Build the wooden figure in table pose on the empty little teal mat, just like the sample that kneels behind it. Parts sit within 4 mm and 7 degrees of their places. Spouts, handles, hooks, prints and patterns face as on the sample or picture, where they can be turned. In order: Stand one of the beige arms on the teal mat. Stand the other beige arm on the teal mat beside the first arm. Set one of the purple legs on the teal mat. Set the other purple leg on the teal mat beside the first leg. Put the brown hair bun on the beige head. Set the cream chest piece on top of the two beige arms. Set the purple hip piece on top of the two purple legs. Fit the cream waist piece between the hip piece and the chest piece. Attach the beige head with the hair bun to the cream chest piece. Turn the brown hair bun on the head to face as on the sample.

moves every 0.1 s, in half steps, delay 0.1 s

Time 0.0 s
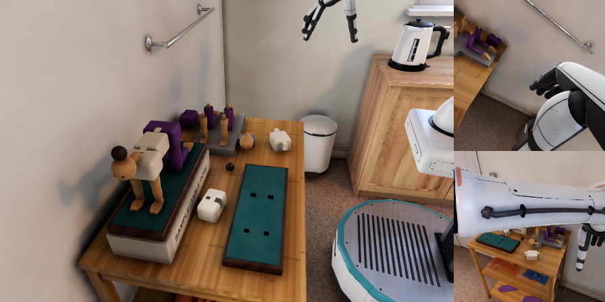C535 R591568524500600501405499532136t521485675i530648677m506649678r482650673l460647646e692490441

hold
R500494500
R500480500e500482500
R500462500e500464500
R502454500e500456500
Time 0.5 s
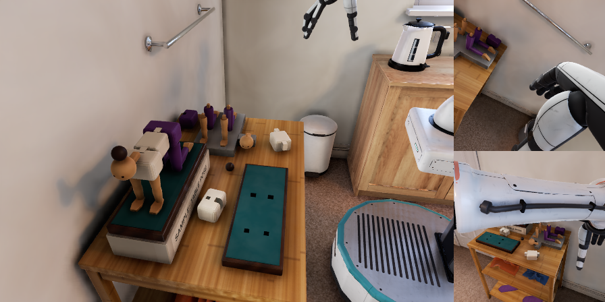C535 R591565523500600501405499532136t521485675i530648677m506649678r482650673l460647646e692489441

R502462500e500458500
R500474500e500468500
hold
hold
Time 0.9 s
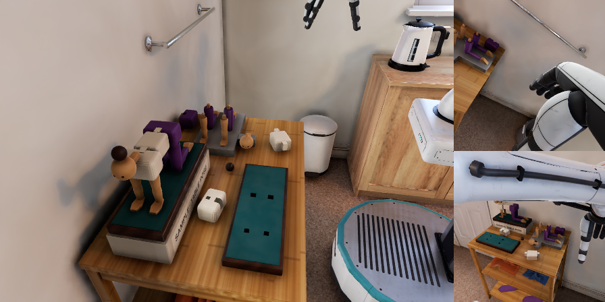C535 R591558524500600501405499532136t521485675i530648677m506649678r482650673l460647646e692481441

hold
R502498500
hold
B501501500
B503508500
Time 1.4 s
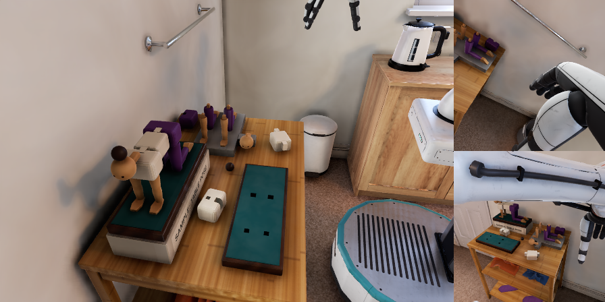C535 R592558523500600501405499532136t521485675i530648677m506649678r482650673l460647646e692481441

B506518500
B510528500
B514537500
B517545499
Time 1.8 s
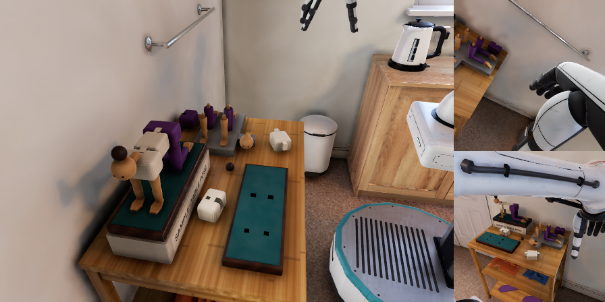C535 R584558515499600500405499532136t521484675i530648677m506649678r482650673l460647646e685480431

B519552499
B520557499
B522560500
B523563500
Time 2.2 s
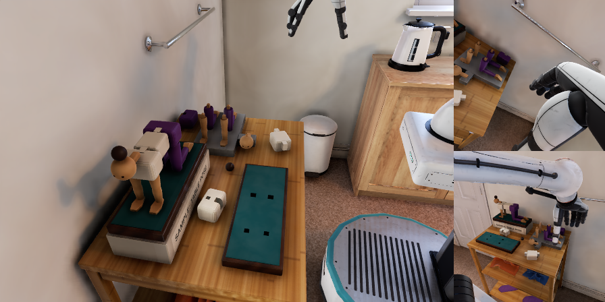C535 R568558494500600501405499532136t521484675i530648677m506649678r482650673l460647646e669480411

B523563499
B522561499
B521558500
B519552500
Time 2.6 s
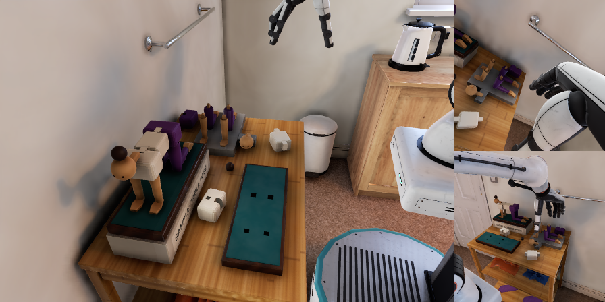C535 R553558475500600501405499532136t521484675i530648677m506649678r482650673l460647646e655480394

B516545499
B514537499
B511528500
B507519500
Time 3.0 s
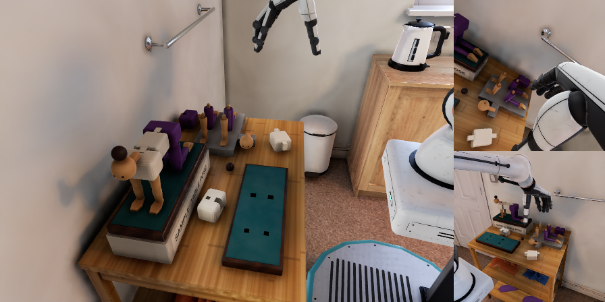C535 R540558459500600501405500532136t521484675i530648677m506649678r482650673l460647646e642480378

B503509500
hold
hold
hold
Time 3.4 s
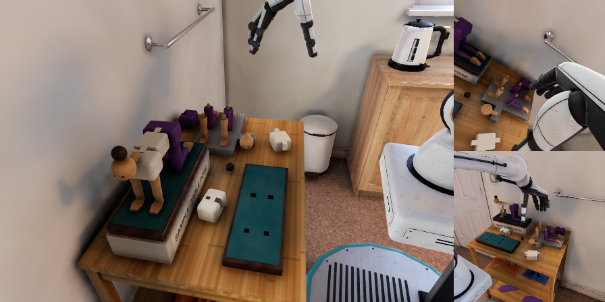C535 R538558457500600501405500532136t521484675i530648677m506649678r482650673l460647646e638480373

hold
hold
hold
Ri501500500m501500500r500478502l501493503
Ri503500500m502500500r500439488l503462509
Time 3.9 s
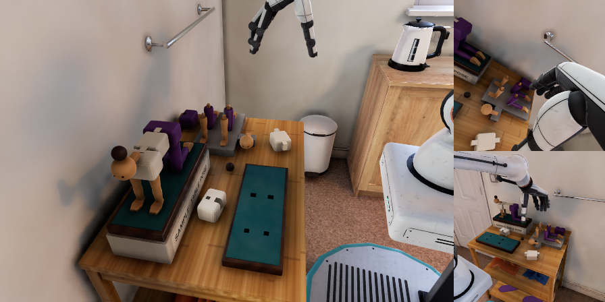C535 R538558457500600501405499532136t521485675i530648677m506649678r482643674l461645647e638480373

Ri503500500m503500500r503414448l509420487
Rr503438427l509421448
Rr502477446l505457436
Rr501498479
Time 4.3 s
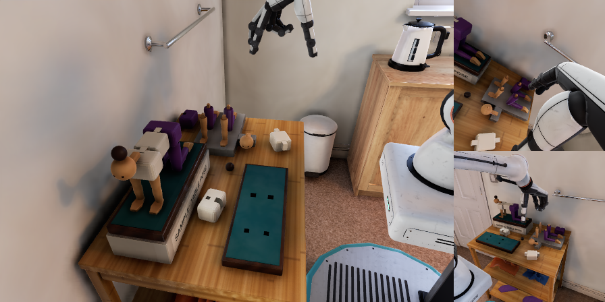C535 R538558457500600501405499532136t521484675i533648677m509649678r485556609l469554613e638480373

Rr501500496l501502485
Rt500501500i501496501m500498500r501501494l501502494
R496504500500498500500t500507501i501490501m500493500
R490510499500494500500t500512501i500486500m500488500
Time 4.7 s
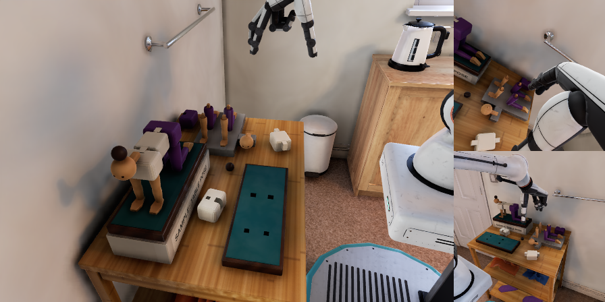C535 R538558457500600501405499532136t522486675i534645678m509648678r486557596l470555586e638480373

R478520499500486500500t500515501i500489500m500488500
R468530498500478500500t500513500i500489500m500488500
R456542499500472500500t500512500i500487500m500488500
R450548499500468502500t500513500i500488500m500488500
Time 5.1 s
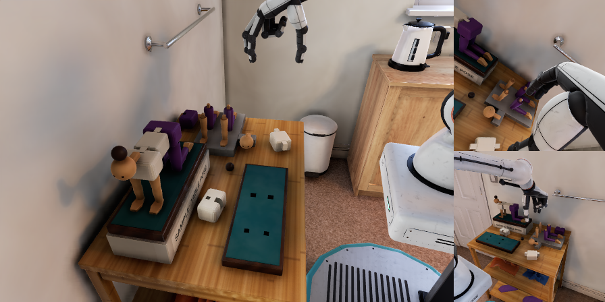C535 R531565456500600501401500517100t522505677i534625678m509629678r486557594l470556585e632480381

R446552497498466502500t500513500i500488500m500488500
R444554497498466502500t500511500i500488500m500488500
R444554499500466502500t500510500i500489500m500488500
R444554497500466502500t500509500i500495500m500489500
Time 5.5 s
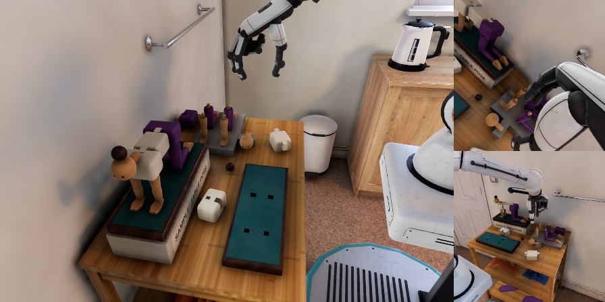C535 R520575456501600500400501494073t522519677i534611678m509615678r486557594l470556585e623480391

R444552497500466502500t500502500i500497500m500495500
R444552497500464502500t500502500m500497500
R444552497500464502500t499500500i500498500
R446552497498466502500t500506499i500496499m500496499r500500497l500500498
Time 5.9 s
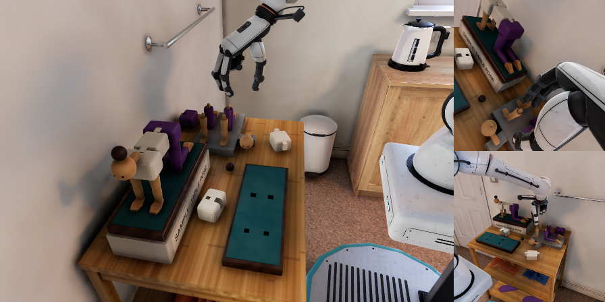C535 R506588455501600501407501464060t521525677i534606678m509607678r486557594l470556585e605486407

R452546497498470502500t500501500i500500499m501500500r499500500l500499500
R458540498500474504500t500501500i500502500m500501500l500500501
R470528498500482504500r500500501l500500501
R484516501500490502500
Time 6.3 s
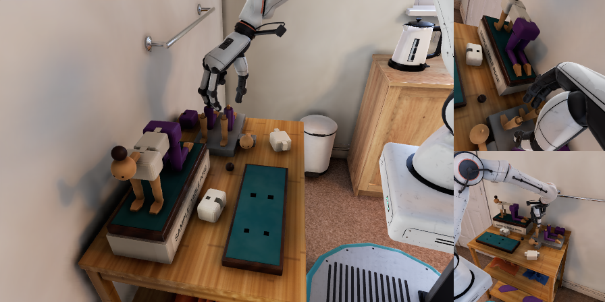C535 R497596455500600500415500448058t521527676i534606678m509606678r486557594l470555585e595492414

R494506500500494502500
hold
hold
hold
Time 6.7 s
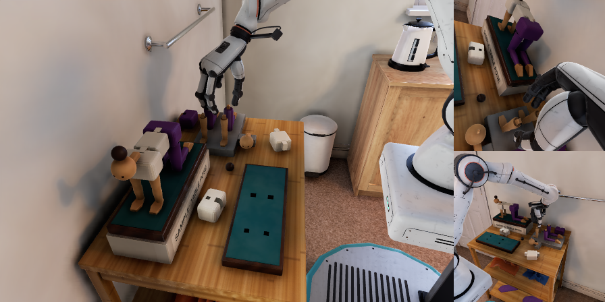C535 R496598455500600500417500444059t521527676i534607678m509607678r486557594l469555585e592494416

hold
hold
hold
R504496500
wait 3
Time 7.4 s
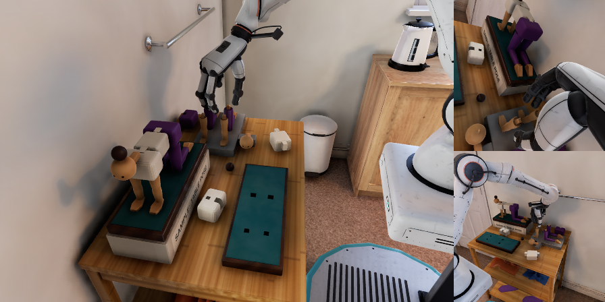C535 R496598455500600500417500444059t521527676i534607678m509607678r486557594l469555585e593494416

R502506500t500504500i500496500m500496500
R502514500t500510500i500491500m500490500
R504526502t500512500i500489500m500488500
R504536502500498498500t500510500i500489500m500488500
R504542502t500509500i500489500m500488500
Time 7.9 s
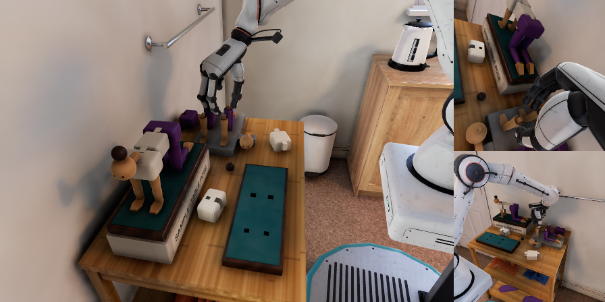C535 R496601456500600500417500444040t521536676i534598678m509597678r486557594l469555585e592495417

R502540500t500509500i500488500m500488500
R502528500t500510500i500489500m500494500
R502518498t500509500i500495500m500495500
R502506500t500499500i500499500m500499500
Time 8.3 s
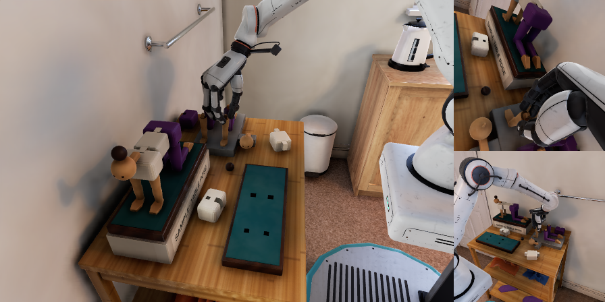C535 R496610456501600500417500444014t521548677i534583678m509583678r486557594l469555585e589498419

Rt501505497i499496498m500495498r500500498l501500498
Rt501514495i498492497m500492496r500500496l501501496
Rt502520493i498491497m500491496r500500496
Rt501514496i499494498m500494497r500500496l501501496
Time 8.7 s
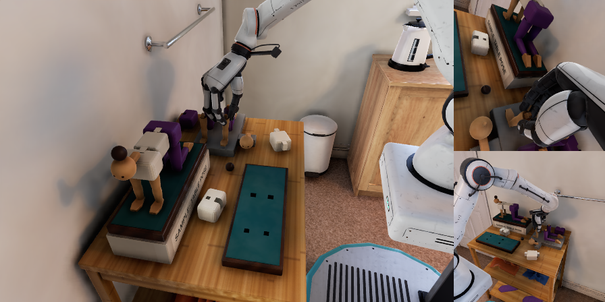C535 R496610456501600500417500444013t522548676i534582678m509582678r486557592l470556583e589498419

Rt501513496r500500496l501501497
Rr500500496l501501497
Rr500501496l500501497
hold
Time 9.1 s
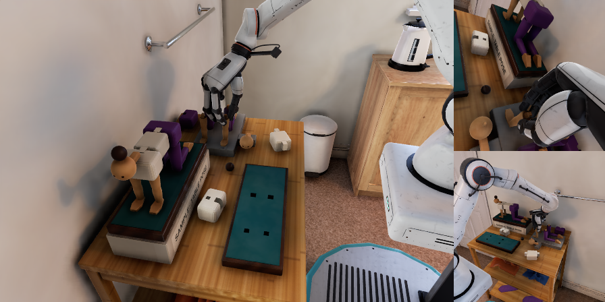C535 R496610456500600500417500444012t522548676i534582678m509582678r486557587l470557578e589498419

R502490498r499501496l500501497
R502478498
R502460498r499501497l500501497
R502450492
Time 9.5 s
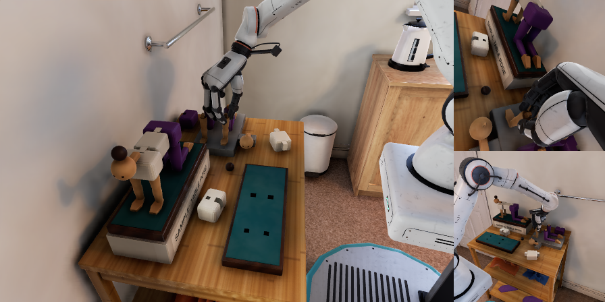C535 R496609456500600500417500444012t522548676i534582678m509582678r486558582l469559574e589497419

R510460463r500502498
R520480429
R526494407m499493497r500502499
R528498401t502515495i498492497m499492496
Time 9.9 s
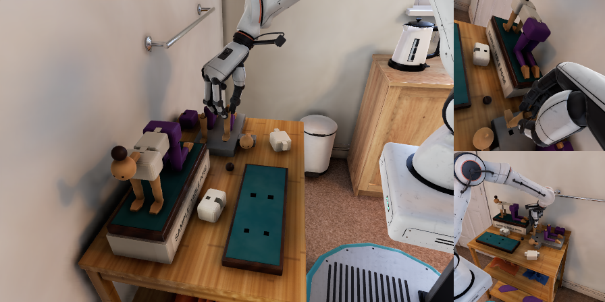C535 R498601448500600500417500444012t522549676i534582678m509582678r486560580l469559573e594492412

R528500397t502517495i498491497m499491496
R528500399t502518494m500491496
R528502399
R528502399
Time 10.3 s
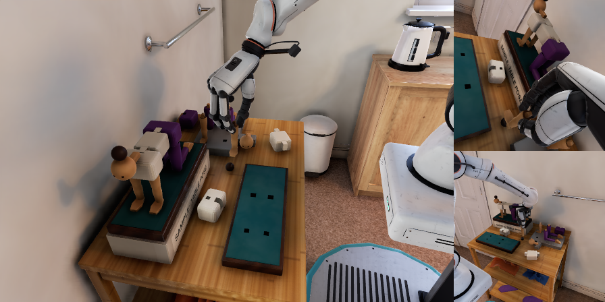C535 R504601427500600501417501444011t522549676i534582678m508582677r486560579l469559572e603485401

R528500397
R528500399
R528500399
R528500401
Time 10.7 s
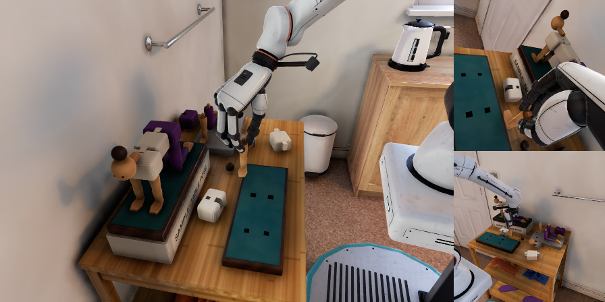C535 R510602402500600501417501444011t522549676i534582678m509582677r486560579l469559572e614481390

R528500401498500500500
R530502400
R528502399498500500500
R526500403
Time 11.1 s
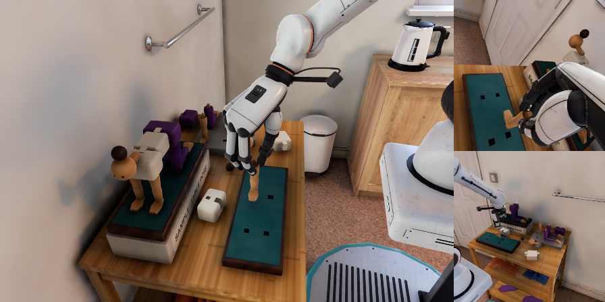C535 R515603382501600501417501444011t522549676i534582678m509582677r486560579l469559572e621480386

R523498417498500500500
R520500431
R515500453
R508498472
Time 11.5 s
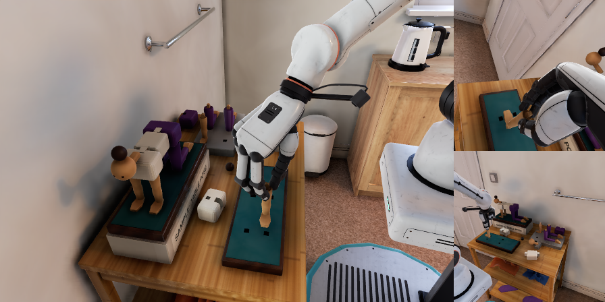C535 R520603364501600501417501444011t522549676i534582678m509582677r486560579l469559572e628479384

R505498488
Rt501511497i498493497m500493497r499501499
hold
R500498502
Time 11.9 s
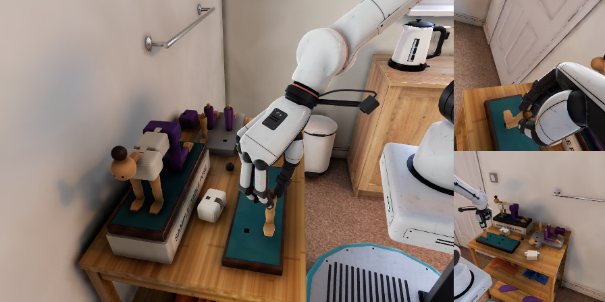C535 R521603360501600500417501444012t522549676i534582678m509582677r485561579l469559572e629479384

Ri498493498m499494497
hold
hold
R500500502
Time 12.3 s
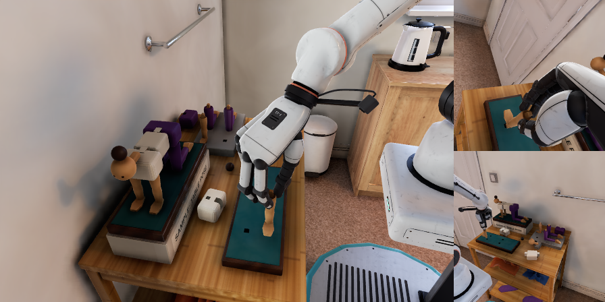C535 R520603360501600500417501444012t522549676i533583678m508582677r485561579l469559572e629479384

hold
hold
hold
hold
R500504500
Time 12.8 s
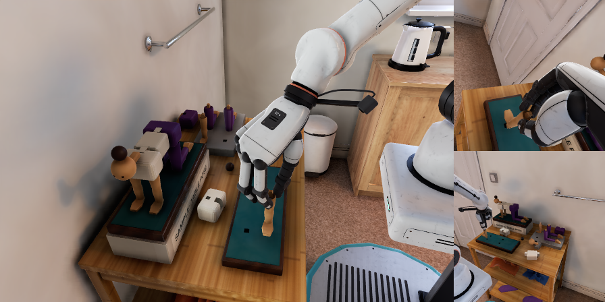C535 R520603360501600500417501444012t522549676i533583678m508582677r485561579l469559572e628479384

R500508498
R500508498
R500506498500502502500
R502508498
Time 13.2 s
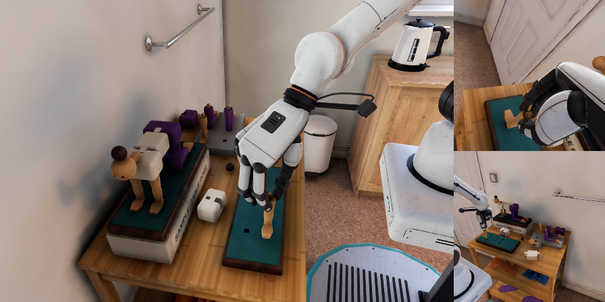C535 R520605359501600500417500444012t522549676i533583678m508582677r485561579l469559572e627479384

R502508500
R498508502
R496508502
R498506500
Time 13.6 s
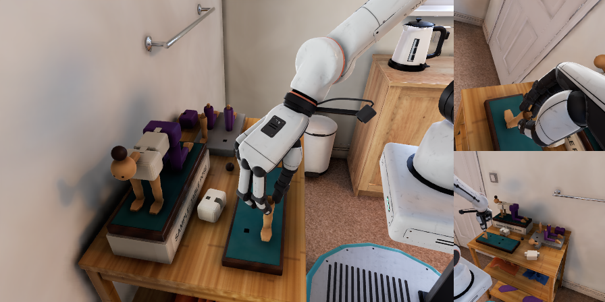C535 R520607359500600500417500445012t522549676i533583678m508582677r485561579l469559572e626479384

R500504500
R500504502
R500504502
R500504502
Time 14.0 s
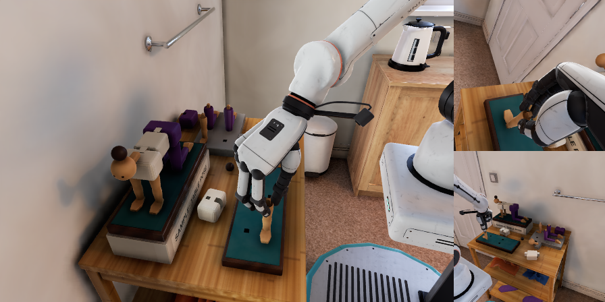C535 R519609359500600500417500445012t522549676i533583678m508582677r485561579l469559572e624480384

R502504500
R502506500
R502506502
R502508502
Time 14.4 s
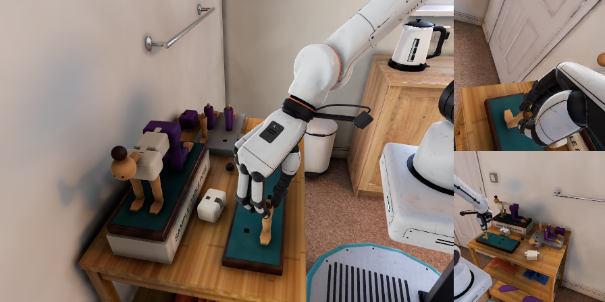C535 R519610359500600500417500445012t522549676i533583678m508582677r485561579l469559572e623480384

R502508500
R502510500
hold
R502504500i499492498
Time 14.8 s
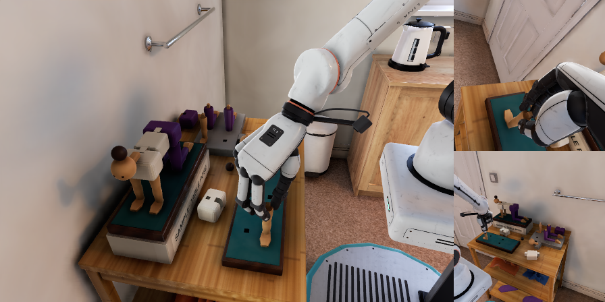C535 R519612359500600500417500445012t521549676i533582678m508581677r485561579l469559572e621480384

R502498500t501515496i499491497m500493497
R502498502
hold
hold
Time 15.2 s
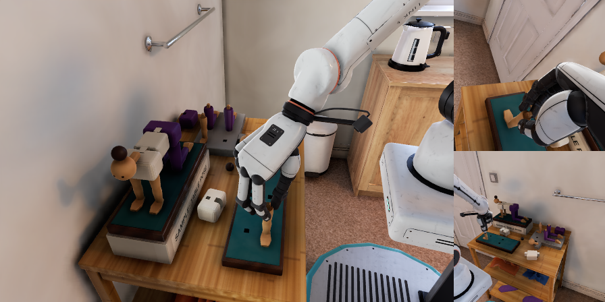C535 R519612359500600500417500445011t521549676i534582678m508582677r485561579l469559572e622480384

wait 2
R502500500t501507498i499496499m500496499
R502502500t500501500i500499500m500499500l500500501
Rt500499500i500501500m500501500l500500501
R500498502t500499500i500502500m500502500l501500500
R500488502t500498500i500503500m500503500l501500500
R500474500t500498500i500503500m500503500
R500450502t500492500i500509500m500510500r500498505l501498503
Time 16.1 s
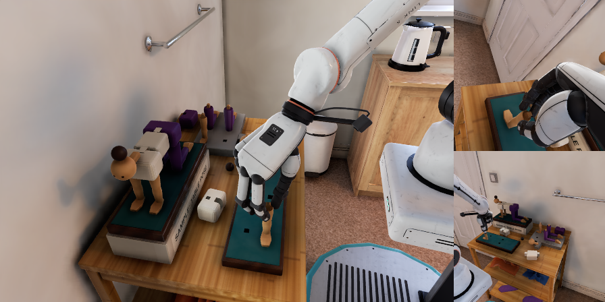C535 R519611359500600500417500445017t521546676i534584678m508584678r485561579l469559573e622480384

R497434512t500487500i499514500m500515500l500499505
R483448547500496500500t500483500i499517500m500517500r500498510l501498507
R467478582498494498500i500513500m500512500l501499503
R458496602498492498500i500507500r500501505l501500502
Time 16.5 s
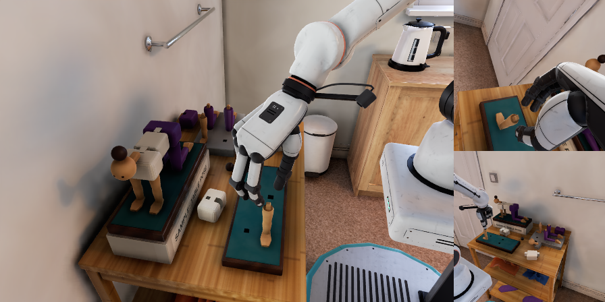C535 R517599365499600500418499443051t521530676i534602678m508602677r485558588l469557579e626479384

R456500608500492500500r500500503l501500502
R458500606502492500500m501501500
R458498604502494500500r500499502l500500502
R460498604502494500500r500499502l500500502
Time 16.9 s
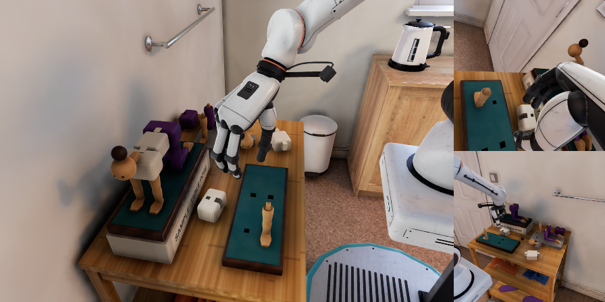C535 R509599385500600499421499439058t521526676i534606678m509606677r486558592l469557581e616480387

R460498604500492500500
R460498602500492500500l501499501
R458498602502494500500l501499501
R458498602502494500500l501499501
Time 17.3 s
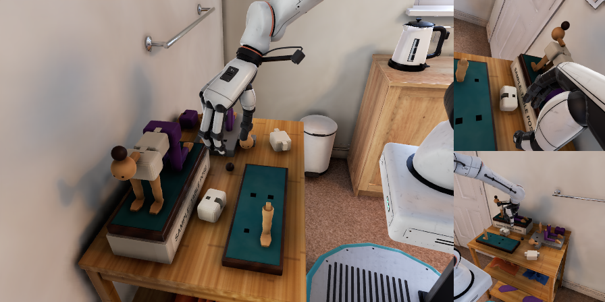C535 R500599407500600498425499434059t521526676i534606678m509606678r486557594l469556583e602484396

R460498604502492500500
R460498602502492500500
R460496602502494502500
R460496600502494502500
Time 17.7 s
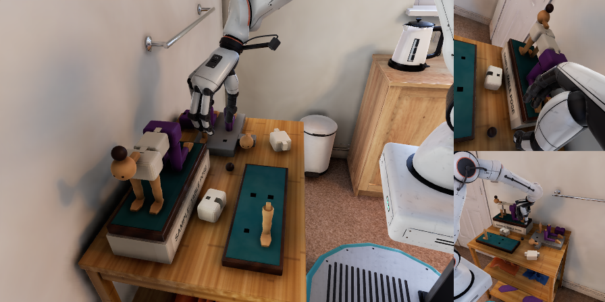C535 R491599430501600499429500430059t521526676i534606678m509606678r486557594l470555584e590492408

R460496600502492502500
R465500590502494500500
R471500576502496500500
R479498553502496502500
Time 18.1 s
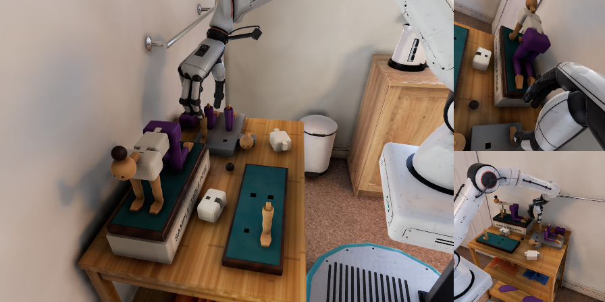C535 R482598454501600499433500426059t521526676i534606678m509606678r486557594l470555584e578508423

R488496529
R495498512
hold
hold
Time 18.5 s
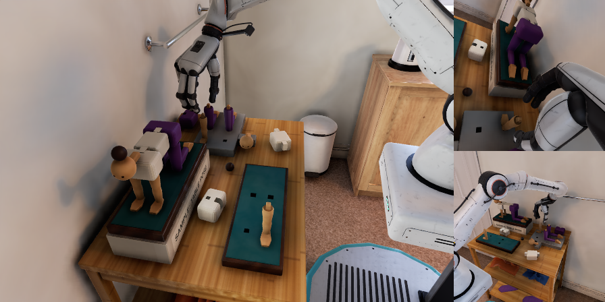C535 R479598460500600500434500425059t521526676i534606678m509606678r486557594l470555584e576511426

hold
hold
hold
R500496496
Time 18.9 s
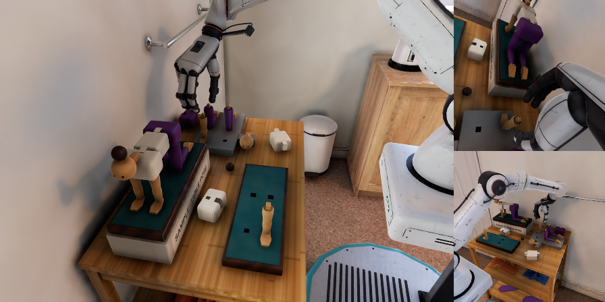C535 R479598460500600500434500425059t521526676i534606678m509606678r486557594l470555584e576511426

hold
hold
hold
R504508500500498500500t500503500i500497500m500498500
R504522500t500508500i500492500m500492500
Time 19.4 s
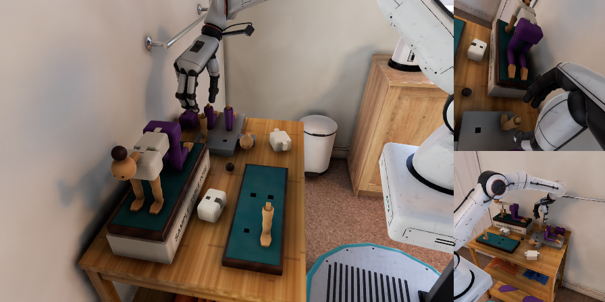C535 R479598459500600500434500425059t521526676i534606678m509606678r486557594l470555584e576511426

R502542502t500512500i500488500m500489500
R502552500t500511500i500488500m500489500
R504546498t500510500i500488500m500489500
R504528498t500509500i500487500m500489500
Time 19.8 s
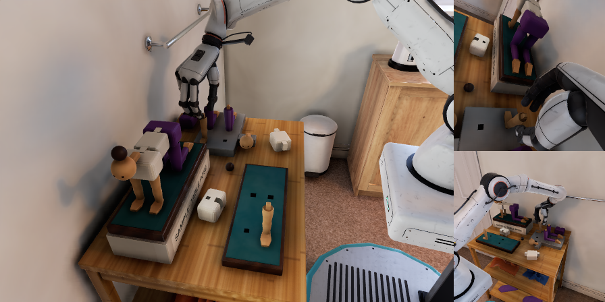C535 R479608460500600500434500425032t521539676i534592678m509593678r486557594l470555584e574514427

R502512500t500510500i500489500m500488500
Rt500510500m500495500
Rt500499500i500498500m499500500
R502500498t501506497i499496498m499497498r500500498l500500499
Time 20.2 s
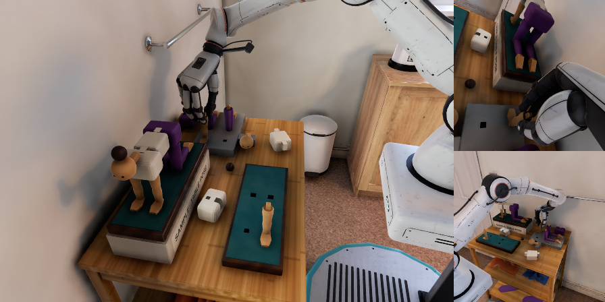C535 R479610460500600500434500425014t521547677i534582679m509584678r486557594l470555584e574514428

Rt502514495i498492497m499492496r500500496l501500496
Rt502514496m500494497r500500496l501501496
Ri498492497m500493497r500500496l501501496
Rt501513496r500500496l501501497
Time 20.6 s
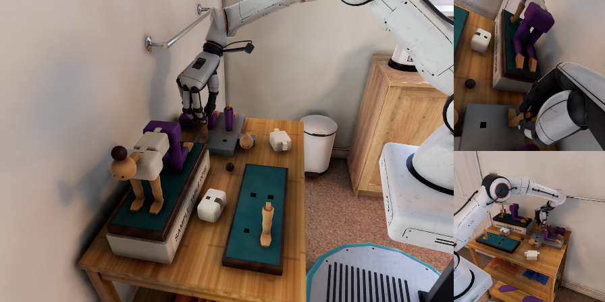C535 R479611460500600500434500425012t521548676i534581678m509583677r486557590l470556580e574514428

R502496500r500501496l501501497
R502486500i499493498r500501496l500501497
R502472498
R504456496r500501496l500501497
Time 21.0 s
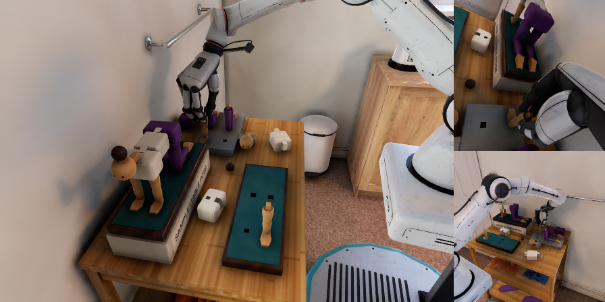C535 R479610460500600500434500425012t521548676i534580678m509583677r486557585l470558576e574514428

R511448491
R540458468500498500500r500501497l500501497
R568482440
R571494416t501514496i498492497r499502498l500501499
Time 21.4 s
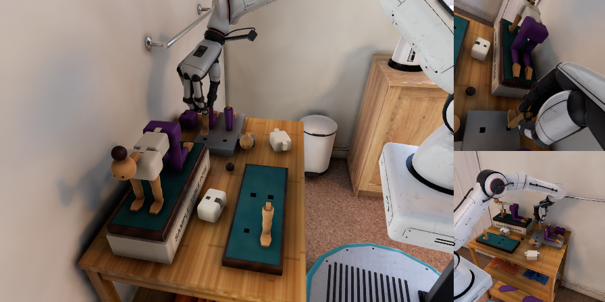C535 R485601455500600500435500424012t521548676i534580678m509583677r486559581l469559573e582503421

R560496403t502516495i498491497m500492497
R544496396500498498500t502518494m500491496r499502499
R530496392t502519494i497490496m499490496
R525496387
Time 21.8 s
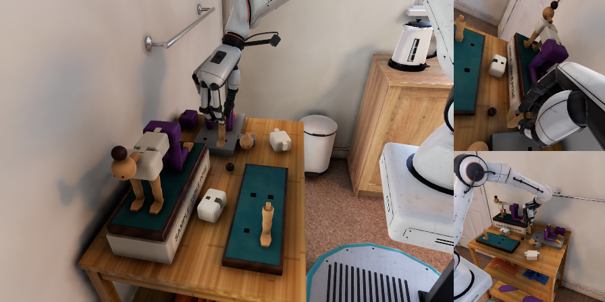C535 R496600434499600501435500424011t521549676i534580678m509583678r485560580l469560572e592491408

R525496387
R525496389
R525496389
R524496391
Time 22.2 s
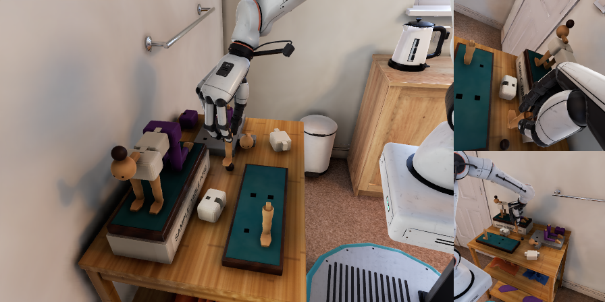C535 R500600410500600501435501424011t521549676i533580678m508583678r485561580l469560572e600485397

R525496389500498500500
R522496391
R522496391
R524496391
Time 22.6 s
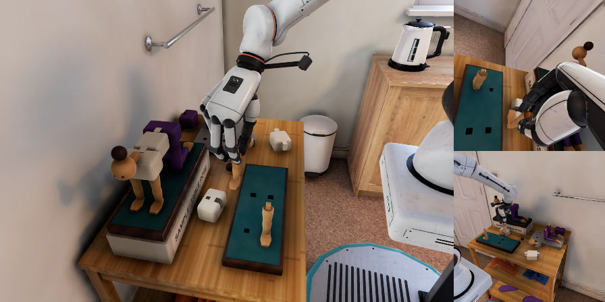C535 R504599389500600502436502423011t521549676i533580678m508582678r485561580l469560572e606483391

R524498393
R519508409
R514520429
R510526461498498500500
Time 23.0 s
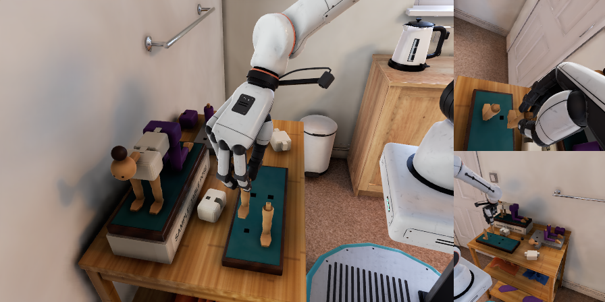C535 R509600366500600502436502423011t521549676i533580678m508582678r485561580l469560572e613481385

R505524488
R502514500t501518494
R500504502t500512497i499493498m500493497r500501499
hold
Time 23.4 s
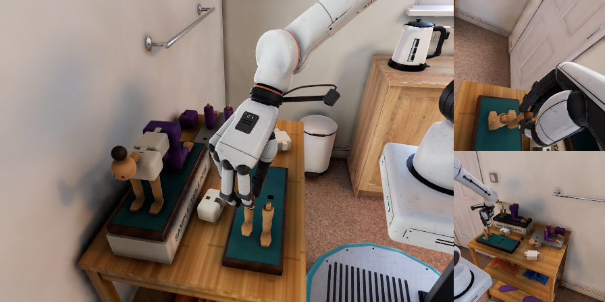C535 R510605361501600502437501423011t521549676i533580678m508582678r485561580l469560572e611481385

hold
R502498502
hold
R502498504
hold
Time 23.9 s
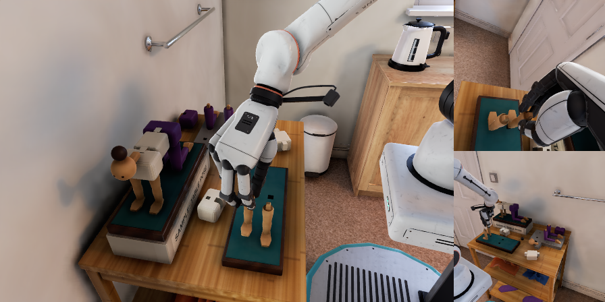C535 R510605361500600501437501423012t521548676i534579678m508583678r486561579l469560572e611481385

hold
hold
R500502502
R498504504498500496500
R498506504
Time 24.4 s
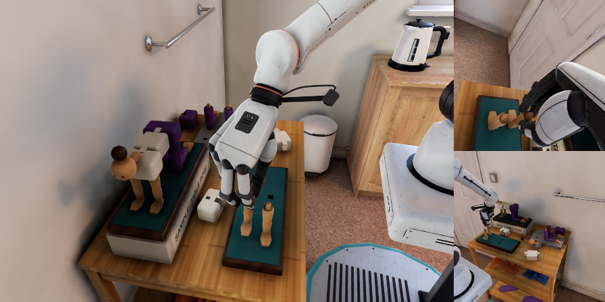C535 R509605361500600501437501423012t521548676i534579678m508583678r486561579l469560572e610481385

R498508502
R498508500
R498506500
R500504500
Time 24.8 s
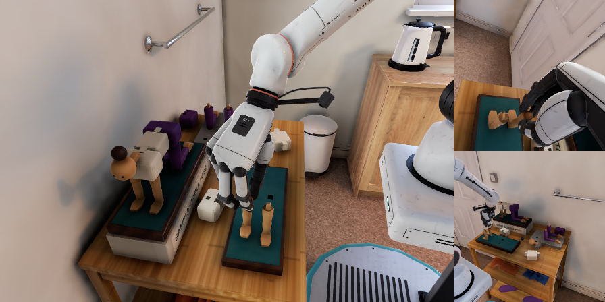C535 R509607361502600500437502423012t521548676i534579678m508583678r486561579l469560572e607482385

R502504500
R502504500
R502504500
R502504502
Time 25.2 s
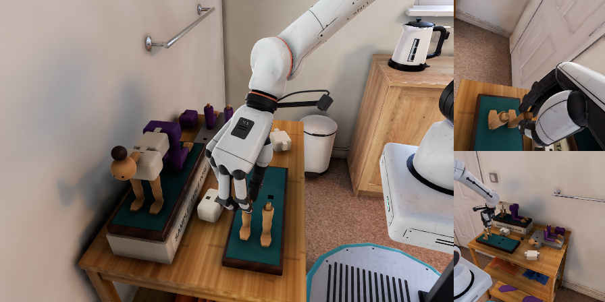C535 R508609361502600500437502423012t521548676i534579678m508583678r486561579l469560572e606482385

R502504502
R502506502
R502508500
R502508500
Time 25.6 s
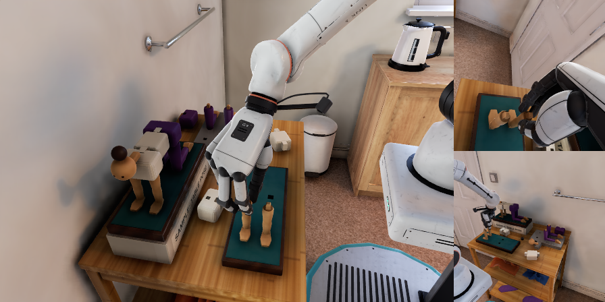C535 R508610361502600500437502423012t521548676i534579678m508583678r486561579l469560572e605483385

R502508500
R502506500
hold
Rt500514496i498493497
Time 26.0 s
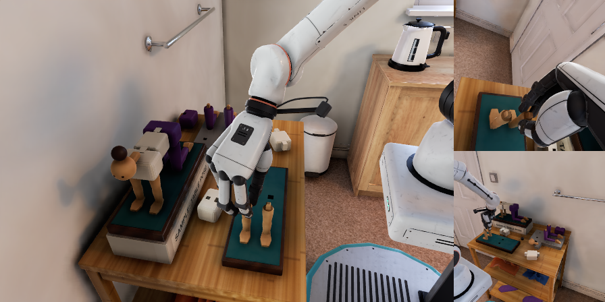C535 R508612361502600500437502423012t521548676i534579678m508583678r486561579l469560572e604483385

Rt500516495i498492497m500492496
Rt501518494i498491496m500491495
R502502502t501509497i499495498m500495498
Rt500499500i500500501m500500501
Ri500501500m500501500
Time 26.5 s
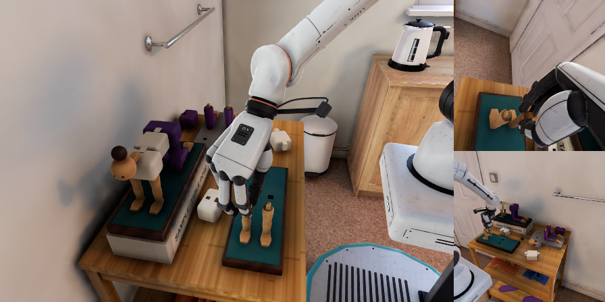C535 R508612361502600500437501423013t520547676i534580678m508583678r486561579l469560572e604483385

Rt500498500i500502500m500502500
R502496500t500498500i500502500m500502500
R502484500t500498500i500503500m500503500
R502464502t501493500i500512500m500508500r500498505l501498504
R502442502t501488500i500517500m500513500l500498504
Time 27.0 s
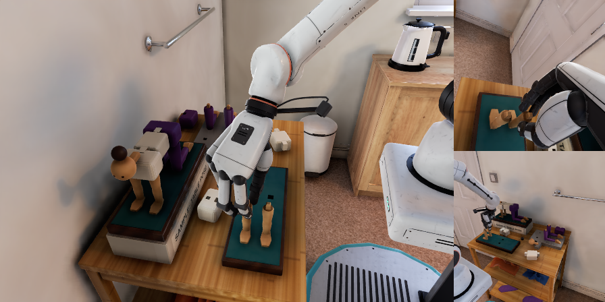C535 R508611361502600500437502422018t520545676i534582678m508586678r486561579l469560572e605483385

R499442524t501484500i500519500m500516500r500497509l501497508
R496460562t500483500i500517500m500517500r500499506l500499505
R493482592i500511500r500500505l500501504
R492494604498502500500t500495500r500500503l501500502
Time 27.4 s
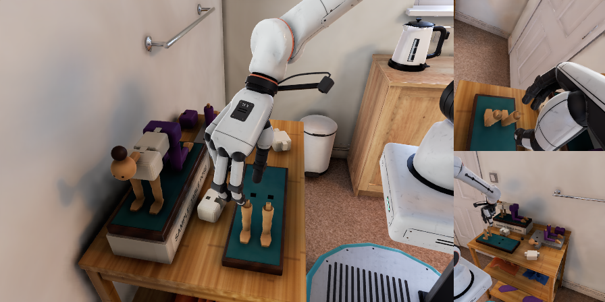C535 R508600369501600500437501423061t521525676i534608678m509607678r486558589l469557580e610482387

R492498608r500500503l501500502
R494500608
R492498608r500499502l500499502
R492498606502502500500
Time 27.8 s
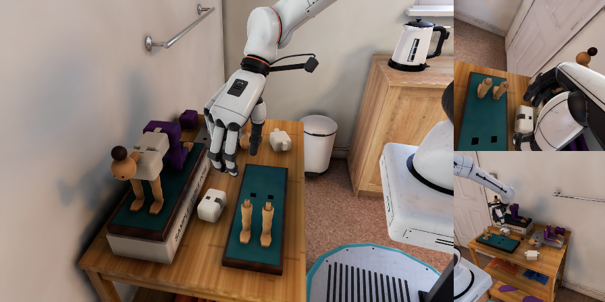C535 R506599392501600499436500423067t521522676i534610678m509610678r486558592l469557583e605483393

R492498608l501499501
R492498608l501500501
R492500606
R492498608502502500500
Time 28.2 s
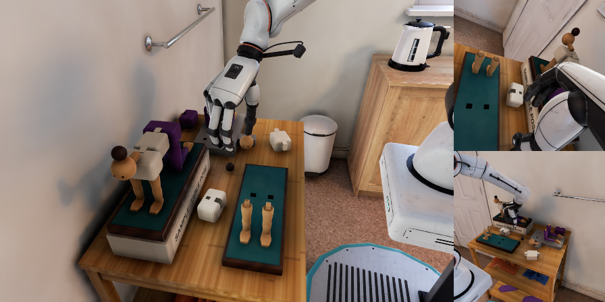C535 R504599412501600499436500424067t521522676i534610678m509610678r486557593l470556584e601485399

R494498606
R494498604
R492498604
R492498606502502500500
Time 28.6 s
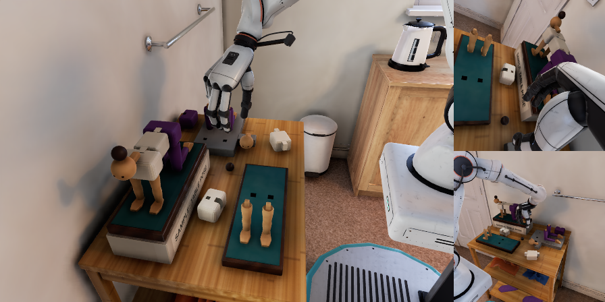C535 R503599438501600499435500424067t521522676i534610678m509610678r486557593l470556585e593492412

R492498604
R492498606
R494498596502500502500
R495498584
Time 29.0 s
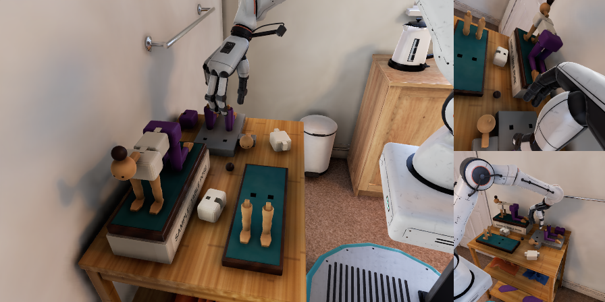C535 R501598458501600499434500425067t521522676i534610678m509610678r486557593l470556585e589498421

R496498560
R498498540502502500500
R499498520
hold
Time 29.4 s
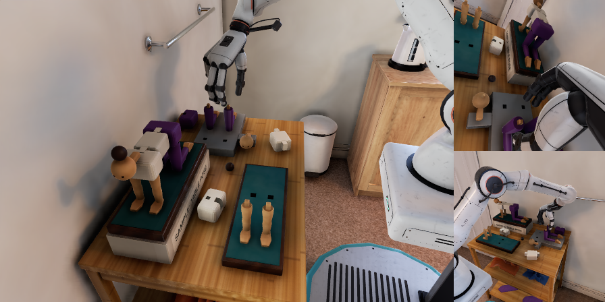C535 R500598473500600499434499425067t521522676i534610678m508610678r486557593l470556585e586506430

hold
hold
hold
hold
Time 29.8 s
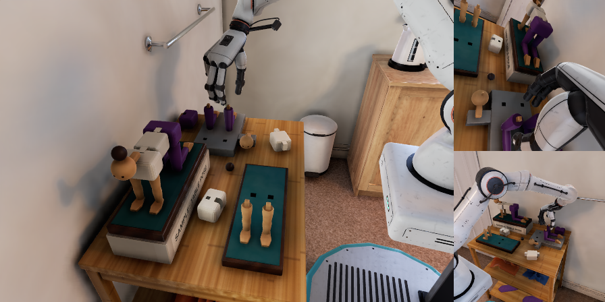C535 R500598474500600500434500425067t521522676i534610678m508610678r486557593l470556585e586506430

R500498496
hold
hold
hold
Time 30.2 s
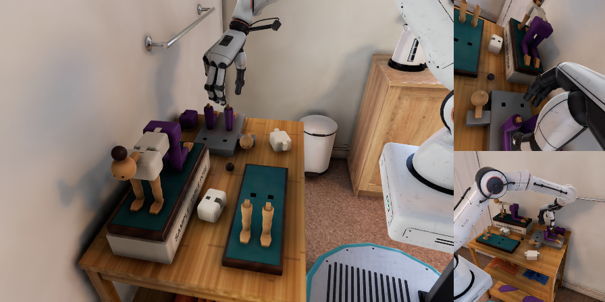C535 R500598473500600500434500425067t521522676i534610678m508610678r486557593l470556585e586506430

R502508500t500505500i500494500m500495500
R502522500t500511500i500488500m500489500
R502542498t500511500i500488500m500488500
R502550498t500510500i499487500m500488500
R502544498t500509500i500487500m500488500
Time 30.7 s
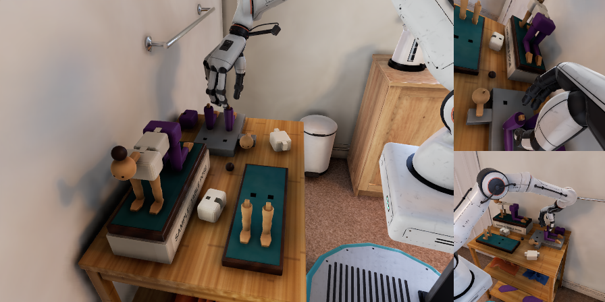C535 R500603473500600500434500425047t521532676i534599678m508600678r486557593l470556585e585507431

R502530498t500509500i500488500m500488500
R500512498t500509500i500497500m500499500
R502506500t500502500i499497499m500499499
Rt501504498i498494498m500496498r500500499l500500499
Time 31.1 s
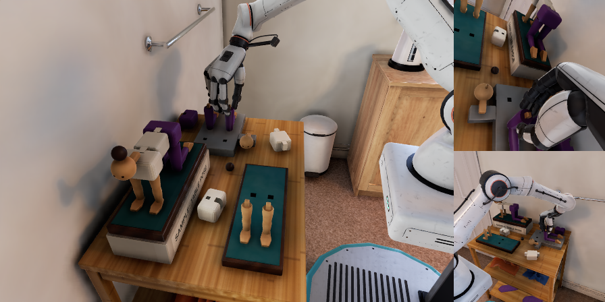C535 R499610473500600500434500425026t521542677i535588679m508589678r486557593l470556585e584509432

Rt502514495i498487496m500489496r500500496l500500496
Rt503525492i497483495m500486495l501501496
Rr500500496l501501496
Ri497485495r500500496l501501497
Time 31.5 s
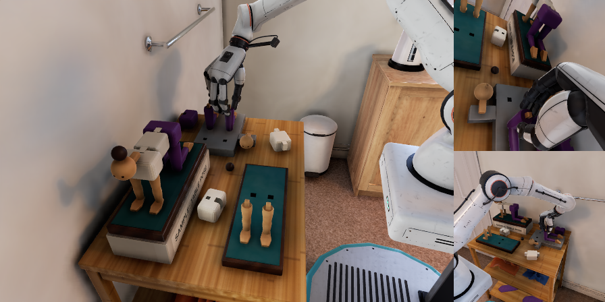C535 R499611473500600499434499425023t521542676i534587678m509587677r486557590l470556581e584509432

Rr500501496l501501497
R504498502r500501496l500501497
R504490502r500501496l500501497
R504476502
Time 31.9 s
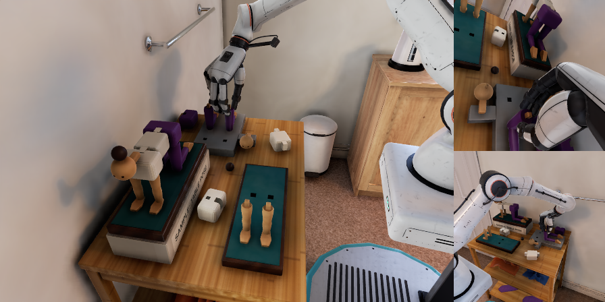C535 R499610473500600499434499425023t521542676i534587678m509587677r486558585l470558577e584509432

R502456502r500501496l500501497
R502440496
R510436473
R519442443m499489495r499502499l500500499
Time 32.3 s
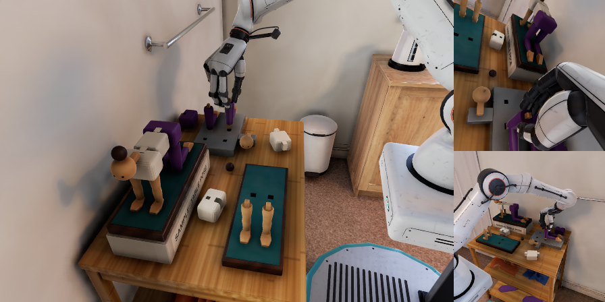C535 R500603473500600500434500425023t521542676i534586678m509587677r486559581l469559573e585507430

R527460415
R530478400
R532486394498498498500
R534486394
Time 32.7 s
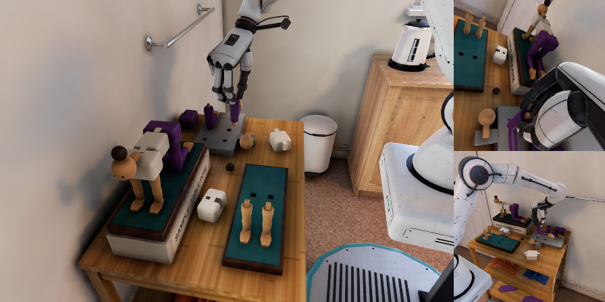C535 R505594454500600500434500425023t521542676i534586678m508586677r486560580l469559572e595492415

R534490394498500498500
R534494394
R534500394
R534508394
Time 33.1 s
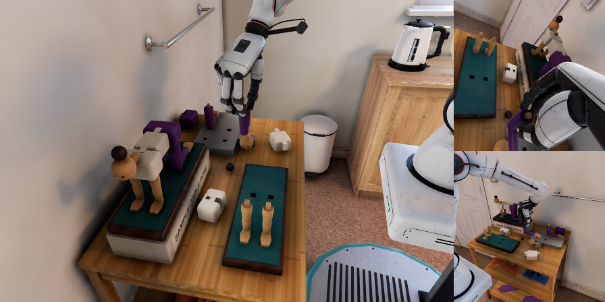C535 R512592431500600500434501425023t521542676i534586678m508586677r486560580l469559572e606484401

R534518398498500498500
R534526398
R534530400
R532532404
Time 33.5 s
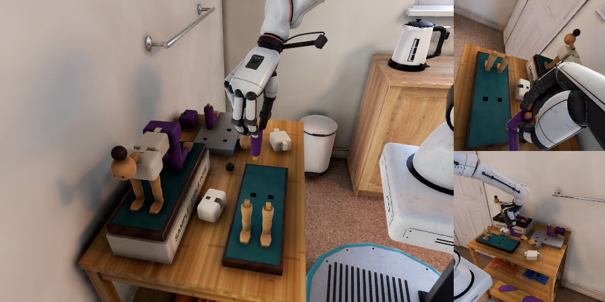C535 R518596411502600500434501425023t521542676i534586678m508586677r486560580l469559572e612482394

R529530412
R524524429496500500500t502525491m500490496r500501499
R517516451
R510510471498500500500
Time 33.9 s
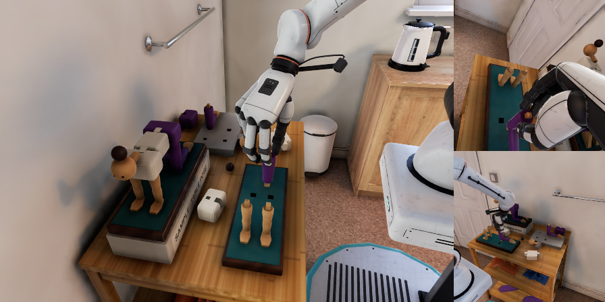C535 R524604391502600499434501425023t521542676i534586678m508586677r486561579l469559572e619480388

R505504486
hold
hold
hold
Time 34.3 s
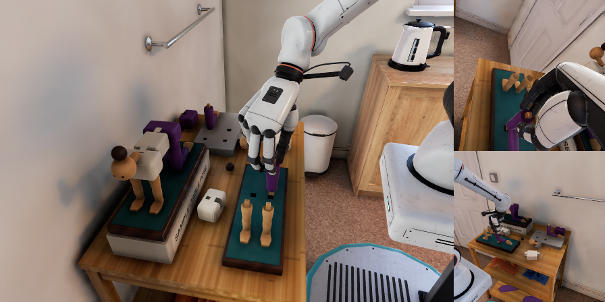C535 R525605388502600499434501425023t521543675i534587678m508587677r486561579l469559572e620480387

hold
hold
R502498502
hold
hold
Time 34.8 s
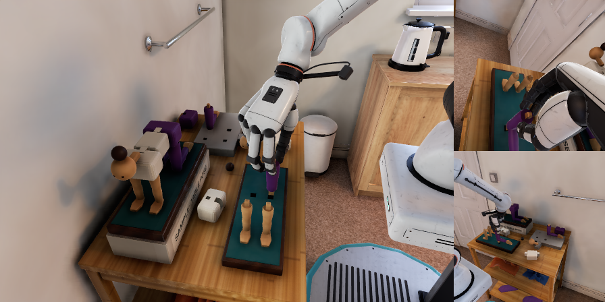C535 R525605388502600499434500425023t521543675i534587678m508587677r486561579l469559572e620480387

hold
R502500502500498500500
R506504504498498502500
R508506506498498504500
R504508504t501524492
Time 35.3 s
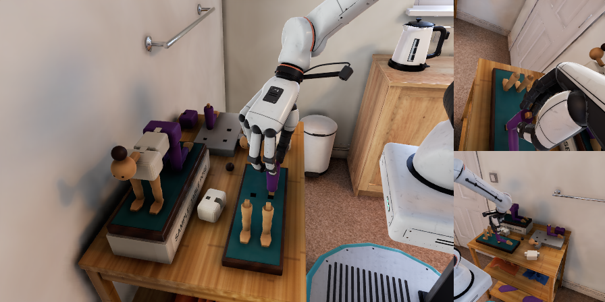C535 R526606389501600498435499424023t521543675i534587678m508587677r486561579l469559572e619480388

R500508500
R498508500
R498506500
R500504500
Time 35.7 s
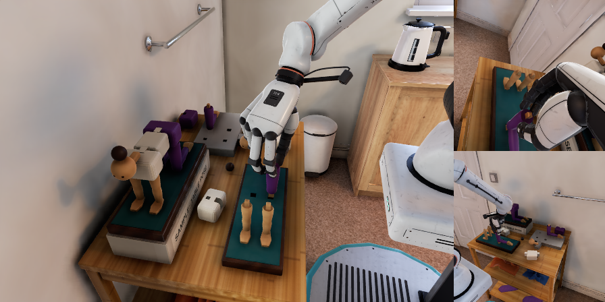C535 R526607389500600498435499424023t521543675i534586678m508587677r486561579l469559572e618480388

R500502500
R502504500
R502506500
R502498500
hold
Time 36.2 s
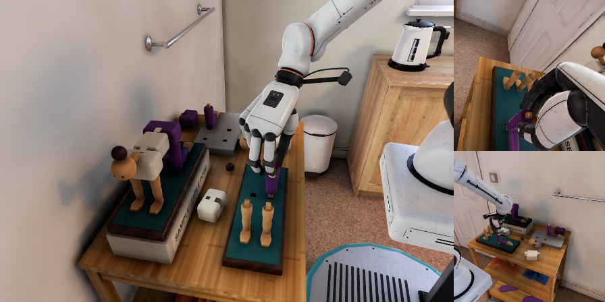C535 R525608389500600498435498424023t521543675i534586678m508587677r486561579l469559572e618480389

hold
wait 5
R502496502
hold
R502496502498502502500
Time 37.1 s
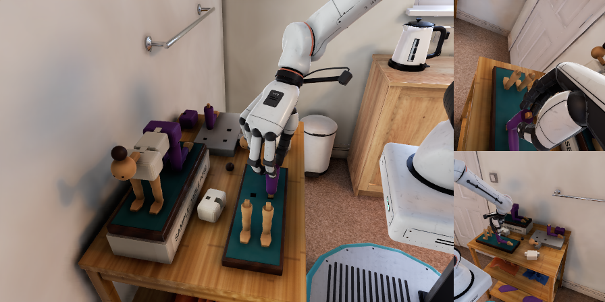C535 R525607389500600498435499424023t521543675i534586678m508587677r486561579l469559572e618480388

R502500502
R502502500
R500504500
R500504500
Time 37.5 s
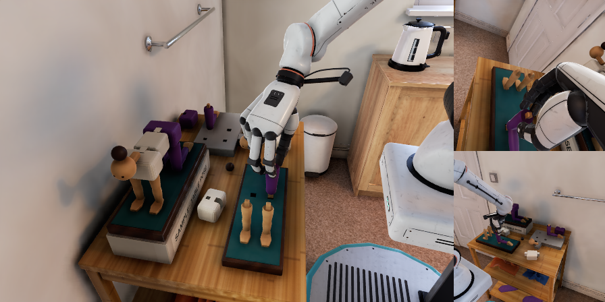C535 R525608389500600497434497425023t521543675i534586678m508587677r486561579l469559572e618480389

R500506500
R502508500
R500498500
hold
R500500500
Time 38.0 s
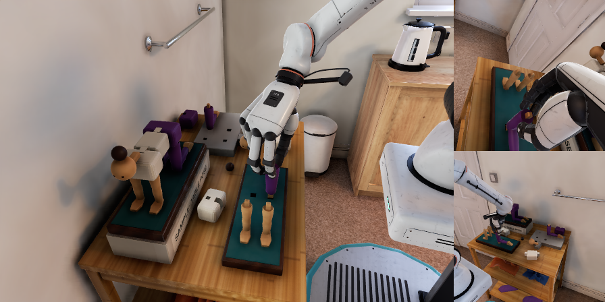C535 R525608389500600497434497425023t520543675i534586678m508587677r486561579l469559572e618480389

hold
hold
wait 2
R502496500
R502494500
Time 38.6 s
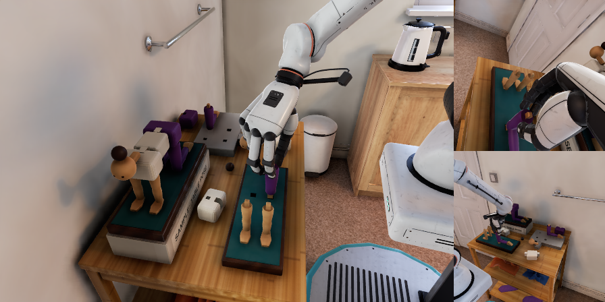C535 R525608389500600497434497425023t520543675i534586678m508587677r486561579l469559572e618480389

R504494500
R506498500502502500500
R504502500
R502504500t503524493
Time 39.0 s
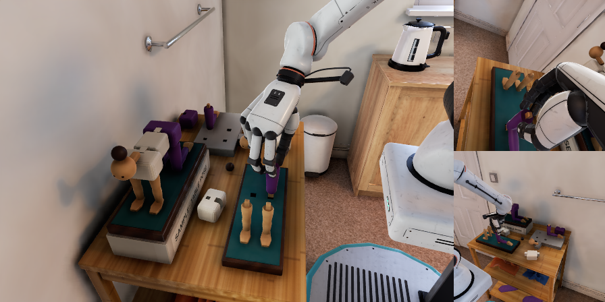C535 R526607389499600498434498425023t520543675i534586678m508587677r486561579l469559572e619480388

R500504500
R500504500
R500506500
R502508502
R502512502
R500498500
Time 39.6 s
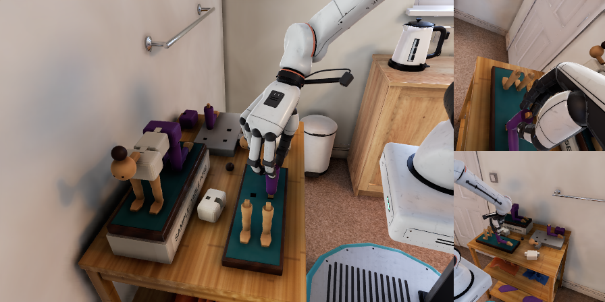C535 R525608389499600498433498425023t521543675i534586678m508587677r486561579l469559572e618480388

R502498500
hold
hold
hold
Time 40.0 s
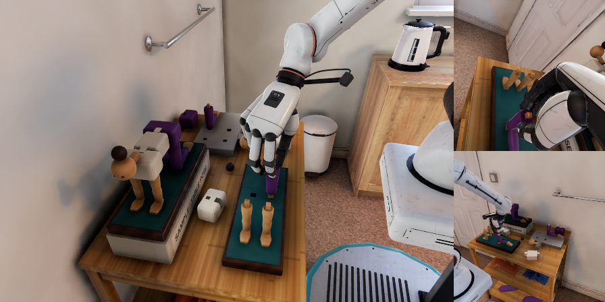C535 R525608389500600498434498425023t521542675i534586678m508587677r486561579l469559572e618480388

hold
R502492500
R500486500
R500482500
R500486500500498498500
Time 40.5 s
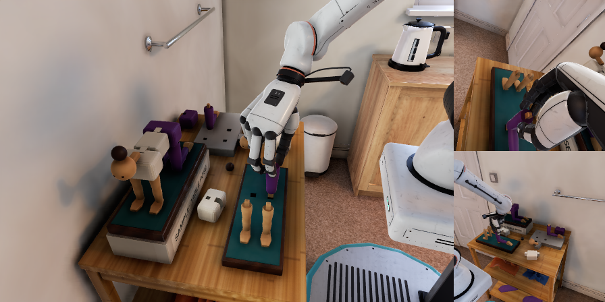C535 R525606389499600498434498425023t521542675i534586678m508587677r486561579l469559572e619480388

hold
R500496502
hold
hold
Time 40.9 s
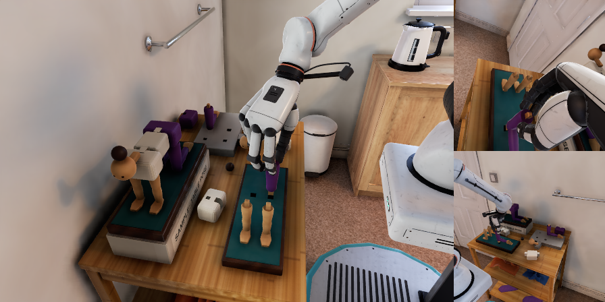C535 R525605389500600498434499425023t521542675i534586678m508587677r486561579l469559572e620480388

R502500500
R504502500
R506506500
R504508500
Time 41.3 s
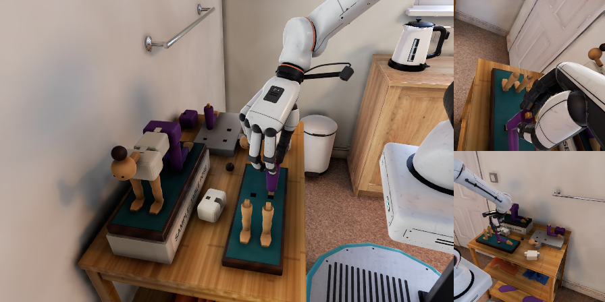C535 R526605389500600498434499425023t521542675i534586678m508587677r486561579l469559572e620480388

R502510500
R500508500
R498506500
R498504500
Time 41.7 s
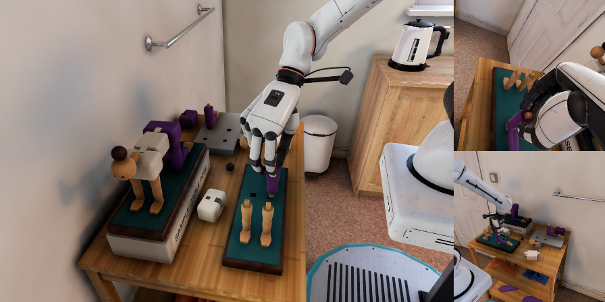C535 R526607389501600498434499425023t521542675i534586678m508587677r486561579l469559572e618480388

R500504500
hold
R502504502
R502506502
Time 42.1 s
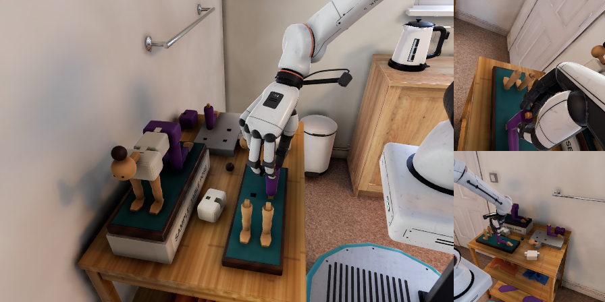C535 R525609389500600498434498425023t521542675i534586678m508587677r486561579l469559572e617480389

R502506500502500500500
R502506500
R502508502
R502510502
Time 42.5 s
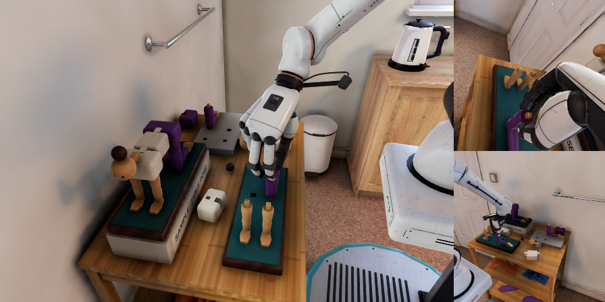C535 R525610389500600498434499425023t521542676i534586678m508587677r486561579l469559572e616481389

R502510502
hold
R502502502
hold
hold
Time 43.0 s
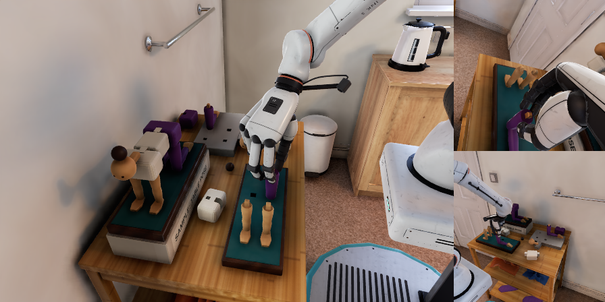C535 R525612389500600498434499425023t521543676i534587678m508587677r486561579l469559572e615481389

R502502502t502522494i498487496m500491497
R502504502t501510498i499494499m500496499
Rt500499500i499500500m500500499
R502500502i499501500m500501500
R502490502t500498500i500502500m500501500
R502476504t500498500m500502500
R500450504t500496500i500503499m500504500
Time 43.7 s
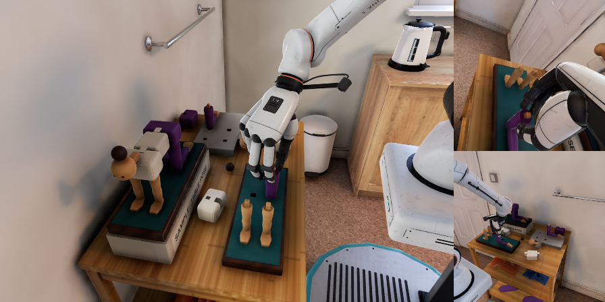C535 R525609389500600499434499425028t521540676i534589679m508589677r486561579l469559572e617480389

R495434510t500491500i500511499m500511500r500498506l501498505
R477448545t500486501i500516500m501515501r500498505l500498504
R459478582t500484500i500517500m501517500r500498509l501498508
R450496601t500491500l501499505
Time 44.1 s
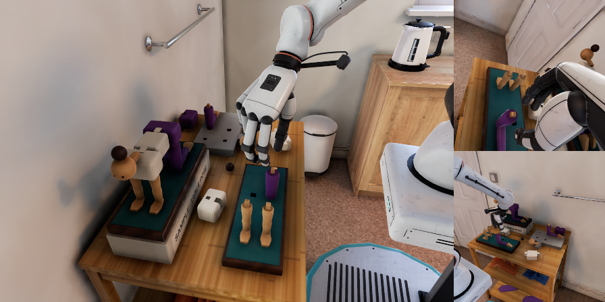C535 R522600395500600499434499425053t521528676i534603678m509603678r486559584l469557577e620480388

R450498601500500500500m500505500r500499507l500500504
R450498601r500500503l500500502
R452498601r500500503l501500502
R452496601l501500502
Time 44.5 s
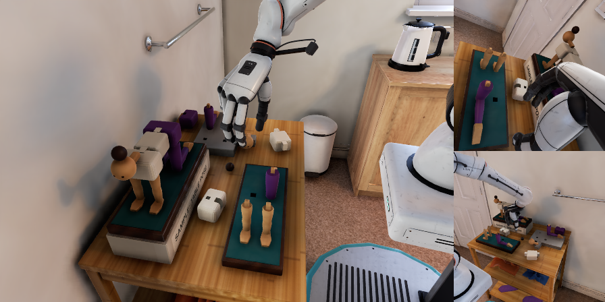C535 R510599420500600498434499425067t521522676i534611678m509611678r486558592l469556583e603485401

R450496599r500499501l501500502
R450496599l500499501
R452498599
R450496601504500502500
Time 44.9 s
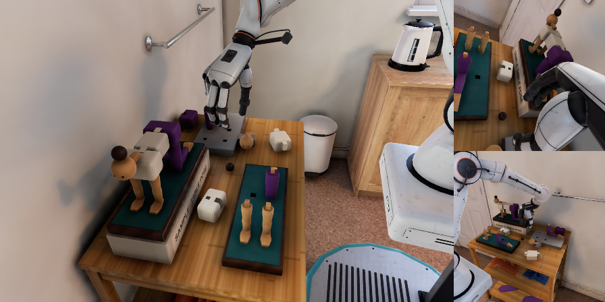C535 R499598442501600498434499425067t521522676i534611678m509611678r486557594l469555584e591494414

R450496599
R450496599
R454498595
R457496588
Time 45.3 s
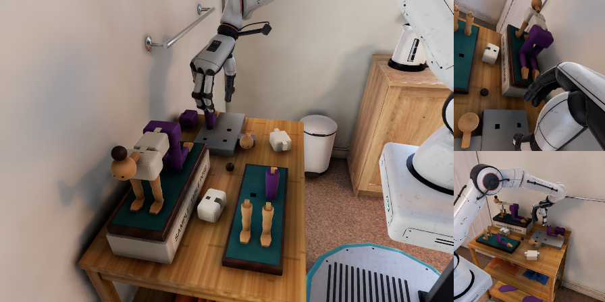C535 R489598464501600499435499424067t521522676i534611678m509611678r486557593l469555584e581508427

R464496574
R473496552
R484498529
R493496512
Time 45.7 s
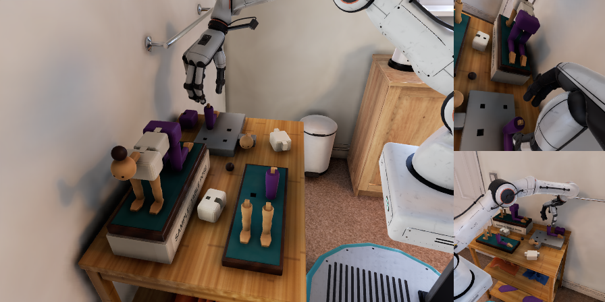C535 R483598476500600499434499425067t521522676i534611678m509611678r486557593l469555584e575520435

hold
hold
hold
R500500498502500500500
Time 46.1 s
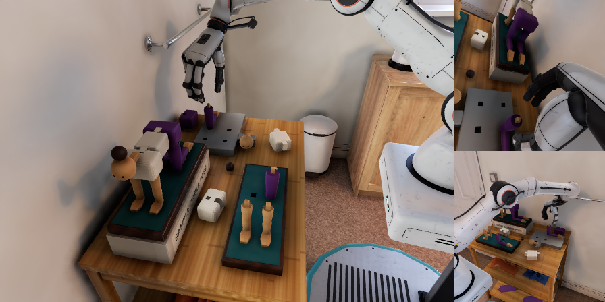C535 R482598477500600500434500425067t521522676i534611678m509611678r486557593l469555584e575521435

Rt500503500i500497500m500497500
R502504498t500508500i500492500m500491500
R502512498t500511500i500488500m500488500
R502526498t500510500i500488500m500488500
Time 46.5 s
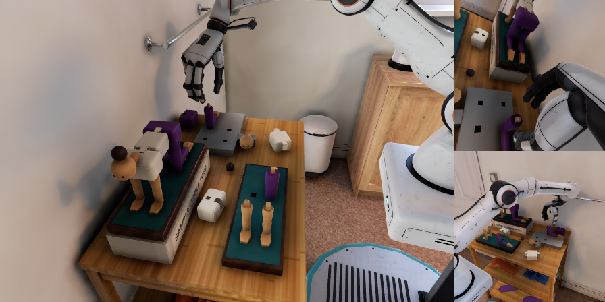C535 R482599477500600500434500425052t521529676i534602678m509602678r486557593l469555584e575520435

R502538498t500509500i500488500m500488500
R502542498t500509500i500488500m500488500
R502540498t500509500i499489500m500494500
R502530498t500509500i499495500m500494500
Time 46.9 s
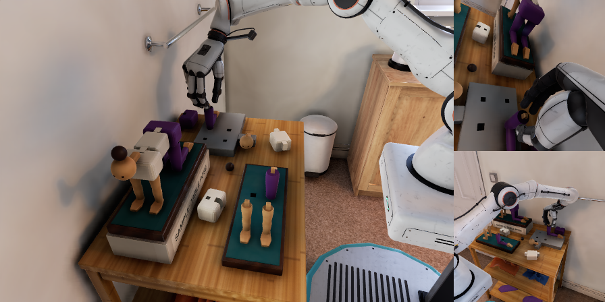C535 R482608477500600500434500425025t521541676i534587678m509588678r486557593l469555584e574523436

R502518500t500499500i499499500m500498500l501500500
R504510502t501502498i499497498m500496498r500501498l501500498
Rt501504498i499496498r500501497l501501497
Rt501506498r500500496l500501497
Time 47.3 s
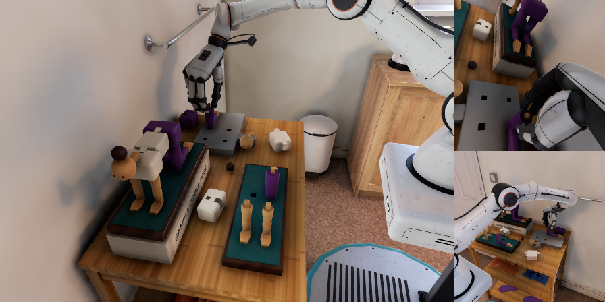C535 R482610476500600500434500424024t521542676i534588678m509587678r486557592l470556582e573523436

Rt501506499i499495499m500496499r500501496l500501497
Rt501507499
Rt501508498i499494498m500495498r500501497l500500498
R504504502t501509498i499493498
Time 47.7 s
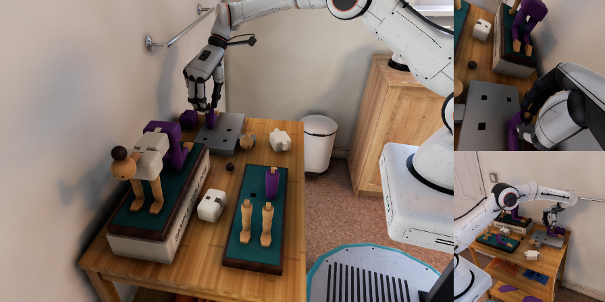C535 R482610476500600500434500425024t521542676i534588678m509587678r486558587l469557579e573523436

Rt501510498m500494498r499501498l501500498
Ri499492498
Rt501511497m500493498r500501498
Rt501512496m499492497l500501499
Rt501513496i498491497l500501499
hold
Rt501515496i498490497m500491497r499500498l501500499
hold
Rt502517495i498489497m500491496r500501498l500500499
hold
Rt502519495i498488497m500490496l500501499
hold
Rt502521494i498487496m499489496r499501498l501501499
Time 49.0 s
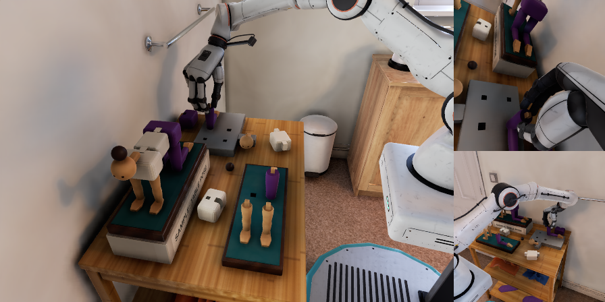C535 R482610476500600500434500425022t521543675i534587678m509587677r486560582l469558575e573523436

hold
Rt502523493m499488495l500500499
R504502502
R504494502i497486495r500500499l500500499
R504480500
R504458500
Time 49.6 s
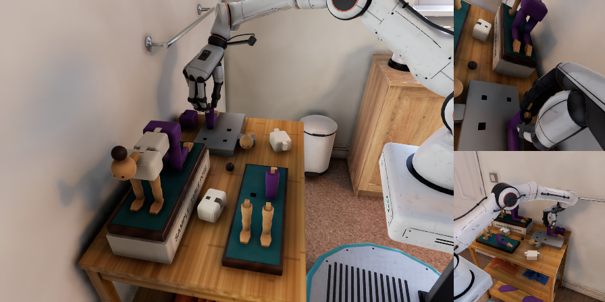C535 R482610477500600500434500425022t521543676i534587678m508586677r485561580l468559573e573523436

R506444492
R518450459t502521493i497488496m500491496r500501499
R529466424t502524492i497487495m500489495
R536476402
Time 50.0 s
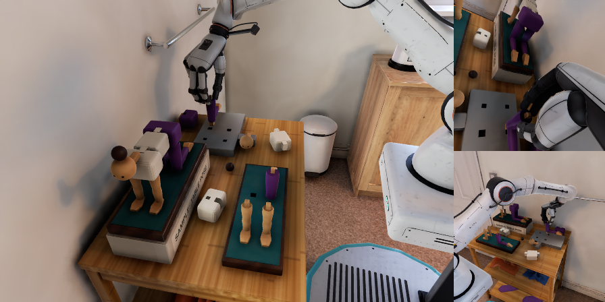C535 R485600469500600500434500425022t521543676i534587678m508586677r486561580l468559573e578512430

R538480398500500498500
R540480400i498487496
R540480398
R540484396
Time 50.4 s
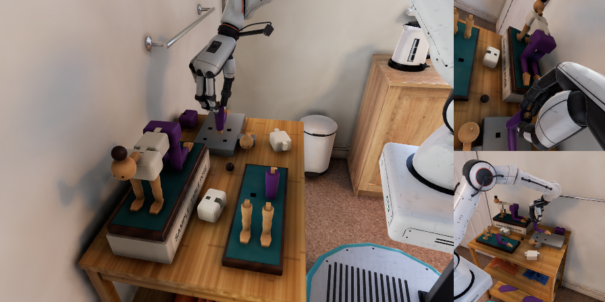C535 R493596447500600501434501425021t521543676i534587678m508586677r486561579l468559573e588496416

R540490398
R540498398
R540504400498500498500
R540512398
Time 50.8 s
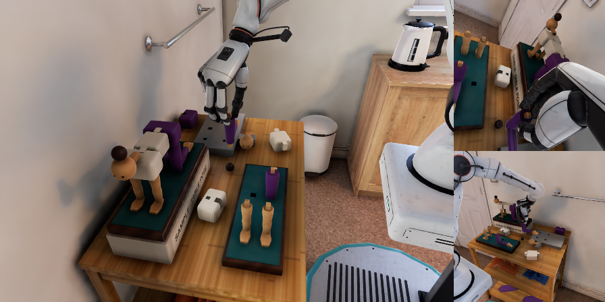C535 R500595427500600501434501425021t521543676i534587678m508586677r486561579l468559573e596489406

R540520400498498498500
R540526402
R538526404
R535522414
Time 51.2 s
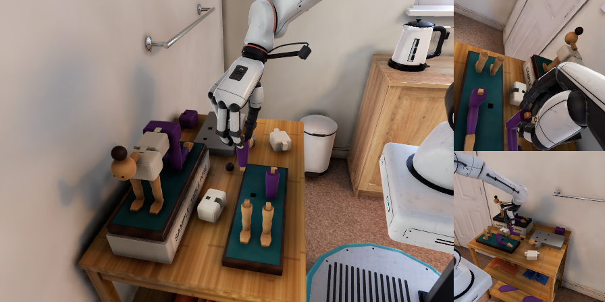C535 R508600406501600501435501424021t521543676i534587678m508586677r486561579l468559573e604484396

R528518432
R521512451498500500500
R514508471
R507502488
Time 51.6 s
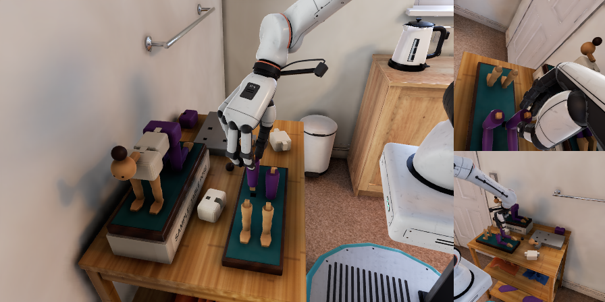C535 R514605392501600501435501424021t521543676i534587678m508586677r486561579l468559573e610482391

hold
hold
hold
R502500500
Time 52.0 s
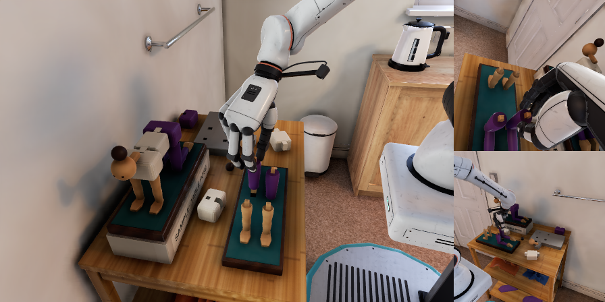C535 R514605391501600500435501424021t521543676i534587678m508586677r486561579l468559573e610482391

R506504498498500502500
R506508498
R502510500500500502500
R498508500
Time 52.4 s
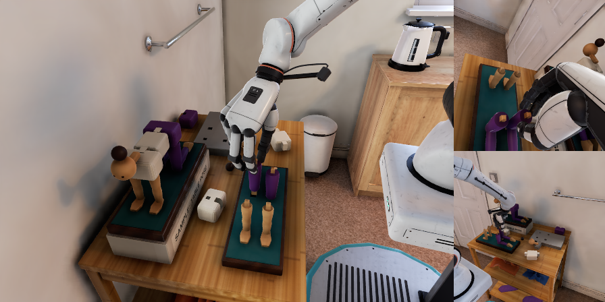C535 R514606391501600499435500424021t521543676i534587678m508586677r486561579l468559573e610482391

R498506500
R500504500
R500504500
R502504500
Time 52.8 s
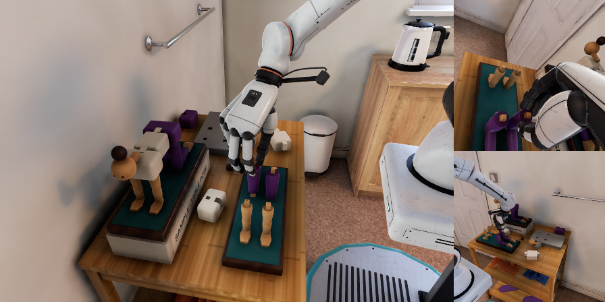C535 R514608391500600499435500424021t521543676i534587678m508586677r486561579l468559573e609482391

R502502500
R502504500
R502504500
R502506500
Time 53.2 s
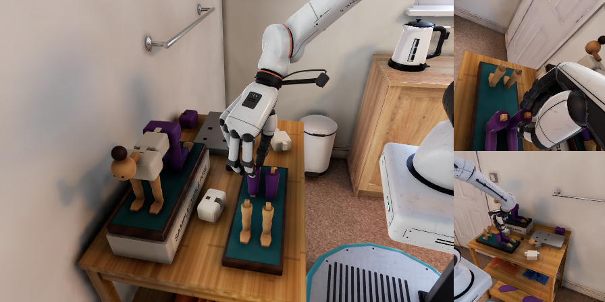C535 R514609391500600499435500424021t521543676i534587678m508586677r486561579l468559573e608482392

R502508502
R502508502
R502508502
R502506500
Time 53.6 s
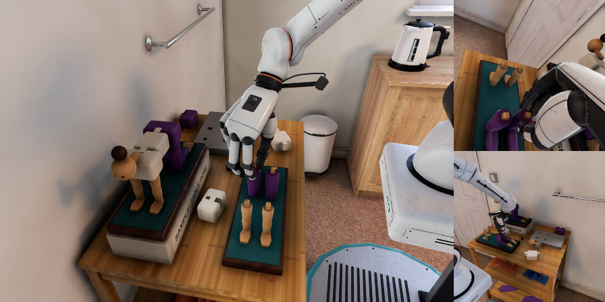C535 R514611391500600499435500424021t521543676i534587678m508586677r486561579l468559573e607483392

hold
R502498500
Rt501523492i497486495m500490496
hold
hold
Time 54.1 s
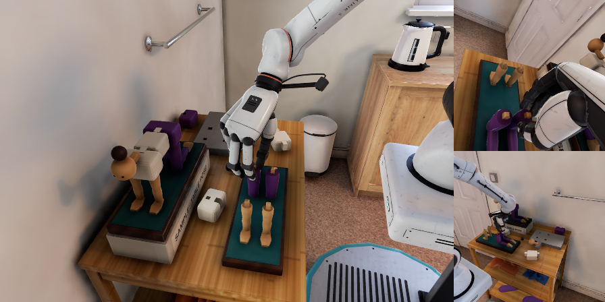C535 R514611391500600499435500424021t521543675i534587678m508586677r486561579l468559573e607483392

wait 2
R502500500t501512497i498493498m500495498
Rt500500501i500499500m500499500
Rt500499500i500501500m500501500
R502498500t500499500i500502500m500502500
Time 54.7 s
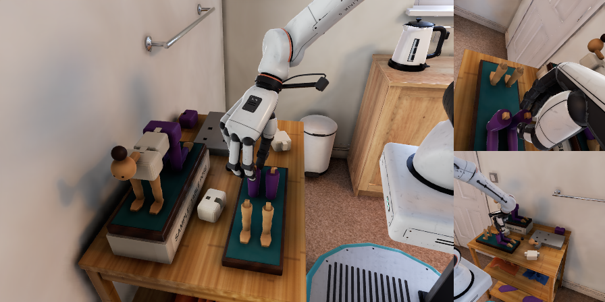C535 R514611391500600499435500424025t521541676i534587678m508586678r486561579l468559573e607483392

R502490502t500499499i500502500m500503500
R502478500t500498500i500503500m500503500
R500460500t500492500i500510500m500510500r500497504l501498503
R502450500t500494501m500510500r500496505l501497505
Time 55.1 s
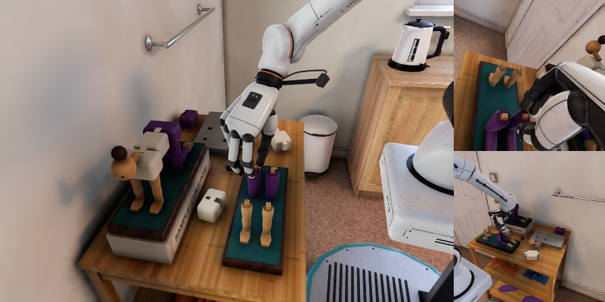C535 R514608391500600499435500424030t521539676i534591678m508590677r486561580l468559573e608482392

R502458502r500498509l501498508
R502472500r500499507l501499506
R500486500t501500500m501501500r500500506l501500505
hold
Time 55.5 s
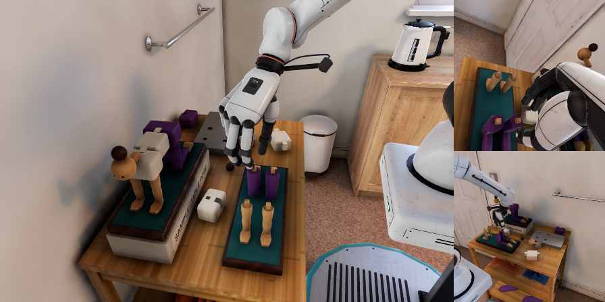C535 R514600391500600499434500424044t521534676i534599678m509599678r486557590l469556582e613481390

Rr500500503l501500502
hold
Rt500502500i499498500m500498500l500500501
R502498504500504500500t500503500m500499500
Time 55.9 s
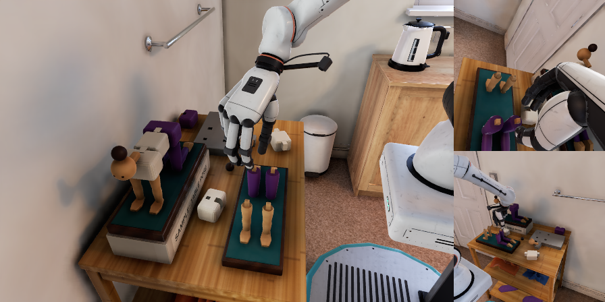C535 R514600391500600499435500424044t521534676i534599678m509599678r486557593l470556584e613481390

R500498508500508500500t501509498i499496499m499496499r500500498l501500498
R497498514500516500500t500501500i500499500m500499500r500500501l501500500
R493498520500524500500t500504499i500497499m500497499r500500499l501500499
R493498524500530502500t499496501i501501501m500500501r500500502l500500501
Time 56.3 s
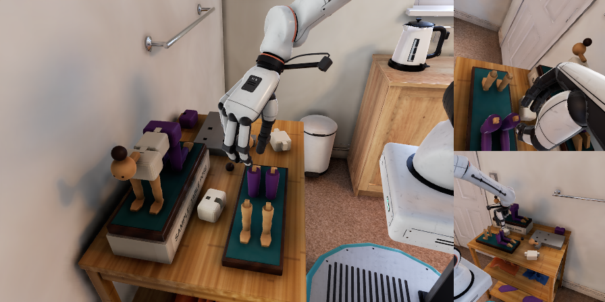C535 R513600393500600499428500431036t522539676i533596678m509597677r486557593l470556584e614481389

R492498528502534502500r500500501
R490496529502536500500
R490496529500536500500
R490498527502536500500
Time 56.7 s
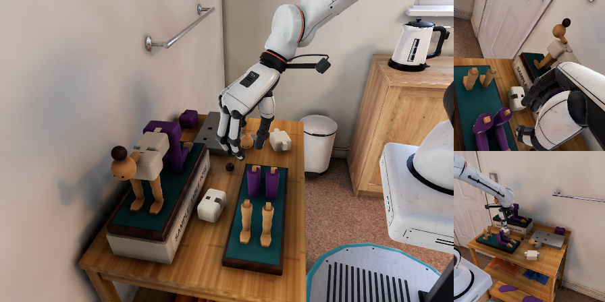C535 R511600399500600499413500451039t521536676i534597678m509597678r486557594l470556584e617480388

R490498527502536502500
R490500527502536502500
R492502528502536500500
R490504527502536500500
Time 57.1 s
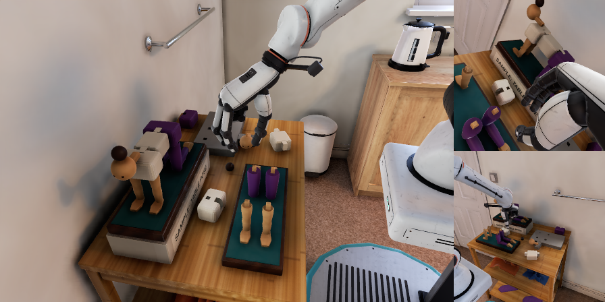C535 R508600405500600499403500477039t521536676i534597678m509597678r486557594l470556584e620480387

R490506525502536500500
R493508524502536500500
R493508522504534500500
R495508518504528500500
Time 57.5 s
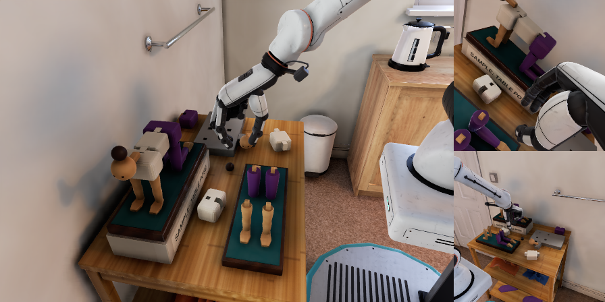C535 R506602411500600499400500507039t521536676i534597678m509597678r486557594l470556584e620480387

R495508514502522500500
R497508512502518500500
R497506512502516500500
R497506512502518500500
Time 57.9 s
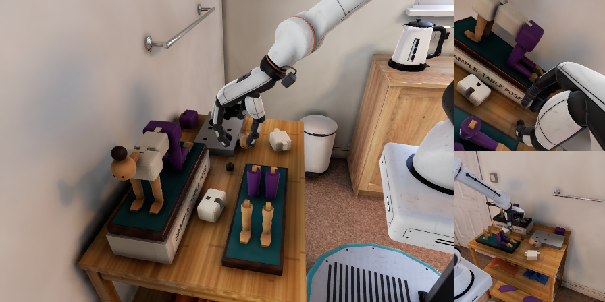C535 R505603413500600499402500521039t521536676i534597678m509597678r486557594l470556584e619480387

R495508512502518500500
R497510510500518500500
R497508510500518500500
R497508510500518500500
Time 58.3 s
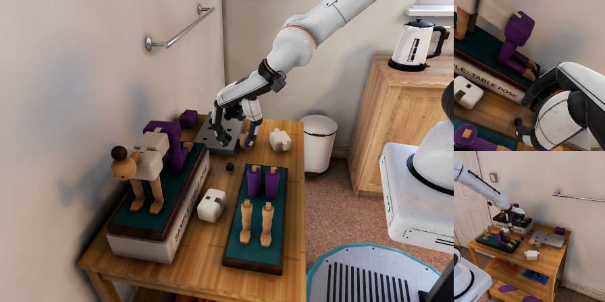C535 R504606416500600499406501534039t521536676i534597678m509597678r486557594l470556584e617480387

R497508510502518500500
R499510512502518500500
R497510512500520500500
R495514516500526500500
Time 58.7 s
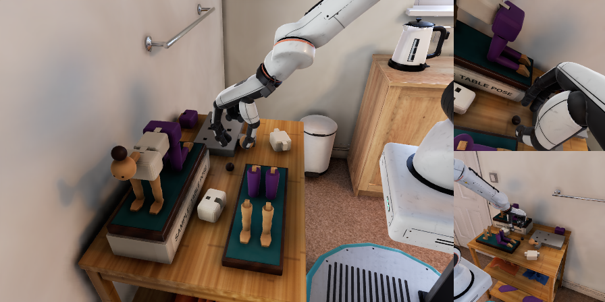C535 R503608418500600499411500546039t521536676i534597678m509597678r486557594l470556584e615481387

R495518520502532500500
R493520520502536500500
R493520520502536500500
R495520520502536500500
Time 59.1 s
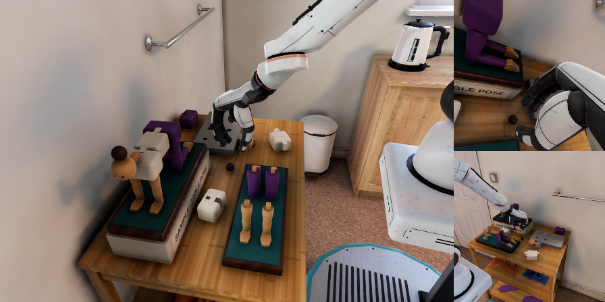C535 R501612422500600499425500566039t521536676i534597678m509597678r486557594l470556584e609482388

R495522518502534500500
R495528514502528500500
R497534512502520500500
R500532508500510500500
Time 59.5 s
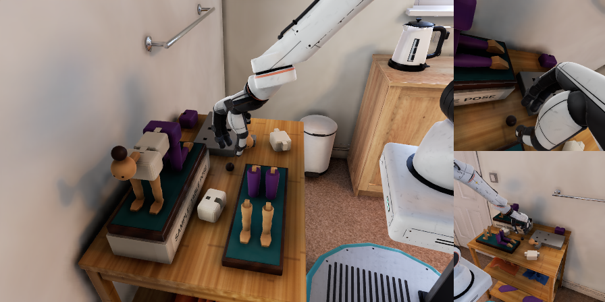C535 R500618425500600500442500582039t521536676i534597678m509597678r486557594l470556584e600484389

R502526504
R502514500
hold
hold
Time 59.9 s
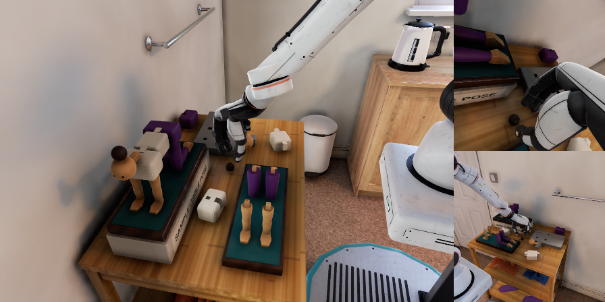C535 R500623426500600499445500583039t521536676i534597678m509597678r486557594l470556584e595486389

hold
hold
R498508498i500499500
R494520498t500501500m500499500
R494536496
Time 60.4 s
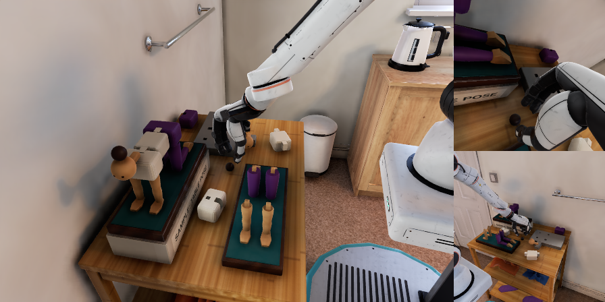C535 R499624425500600500444500583039t521536676i534596678m509596678r486557594l470556584e595487389

R496546498
R500540498
R502526500
R502512500
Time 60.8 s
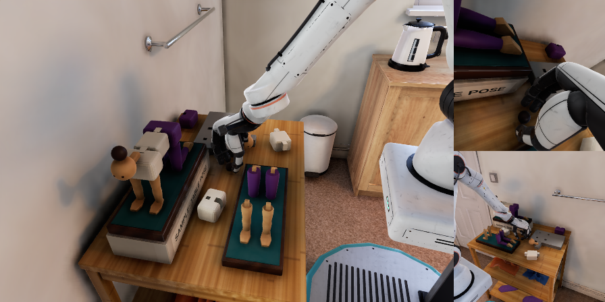C535 R498633425500600500444500583037t521537676i534596678m509596678r486557594l470556584e588490390

hold
hold
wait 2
R502500500t500502500i500496500m500497500
R502502500t500507500i500490500m500491500
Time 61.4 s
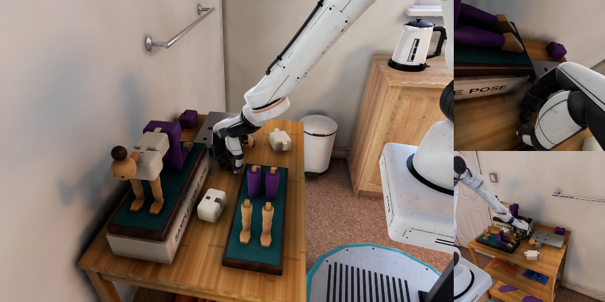C535 R498634425500600500444500583036t521538676i534595678m509595678r486557594l470556584e586491390

Rt500511500i500486500m500488500
Rt500511500i499493499m500489499
Rt500502500i499497499m500498499
Rt501504498i499496498m500498498r500500499
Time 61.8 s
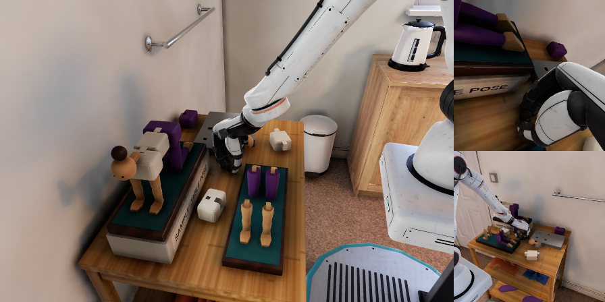C535 R498634425500600500444500583020t521544677i534585678m509585678r486557594l470556584e586491390

Rt501511496i499493498m500495497r500500496l501500496
Rt502516495i499491498m500493497
Rr500500496l501501496
Rm499492498r500500496l501501496
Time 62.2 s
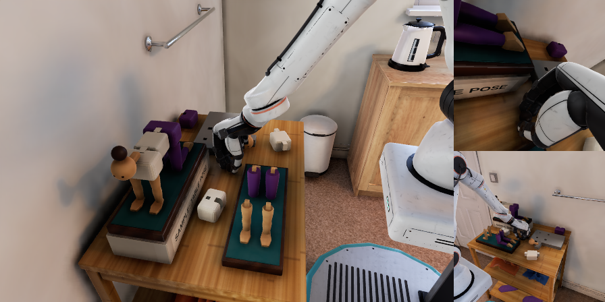C535 R498635425500600500444500583018t521545676i534583678m509585677r486557590l470556581e586491390

Rr500500496
Rr500501496l500501497
R502496500m500493497r500501496l500501497
R502488500
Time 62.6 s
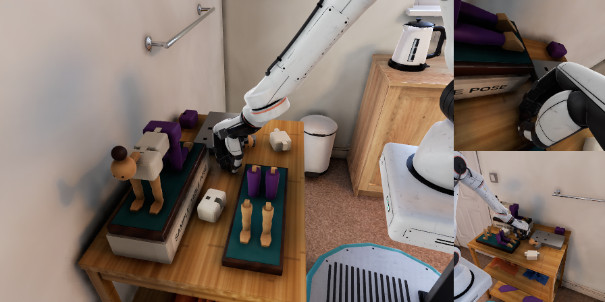C535 R498634425500600500444500583017t521545676i534583678m508585678r486558584l470558576e586491390

R502474502t501515496r499501497l500501497
R504452504
R506434506500498500500i498492497r499502498l500501498
R509438513500486500500
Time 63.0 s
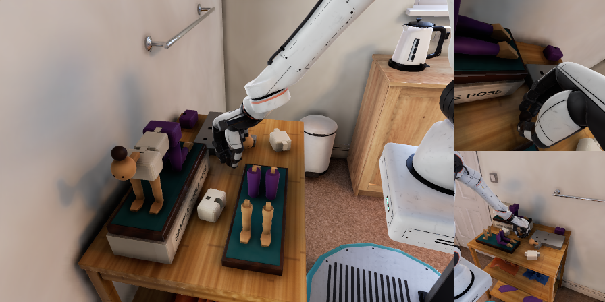C535 R499625426499600500444500583017t521545676i534583678m509585678r486559581l469559573e593487390

R515452519500472500500
R519462525500466500500r500502499
R518464527500466500500
R517472521498472500500
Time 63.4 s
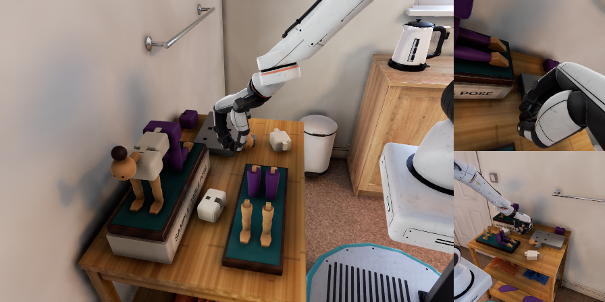C535 R501617430500600500429500570017t521545676i534583678m509585678r486561580l469559572e602484391

R513476517498478500500
R511480515500482500500
R509482515500484500500
R509484513500486500500
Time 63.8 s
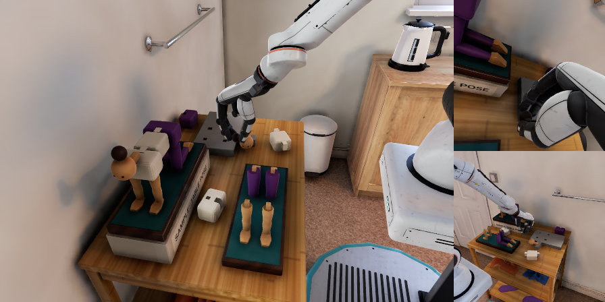C535 R504612434500600500417500556017t521545676i534583678m509585678r486561580l469559572e609482391

R509486511500488500500
R507486510500488500500
R507488510500488500500
R507488510500488500500
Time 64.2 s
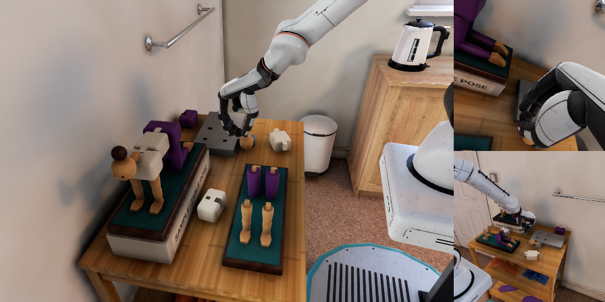C535 R505609436500600500413500549017t521545676i534583678m509585678r486561580l469559572e611482392

R509488511500488500500
R509484511500486500500
R509482513498484500500
R509482513498482500500
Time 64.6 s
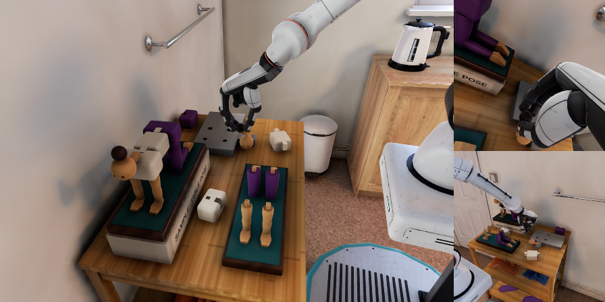C535 R507607438500600500409500540017t521545676i534583678m509585678r486561580l469559572e613481392

R509482515500482500500
R513480517500478500500
R515480519500472500500t503516496
R515482521500466500500
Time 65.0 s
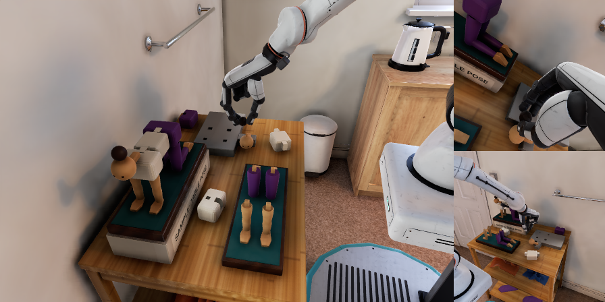C535 R510602442500600500403500523017t521545676i534583678m509585678r486561580l469559572e615481393

R513486521498464500500
R515494523498466500500
R517506525498470502500
R517530521500478500500
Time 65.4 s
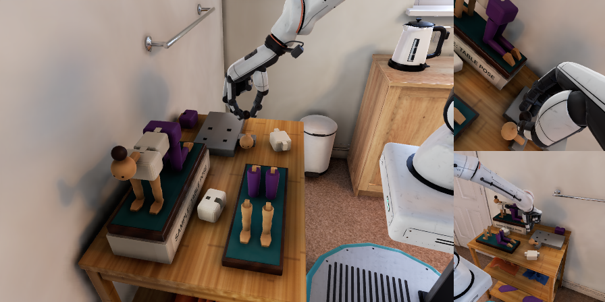C535 R513601447500600500400500498017t522545676i534583678m509585678r486561580l469559572e613482397

R513556515
R508558508
R506540504
R504520500
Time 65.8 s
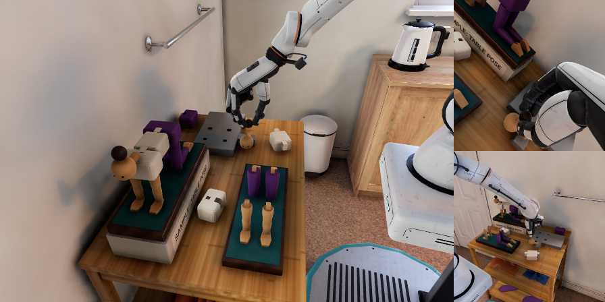C535 R514612449500600500400500494017t522545676i534583678m509585678r486561580l469559572e608484403

hold
hold
hold
hold
R500500498
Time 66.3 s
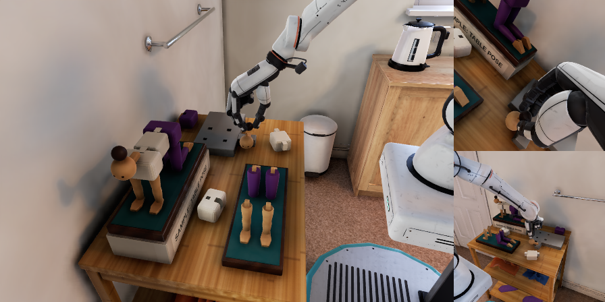C535 R514613449500600500400500494017t522545676i534583678m509585678r486561580l469559572e607484403

R498504494
R498506492
R498506496
R498504500
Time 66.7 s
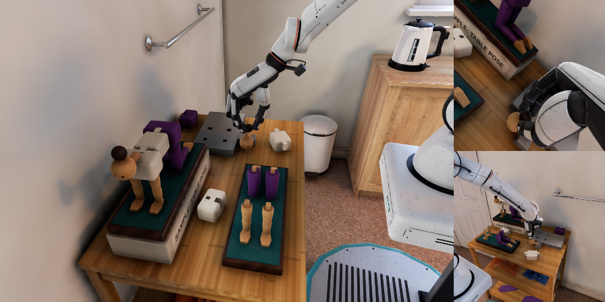C535 R514614448500600500400500494017t522545676i534583678m509585678r486561580l469559572e607484403

R498504500
R500504500
R502504500
R502504500
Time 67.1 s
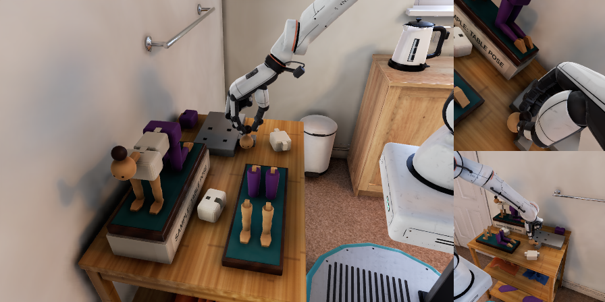C535 R513615448500600500400500494017t522545676i534583678m509585678r486561580l469559572e606485404

R502504498
R502504498
R502506498
R502508500
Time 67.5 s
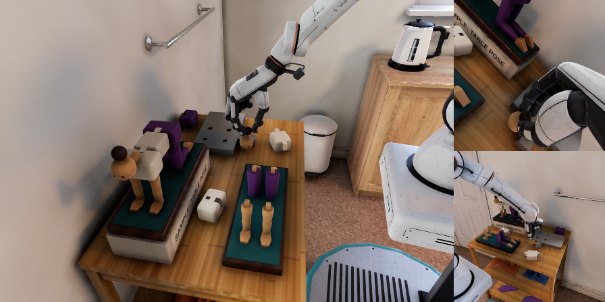C535 R513616448500600500400500494017t522545676i534583678m509584678r486561580l469559572e606485404

R502512500
R502498500t501516495i498493498m500493497
hold
hold
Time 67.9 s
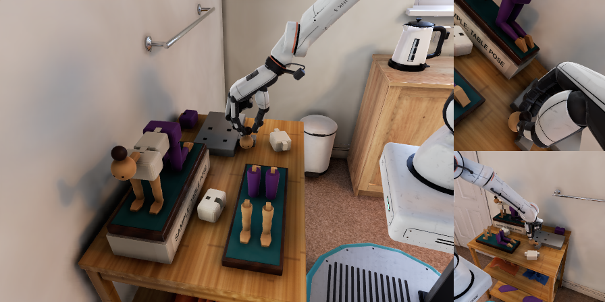C535 R513616448500600500400500494017t522545676i534583678m509584678r486561580l469559572e606485404

hold
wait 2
R502502500
R502506500
R502510500
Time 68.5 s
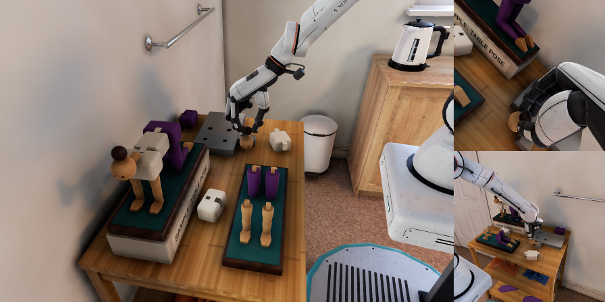C535 R513616448500600500400500494017t522545676i534583678m509584678r486561580l469559572e605485404

R502514500
R502518498
R504522498
hold
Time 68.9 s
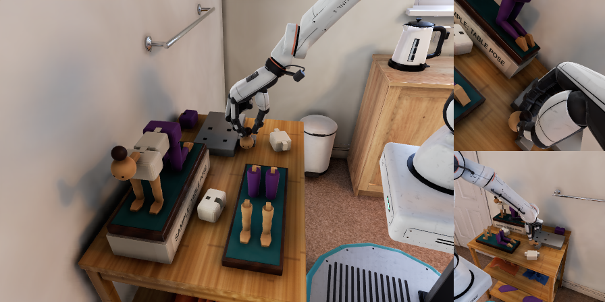C535 R513619448500600500400500494018t521545676i534583678m509585677r486561580l469559572e604486405

R504504498
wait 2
R502500500t500507498i500496499m500496498
Rt500499500i500499500m500499500
Ri500501500m500501500
R502498498t500499500i499502500m500502500
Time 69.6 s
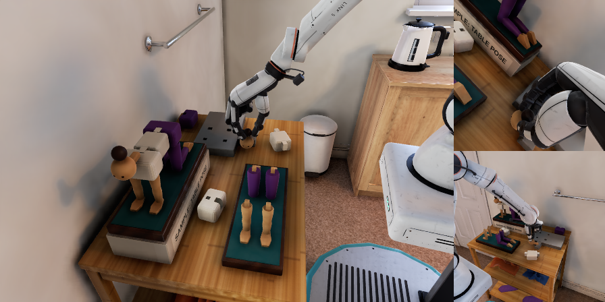C535 R513620448500600500400500494019t522545676i534584679m509585678r486561580l469559572e604486406

R502488500t500498500i499502500m500502500
R500476498t500497500i500503500m500502500
R497462490502496502500t500491500i500512499m500509499r500497504l501498504
R493458478504490502500t500487501i500517499m500514500r500496505l500498505
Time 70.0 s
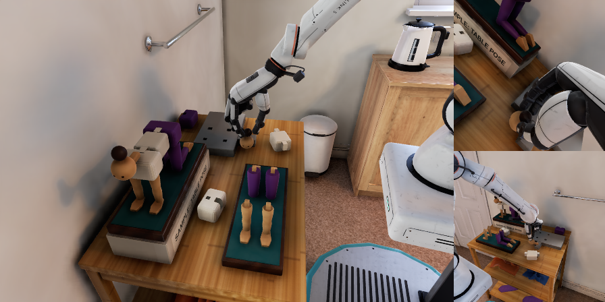C535 R513617448500600500400500493025t521542676i534588679m509589678r486561580l469559572e605485405

R487470457506480504500t500483500i500518499m500517500r500498509l501497505
R482490439508470506500t500482500i500516500m500516500r500499507l501499506
R480502431508466506500t500482500i500515500m500516500r500500506l501499505
R478502431508466506500t500483500i500516500m500517500l500500505
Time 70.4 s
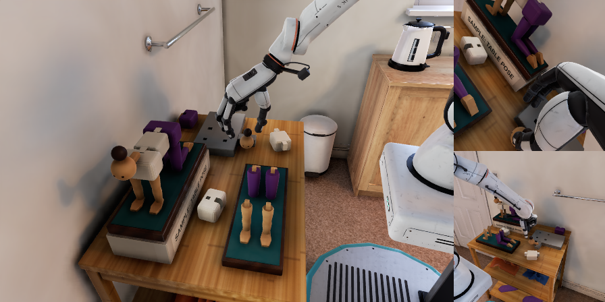C535 R510612438496600506403497476069t521520676i534611678m509610678r486557590l470556580e608484400

R476500430508466506500t500483500i500516500m500517500r500500503
R478500431508466508500t500487500i500513500m500514500
R478500431508466508500t500494500l501500501
R478500431508466508500i500503500
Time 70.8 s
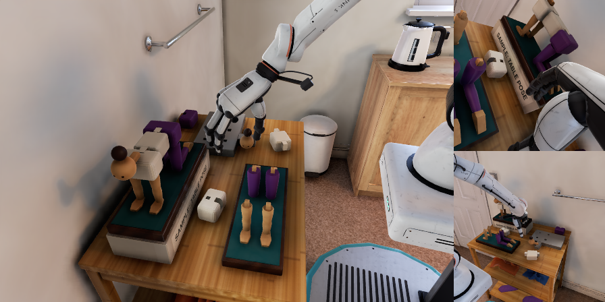C535 R504612423489599511412496452109t521500677i534631678m509631678r486557593l469556584e606483397

R478500431506466508500
R478500431506466506500
R478500433508466506500
R478500433508466508500
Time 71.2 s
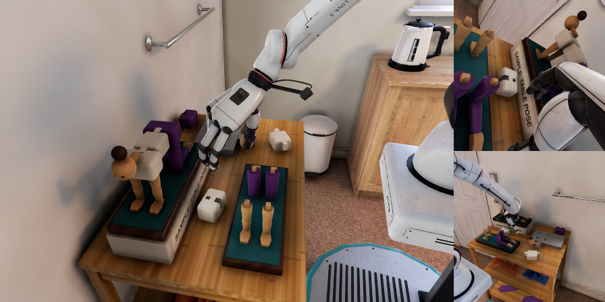C535 R498612408481597514428496431111t521500677i534632678m509633678r486557594l470556585e604484395

R478500431506464508500
R478500433506466508500
R480502435508466508500
R480504437508466506500
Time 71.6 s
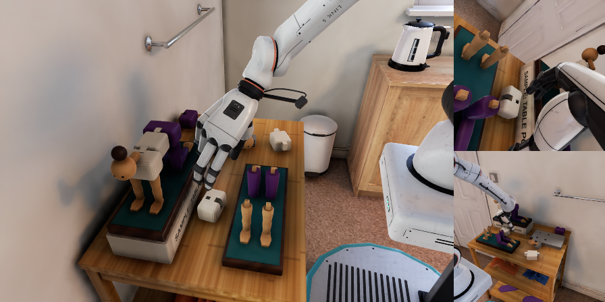C535 R493613393472595514448498415111t521500677i534632678m509633678r486557594l470556585e600485393

R483512449506472506500
R488524463502482504500
R495528480500490502500
R500524494
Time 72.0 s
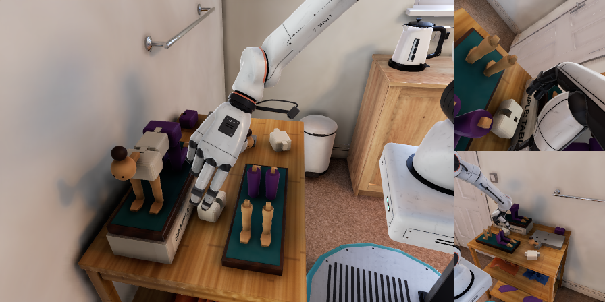C535 R489617383467594513464501407111t521500677i534632678m509633678r486557594l470556585e594487391

R502512500
hold
hold
hold
hold
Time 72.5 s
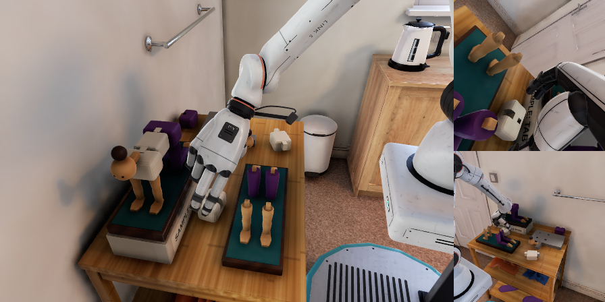C535 R488619382467593512465500406111t521500677i534632678m509633678r486557594l470556585e592488392

R504508502t500506500i500494500m500494500
R504522504t500512500i500488500m500489500
R504538504t500512500i500488500m500488500
R504546502t500512500i500488500m500488500
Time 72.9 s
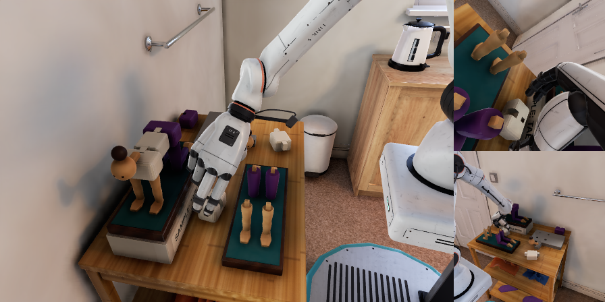C535 R489623383467593512465500406093t521509677i534623678m509624678r486557594l470556585e590489392

R504540502t500511500i500488500m500488500
R502528502t500510500i500501500m500495500
R502512502t501505500i500499500r500500499l500500499
Rt502518498i499492499m500494498r500500496l500500497
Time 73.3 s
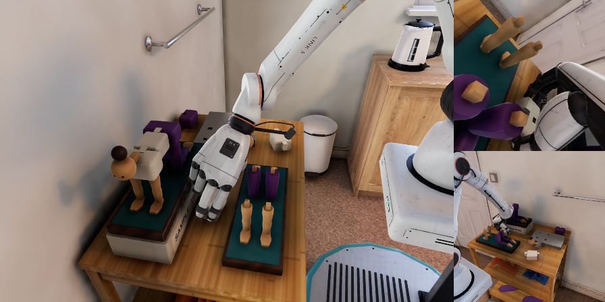C535 R489631383467593512465500406077t521517677i534616678m509616678r486557593l470556584e584492394

Rt503529496i499485499m499486497l501500496
Rt502530496i499485499m499485497r500500496l501501496
Rt502533494i499481498m500481496r500500496l501501496
R502498500500500502500r500500496l501501497
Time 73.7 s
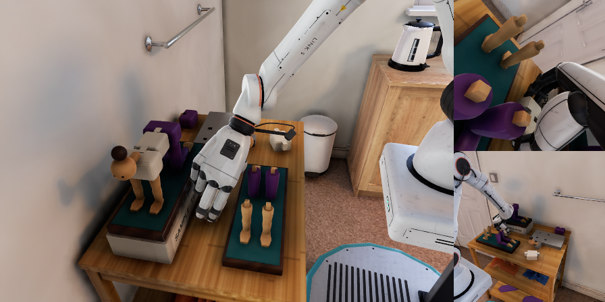C535 R489631383467593512465500406074t521519677i534615678m509615678r486557589l470556580e584492393

Rr500501496l501501497
Ri498483498m499483497r500501496l500501497
Rt503532495r499501496l500501497
R502488500
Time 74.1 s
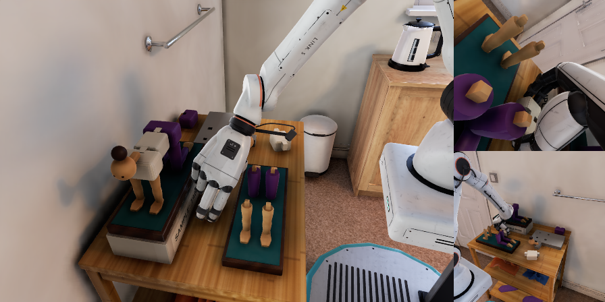C535 R489631383466593512465500406074t521519677i534614678m509614678r486558583l470558575e585492393

R502472500t503530495i499484498m500484496r499501497l500501498
R500448500t502530495r500502498l500501498
R500426500t501529495m500485497r500502498
R500406500r500502499
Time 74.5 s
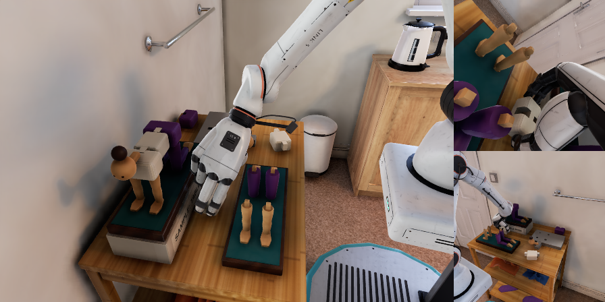C535 R489621383466593512465500406074t522519677i534614678m509614678r486560580l469559573e591488392

R502394500500502500500i498485498
R506402496500506500500
R510422493500512498500t502528496m499486497
R508452492500522498500
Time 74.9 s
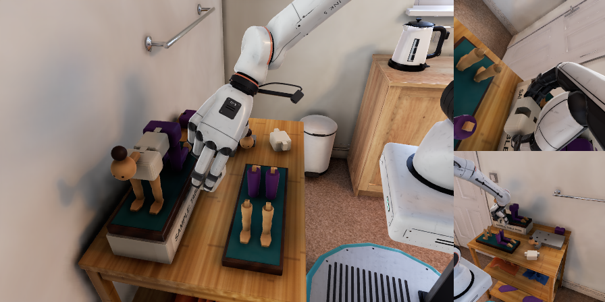C535 R490601382467593514461500408074t522519677i533614678m509614678r486561580l469559572e604483389

R506476494500532500500
R504490494500536500500
R504490494502536500500
R504490494502536500500
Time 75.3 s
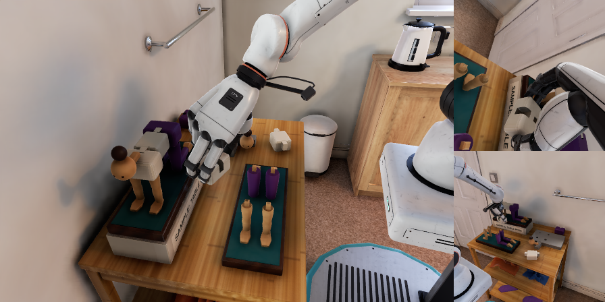C535 R491598381471593521441500419074t522519677i533614678m509614678r486561580l469559572e610481387

R506488496502534502500
R504490496500528502500t501529495
R504492496500522502500
R504494498502518500500
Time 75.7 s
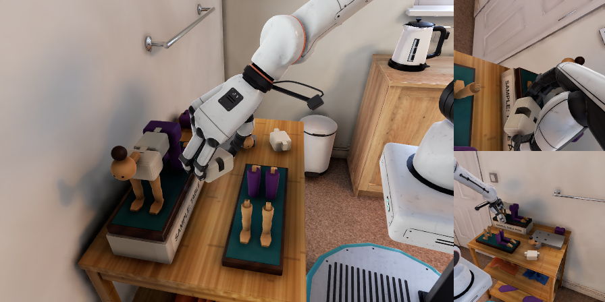C535 R492596380477593528423500436074t522519677i533614678m509614678r486561580l469559572e616480384

R504492498502516500500
R504492498500516500500
R504494496500518500500
R504494496500518500500
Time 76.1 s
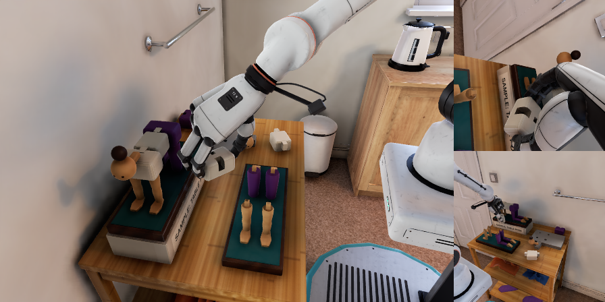C535 R492595380481593531415500447074t522519677i533614678m509614678r486561580l469559572e618480384

R502494496500518502500
R502494498500518500500
R504494496500518500500
R504494498500518500500
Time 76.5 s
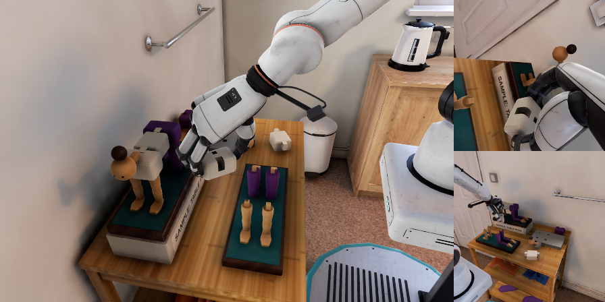C535 R493594379485593533409500459074t522519677i533614678m509614678r486561580l469559572e619480383

R504494498500518500500
R504492498502524500500
R504492496502532500500
R504490494502536502500
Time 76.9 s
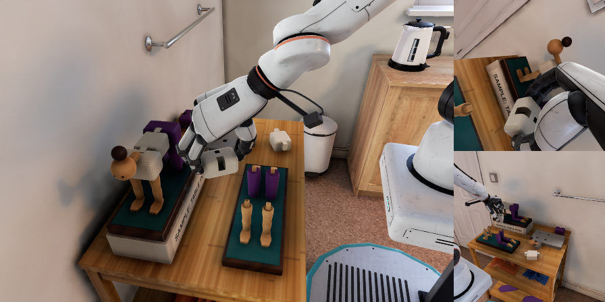C535 R494593378492593535403500477074t522519677i533614678m509614678r486561580l469559572e618480382

R504490494502536502500
R504490496500536500500
R504492496500536500500t500529496
R504492496502536500500
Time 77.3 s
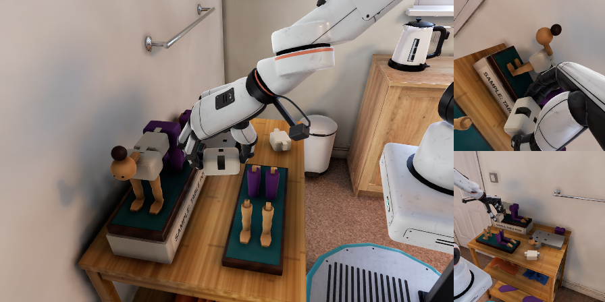C535 R495592377501593536400499504074t521519677i533614678m509614678r486561580l469559572e615481380

R506494494502536500500
R506494494502536498500
R506496496502536498500
R506496496500536500500
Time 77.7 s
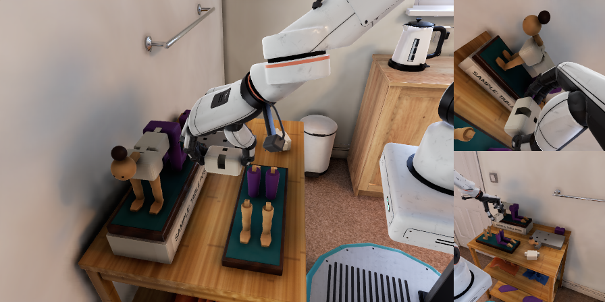C535 R496591376510593535405499531074t520519677i533614678m509614678r486561580l469559572e610482377

R506496496500536500500
R508496496502536498500
R506496496502536498500
R506496496500536498500
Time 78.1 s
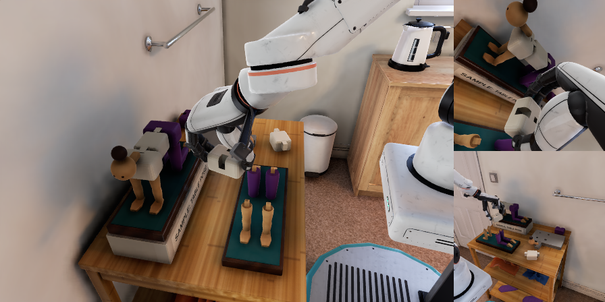C535 R498590375518593531415499553074t520519677i533614678m509614678r486561580l469559572e605483375

R506498496500536498500
R508498496500534498500
R508498496502536500500
R508498498502536500500
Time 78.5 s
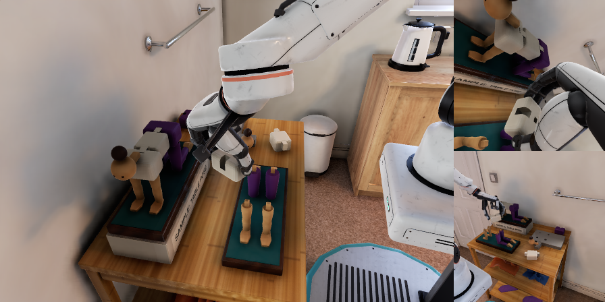C535 R499590373526593524435499576074t520519677i533614678m509614678r486561580l469559572e596487371

R506500498500536498500
R506498498500534498500
R508498498500536498500
R510500499500536500500
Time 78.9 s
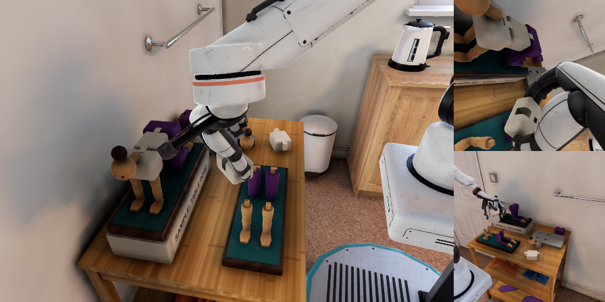C535 R501590372532593516458499591074t520519677i533614678m509614678r486561580l469559572e588491368

R508502498500536500500
R508500496500536498500
R510500497500536498500
R510502499500534498500
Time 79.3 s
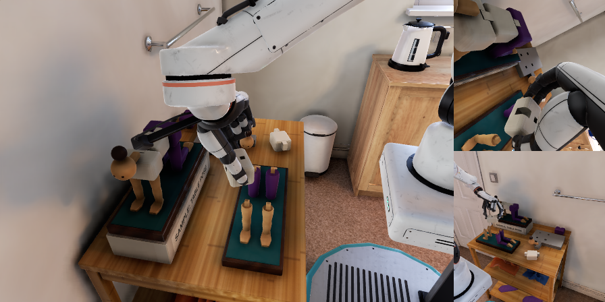C535 R503591370535593506484499599074t520519677i533614678m509614678r486561580l469559572e582495367

R510502499500534498500t502529496i499486499
R510502499500536500500
R510502497500536500500
R510502497500536500500
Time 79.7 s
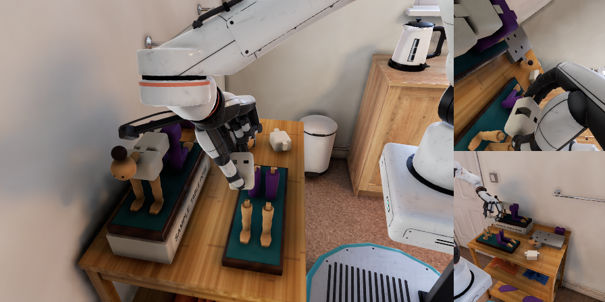C535 R504592369535594497512499599074t521519677i533614678m509614678r486561580l469559572e577499367

R510502499500534498500
R512500499500534498500
R512502499500534500500
R508500498500522500500
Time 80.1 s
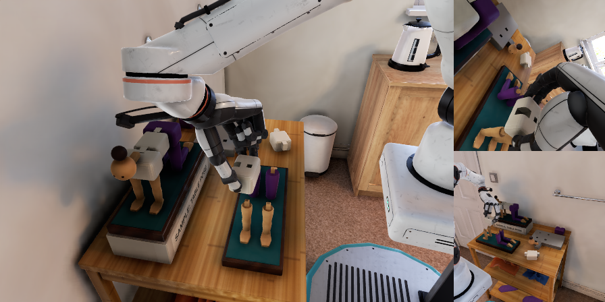C535 R506592368534593489534499594074t521519677i533614678m509614678r486561580l469559572e573501368

R504498500498508498500
hold
hold
hold
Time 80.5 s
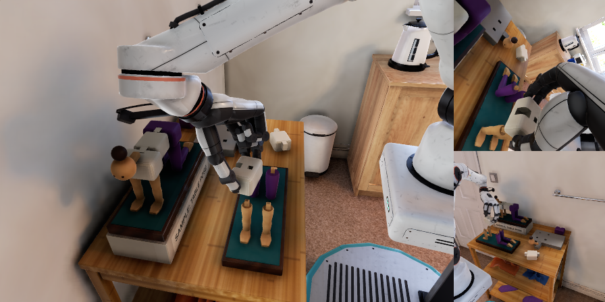C535 R506593368534593486540499592074t521519677i533614678m509614678r486561580l469559572e572502369

R504498502
hold
R504498502
hold
Rt503529496
hold
R504496502500502502500
R506498500500514502500
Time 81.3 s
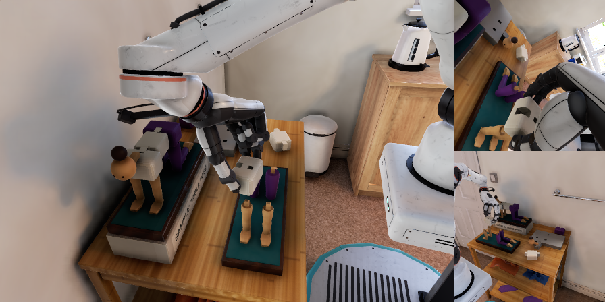C535 R506593368533593486541499591074t522519677i533614678m509614678r486561580l469559572e572502369

R510500499500528500500
R512502497500536500500
R512500497500536500500
R512500497500536500500
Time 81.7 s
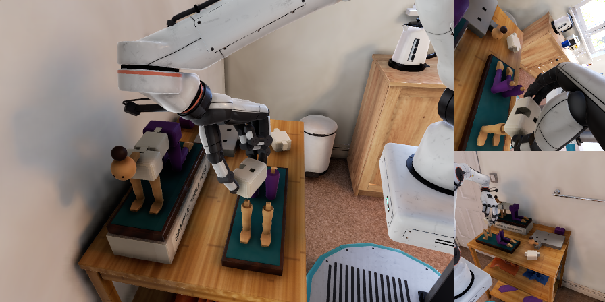C535 R508593367529594480559499581074t522519677i533614678m509614678r486561580l469559572e571503371

R512502497500536500500
R514502497500536500500
R514502497498536500500
R514500497498536500500
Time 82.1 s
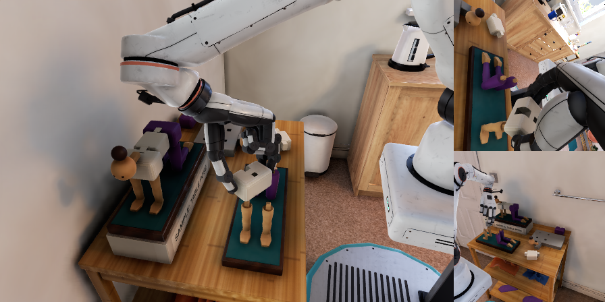C535 R510594365521594472580499560074t522519677i533614678m509614678r486561580l469559572e570502375

R512500497500536500500
R512500497500534500500
R514502497498536500500
R514500497498536500500
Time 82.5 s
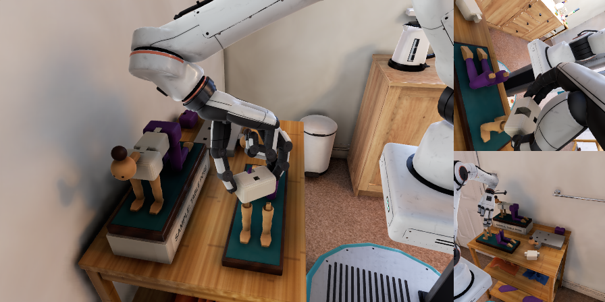C535 R512595364513594467594499535074t522519677i533614678m509614678r486561580l469559572e572501378

R514500495498536500500
R514500495500536500500
R514502497500536500500
R512500497498534500500
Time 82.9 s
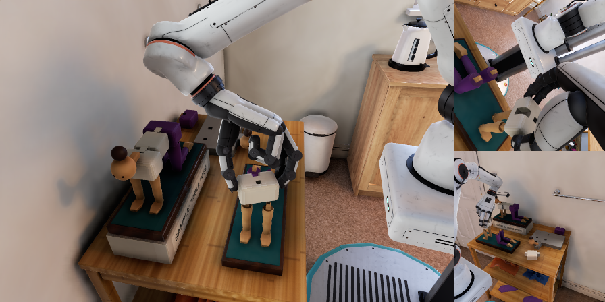C535 R513596362505594465599499512074t522519677i533614678m509614678r486561580l469559572e574499381

R514500495498534500500
R514498495500532502500
R512498497500528502500
R508498498498518500500
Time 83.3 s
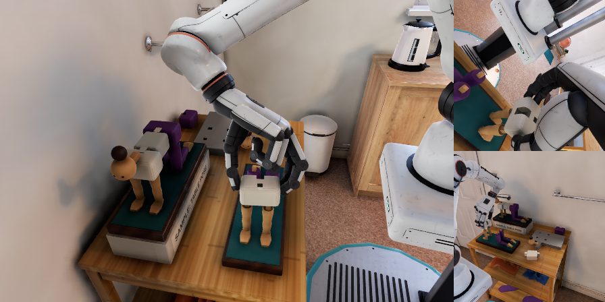C535 R515596361495594465599500487074t522519677i533614678m509614678r486561580l469559572e579495383

R506498500498510500500t501529495i499485498
hold
R504498502500502500500
hold
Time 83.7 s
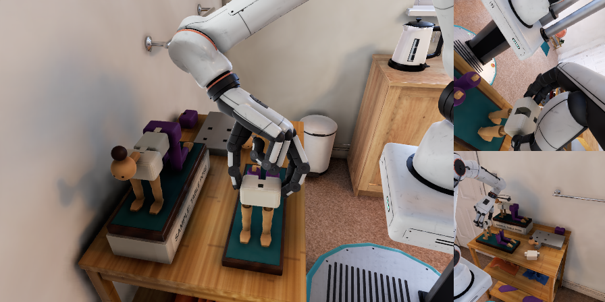C535 R516597361493594465598500479074t521519677i534614678m509614678r486561580l469559572e581494384

hold
hold
R500500502500498502500
R498502504
R496504506
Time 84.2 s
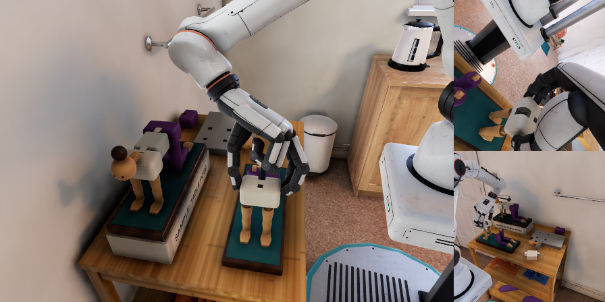C535 R515597361493594465598500480074t521518677i534614678m509614678r486561580l469559572e581494384

R496504508502500502500
R498506504
R502506500
R504506498
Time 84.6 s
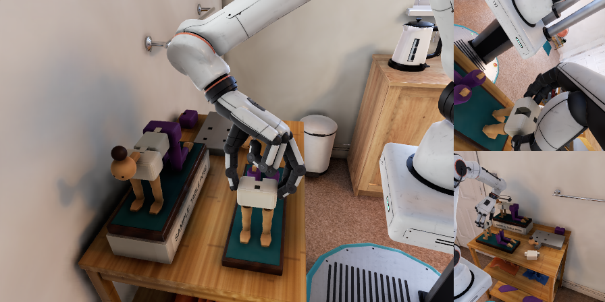C535 R514599362492594466598501480074t521518677i534614678m509614678r486561580l469559572e580494384

R504504498
R504504498
R504502500
R504502502
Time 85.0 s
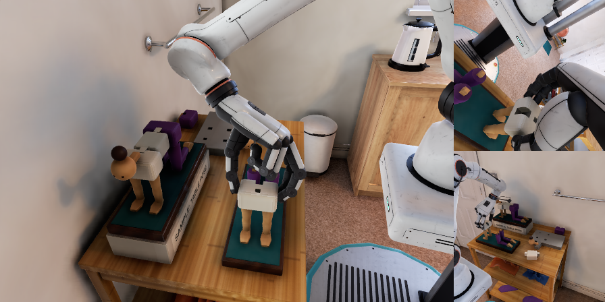C535 R514600361492594466598501480074t521518677i534614678m509614678r486561580l469559572e579495384

R502504502
R502506502
R502508502
R502510502
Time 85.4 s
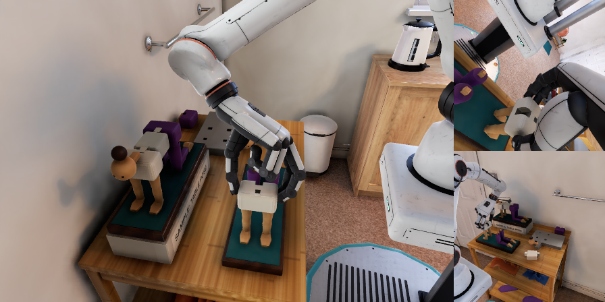C535 R514601361492594466598501480074t521518676i534613678m509614678r486561580l469559572e579495384

R504512500
R504514500
R502514500
R502512500
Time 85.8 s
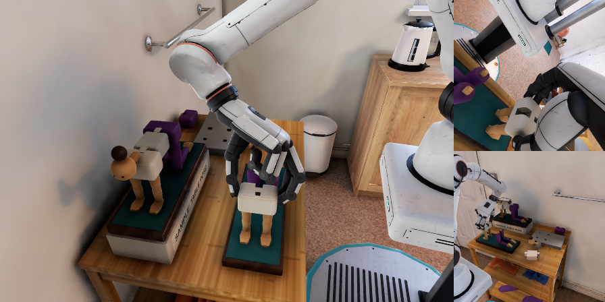C535 R514603361492594466598501480074t520518676i534613678m509614678r486561580l469559572e578495384

hold
R502498500
hold
Rt504530495m500486497
hold
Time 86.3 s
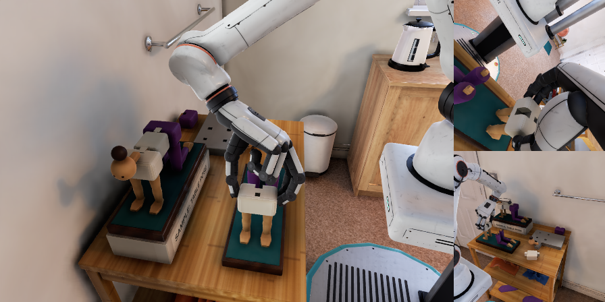C535 R514603361492594466598501480074t521518676i534613678m509614678r486561580l469559572e578495384

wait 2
Rt501517499i499492500m500492499
R504502500t500502500i500499500m500499500
Rt500499500i500501500m500501500
R502498500t500499500i500501500m500502500
R502488500t500499500i500502500m500502500
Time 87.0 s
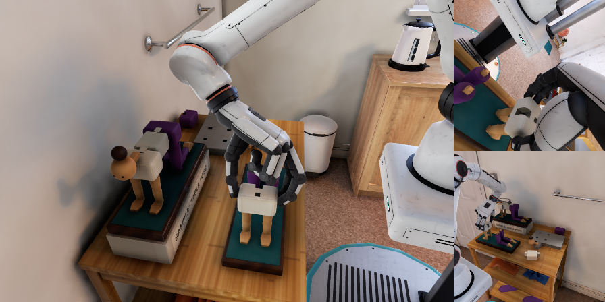C535 R514603361492594466598501480078t521516676i534615678m509616678r486561580l469559572e578495384

R502474502t500498500i500503500m500502500
R506456508500498502500t500493500i500508500m500507500r500498503l500499502
R511448519502494502500t500489500i500512500m500512500r500499505l501497508
R523466549508488504500t500487500i500513500m500514500r500499505l500499506
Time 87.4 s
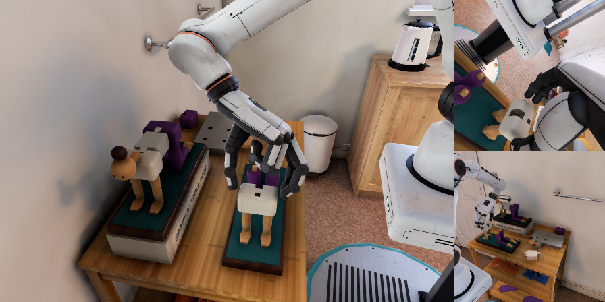C535 R515597362492594466598502481089t521511677i534621678m509621678r486559582l469558574e581494384

R537494580512480507500r500498508l500499503
R546510595514476507500t501496500r500498507l501500502
R548512599516474507500r500499506l501500502
R548512597516476507500l501500502
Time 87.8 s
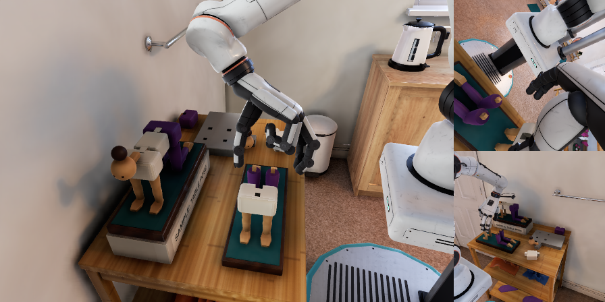C535 R523596379491596472600508496111t521500677i534632678m509632678r486557591l469557580e588489386

R548514597515476509500r500500502l500500502
R546514597518476507500l500500502
R546512599518474507500l500500502
R544512599518474507500
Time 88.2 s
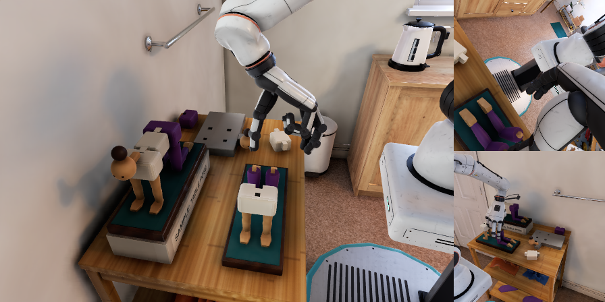C535 R533599403488598482597515518111t521500677i534632678m509633678r486557594l469557583e600484389

R538514600517474509500l501499501
R518516601519474509500l501499501
R496516600519472509500
R468518594519472509500
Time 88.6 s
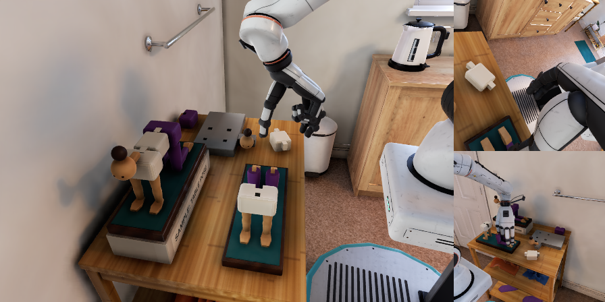C535 R537602422484598489591519536111t521500677i534632678m509633678r486557594l470556584e606483389

R447518585519474509500
R429518576517474509500
R422518573517474509500
R422518569517476511500
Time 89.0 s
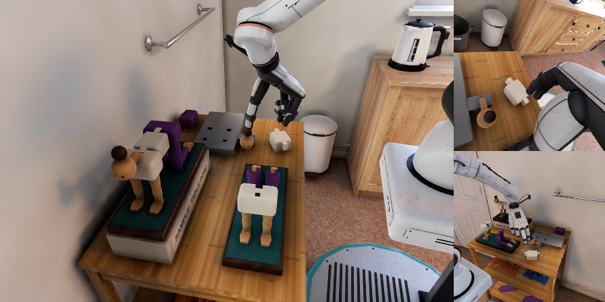C535 R525606441479598497581519556111t521500677i534632678m509633678r486557594l470556584e601485393

R422518567517476511500
R422518569515476511500
R422518571515476511500
R422516569517476513500
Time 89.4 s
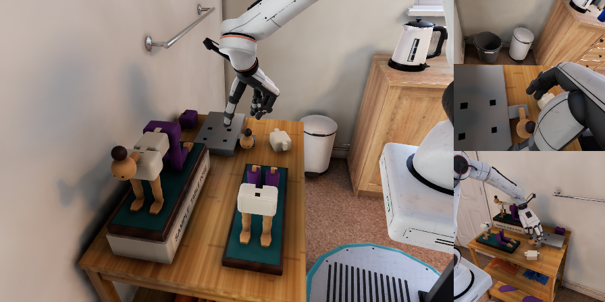C535 R506610458473596504567516573111t522500677i534632678m509633678r486557594l470556584e588491398

R422516569517474513500
R422518569515474513500
R422518569515476513500
R422516569515476513500
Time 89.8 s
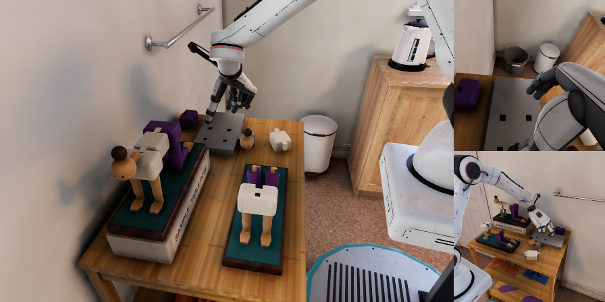C535 R490613471466594507553513584111t522500677i534632678m509633678r486557594l470556584e582496403

R422516569515476511500
R424518570515476511500
R424518568515476513500
R432516560515478513500
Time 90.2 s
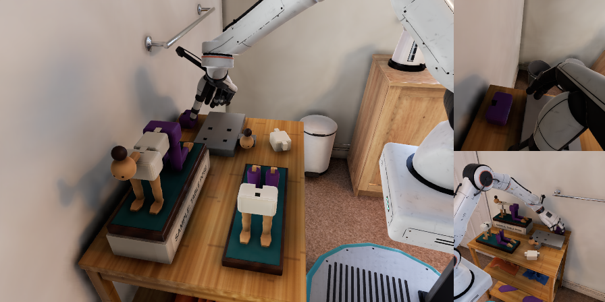C535 R471617488457590510534506594111t522500677i534632678m509633678r486557594l470556584e571507411

R443512553513482511500
R460508536510488509500
R477504521506494506500
R489502509
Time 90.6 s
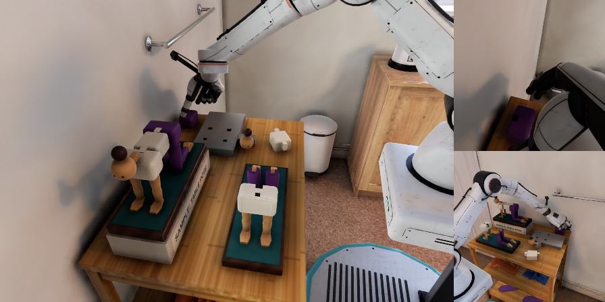C535 R462619497452587511524501597111t522500677i534632678m509633678r486557594l470556584e568512415

hold
hold
hold
hold
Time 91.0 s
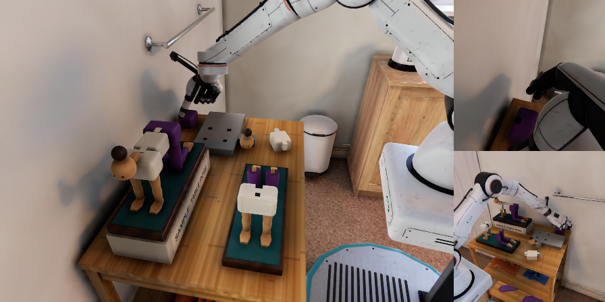C535 R461619497451587511524501597111t522500677i534632678m509633678r486557594l470556584e567513416

hold
R502498498
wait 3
R498508498t500506500i500496500m500494500
R498518496502500500500t500512500i500490500m500489500
R498536496t500512500i500489500m500488500
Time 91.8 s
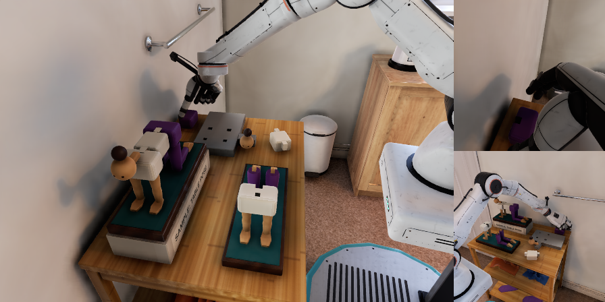C535 R460620497451586512524501597108t522502677i534631678m509631678r486557594l470556584e567514416

R500544496t500511500i500489500m500488500
R502540498500500500500t500511500i500489500m500488500
R502526500t500510500i500490500m499500500
R502510500t500503500i500500499m500499500
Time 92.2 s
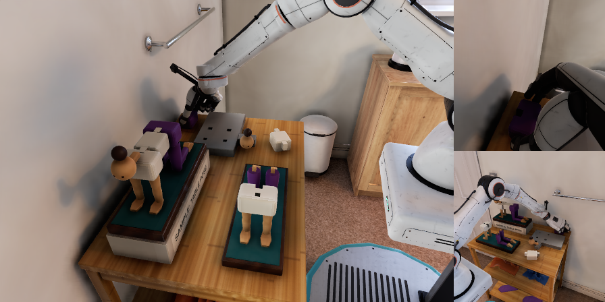C535 R460629497451587512524500597077t522517677i534615678m509615678r486557594l470556584e564518417

Rt500516498i499496499m500493498r500501496l500500497
Rt501528496i498488499m500486497r500500496l501500496
Rt501529496i498486499m500486497r500500496l501501496
Rt502532494i499481498m499481496r500500496l501501496
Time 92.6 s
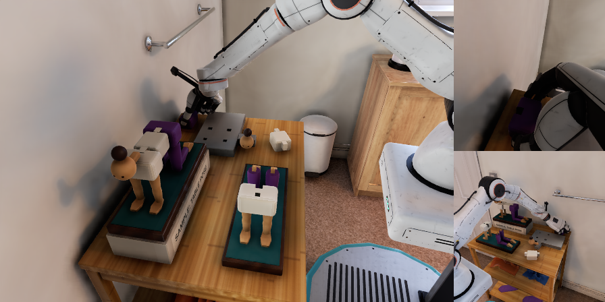C535 R460630497451586512524500597074t522520676i533615678m509615678r486557590l470556581e563518417

Rr500500496
Rt502533494r500501496l500501497
Rr499501496l500501497
hold
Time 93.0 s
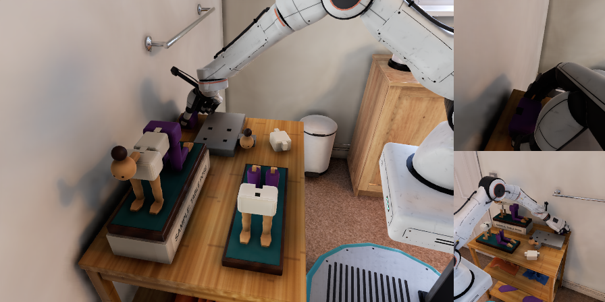C535 R460630497451586512524500597074t522519676i534614678m509614678r486557586l470557577e563518417

R502490500t501532495i499483499m500483497r500501496l500501497
R502474498
R502448496t502531495i499484498m500484497r500502498l500501498
R507426490500498500500t502530496i498485498r499502498
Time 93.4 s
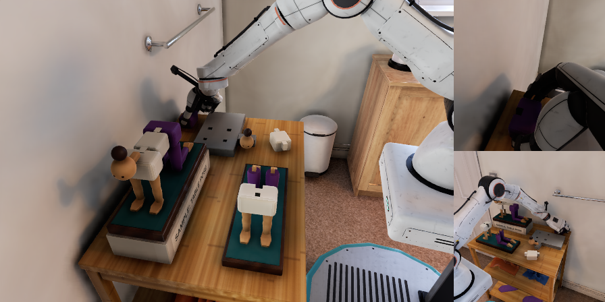C535 R460627496451587512524500597074t521519677i534614678m509614678r486559581l469559573e565516416

R518418473500484500500t502529496i498486498m499485497
R529416454500470500500t502528496r499502499
R537418442498464500500m500486497
R540420438498464500500
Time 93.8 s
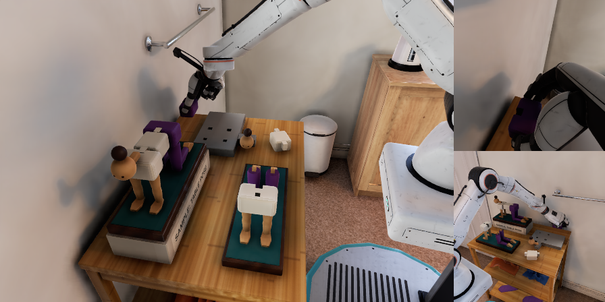C535 R464610489450587506510499600074t521518677i533614678m508614678r485561580l469559572e578501411

R540424438498464500500
R538426438498464500500
R531438450498468500500
R524454461498476500500
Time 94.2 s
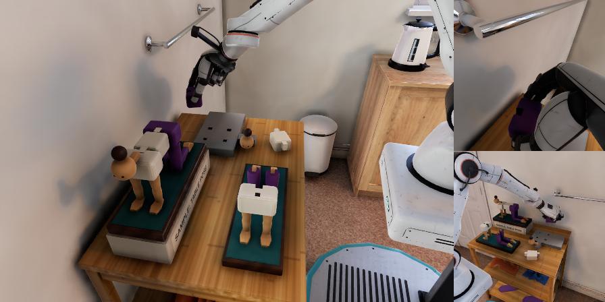C535 R471596477450587494487499599074t521518677i533614678m509614678r485561580l469559572e590491405

R520464467498480500500
R520464465500480500500
R522466465500482500500
R522472463498482500500
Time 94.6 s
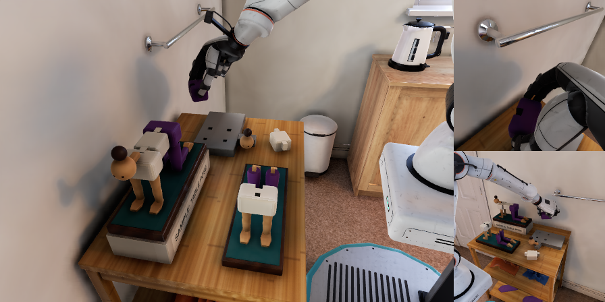C535 R476587469452587486471499596074t521518677i533614678m509614678r485561580l469559572e599486401

R522474463498480500500
R522474463498480500500
R524476461498482500500
R523478457498482500500
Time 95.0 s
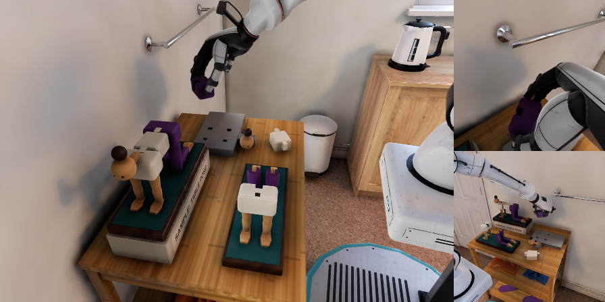C535 R481582461455587480458500591074t521518677i533614678m509614678r485561580l469559572e607483397

R523482457498482500500
R525482455498480500500
R533482442498474500500t503528496
R542482426498468500500
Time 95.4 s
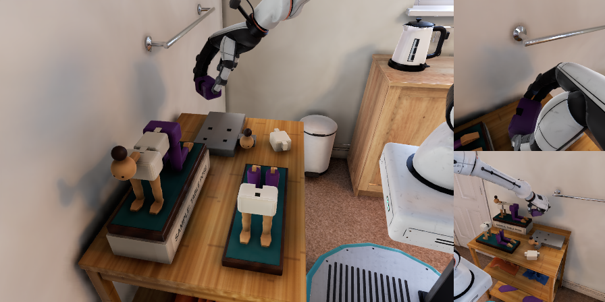C535 R486578450458587473445500583074t521518677i533614678m509614678r485561580l469559572e616481392

R549482415498466500500
R551482411498464500500
R549482411498462500500
R549484409496462498500
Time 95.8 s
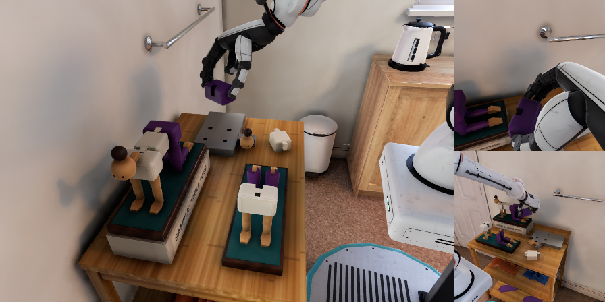C535 R497574431466587464426499567074t522518677i533614678m509614678r485561580l469559572e627479385

R549484409496462498500
R551484409496462498500
R549486413496462498500
R547490415496462498500
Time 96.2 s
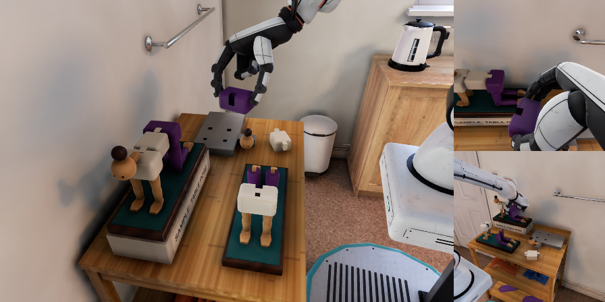C535 R506571413476587457412500548074t522518677i533614678m509614678r485561580l469559572e635480380

R541506422498462500500
R536526434498466500500
R527556452496478498500
R520584465
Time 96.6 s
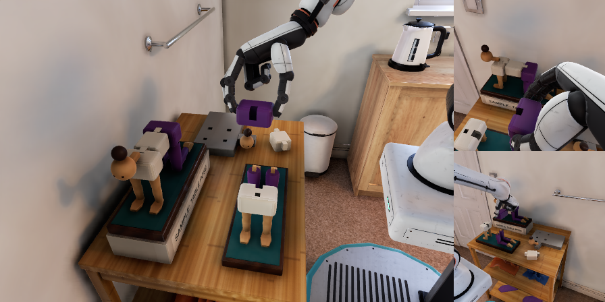C535 R516573396488587453403499523074t522518677i533614678m509614678r485561580l469559572e640480378

R513594481
R508586494
R504562500
R504540500
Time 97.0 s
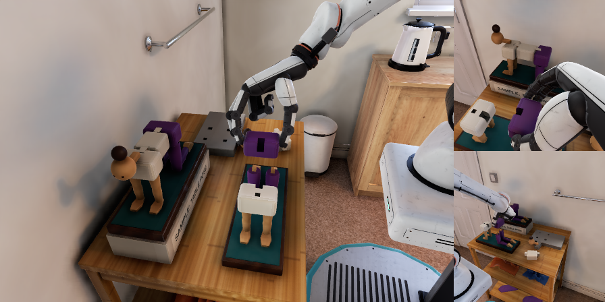C535 R518591392491587451402500519074t522518677i533614678m509614678r485561580l469559572e633480382

R502518500
hold
hold
hold
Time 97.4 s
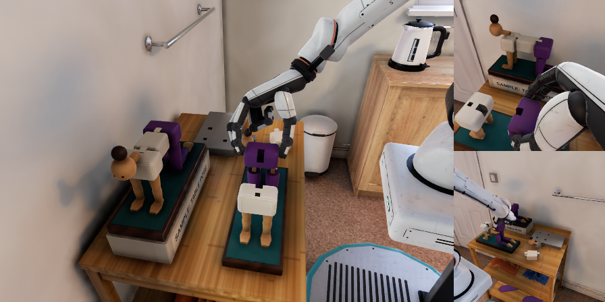C535 R518597392491586451402501519074t522518677i533614678m509614678r485561580l469559572e629479384

R504500500
R506500498500498500500
R510500499
R510502499
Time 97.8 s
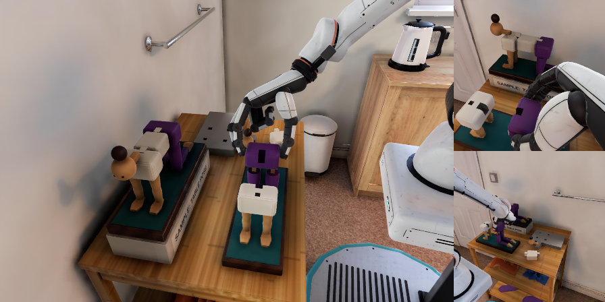C535 R519597391491587451402501519074t522518677i533614678m509614678r485561580l469559572e629479384

R508504498502498502500
R504506498
R500508500500500500500
R498508500
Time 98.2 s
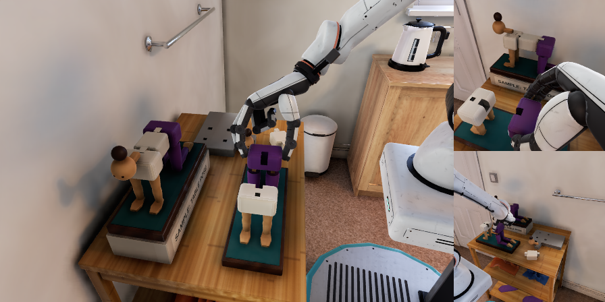C535 R520599391491587451402500518074t522518677i533614678m509614678r485561580l469559572e629479384

R498504500
R500504500
hold
R502504500
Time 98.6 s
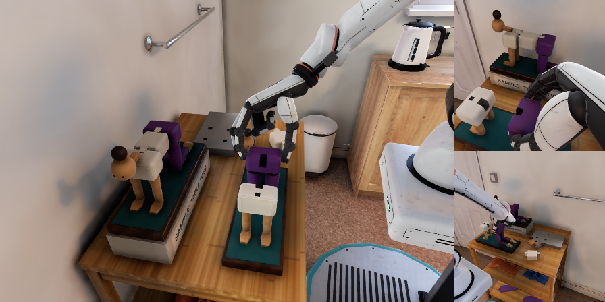C535 R520600391491587451402500518074t522518677i533614678m509614678r485561580l469559572e628479384

R502504500
R502506502
R502508502
R502512500
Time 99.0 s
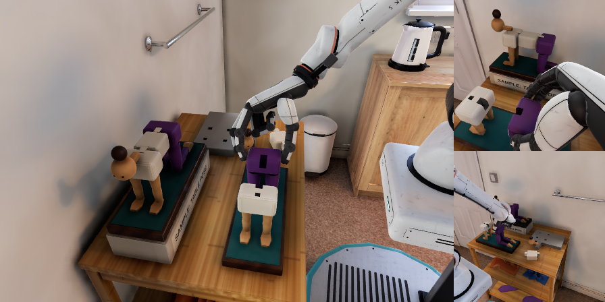C535 R520601391491587451402500518074t522518677i534614678m509614678r485561580l469559572e627479385

R502514500
R502516500
R502516500
hold
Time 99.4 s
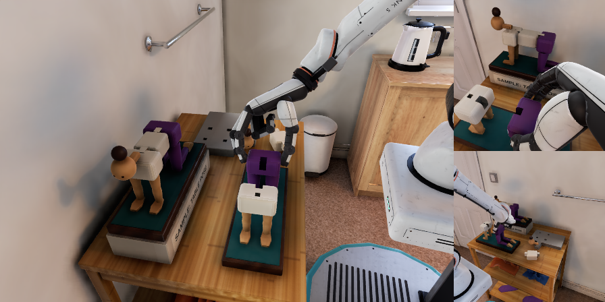C535 R520603391491587451402499518074t523518677i534614678m509613678r485561580l469559572e626479386

Rt500529495i499487498m499486497
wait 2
R502506500t500518499i500492500m499492499
R502508500t500503500i500499500m500499500
R502506500t500499500i500501500m500501500
R502504500t500499500i500501500m500501500
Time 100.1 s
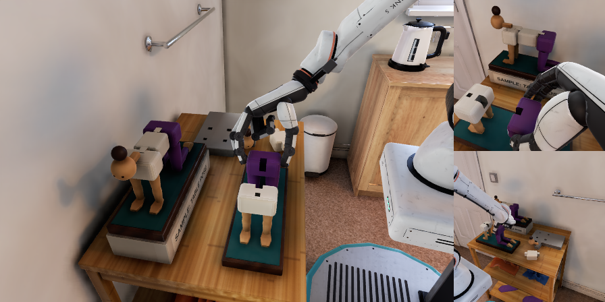C535 R520603391491587451402500518076t524517677i534615678m509614678r485561580l469559572e625480386

R502492500t500499500i500502500m500502500
R502478500t500498500i500502500m500502500
R500454500t499494500i499506500m500507500r500498503l501498503
R502440504500498500500t498495500m500505500r501496505l500499505
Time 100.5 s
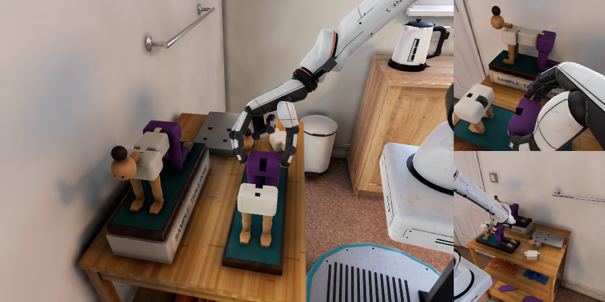C535 R520602391491587451402500518080t524515677i534617678m509617678r485561580l469559572e627480385

R510452529506494500500i500503500r500497509l501496506
R519478557514490501500t499500500r500500506l501498507
R525508578518488499500r500500504l500500504
R529530584518486499500r500500503l500501504
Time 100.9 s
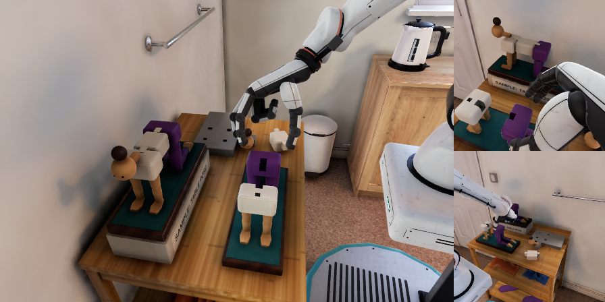C535 R523593399492590457401498513089t522511677i534622678m509621678r486558589l469555581e632479382

R529540586520486499500r500500503
R531542588520486499500r500500503l501500502
R531542588522486499500l501499501
R531542588522486499500r500499502
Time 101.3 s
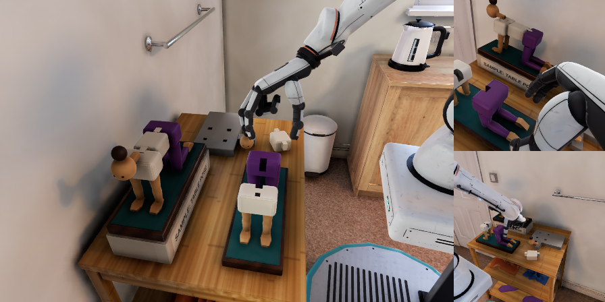C535 R530601419496595470400497503089t522511677i534622678m509621678r486558592l469556584e624480388

R531542586522486499500
R531542588522486499500
R531542586522486499500
R531540584522486499500
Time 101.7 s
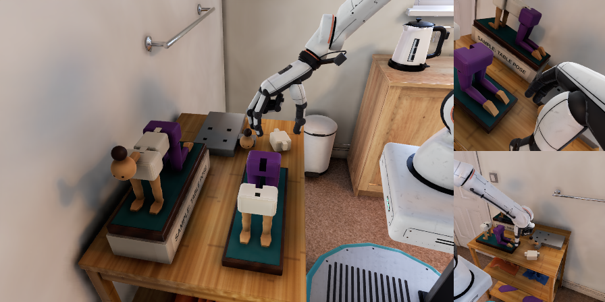C535 R536610436498598482400497493089t522511677i534622678m509621678r486557594l470555584e620481395

R528536574520488499500
R522530561518490499500
R515520543514494499500
R511510525508496498500
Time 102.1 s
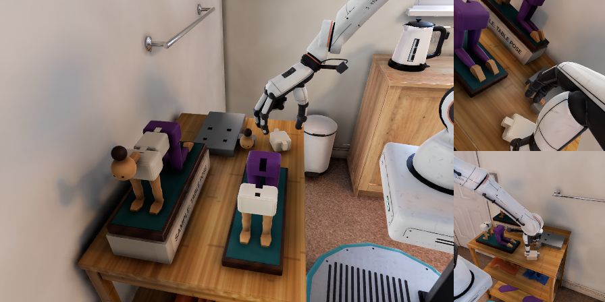C535 R541618453499600496401499484089t522511677i534622678m509621678r486557594l470555584e615483404

hold
R502500502
hold
hold
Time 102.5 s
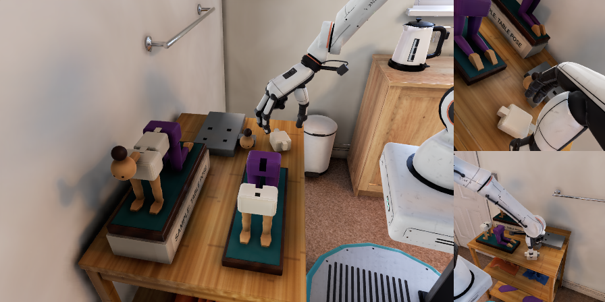C535 R543619457500600500402500482089t522511677i534622678m509621678r486557594l470555584e615483406

R500510498t500502500i500497500m500497500
R500522498t500508500i500491500m500492500
R500538498t500512500i500487500m500488500
R500546498t500511500i500488500m500488500
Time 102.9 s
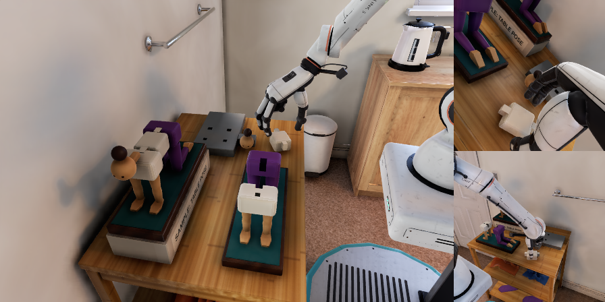C535 R543624457500600500402500482073t522518677i534612678m509613678r486557594l470555584e613485409

R500542498t500510500i500488500m500488500
R500530498t499509500i500489500m500488500
R502514498t499510500i500503500m500499500
R502504500502500500500t500503499i499499500m500499499
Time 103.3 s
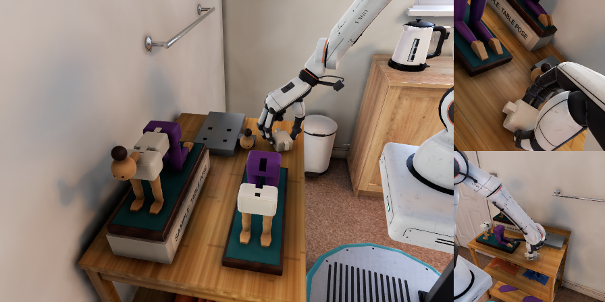C535 R542631456500600499402500482053t521528677i534602678m509602678r486557594l470555584e610487414

R502498500t502515497i499492498m500493497r500501497l501501497
Rt502525494i498484497m499484495r500500496l501501496
Rt502529493i498485497m499484495r500500496
Rt502531492i498483497m499482495r500500496l501501496
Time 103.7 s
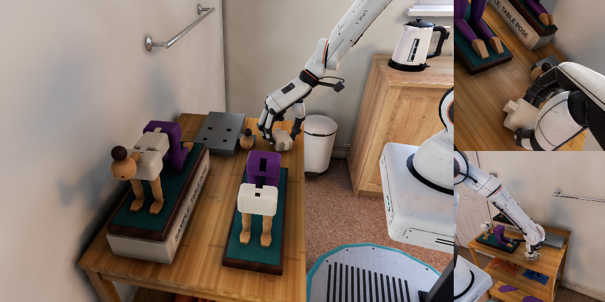C535 R543631457500600500402500482050t522530676i533601678m509601677r486557590l470556581e610487413

Rm500483495r500500496
Rt502532492r500501496l500501497
Rr500501496l500501497
R500488498t502531492r500501496l500501497
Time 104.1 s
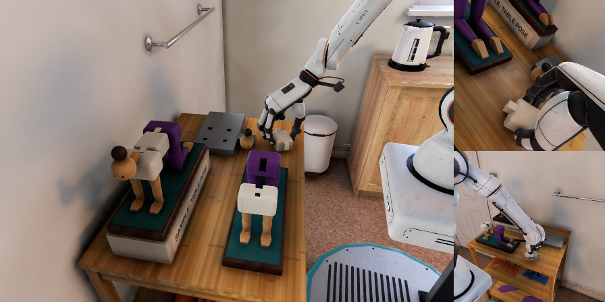C535 R543631457500600500402500482050t522529677i533601678m509601678r486558585l470558576e610487413

R500474496
R497454486500502500500t502529493i499485497m499485496r499501497l500501497
R492440469502504500500
R483430447502508500500r499502498l500501498
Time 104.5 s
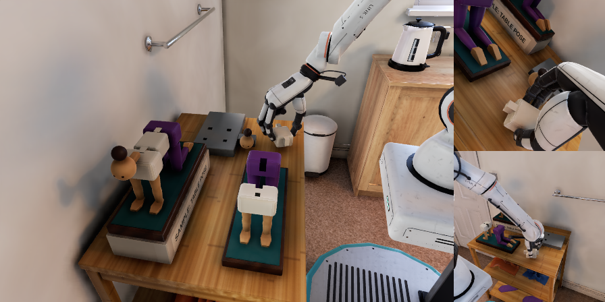C535 R542622453500600501401500484050t522529677i534601678m509601678r486559581l469559573e614483405

R478426431502510500500t502528493i499486496
R477424420504510500500t502527494i499486497r500502499
R477426420504510500500t502526494i498487497m500486495
R477426422502512500500
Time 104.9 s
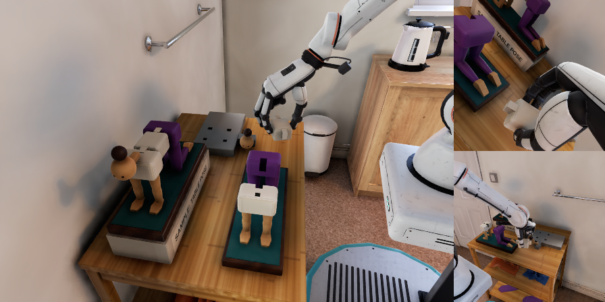C535 R536606437500600504400501491050t522529677i534600678m509600678r486561580l469560572e627479386

R476428424500512500500
R482442437500508500500
R485458453500506500500t502528494i499487497
R486464461498506500500
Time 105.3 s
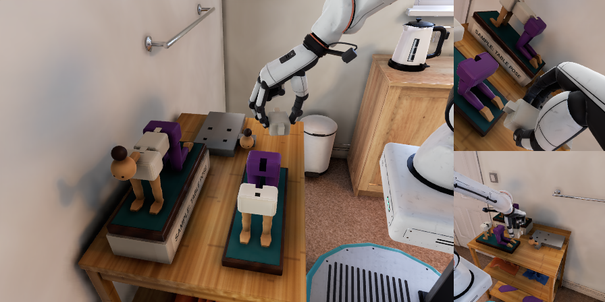C535 R533595424501600506400501498050t522529677i533600678m509600678r486561580l469560572e639480377

R486466461500506500500
R487470455500506500500
R487476453500506500500t502527494
R485478453500506502500
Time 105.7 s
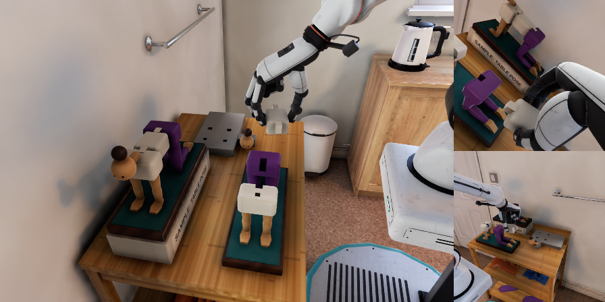C535 R529588414501600506400501503050t522529677i534600678m509600678r486561580l469560572e648482375

R485480451500506502500
R485486449500506500500
R483494447500506500500
R483498447500506500500
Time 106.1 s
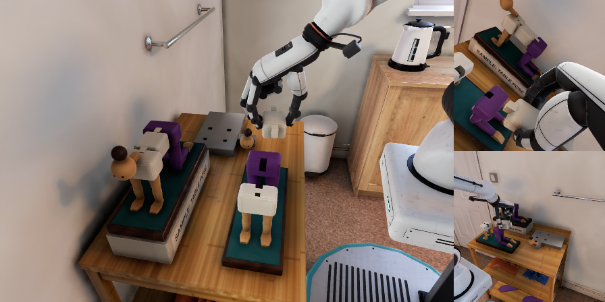C535 R526585405501600507400501507050t522529677i534600678m509600678r486561580l469560572e651482377

R485498447500506500500
R485502447500506500500
R485506449500504500500
R485508449500504500500
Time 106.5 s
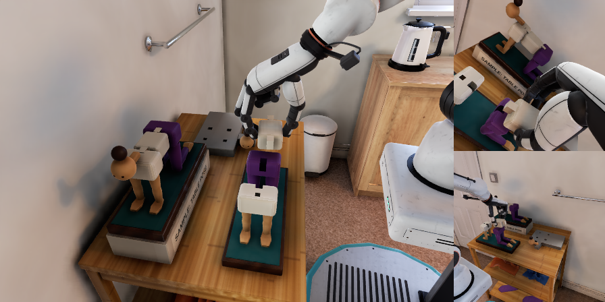C535 R522586392502600508401501512050t522529677i534600678m509600678r486561580l469560572e649482383

R485506447500506502500
R482510439500508500500
R480512435502508500500
R483510447
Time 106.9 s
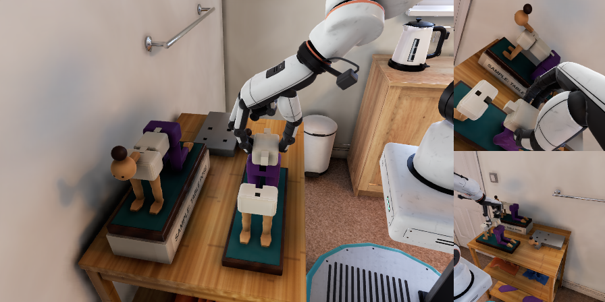C535 R518588379502599510402501518050t522529677i534600678m509600678r486561580l469560572e643480386

R492504467500502502500
R499500488
R500498498
R500498502498500500500
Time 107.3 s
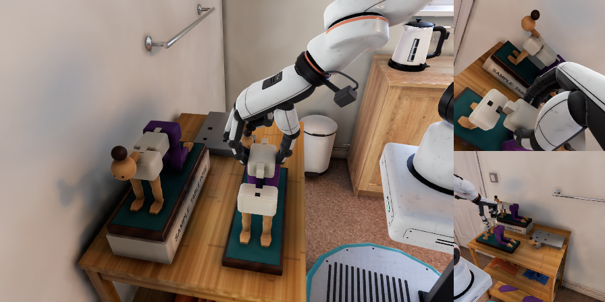C535 R516589374502599510402500519050t522529677i534600678m509600678r486561580l469560572e640480386

hold
hold
R502498500
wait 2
R502500502
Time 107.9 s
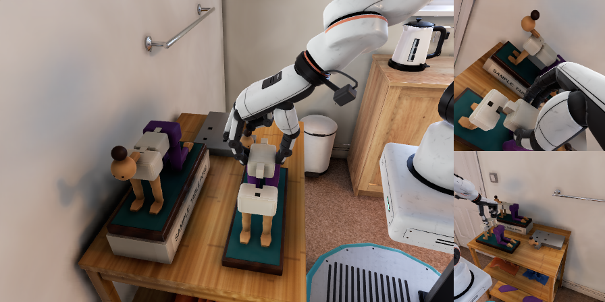C535 R516588374502600510402500519050t522529677i534600678m509600678r486561580l469560572e640480386

hold
hold
hold
R502500500500502500500
R500502498
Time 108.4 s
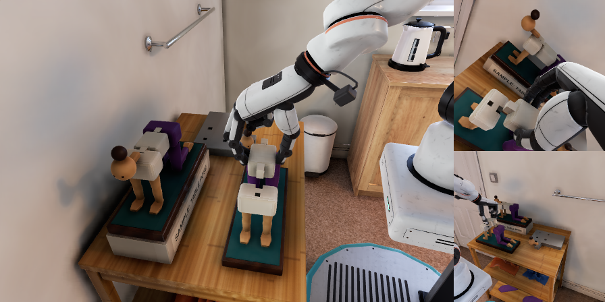C535 R516589374502600510402500519050t522529677i534600678m509600678r486561580l469560572e640480386

R500504496
R500506498
R500508498
R500508498
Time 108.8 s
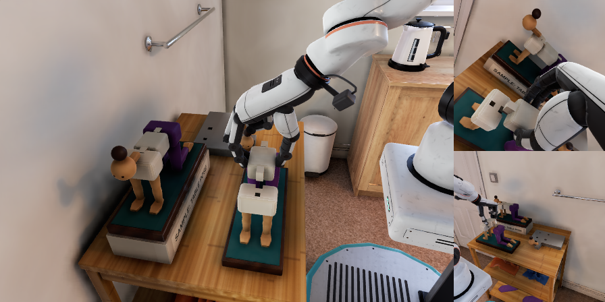C535 R516590373502600510402500519050t522529677i534600678m509600678r486561580l469560572e639480386

R500506500
R502506500
R502506502498502502500
R502506502496502502500
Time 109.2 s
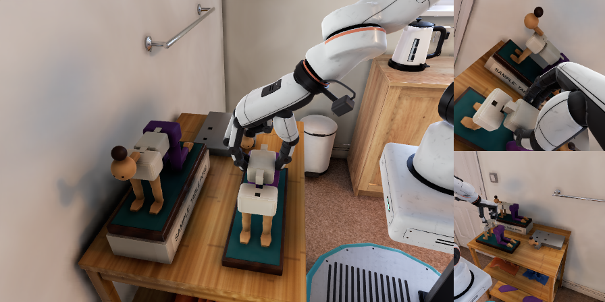C535 R516592373502600509402500520050t522529677i534600678m509600678r486561580l469560572e638480386

R502504504494500502500
R502504506490500501500
R504506506490500501500
R504506506490500503500
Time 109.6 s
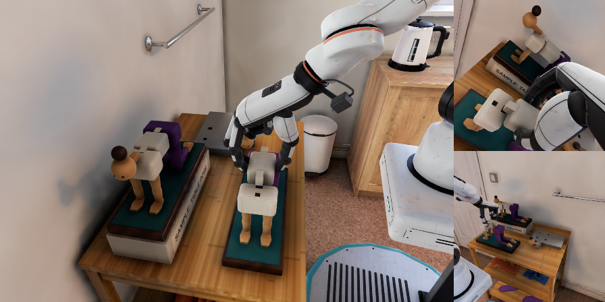C535 R516593374501600503402500520050t522529677i534600678m509600678r486561580l469560572e639480385

R502506504
R502508504
R502508504498500500500
hold
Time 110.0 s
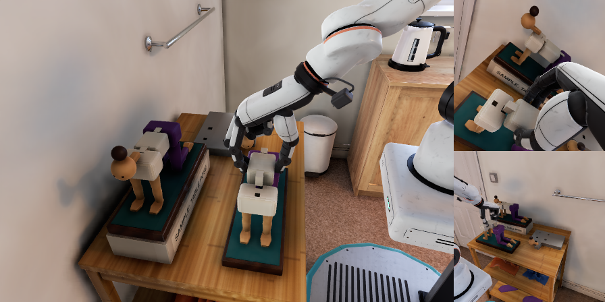C535 R516594374499600500402499520050t522529677i534600678m509600677r486561580l469560572e639480385

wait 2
R502508504
R502508508
R503510510
R503514512t500528493m499487496
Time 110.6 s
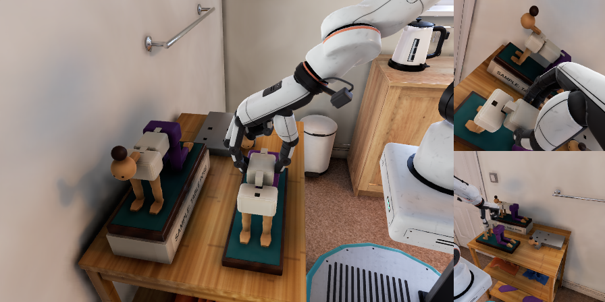C535 R516594374499600499402499520050t523529677i534600678m509600677r486561580l469560572e639480385

R505518512
R505520512500500498500
R505520512t499531492i498487497
R505522510
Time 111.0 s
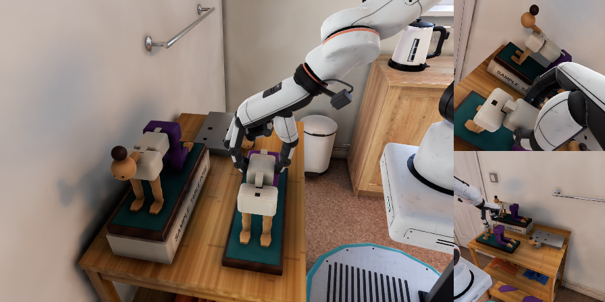C535 R516595374499600499402499519050t524528676i534600678m509600677r486561580l469560572e639480385

R505522510t499532492i498486497m499486496
R506522508
R504522508
R504520508
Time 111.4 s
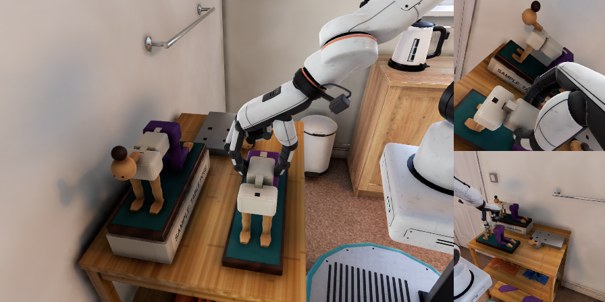C535 R516598375499600499402499519050t524529676i534600678m509600677r486561580l469560572e637480385

R504520508
R506520508t498531493
R506520508
R504518508
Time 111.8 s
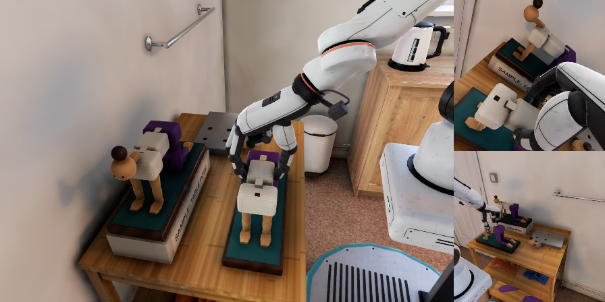C535 R516600375499600499402499519050t523529676i534600678m509600677r486561580l469560572e636480385

R504518506
R504518504
R504516502
R504516500
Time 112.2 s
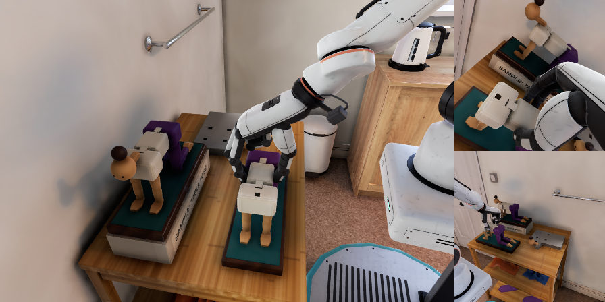C535 R516602375499600499402499519050t523529676i534600678m509600677r486561580l469560572e634480384

R504516500
hold
Rt502530493i498485497
hold
hold
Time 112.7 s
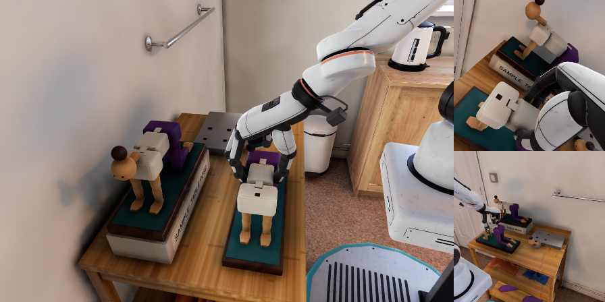C535 R516602374499600499402499519050t522529676i533600678m509600677r486561580l469560572e634480384

R504510500t501515497i500492498m500493498
R504506500t500501500i501500500m500499500
Rt500499500i500501500m500501500
R502502500t500499500i500502500m500501500
R502492500t500499500i499502500m500502500
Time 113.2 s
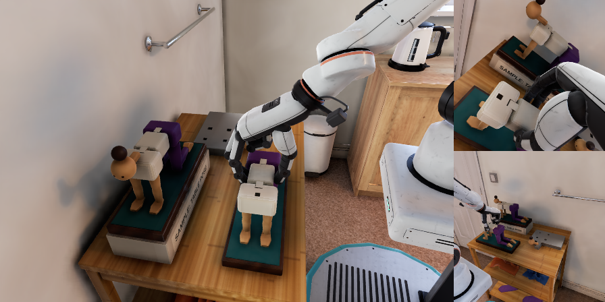C535 R516603374500600499402500519054t521526676i534602678m509602678r486561580l469560572e634480384

R502478502t500498500i500502500m500502500
R500456504t500495500i500507500m500508500r500499502l501498504
R499440512t500497500i500506500m500506500r500497509l500498504
R500440542i500504500r500499507l501497508
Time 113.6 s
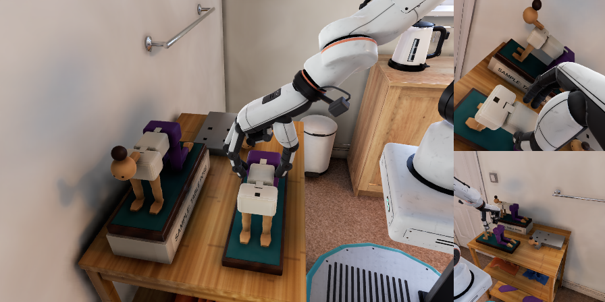C535 R516596375499600499402499519063t521523676i533607678m509608678r486560582l469558574e637480385

R499452576r500499504l500499505
R498476594r500500503l500500504
R498500600l500500502
R500520600r500500503l501500502
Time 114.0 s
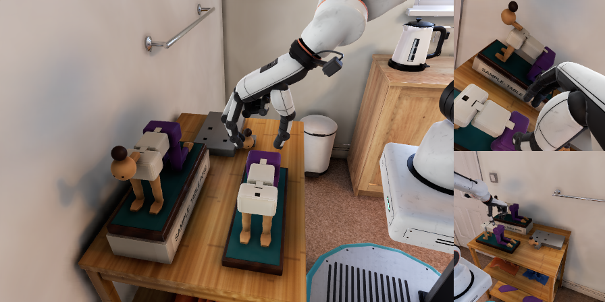C535 R516589393500600499402500519065t521523676i533609678m509609678r486558589l469556581e642480382

R500528602r500500503l501500502
R500534602r500500503l501500502
R500536602r500499502
R502534598r500499502l500499501
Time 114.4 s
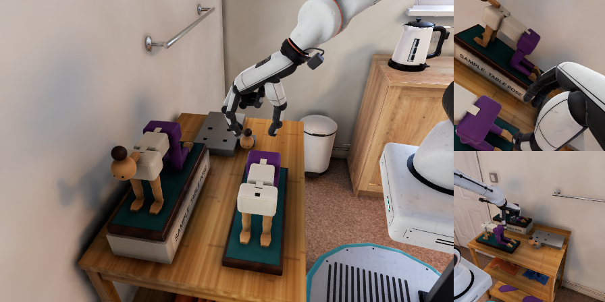C535 R516595415500600498402500519065t521523676i533609678m509609678r486558593l470556584e632479383

R502534598
R500534598
R500536598504502500500
R500534596
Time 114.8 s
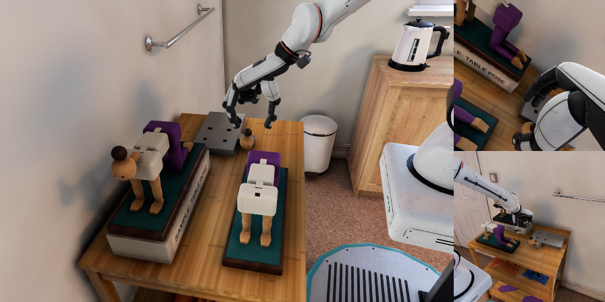C535 R516602436500600499402500519065t521523676i533609678m509609678r486557594l469555584e620480390

R500534594
R501528584
R500522568
R501514546
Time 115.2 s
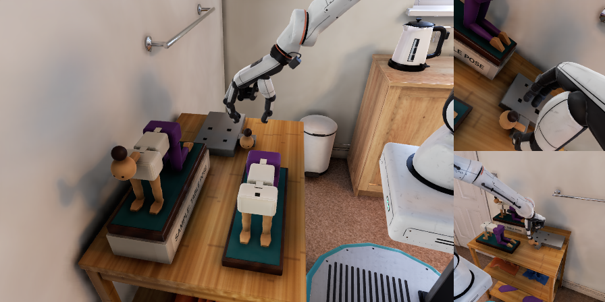C535 R516608453500600499402500520065t521523676i533609678m509609678r486557594l469555584e613482398

R500510526
R501504510
hold
hold
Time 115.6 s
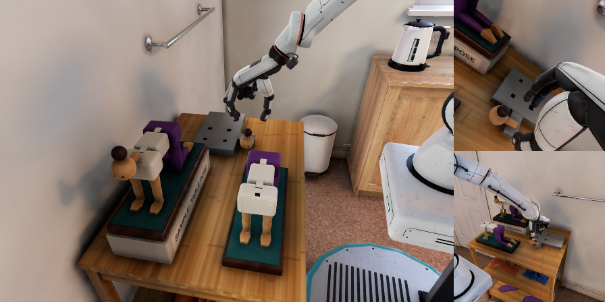C535 R516610459500600500402500520065t521523676i533609678m509609678r486557594l469555584e609484402

hold
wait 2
R500498498
hold
R500498498
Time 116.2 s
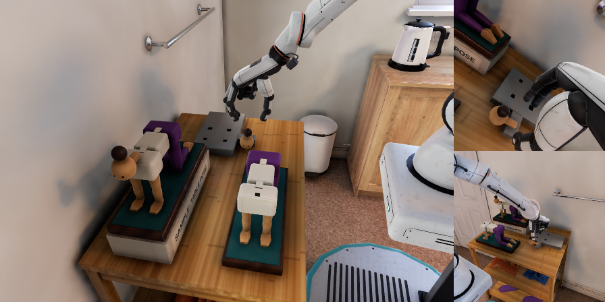C535 R515610458500600500402500520065t521523676i533609678m509609678r486557594l469555584e610484402

hold
hold
R502508498t500503500i500497500m500497500
R502520498500498500500t500508500i500492500m500492500
R502538498t500512500i500488500m500488500
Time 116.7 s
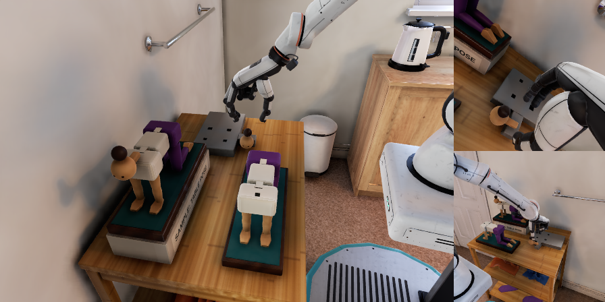C535 R515612458500600500402500519058t522526676i533606678m509606678r486557594l469555584e609484403

R502548500t500511500i500488500m500488500
R502554498t500510500i500494500m500495500
R502552498t500503500i500495500m500495500
R502540498t500503500
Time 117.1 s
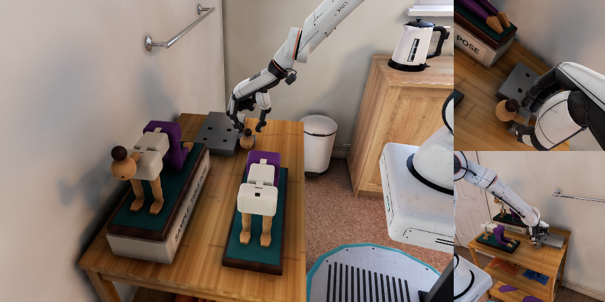C535 R515622458500600500402500519036t522538677i533595678m509595678r486557594l469555584e604486406

R502524500t500499500i500499500m500499500l501500500
R502510500t500506499i500497499m500498499r500500498l501500499
Rt500502500i500499500m500499500r499500500l501500500
Rt500503500i500499500m500498500
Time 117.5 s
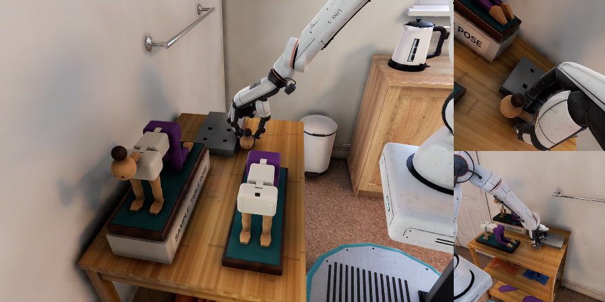C535 R515627458500600500402500519029t522541676i533591678m509592677r486557593l470555584e601488409

Rt500507498i500496499m500496499r500501497l500501498
Rt499500500i500501500m500501500r501500500l500500501
R500500500i500501501r500500501l500500501
R500502500i500502501m500502501
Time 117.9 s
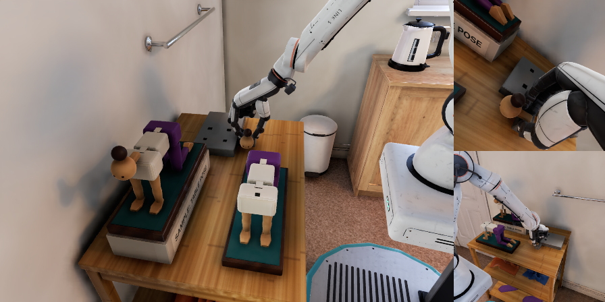C535 R515627458500600500402500519027t521543676i533591678m509591678r486557593l470556584e601488410

hold
Rt500499500
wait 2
Rt500504501i500494500m500495500
hold
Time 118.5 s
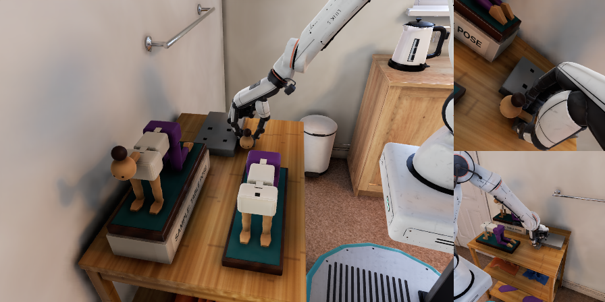C535 R515627458500600500402500519029t521541676i533591678m509591678r486557594l470556585e601488410

R502502498t500505500i500494500m500494500
Rt500506500i500499500m500494500
Rt500506499i500500499m500494499
Rt500505500m500500499
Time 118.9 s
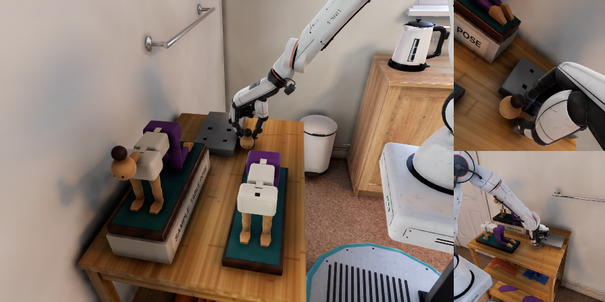C535 R515627458499600500402499519016t521548677i534587679m509585679r486557594l470556585e601488410

R504502498t500505499
Rt500506500
Rt500506500
Rt500506500
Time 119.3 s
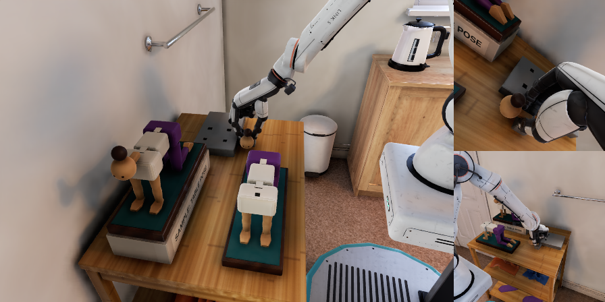C535 R515627458500600500402500519015t521551678i534589678m509587678r486557594l470556585e601488410

Rt500508499i500499500
Rt501509497i499496499m500496498
Rt502521492i498490497m499490496r500500496l501500497
Rt503532486i498485495m499485493
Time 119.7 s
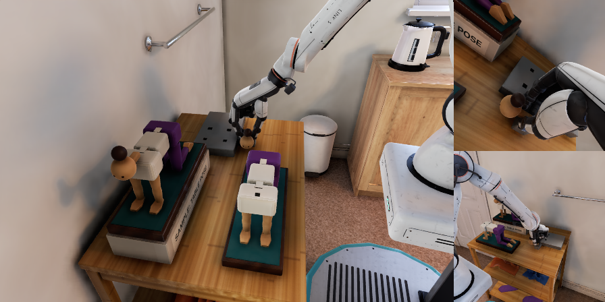C535 R515627458500600500402500519013t521553678i533588678m509587678r486557593l470556584e601488410

Rt503533486i498485495m499483493r500500496l501501496
Rt503531487r500500496l501501496
Rr500501496
Rr500501496l500501497
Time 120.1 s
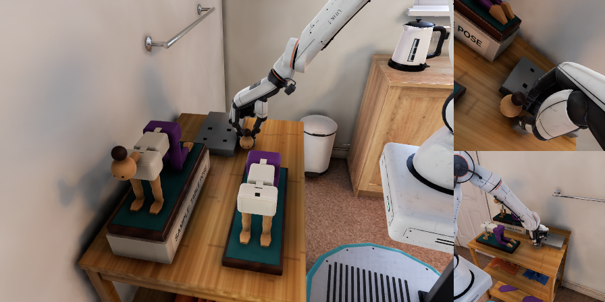C535 R515628458500600500402500519010t522555677i533587678m509587678r486557587l470557579e601488410

Rr500501496l500501497
hold
Rr500501496l500501497
hold
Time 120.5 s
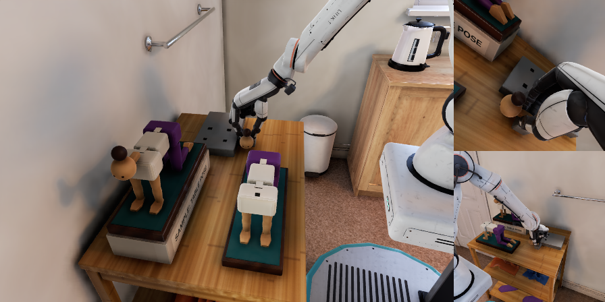C535 R515627458500600500402500519010t522555677i533587678m509586678r486558583l469558575e601488410

Rr499501497l500501497
hold
Rr499502499
R500496498
R500484498
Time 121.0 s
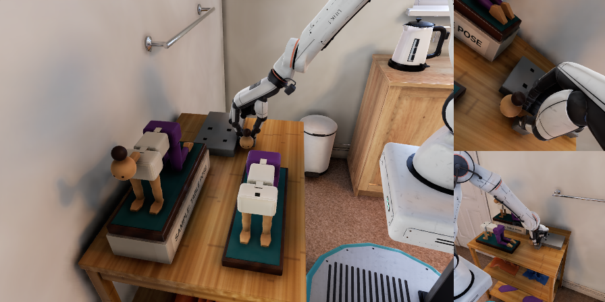C535 R515627458500600500402500519010t522555677i533587678m509587678r485560580l469559572e601488410

R500466498
R500448500
R501434488
R500422468
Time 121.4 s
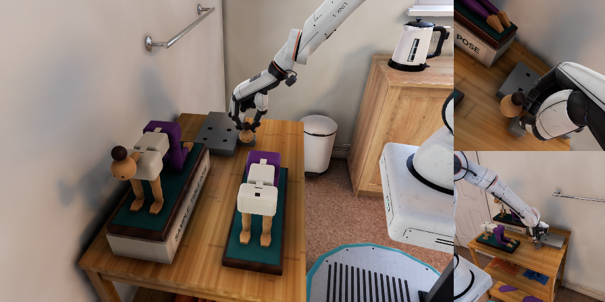C535 R515620458500600500402500519010t522555677i533587678m509587678r485560580l469559572e604486407

R501422444500500502500
R502432424
R501440410
R500440406498500500500
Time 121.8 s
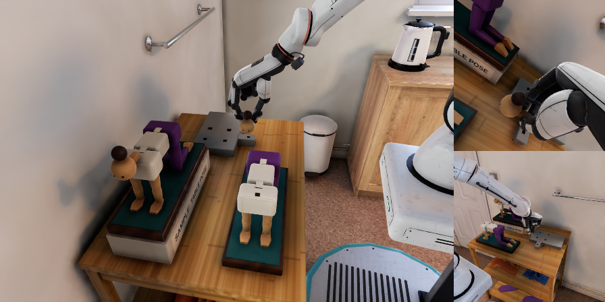C535 R515604445498600501402498519010t522556677i533587678m509587678r485560580l469559572e615481394

R500440406496500502500
R501442408
R502442406
R500442406
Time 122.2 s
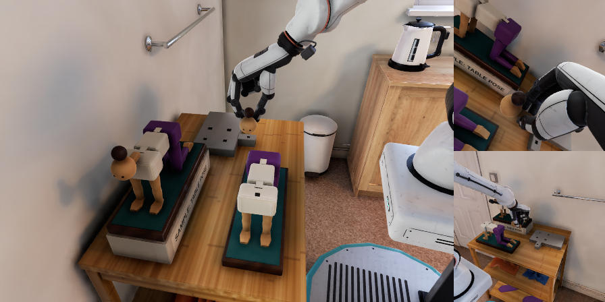C535 R515591424497600500402497520010t522556677i533587678m509587678r485560580l469559572e630479383

R500448404498500502500
R500458400
R500470394
R498486392496498500500t502530488m499483492r500501499
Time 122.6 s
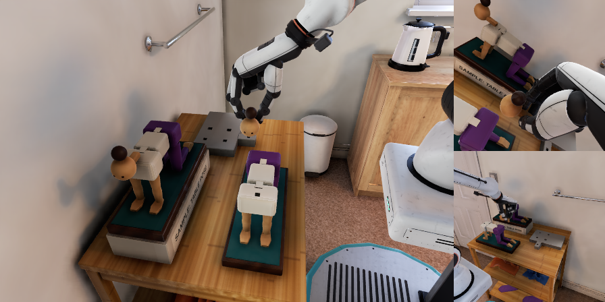C535 R515581400496600500402496520010t522556677i533587678m509587678r485560580l469559572e645481381

R500502392
R500516392496500502500
R501524390
R500528394
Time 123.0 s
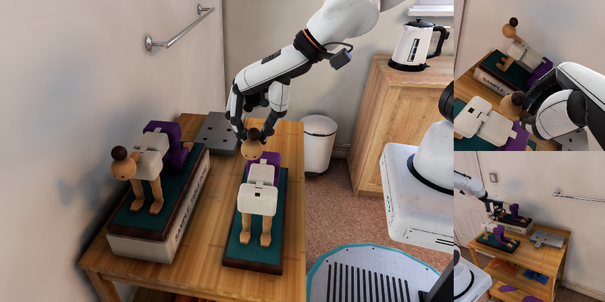C535 R514583377495600500402495520010t521555677i533587678m510586678r486561579l469559572e646481386

R500526402
R501522412496500502500
R502518434
R503512456
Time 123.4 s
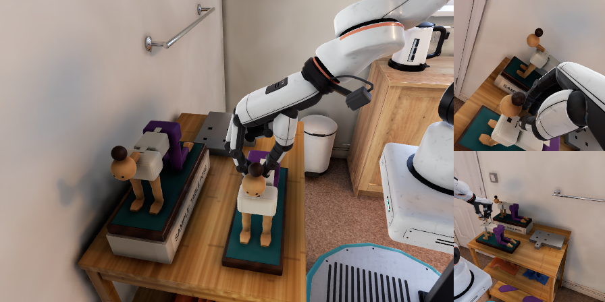C535 R514588358494600499402494520010t521555677i533587678m510586678r486561579l469559572e639480387

R501506478
R500502494
hold
hold
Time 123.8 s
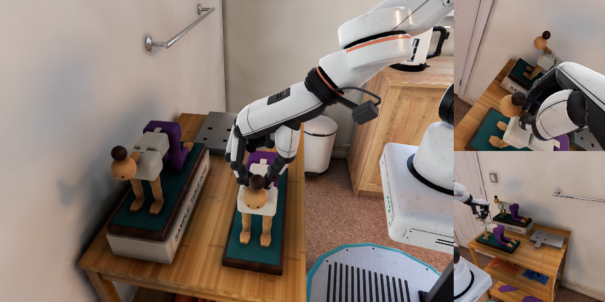C535 R514589355494600498402494520010t521555677i533587678m510586678r486561579l469559572e637480387

hold
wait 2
R502500504
hold
hold
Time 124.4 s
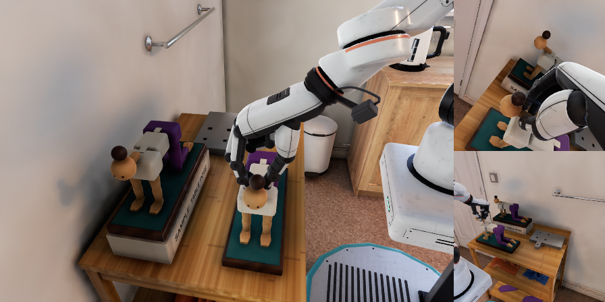C535 R514589355494600498402494520010t521555677i533587678m510586678r486561579l469559572e637480387

hold
R502500500
R506502496500500502500
R506504496
R504506500498502502500
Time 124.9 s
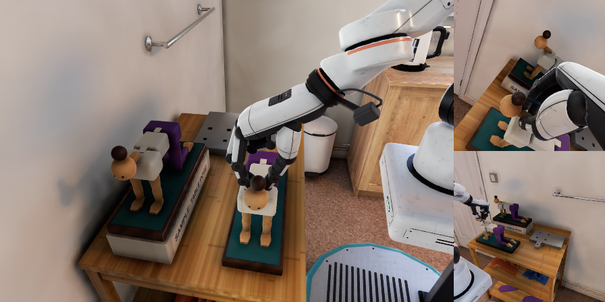C535 R515590354493600498402494520010t521555677i533587678m510586678r486561579l469559572e638480387

R500508504
R498508504
R498504504
R500504502
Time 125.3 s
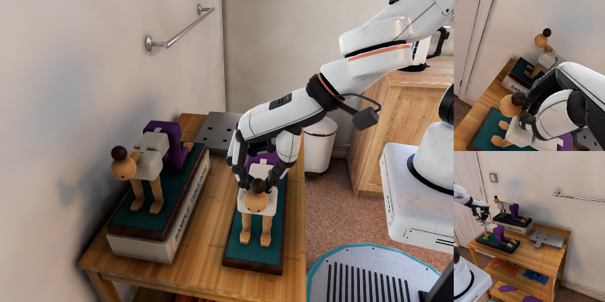C535 R514591355493600497402493521010t521555677i533587678m510586678r486561579l469559572e637480387

R502504502
R502504502
R502504502
R502506500
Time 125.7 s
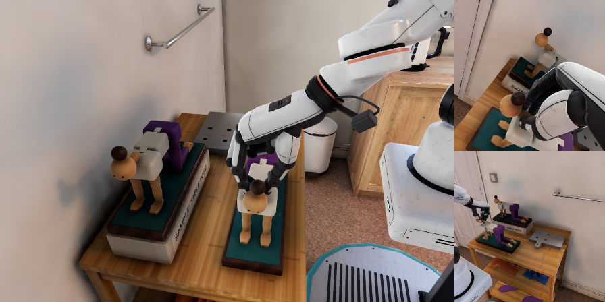C535 R514592355492600497402493521010t521555677i533586678m510586678r486561579l469559572e636480386

R502508500
R502510502
R502512504
R502514504
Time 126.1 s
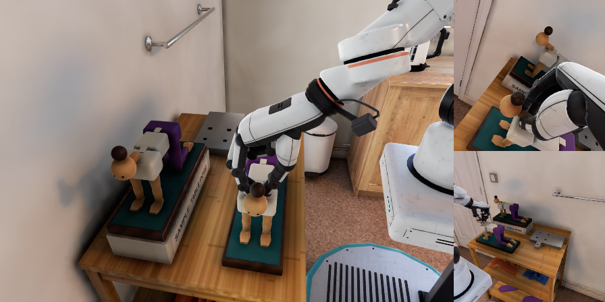C535 R514594355492600497403493521010t522555677i533587678m510586678r486561579l469559572e635480386

R502514504
R502514504
R502514504
R504516504
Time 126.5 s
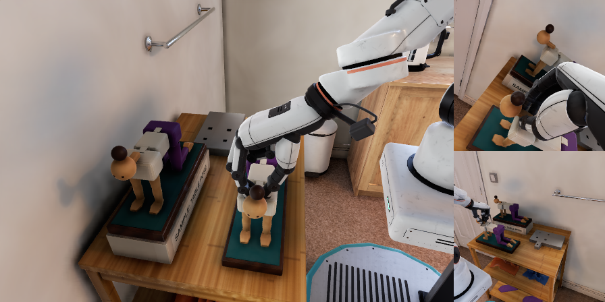C535 R514595355492600497402493521010t521555677i533587678m510586678r486561579l469559572e635480386

R500498502500500500500t501529488m498482492
R502498502
hold
hold
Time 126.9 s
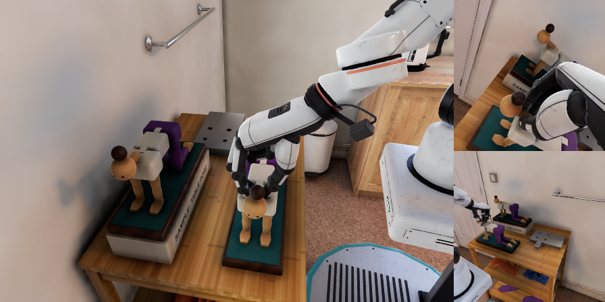C535 R514595355492600497402493521010t521555677i533586678m509586678r486561579l469559572e635480386

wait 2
Rt501528489i499487495m499483492
R502500502t500514496i500494498m500492497
R502502502t500499500i499500500m500499500
Ri499501500m500501500
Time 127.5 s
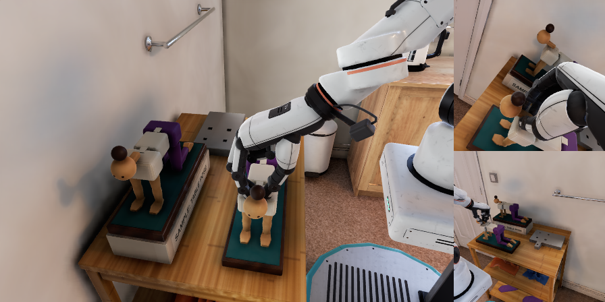C535 R514595355492600497402493521011t521554677i533587678m509587678r486561579l469559572e635480386

R502498502t500499500i500502500m500501500
R502490502t500498500i500502500m500502500
R500476502t500497500i500503500m500503500
R500452504t500487499i500509500m500509499r500499502l500499502
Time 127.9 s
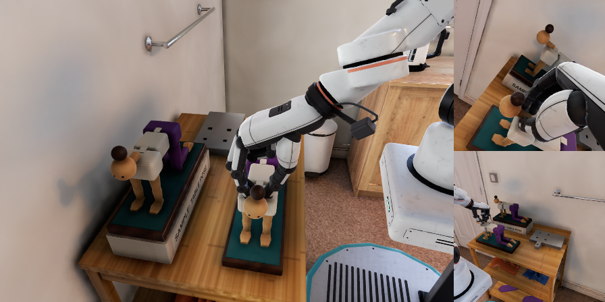C535 R514594355492600497402493521016t521552677i533589678m509589678r486561579l469559572e635480386

R501438514t500482499i501514500m500513499r500497509l501497508
R503442544502500496500t500486500i501510500m500509500r500498506l501498506
R505452576502500494500i500503500m500502500r500499503l502497505
R508466595500498492500i500498500m500498500r500497505l501498504
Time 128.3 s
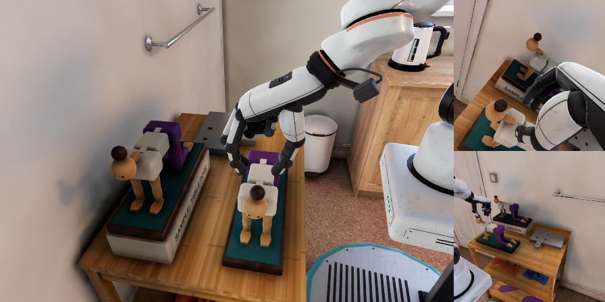C535 R515582361494600498402494521046t521535676i534603678m509602678r486558586l469556578e642481388

R508474601502498492500i500497500m500498500
R507480593504500494500r500499504l501500503
R507484577504500494500r500501502l501501502
R507490554r500501502l500501502
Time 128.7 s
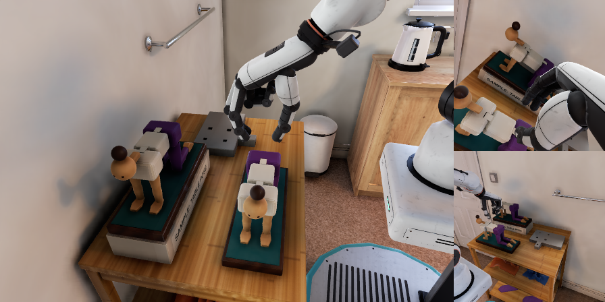C535 R517577381498600499402499520044t521534677i534600678m509599678r486556591l470555583e649482385

R504492534r500501502
R501496516
hold
hold
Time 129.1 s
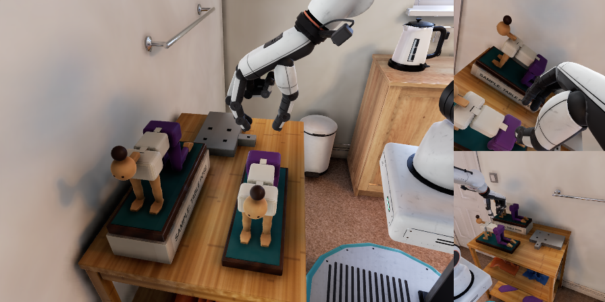C535 R518576388500600500402500520044t521534677i534600678m509599678r486557594l469555585e650482383

hold
R501500490500502500500t500501500
R499500478502504502500t501506499i500498500m500498500r500500499l501500499
R499498456504508506500t500502500i500499500r500500501l501500500
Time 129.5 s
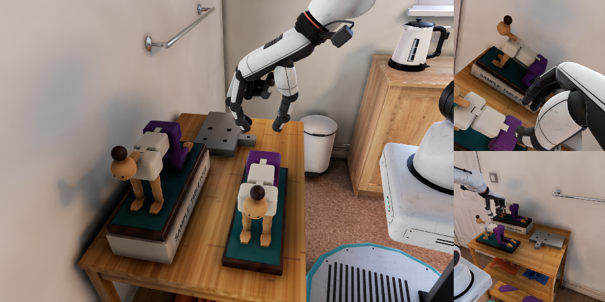C535 R517576385499600500402499522042t521536677i534599678m509599678r486557593l470555584e650482384

R498498440504512508500t500503500i500499500r500500499
R498498436503512510500t500507499i500497500m500497499r500501497l500501497
R497500444504512508500t500498500i500499500m500499500r500500501l500500501
R497500448504510506500r500500502l500500501
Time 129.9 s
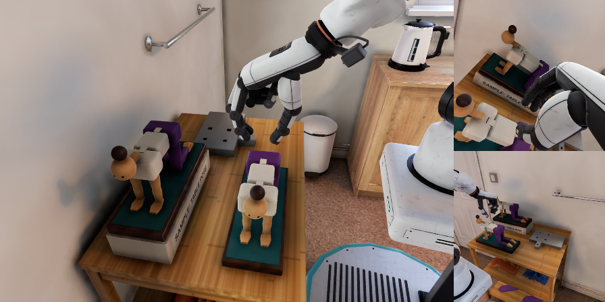C535 R516576373493600504405492530034t522541676i534596678m509596677r486557592l470556583e649482389

R495500444504510508500m500501501
R494500426503514510500
R493500409503518512500
R493500409505518512500
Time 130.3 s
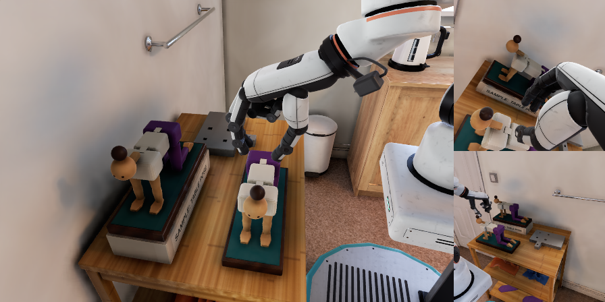C535 R515575360487599508409485538040t521536676i534597678m509597678r486557594l470556585e643481390

R495500424505516512500
R497500448502510508500
R498500470500506504500
R501500490
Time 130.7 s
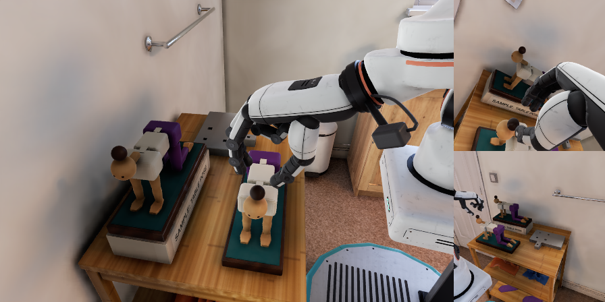C535 R513575345480597513415476547040t521535676i534597678m509597678r486557594l470556585e631479385

hold
hold
hold
R500510502t500502500m500499500
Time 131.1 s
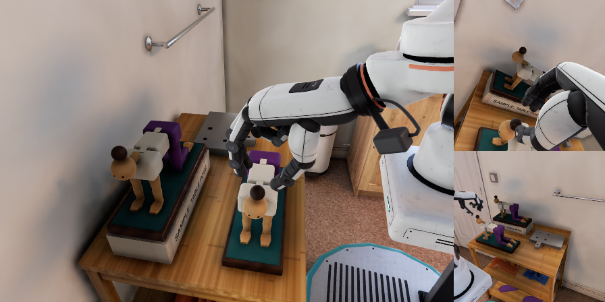C535 R513575344480597513415476547040t521535676i534597678m509597678r486557594l470556585e630479384

R502520502t500506499i500498500m500497499r500500497l500500498
R502534500t500501500i500500501m500499500r500500499l501500500
R502540500i500499500r500500501
R502538502l500500501
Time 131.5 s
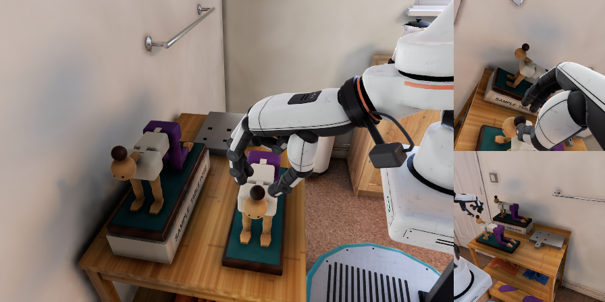C535 R513581344480597513415476547036t521538676i534597678m509595678r486557593l470556584e628479383

R502526502498500500500
R502512502
hold
hold
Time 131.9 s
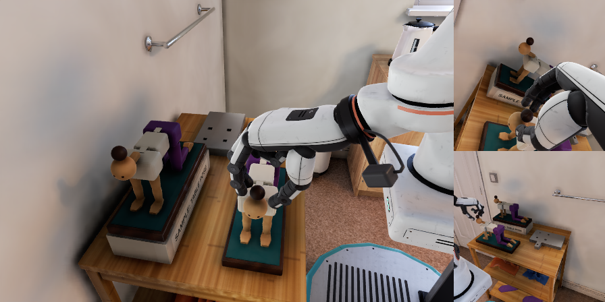C535 R513586344480597512415477548037t521537676i534596678m509596678r486557594l469556585e626480381

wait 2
Rt500505500i500495500m500494500
Rt500511500i500490500m500489500
Rt500511500i500489500m500487500
Rm500499499
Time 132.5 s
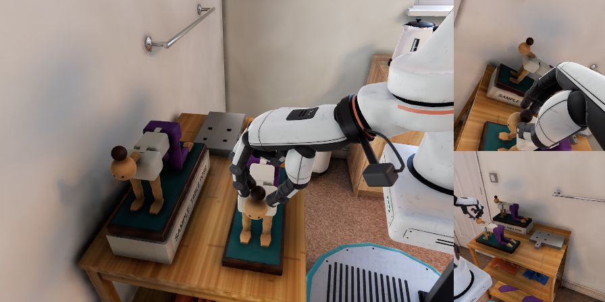C535 R513586344480597512415477548022t521545677i534588678m509588679r486557594l469556585e626480381

Rt500501498i500502499m500500498r500500499l501500499
Rt501507497i499500499m499497497r500500496l501500496
Rt501508497i499498498m499495498r500500496
Ri499496499m500494498r500500496l501501496
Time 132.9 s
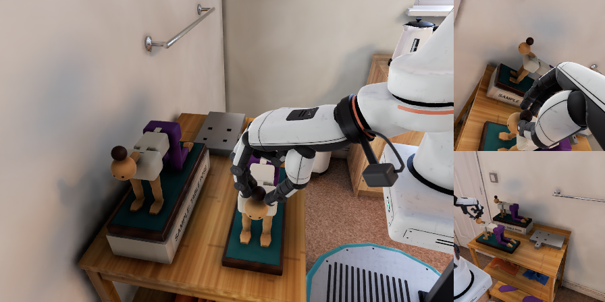C535 R513586344480597512415477548019t522547676i533587677m508587677r486557591l470556581e626480381

Rr500500496l501501496
Rr500500496
Rt500508498r500501496l500501497
Rr500501496l500501497
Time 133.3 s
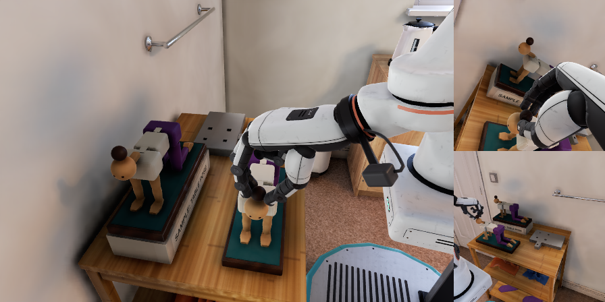C535 R513586344480597512415477548019t522546676i533587677m509587677r486557586l470557577e626480381

hold
R500498504498500496500r499501496l500501497
R498498504495500490500
R496498506491500485500
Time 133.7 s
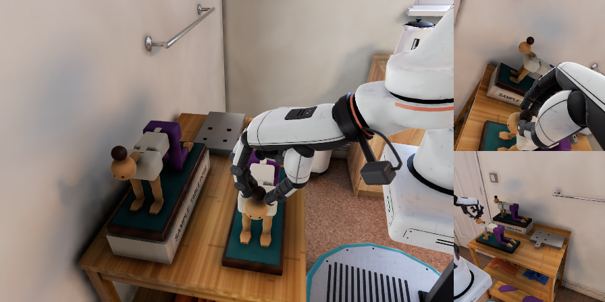C535 R513586344482598511415479548019t522546676i533587677m509587677r486558581l469558574e626480381

R494498508489500481500r500502499l500501499
R494498508487500479500
R494498508487502479500
R494500508489500481500r499502499
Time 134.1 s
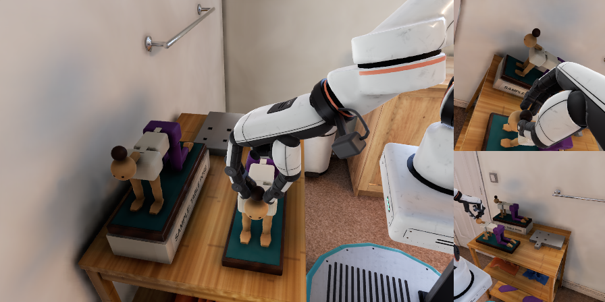C535 R512586344498600502413498549019t522546676i533587677m509587677r486560580l469560572e625480381

R494500506491500483500
R496502506493500488500
R498502504494500494500t499508498m500496499
R500502504m500495499
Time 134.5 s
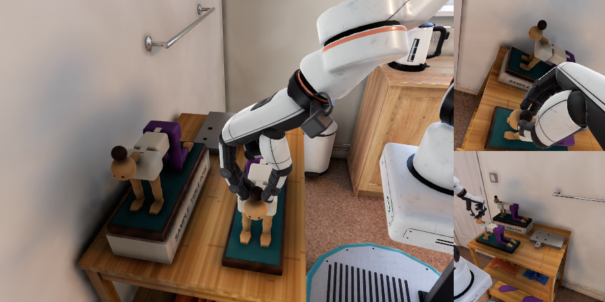C535 R511586345508600496413509549019t522546676i533586677m509587677r485561579l469560572e622480380

R502504502t500510497i500496499
Rt500512497i500495499m499494498
Rt500513496m499493497
Ri499494498
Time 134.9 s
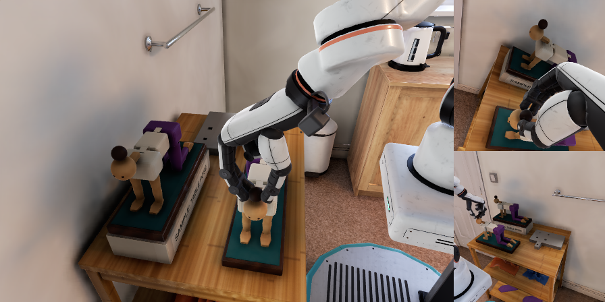C535 R511587345508600496413509549018t522547676i534586677m509587678r485561579l469560572e622480380

Rm500492497
hold
R502504504
hold
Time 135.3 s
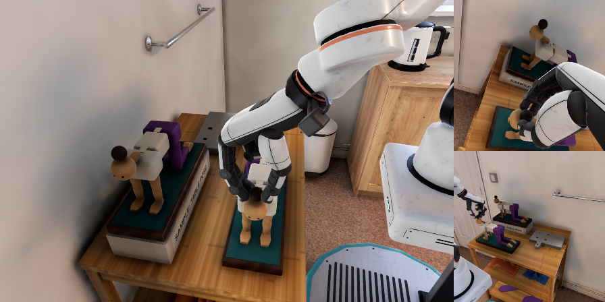C535 R511587345508600496413509549018t522547675i534585677m509586677r485561579l469560572e622480380

R502506504
hold
R504504502500500498500
R502498502500500500500
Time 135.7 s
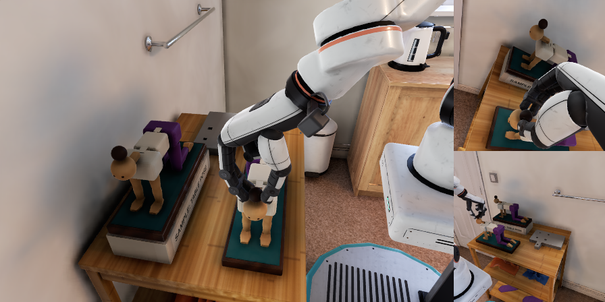C535 R511587345508600495413509548018t522546675i534585677m509586677r485561579l469560572e622480380

hold
hold
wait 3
R504502502500500498500t500507499i499498500m500497499
Rt500499500i500499500m500499500
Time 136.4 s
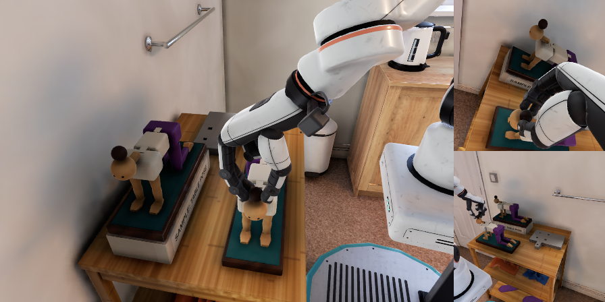C535 R511587345508600496413509549018t522546676i534585677m509586677r485561579l469560572e622480380

R502500504i500501500m500501500
R502498504t500499500i500502500m500502500
R502490502t500499500i500503500m500503500
R502478502t500498500i500503500m500503500
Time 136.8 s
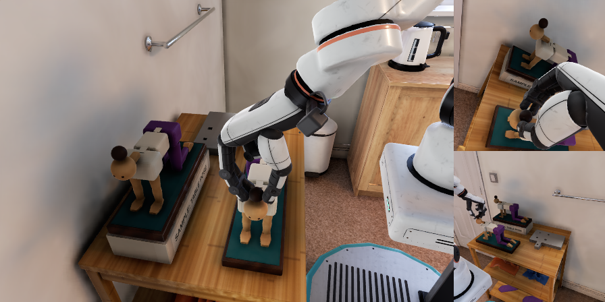C535 R511587345509600496413510549022t522544676i534587677m509587678r485561579l469560572e622480380

R502458506t500491500i500509500m500510500r500497504l501497503
R503444518i500509500r501496505l500498504
R507454549500492504500t500494500m500507500r500498509l501498507
R511474579502482506500t500497501i500503501r500499507l501499505
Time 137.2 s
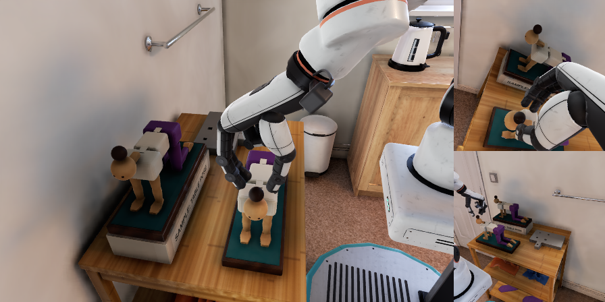C535 R512579346508600496413510549038t521537676i534596677m509597678r486558583l469557575e625480382

R516490595502478506500r500500506
R516496599502480506500l500500502
R516500599502480506500r500500503l500500502
R516500599504480506500r500500503l500500502
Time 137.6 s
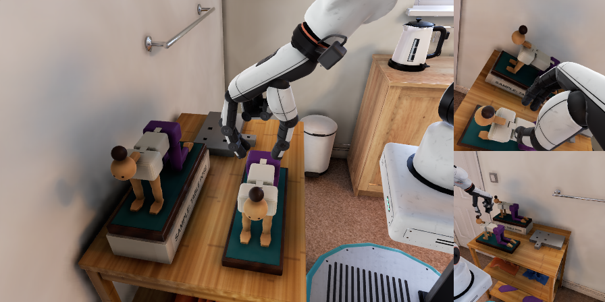C535 R515576368504600497406505534044t521534677i534599678m509599678r486557591l469556581e642480386

R515500587504484506500l501500502
R514498571504486504500l501500502
R509498549502490502500
R504500530502496502500l500499501
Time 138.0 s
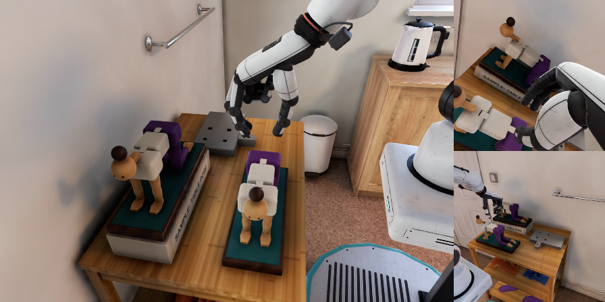C535 R517576384501600499403501522044t521534677i534599678m509599678r486557594l470556583e649482384

R503500516
R502500504502500500500
hold
hold
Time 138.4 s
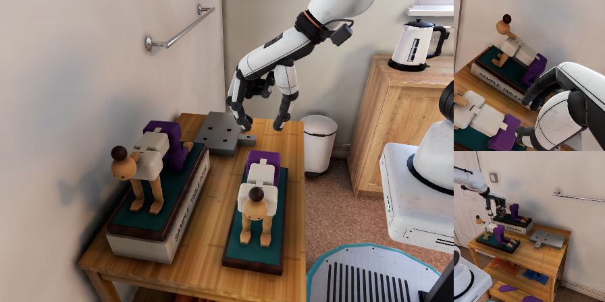C535 R518576388500600500402500520044t521534677i534599678m509599678r486557594l469555584e650482383

R498498492t500502500i500498500m500498500
R497498478t500505499i500497499r500500499
R495498456500502500500t500502500i500499500r500499500
R494498438500504500500
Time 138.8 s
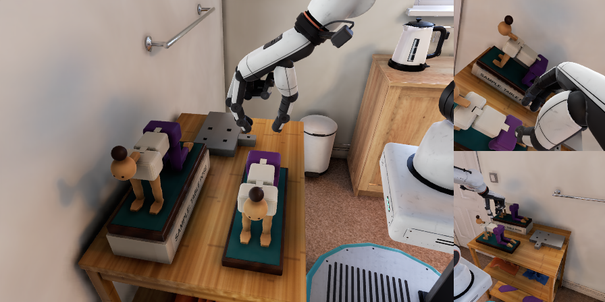C535 R517576385500600500402500520040t521536677i534597678m509598678r486557594l469555584e649482384

R491498417500504500500t500499500
R488498403500504500500r500501500
R484498399500506500500
R486500399498506500500
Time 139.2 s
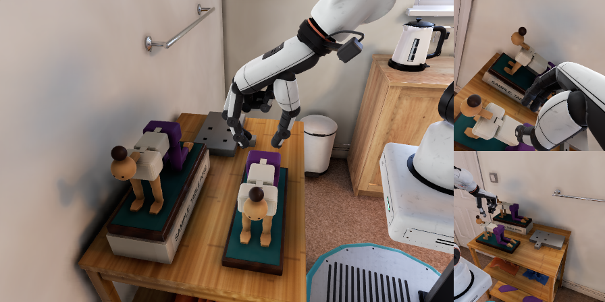C535 R515575368500600501403500524040t521536677i534597678m509597678r486557594l469555584e644481387

R489498411498504500500
R492498429498502500500
R493498449498502500500
R496500470
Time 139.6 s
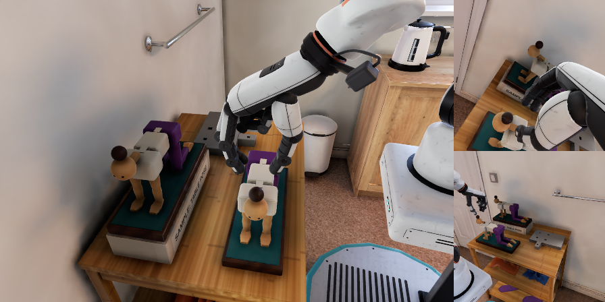C535 R512575347500600501404500528040t521536677i534597678m509597678r486557594l469555584e633480386

R499498488
hold
hold
hold
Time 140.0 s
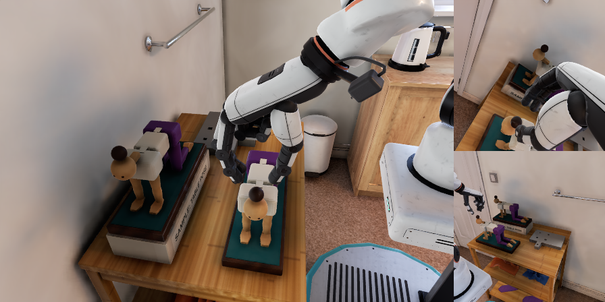C535 R511575344500600501404500528040t521536677i534597678m509597678r486557594l469555584e632479385

R504510502t500502500i500498500m500498500
R504522502t500504499i500497499r500500499
R504534502t500501500i500498500r499500500
R504540502t500502500i500498500m500499500r500500499
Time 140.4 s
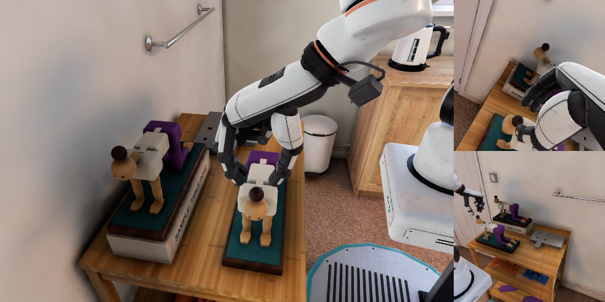C535 R512577344500600500404500528036t521538676i534595678m509596678r486557594l469555584e631479385

R502536502t500499500i500501500r500499500
R502526502t500499500i500501500r500500501
R502512502i500501500r500500501
hold
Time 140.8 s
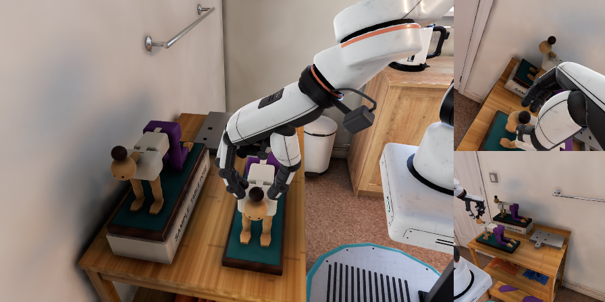C535 R512586345500600500404500528036t521538676i534595678m509595678r486557594l469555584e629479383

R502498502
hold
Rt500502500i500497500m500498500
Rt500507500i500492500m500492500
Rt500511500i500488500m500488500
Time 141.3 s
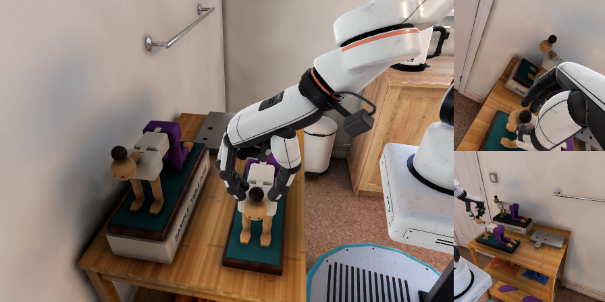C535 R512586345500600500404500528033t521539676i534593678m509593678r486557594l469555584e629479384

Rt500510500i500488500m500488500
Ri500494500m500501500
R502500502498502500500t501507497i499497498m500497497r500500498l501500499
Rt502517494i498494496m499492495r500500496l501501497
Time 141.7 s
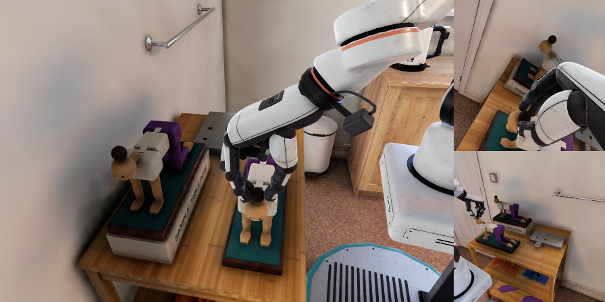C535 R512586344500600500404500528019t521546677i535585679m509586678r486557594l470555584e629479384

R502500502500500500500i498492496r500500496l501501496
Rt501515496r500500496l501501496
Ri498492498m500492498r500500496l501501496
Rr500500496l501501497
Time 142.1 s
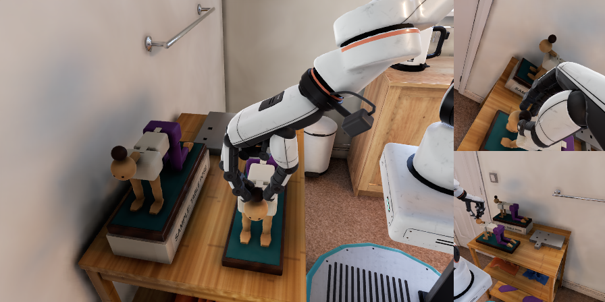C535 R512586345500600500404500528017t521547676i534585678m508585677r486557588l470557579e629479384

Rr500501496l500501497
Rr500501496l500501497
hold
R500500504t501515495r499501496l500501497
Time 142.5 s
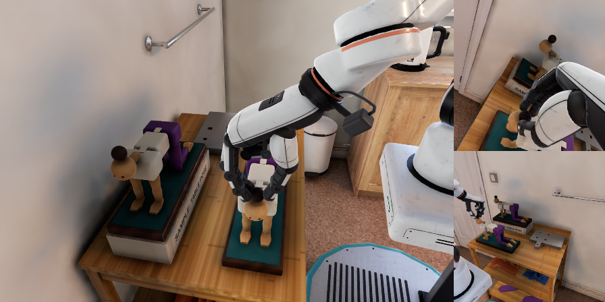C535 R512586345500600500404500528017t521547676i534585678m509585678r486558583l470558575e629479384

R498500506
R498502508
Rt501518495i498491497m500492497r500502499l500501499
R502506506t501520494i498490497m500491496r500502499
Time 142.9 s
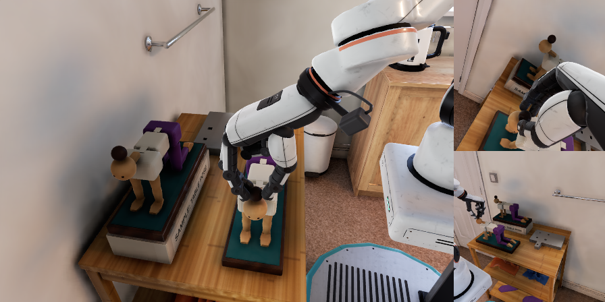C535 R511586345500600500404500528017t522547676i534585678m509584678r486558581l469559573e628479383

R502508506t502523492i498488496m500490495r500502499
R502510506
R502510506m499490496
R504512506t501522493r499501499
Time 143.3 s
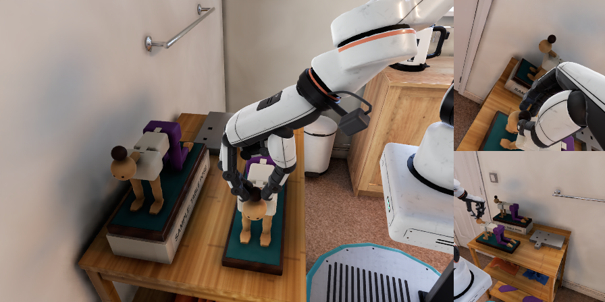C535 R511586345500600500404500528016t522547676i534584678m509584677r486560580l469560572e628479383

R504514506
hold
R504512508
hold
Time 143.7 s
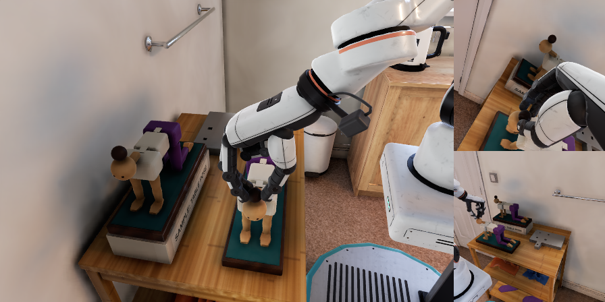C535 R511586345500600500404500528016t523547676i534584678m508583677r485561579l469560572e628479383

hold
R504512508500512500500
R504512508500524500500
R504512508502532498500
R504512506502536498500
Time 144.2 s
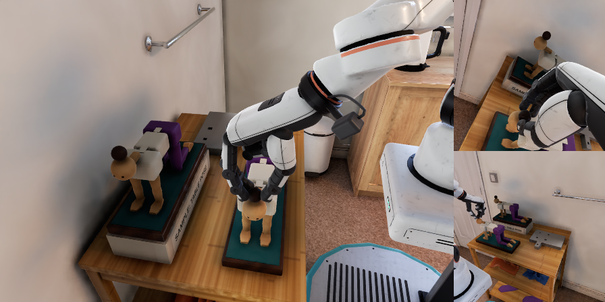C535 R511586345499600499408499539016t522547676i535584678m508583677r485561579l469560572e627479383

R504512506502538498500
R504512508502538498500t500522493m500492497
R502512508500538496500
R502510506500534496500
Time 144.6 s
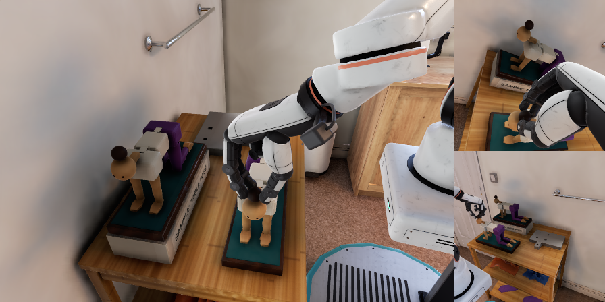C535 R511586345499600499424500565016t521546676i535584678m508583677r485561579l469560572e620480378

R504508506502526498500
R504504504502518498500
R504502504t502524492
R502500504500504498500
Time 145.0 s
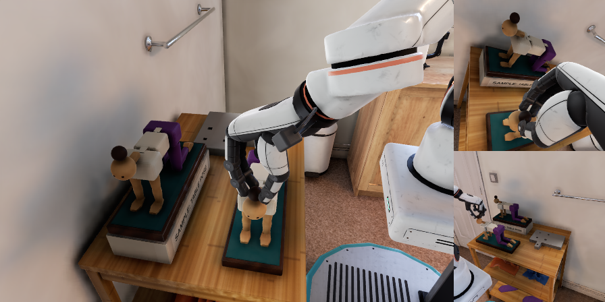C535 R511586345499600500433500574016t520546676i534583677m508584677r485561579l469560572e617481376

hold
R502502502
hold
Rt504523492
hold
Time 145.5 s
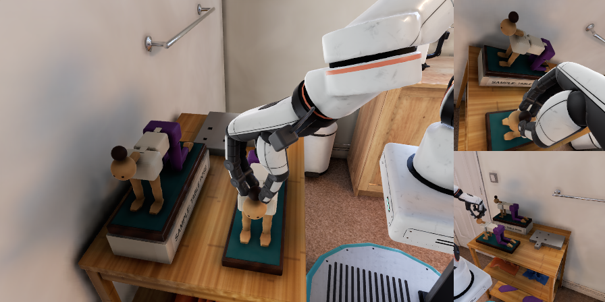C535 R511586345500600500434500575016t520547676i534583678m508584677r485561579l469560572e617481376

R502502504496500496500
R500502506490500493500
R500502508486500491500
R500504508486500491500
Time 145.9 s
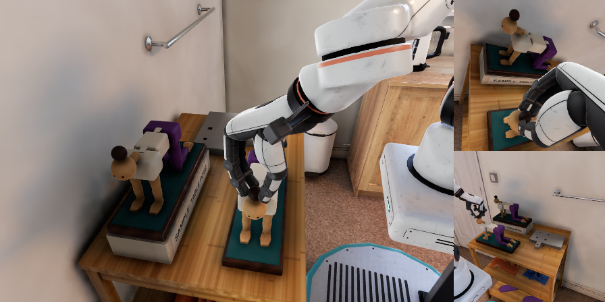C535 R511586346504600494434507574015t520547676i534583678m508584677r485561579l469560572e617481377

R500506506488502493500
R500506504492502496500
R502508504
R504508504498500498500
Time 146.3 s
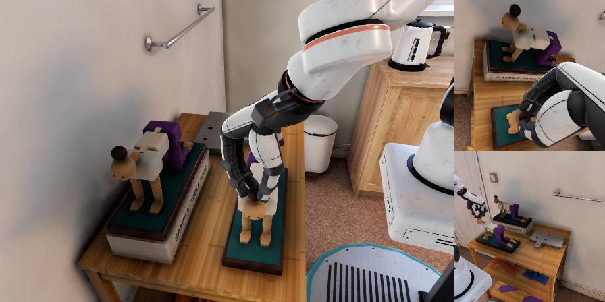C535 R511586346507599489434513574015t521547676i534583677m508583677r485561579l469560572e617481377

R504508504
hold
hold
R504508502504500502500
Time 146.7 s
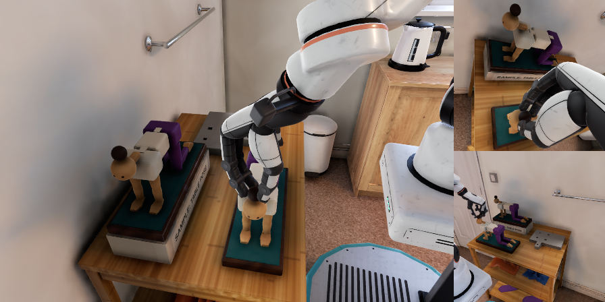C535 R511586346507599488434514574015t521546676i534583677m508583677r485561579l469560572e617481377

R506508500508500504500
R506508498510500505500
R506508500512500507500
R506506500512500507500
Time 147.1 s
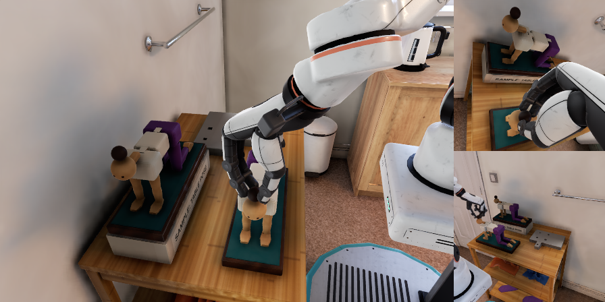C535 R511586345503600494434507575015t521547676i534583677m508583677r485561579l469560572e617481377

R506504500510502507500
R504502500
R504498502502500500500
hold
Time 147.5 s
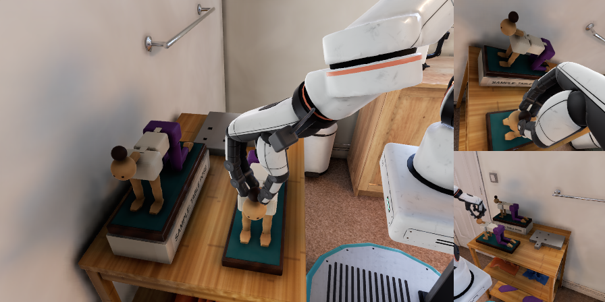C535 R511586345500600499434500575015t521547676i534583678m508584677r485561579l469560572e617481376

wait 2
Rt501512497i498494498m500496499
Rt500499500i500499500m500499500
Ri500501500m500501500
R500498502t500499500i500502500m500502500
R500490502t500499500i500502500m500503500
R502476502t500498500i500502500m500503500
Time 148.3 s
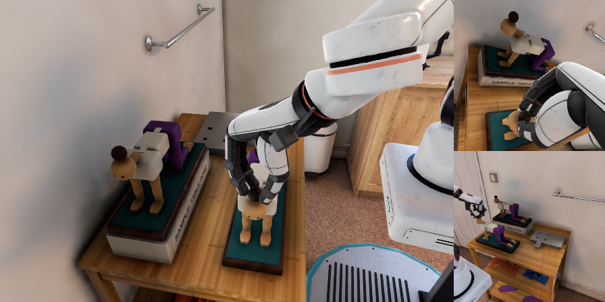C535 R511586345500600500434500575019t521545676i535585678m508585678r485561579l469560572e617481376

R504456508t500492500i500510500m500509500r500498505l501498504
R503444516500496500500t500490500i499512500m500511500l500499505
R506456538500484500500m500509500r500498509l500498504
R509478557500472500500r500498507l501497505
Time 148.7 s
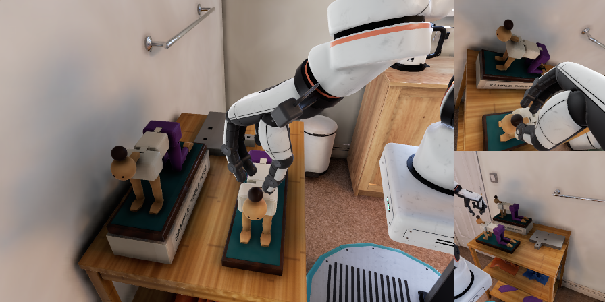C535 R512578347500600500433500574036t521537676i534595678m508595678r485559583l469558576e620480378

R512494573500468500500r500500505l501497505
R513498577500466500500t500499501i500501500r500500503l501500502
R513502581500466502500r500500503l501500502
R513500581500466502500l501500503
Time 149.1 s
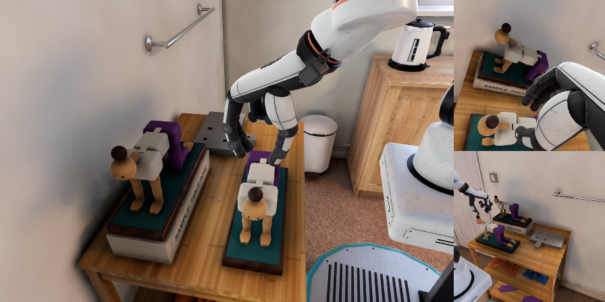C535 R514575363501600500416501554044t521533677i534599678m508599678r486558591l469556581e637480387

R513502581500466500500r500499502
R513502579500468500500l500500502
R512502569500472502500
R509500559500476502500
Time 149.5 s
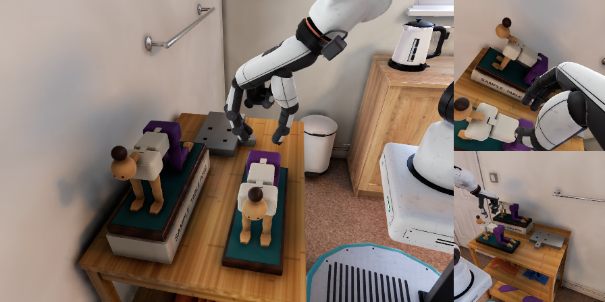C535 R516576378501600499406501534044t521533677i534599678m508599678r486557594l470555584e646481386

R506498540500484502500
R504500526502490502500
R503500514502494500500
hold
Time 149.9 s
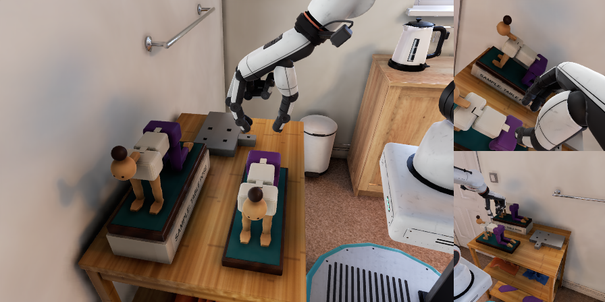C535 R518576387500600500402500520044t521533677i534599678m508599678r486557594l469555584e650482383

hold
R500498500
hold
hold
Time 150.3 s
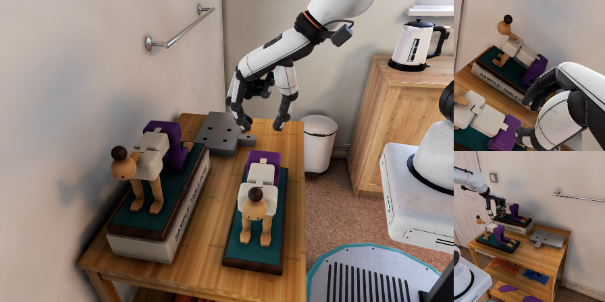C535 R518576388500600500402500520044t521533677i534599678m508599678r486557594l469555584e650482383

R502500498504500500500
R502502496508500500500
R504504492514502503500
R505508488522500503500
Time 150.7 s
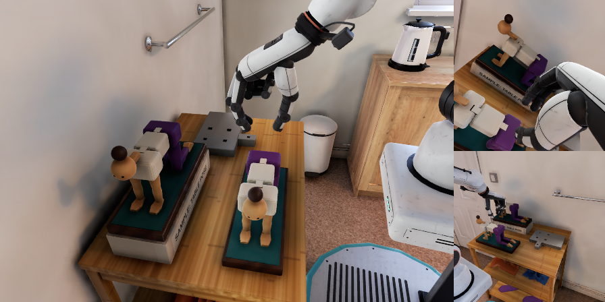C535 R518576387500600504402499520044t521533677i534599678m508599678r486557594l469555584e650482384

R505510482528500502500
R505512480532500502500
R503512480536500504500
R503512482536500504500
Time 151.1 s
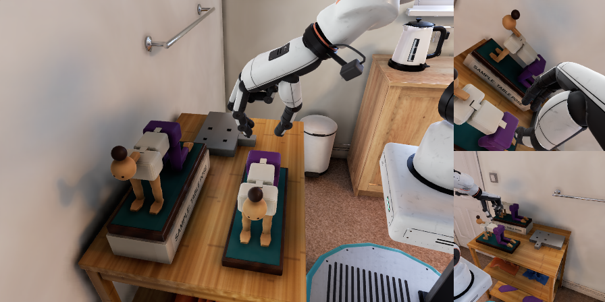C535 R518578384498597525402492520044t521533677i534599678m508599678r486557594l469555584e647481388

R503514482536500504500
R505514482534500504500
R505514482534500504500
R503514482536500502500
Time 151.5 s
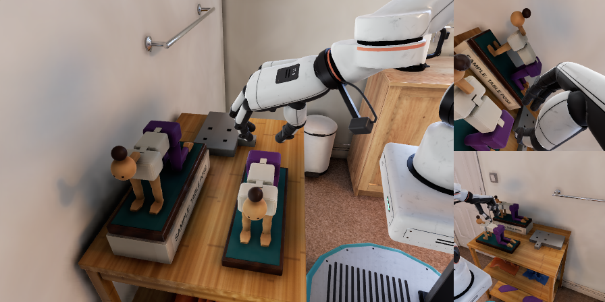C535 R519581381494587549403484517044t521533677i534599678m508599678r486557594l469555584e637480388

R503516482536500502500
R505516482536500502500
R505516484536500502500
R503516486534502502500
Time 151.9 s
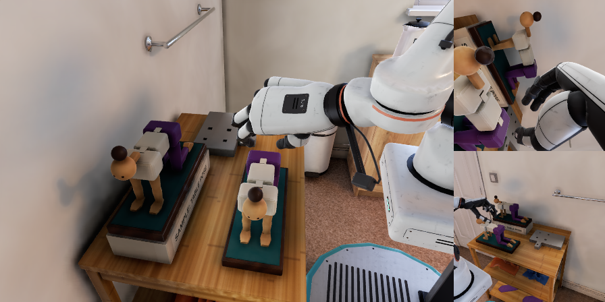C535 R519583378492573568403478513044t521533677i534599678m508599678r486557594l469555584e627479382

R503514488530502502500
R505512490526500502500
R504508494518500501500
R502506498512502501500
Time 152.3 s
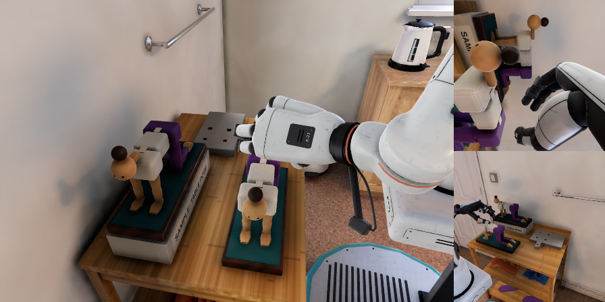C535 R520585375491556583404473508044t521533677i534599678m508599678r486557594l469555584e614482371

R502502502
hold
hold
hold
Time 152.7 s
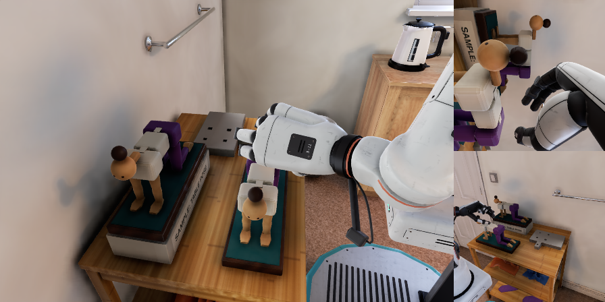C535 R520585375492551586404472507044t521533677i534599678m508599678r486557594l469555584e612483368

R500498498496500500500t500502500i500498500m501498500
R498496494492500500500t501505499m500499500r500500499
R497490488484500501500t500502500m500499500r500501500
R495488482476502503500
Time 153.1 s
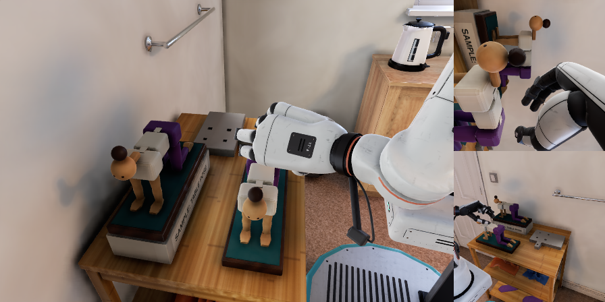C535 R520585374492553584404472508041t521535677i534598678m509598678r486557594l469555584e612482369

R493486476470502502500t500499500
R492484471466502504500
R492482471464502504500
R490482471464502504500
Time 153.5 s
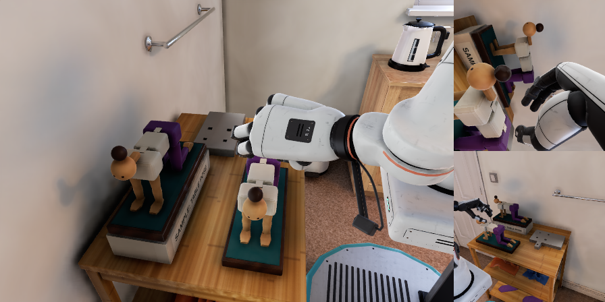C535 R518583368492569572405473515040t521536677i534597678m509597678r486558594l469555584e618481374

R490484471464502504500
R492486471464502504500
R494486474464502504500
R492484473464502504500
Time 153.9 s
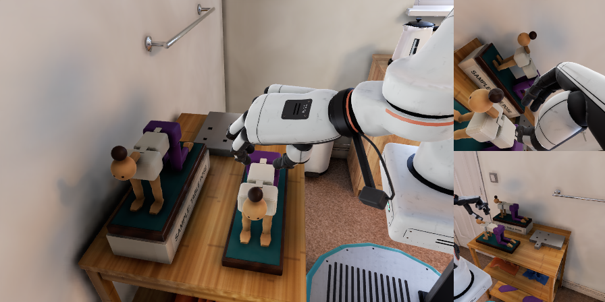C535 R516581360490587548406476524040t521536676i534597678m509597678r486558594l469555584e626480381

R492484473462502504500
R492486473464502504500
R491486475464502504500
R492488473464502504500
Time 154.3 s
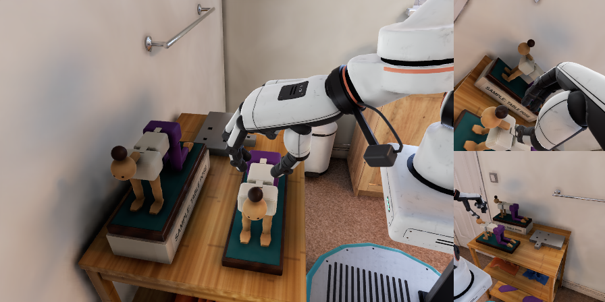C535 R513578352488597523407481532040t521536676i534597678m509597678r486558594l469555584e632479385

R493488478468502504500
R495490482474502504500
R497492488482500503500
R498496494488500501500
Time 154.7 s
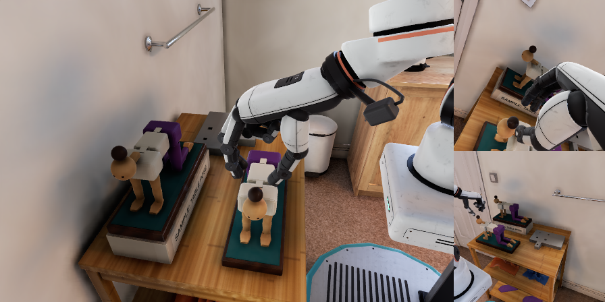C535 R512577346486599503408486536040t521536676i534597678m509597678r486558594l469555584e635480387

R500498498
hold
hold
R502498502
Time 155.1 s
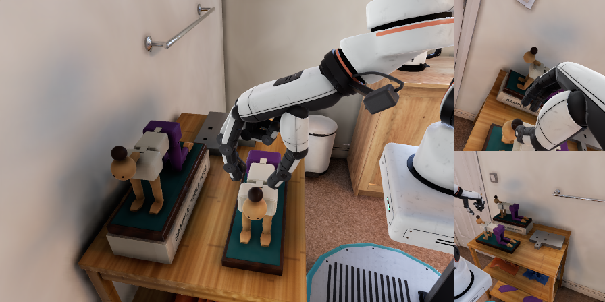C535 R511576345485599498408487537040t521536676i534597678m509597678r486558594l469555584e636480388

R502500502t500502500i500498500m500498500
R502508502t500503500i500499500m500499500r500500499
R504520502t501508498i499496499m500497499r500500497l501500498
R504534502t500501500i500499500m500499500r500499500l501500500
R504540502t500504500i500497500m500498500r500500499l501500499
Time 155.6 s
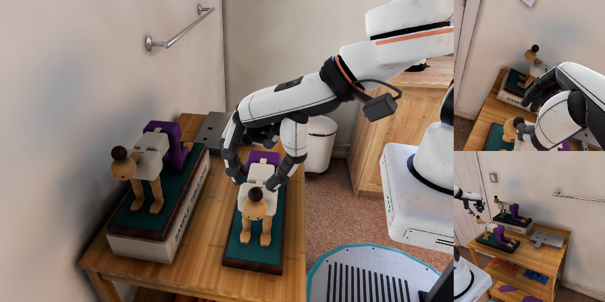C535 R512580345485599498408487537032t522541675i533594677m509595677r486557592l470555583e634480387

R502538502t499498501i500501501m500501501r500500501l500500501
R502526502t500497500i500501500r500500501l500500501
R502512502m500501500
Rt500498500
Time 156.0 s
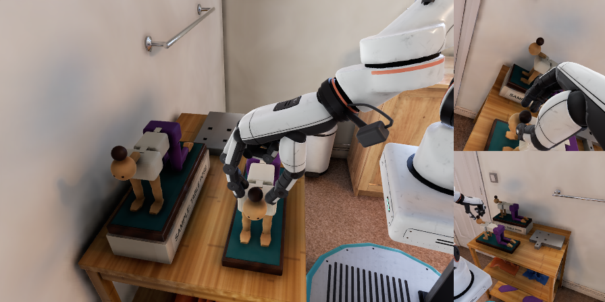C535 R512587345486599498408487537036t522538676i533595678m509596678r486557594l470555584e632479385

hold
R502500502
hold
Rt500502500i500498500m500498500
Rt500508500i500492500m500492500
Rt500511500i500489500m500489500
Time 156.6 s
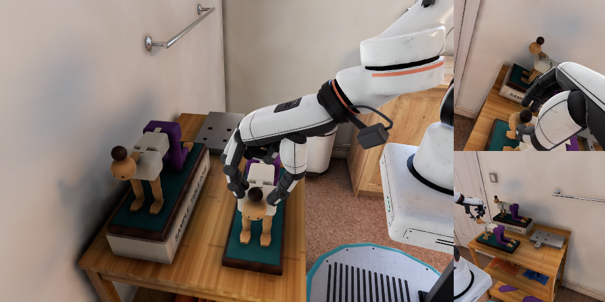C535 R512587345485599498408487537034t522539676i534594678m509594678r486557594l470555584e632479385

Rt500510500i500488500m500489500
Rt500502500i500499500m500495500
Rt500506497i499497498m500498498r500500499l500500499
Rt501516495i498494497m500496497r500500496l501500496
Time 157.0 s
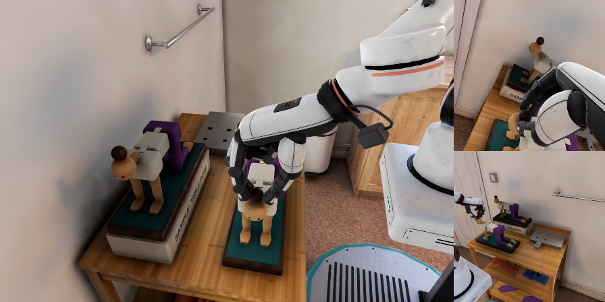C535 R512587345485599498408487537020t521544677i534586679m509585679r486557594l470555584e632479385

Rm500495497l501501496
Rt501514496r500500496l501501496
Rt502514496i499492498m500493497r500500496l501501496
R500498502t502515496r500501496
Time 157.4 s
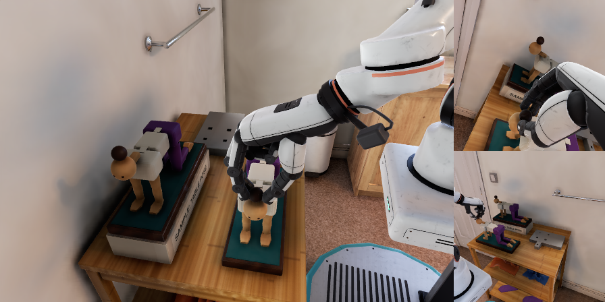C535 R512587345485599498408487537018t521547676i533586678m509586677r486557589l470556579e632479385

Rr500501496l500501497
Rt501516495r500501496l500501497
Ri498491497r500501496l500501497
R498498502500500496500t502517495m499492497r500501497l500501497
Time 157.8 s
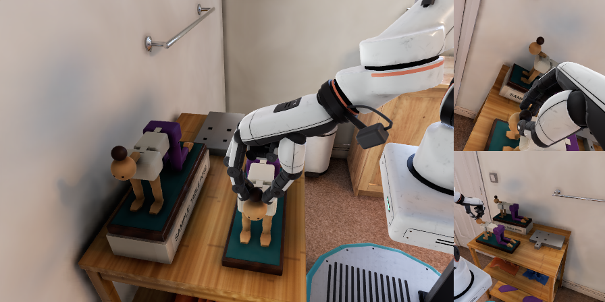C535 R512587345485599498408487537018t521547676i534586678m509586677r486558584l470558576e632479385

R496498502501500490500r499501497
R496498502501500486500
R496500502503500484500r499502499l500501499
R496502502503500486500t502518495r500502499
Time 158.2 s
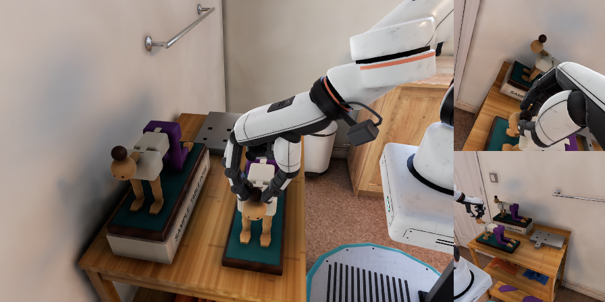C535 R511587345493600499407494537018t521547676i533586678m508586677r486559580l469559573e628479383

R498502502501500488500i499490497r500502499
R502504504t502520493m500491496
R502504504i498489496
R502504504
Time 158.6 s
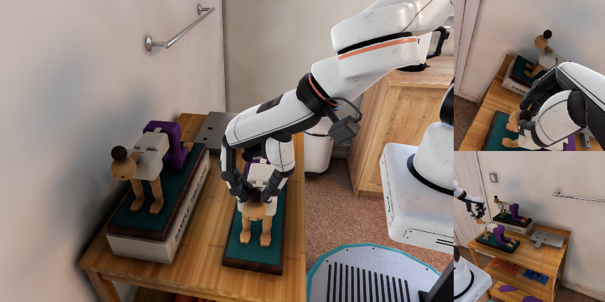C535 R511587345500600500407500537017t521547676i534586678m509586677r486561579l469560572e626479382

R502506504t502520494
hold
hold
hold
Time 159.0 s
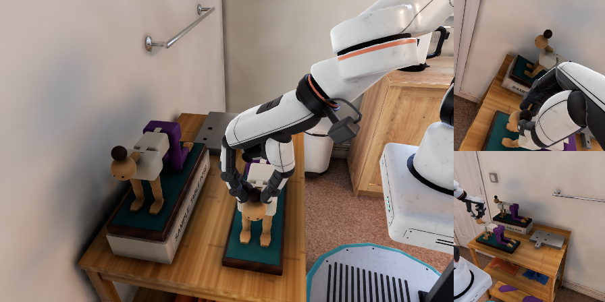C535 R511587345500600499407500537017t521547676i534585678m509585677r486561579l469560572e626479382

R504506504500508500500t503522493m500491496
R504506506502518500500i498488496m500490496
R504508506502528500500
R502508504500536500500
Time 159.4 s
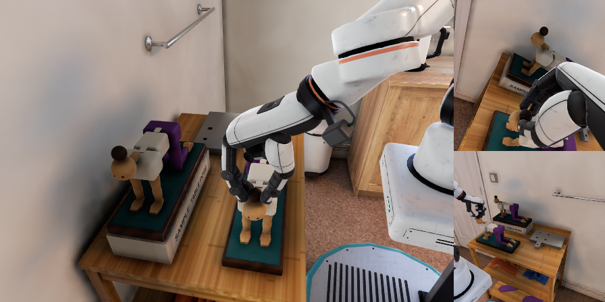C535 R511587345500600500411500545017t522547676i534585678m509585677r486561579l469560572e625480382

R502508504500538500500
R504508504502538498500
R504508504502536498500
R502508504502534498500
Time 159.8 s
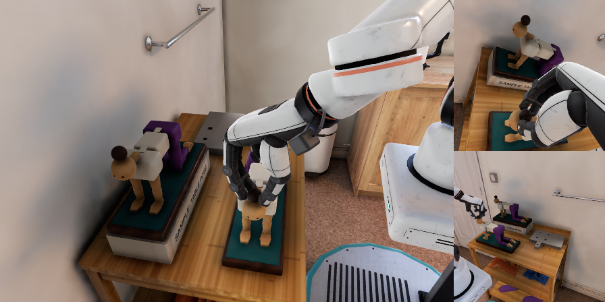C535 R511588345499600499428500570017t522547676i534585677m509585677r486561579l469560572e618480376

R502506506502526498500
R504506506500516498500
R504506504500508500500
hold
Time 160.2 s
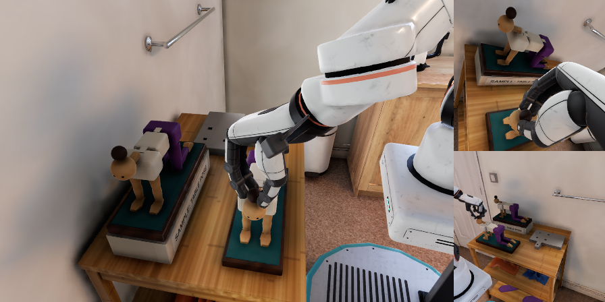C535 R511588345500600499438500579017t522546676i535585677m509585677r486561579l469560572e615481374

hold
R502504504
R502500504
R502498504
R502496504
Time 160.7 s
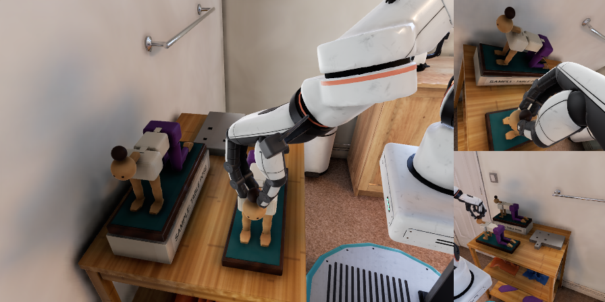C535 R511588345500600500439500579017t522547676i535585677m509585677r486561579l469560572e614481374

R502496504
hold
hold
Rt502518495i498492498m499493498
R502500502t501506498i499497499m500498499
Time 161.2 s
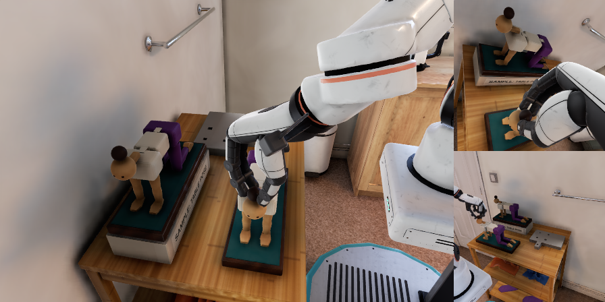C535 R511587346500600500439500579017t522547676i535585677m509585677r486561579l469560572e615481374

Rt500499500i500500499m501500500
R502496502t500499500i500501500m500501500
R502486500t500499500i500502500m500502500
R502474502t500498500i500502500m500503500
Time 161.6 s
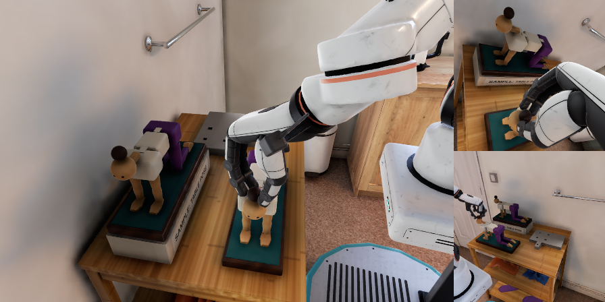C535 R511587346500600500439500579021t522544676i535587677m509586678r486561579l469560572e615481374

R501454510t500494500i500506500m500506500r500499502l500499502
R503444520500494500500t500490500i500511500m500511500r500496505
R506456540500482500500i499509500r500498508l501497507
R511480559500470500500r500499505l502496506
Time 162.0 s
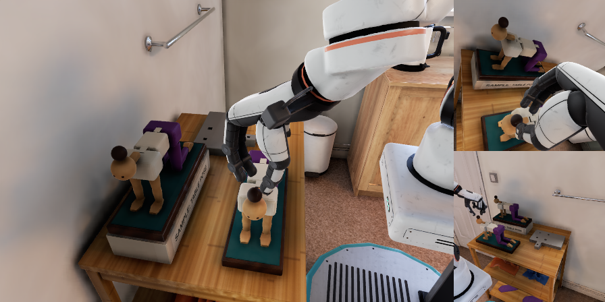C535 R511579347500600500437500578034t522538676i535594678m509594678r486559582l468559574e619480377

R512492571500464500500r500500503l501498507
R514496575498464500500r500500503l501500505
R513498577498464500500r500500503
R513500579500462502500r500500503l501500502
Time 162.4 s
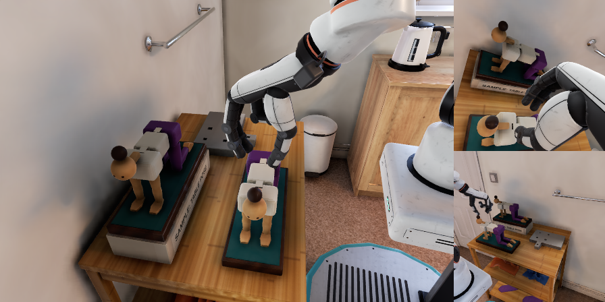C535 R514576361501600499420501560043t522534676i534599678m509599678r486558588l470555582e633480385

R513500577500464502500r500500503
R513498577500466502500r500500503l500500501
R510498569500468502500
R509498559502472502500
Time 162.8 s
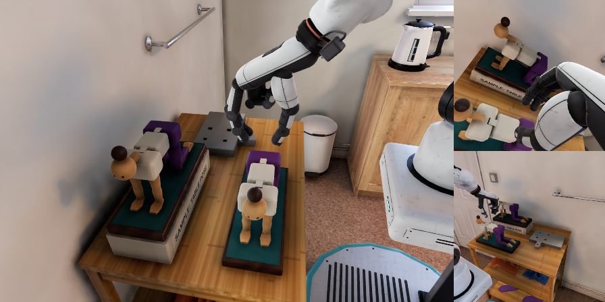C535 R516576378501600499407501536043t522534676i534599678m509599678r486558593l470555584e646481386

R506498542502482502500
R504498526500490500500
R503500514500494500500
hold
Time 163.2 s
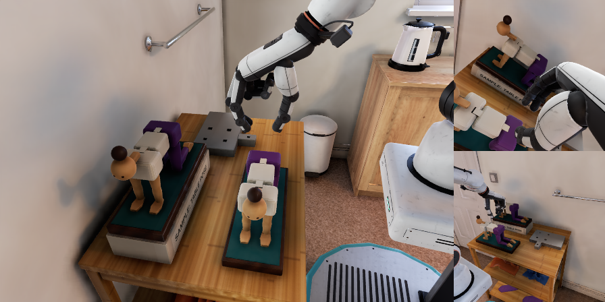C535 R518576387500600499402500520043t522534676i534599678m509599678r486558593l470556585e650482383

hold
hold
hold
hold
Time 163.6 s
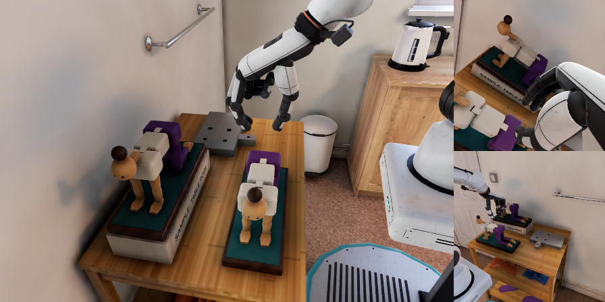C535 R518576388500600499402500520043t522534676i534599678m509599678r486558593l470556585e650482383

hold
hold
hold
hold
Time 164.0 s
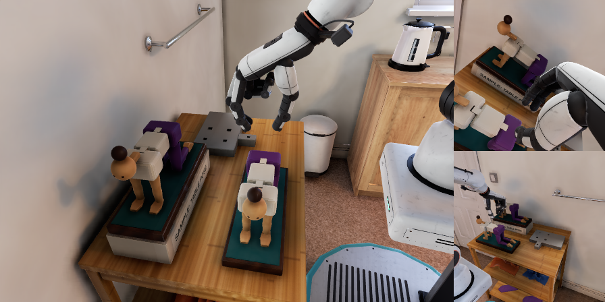C535 R518576388500600500402500520043t522534676i534599678m509599678r486558593l470556585e650482383

hold
hold
hold
hold
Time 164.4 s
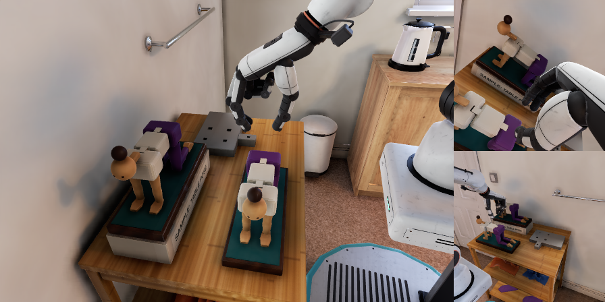C535 R518576388500600500402500520043t522534676i534599678m509599678r486558593l470556585e650482383

done
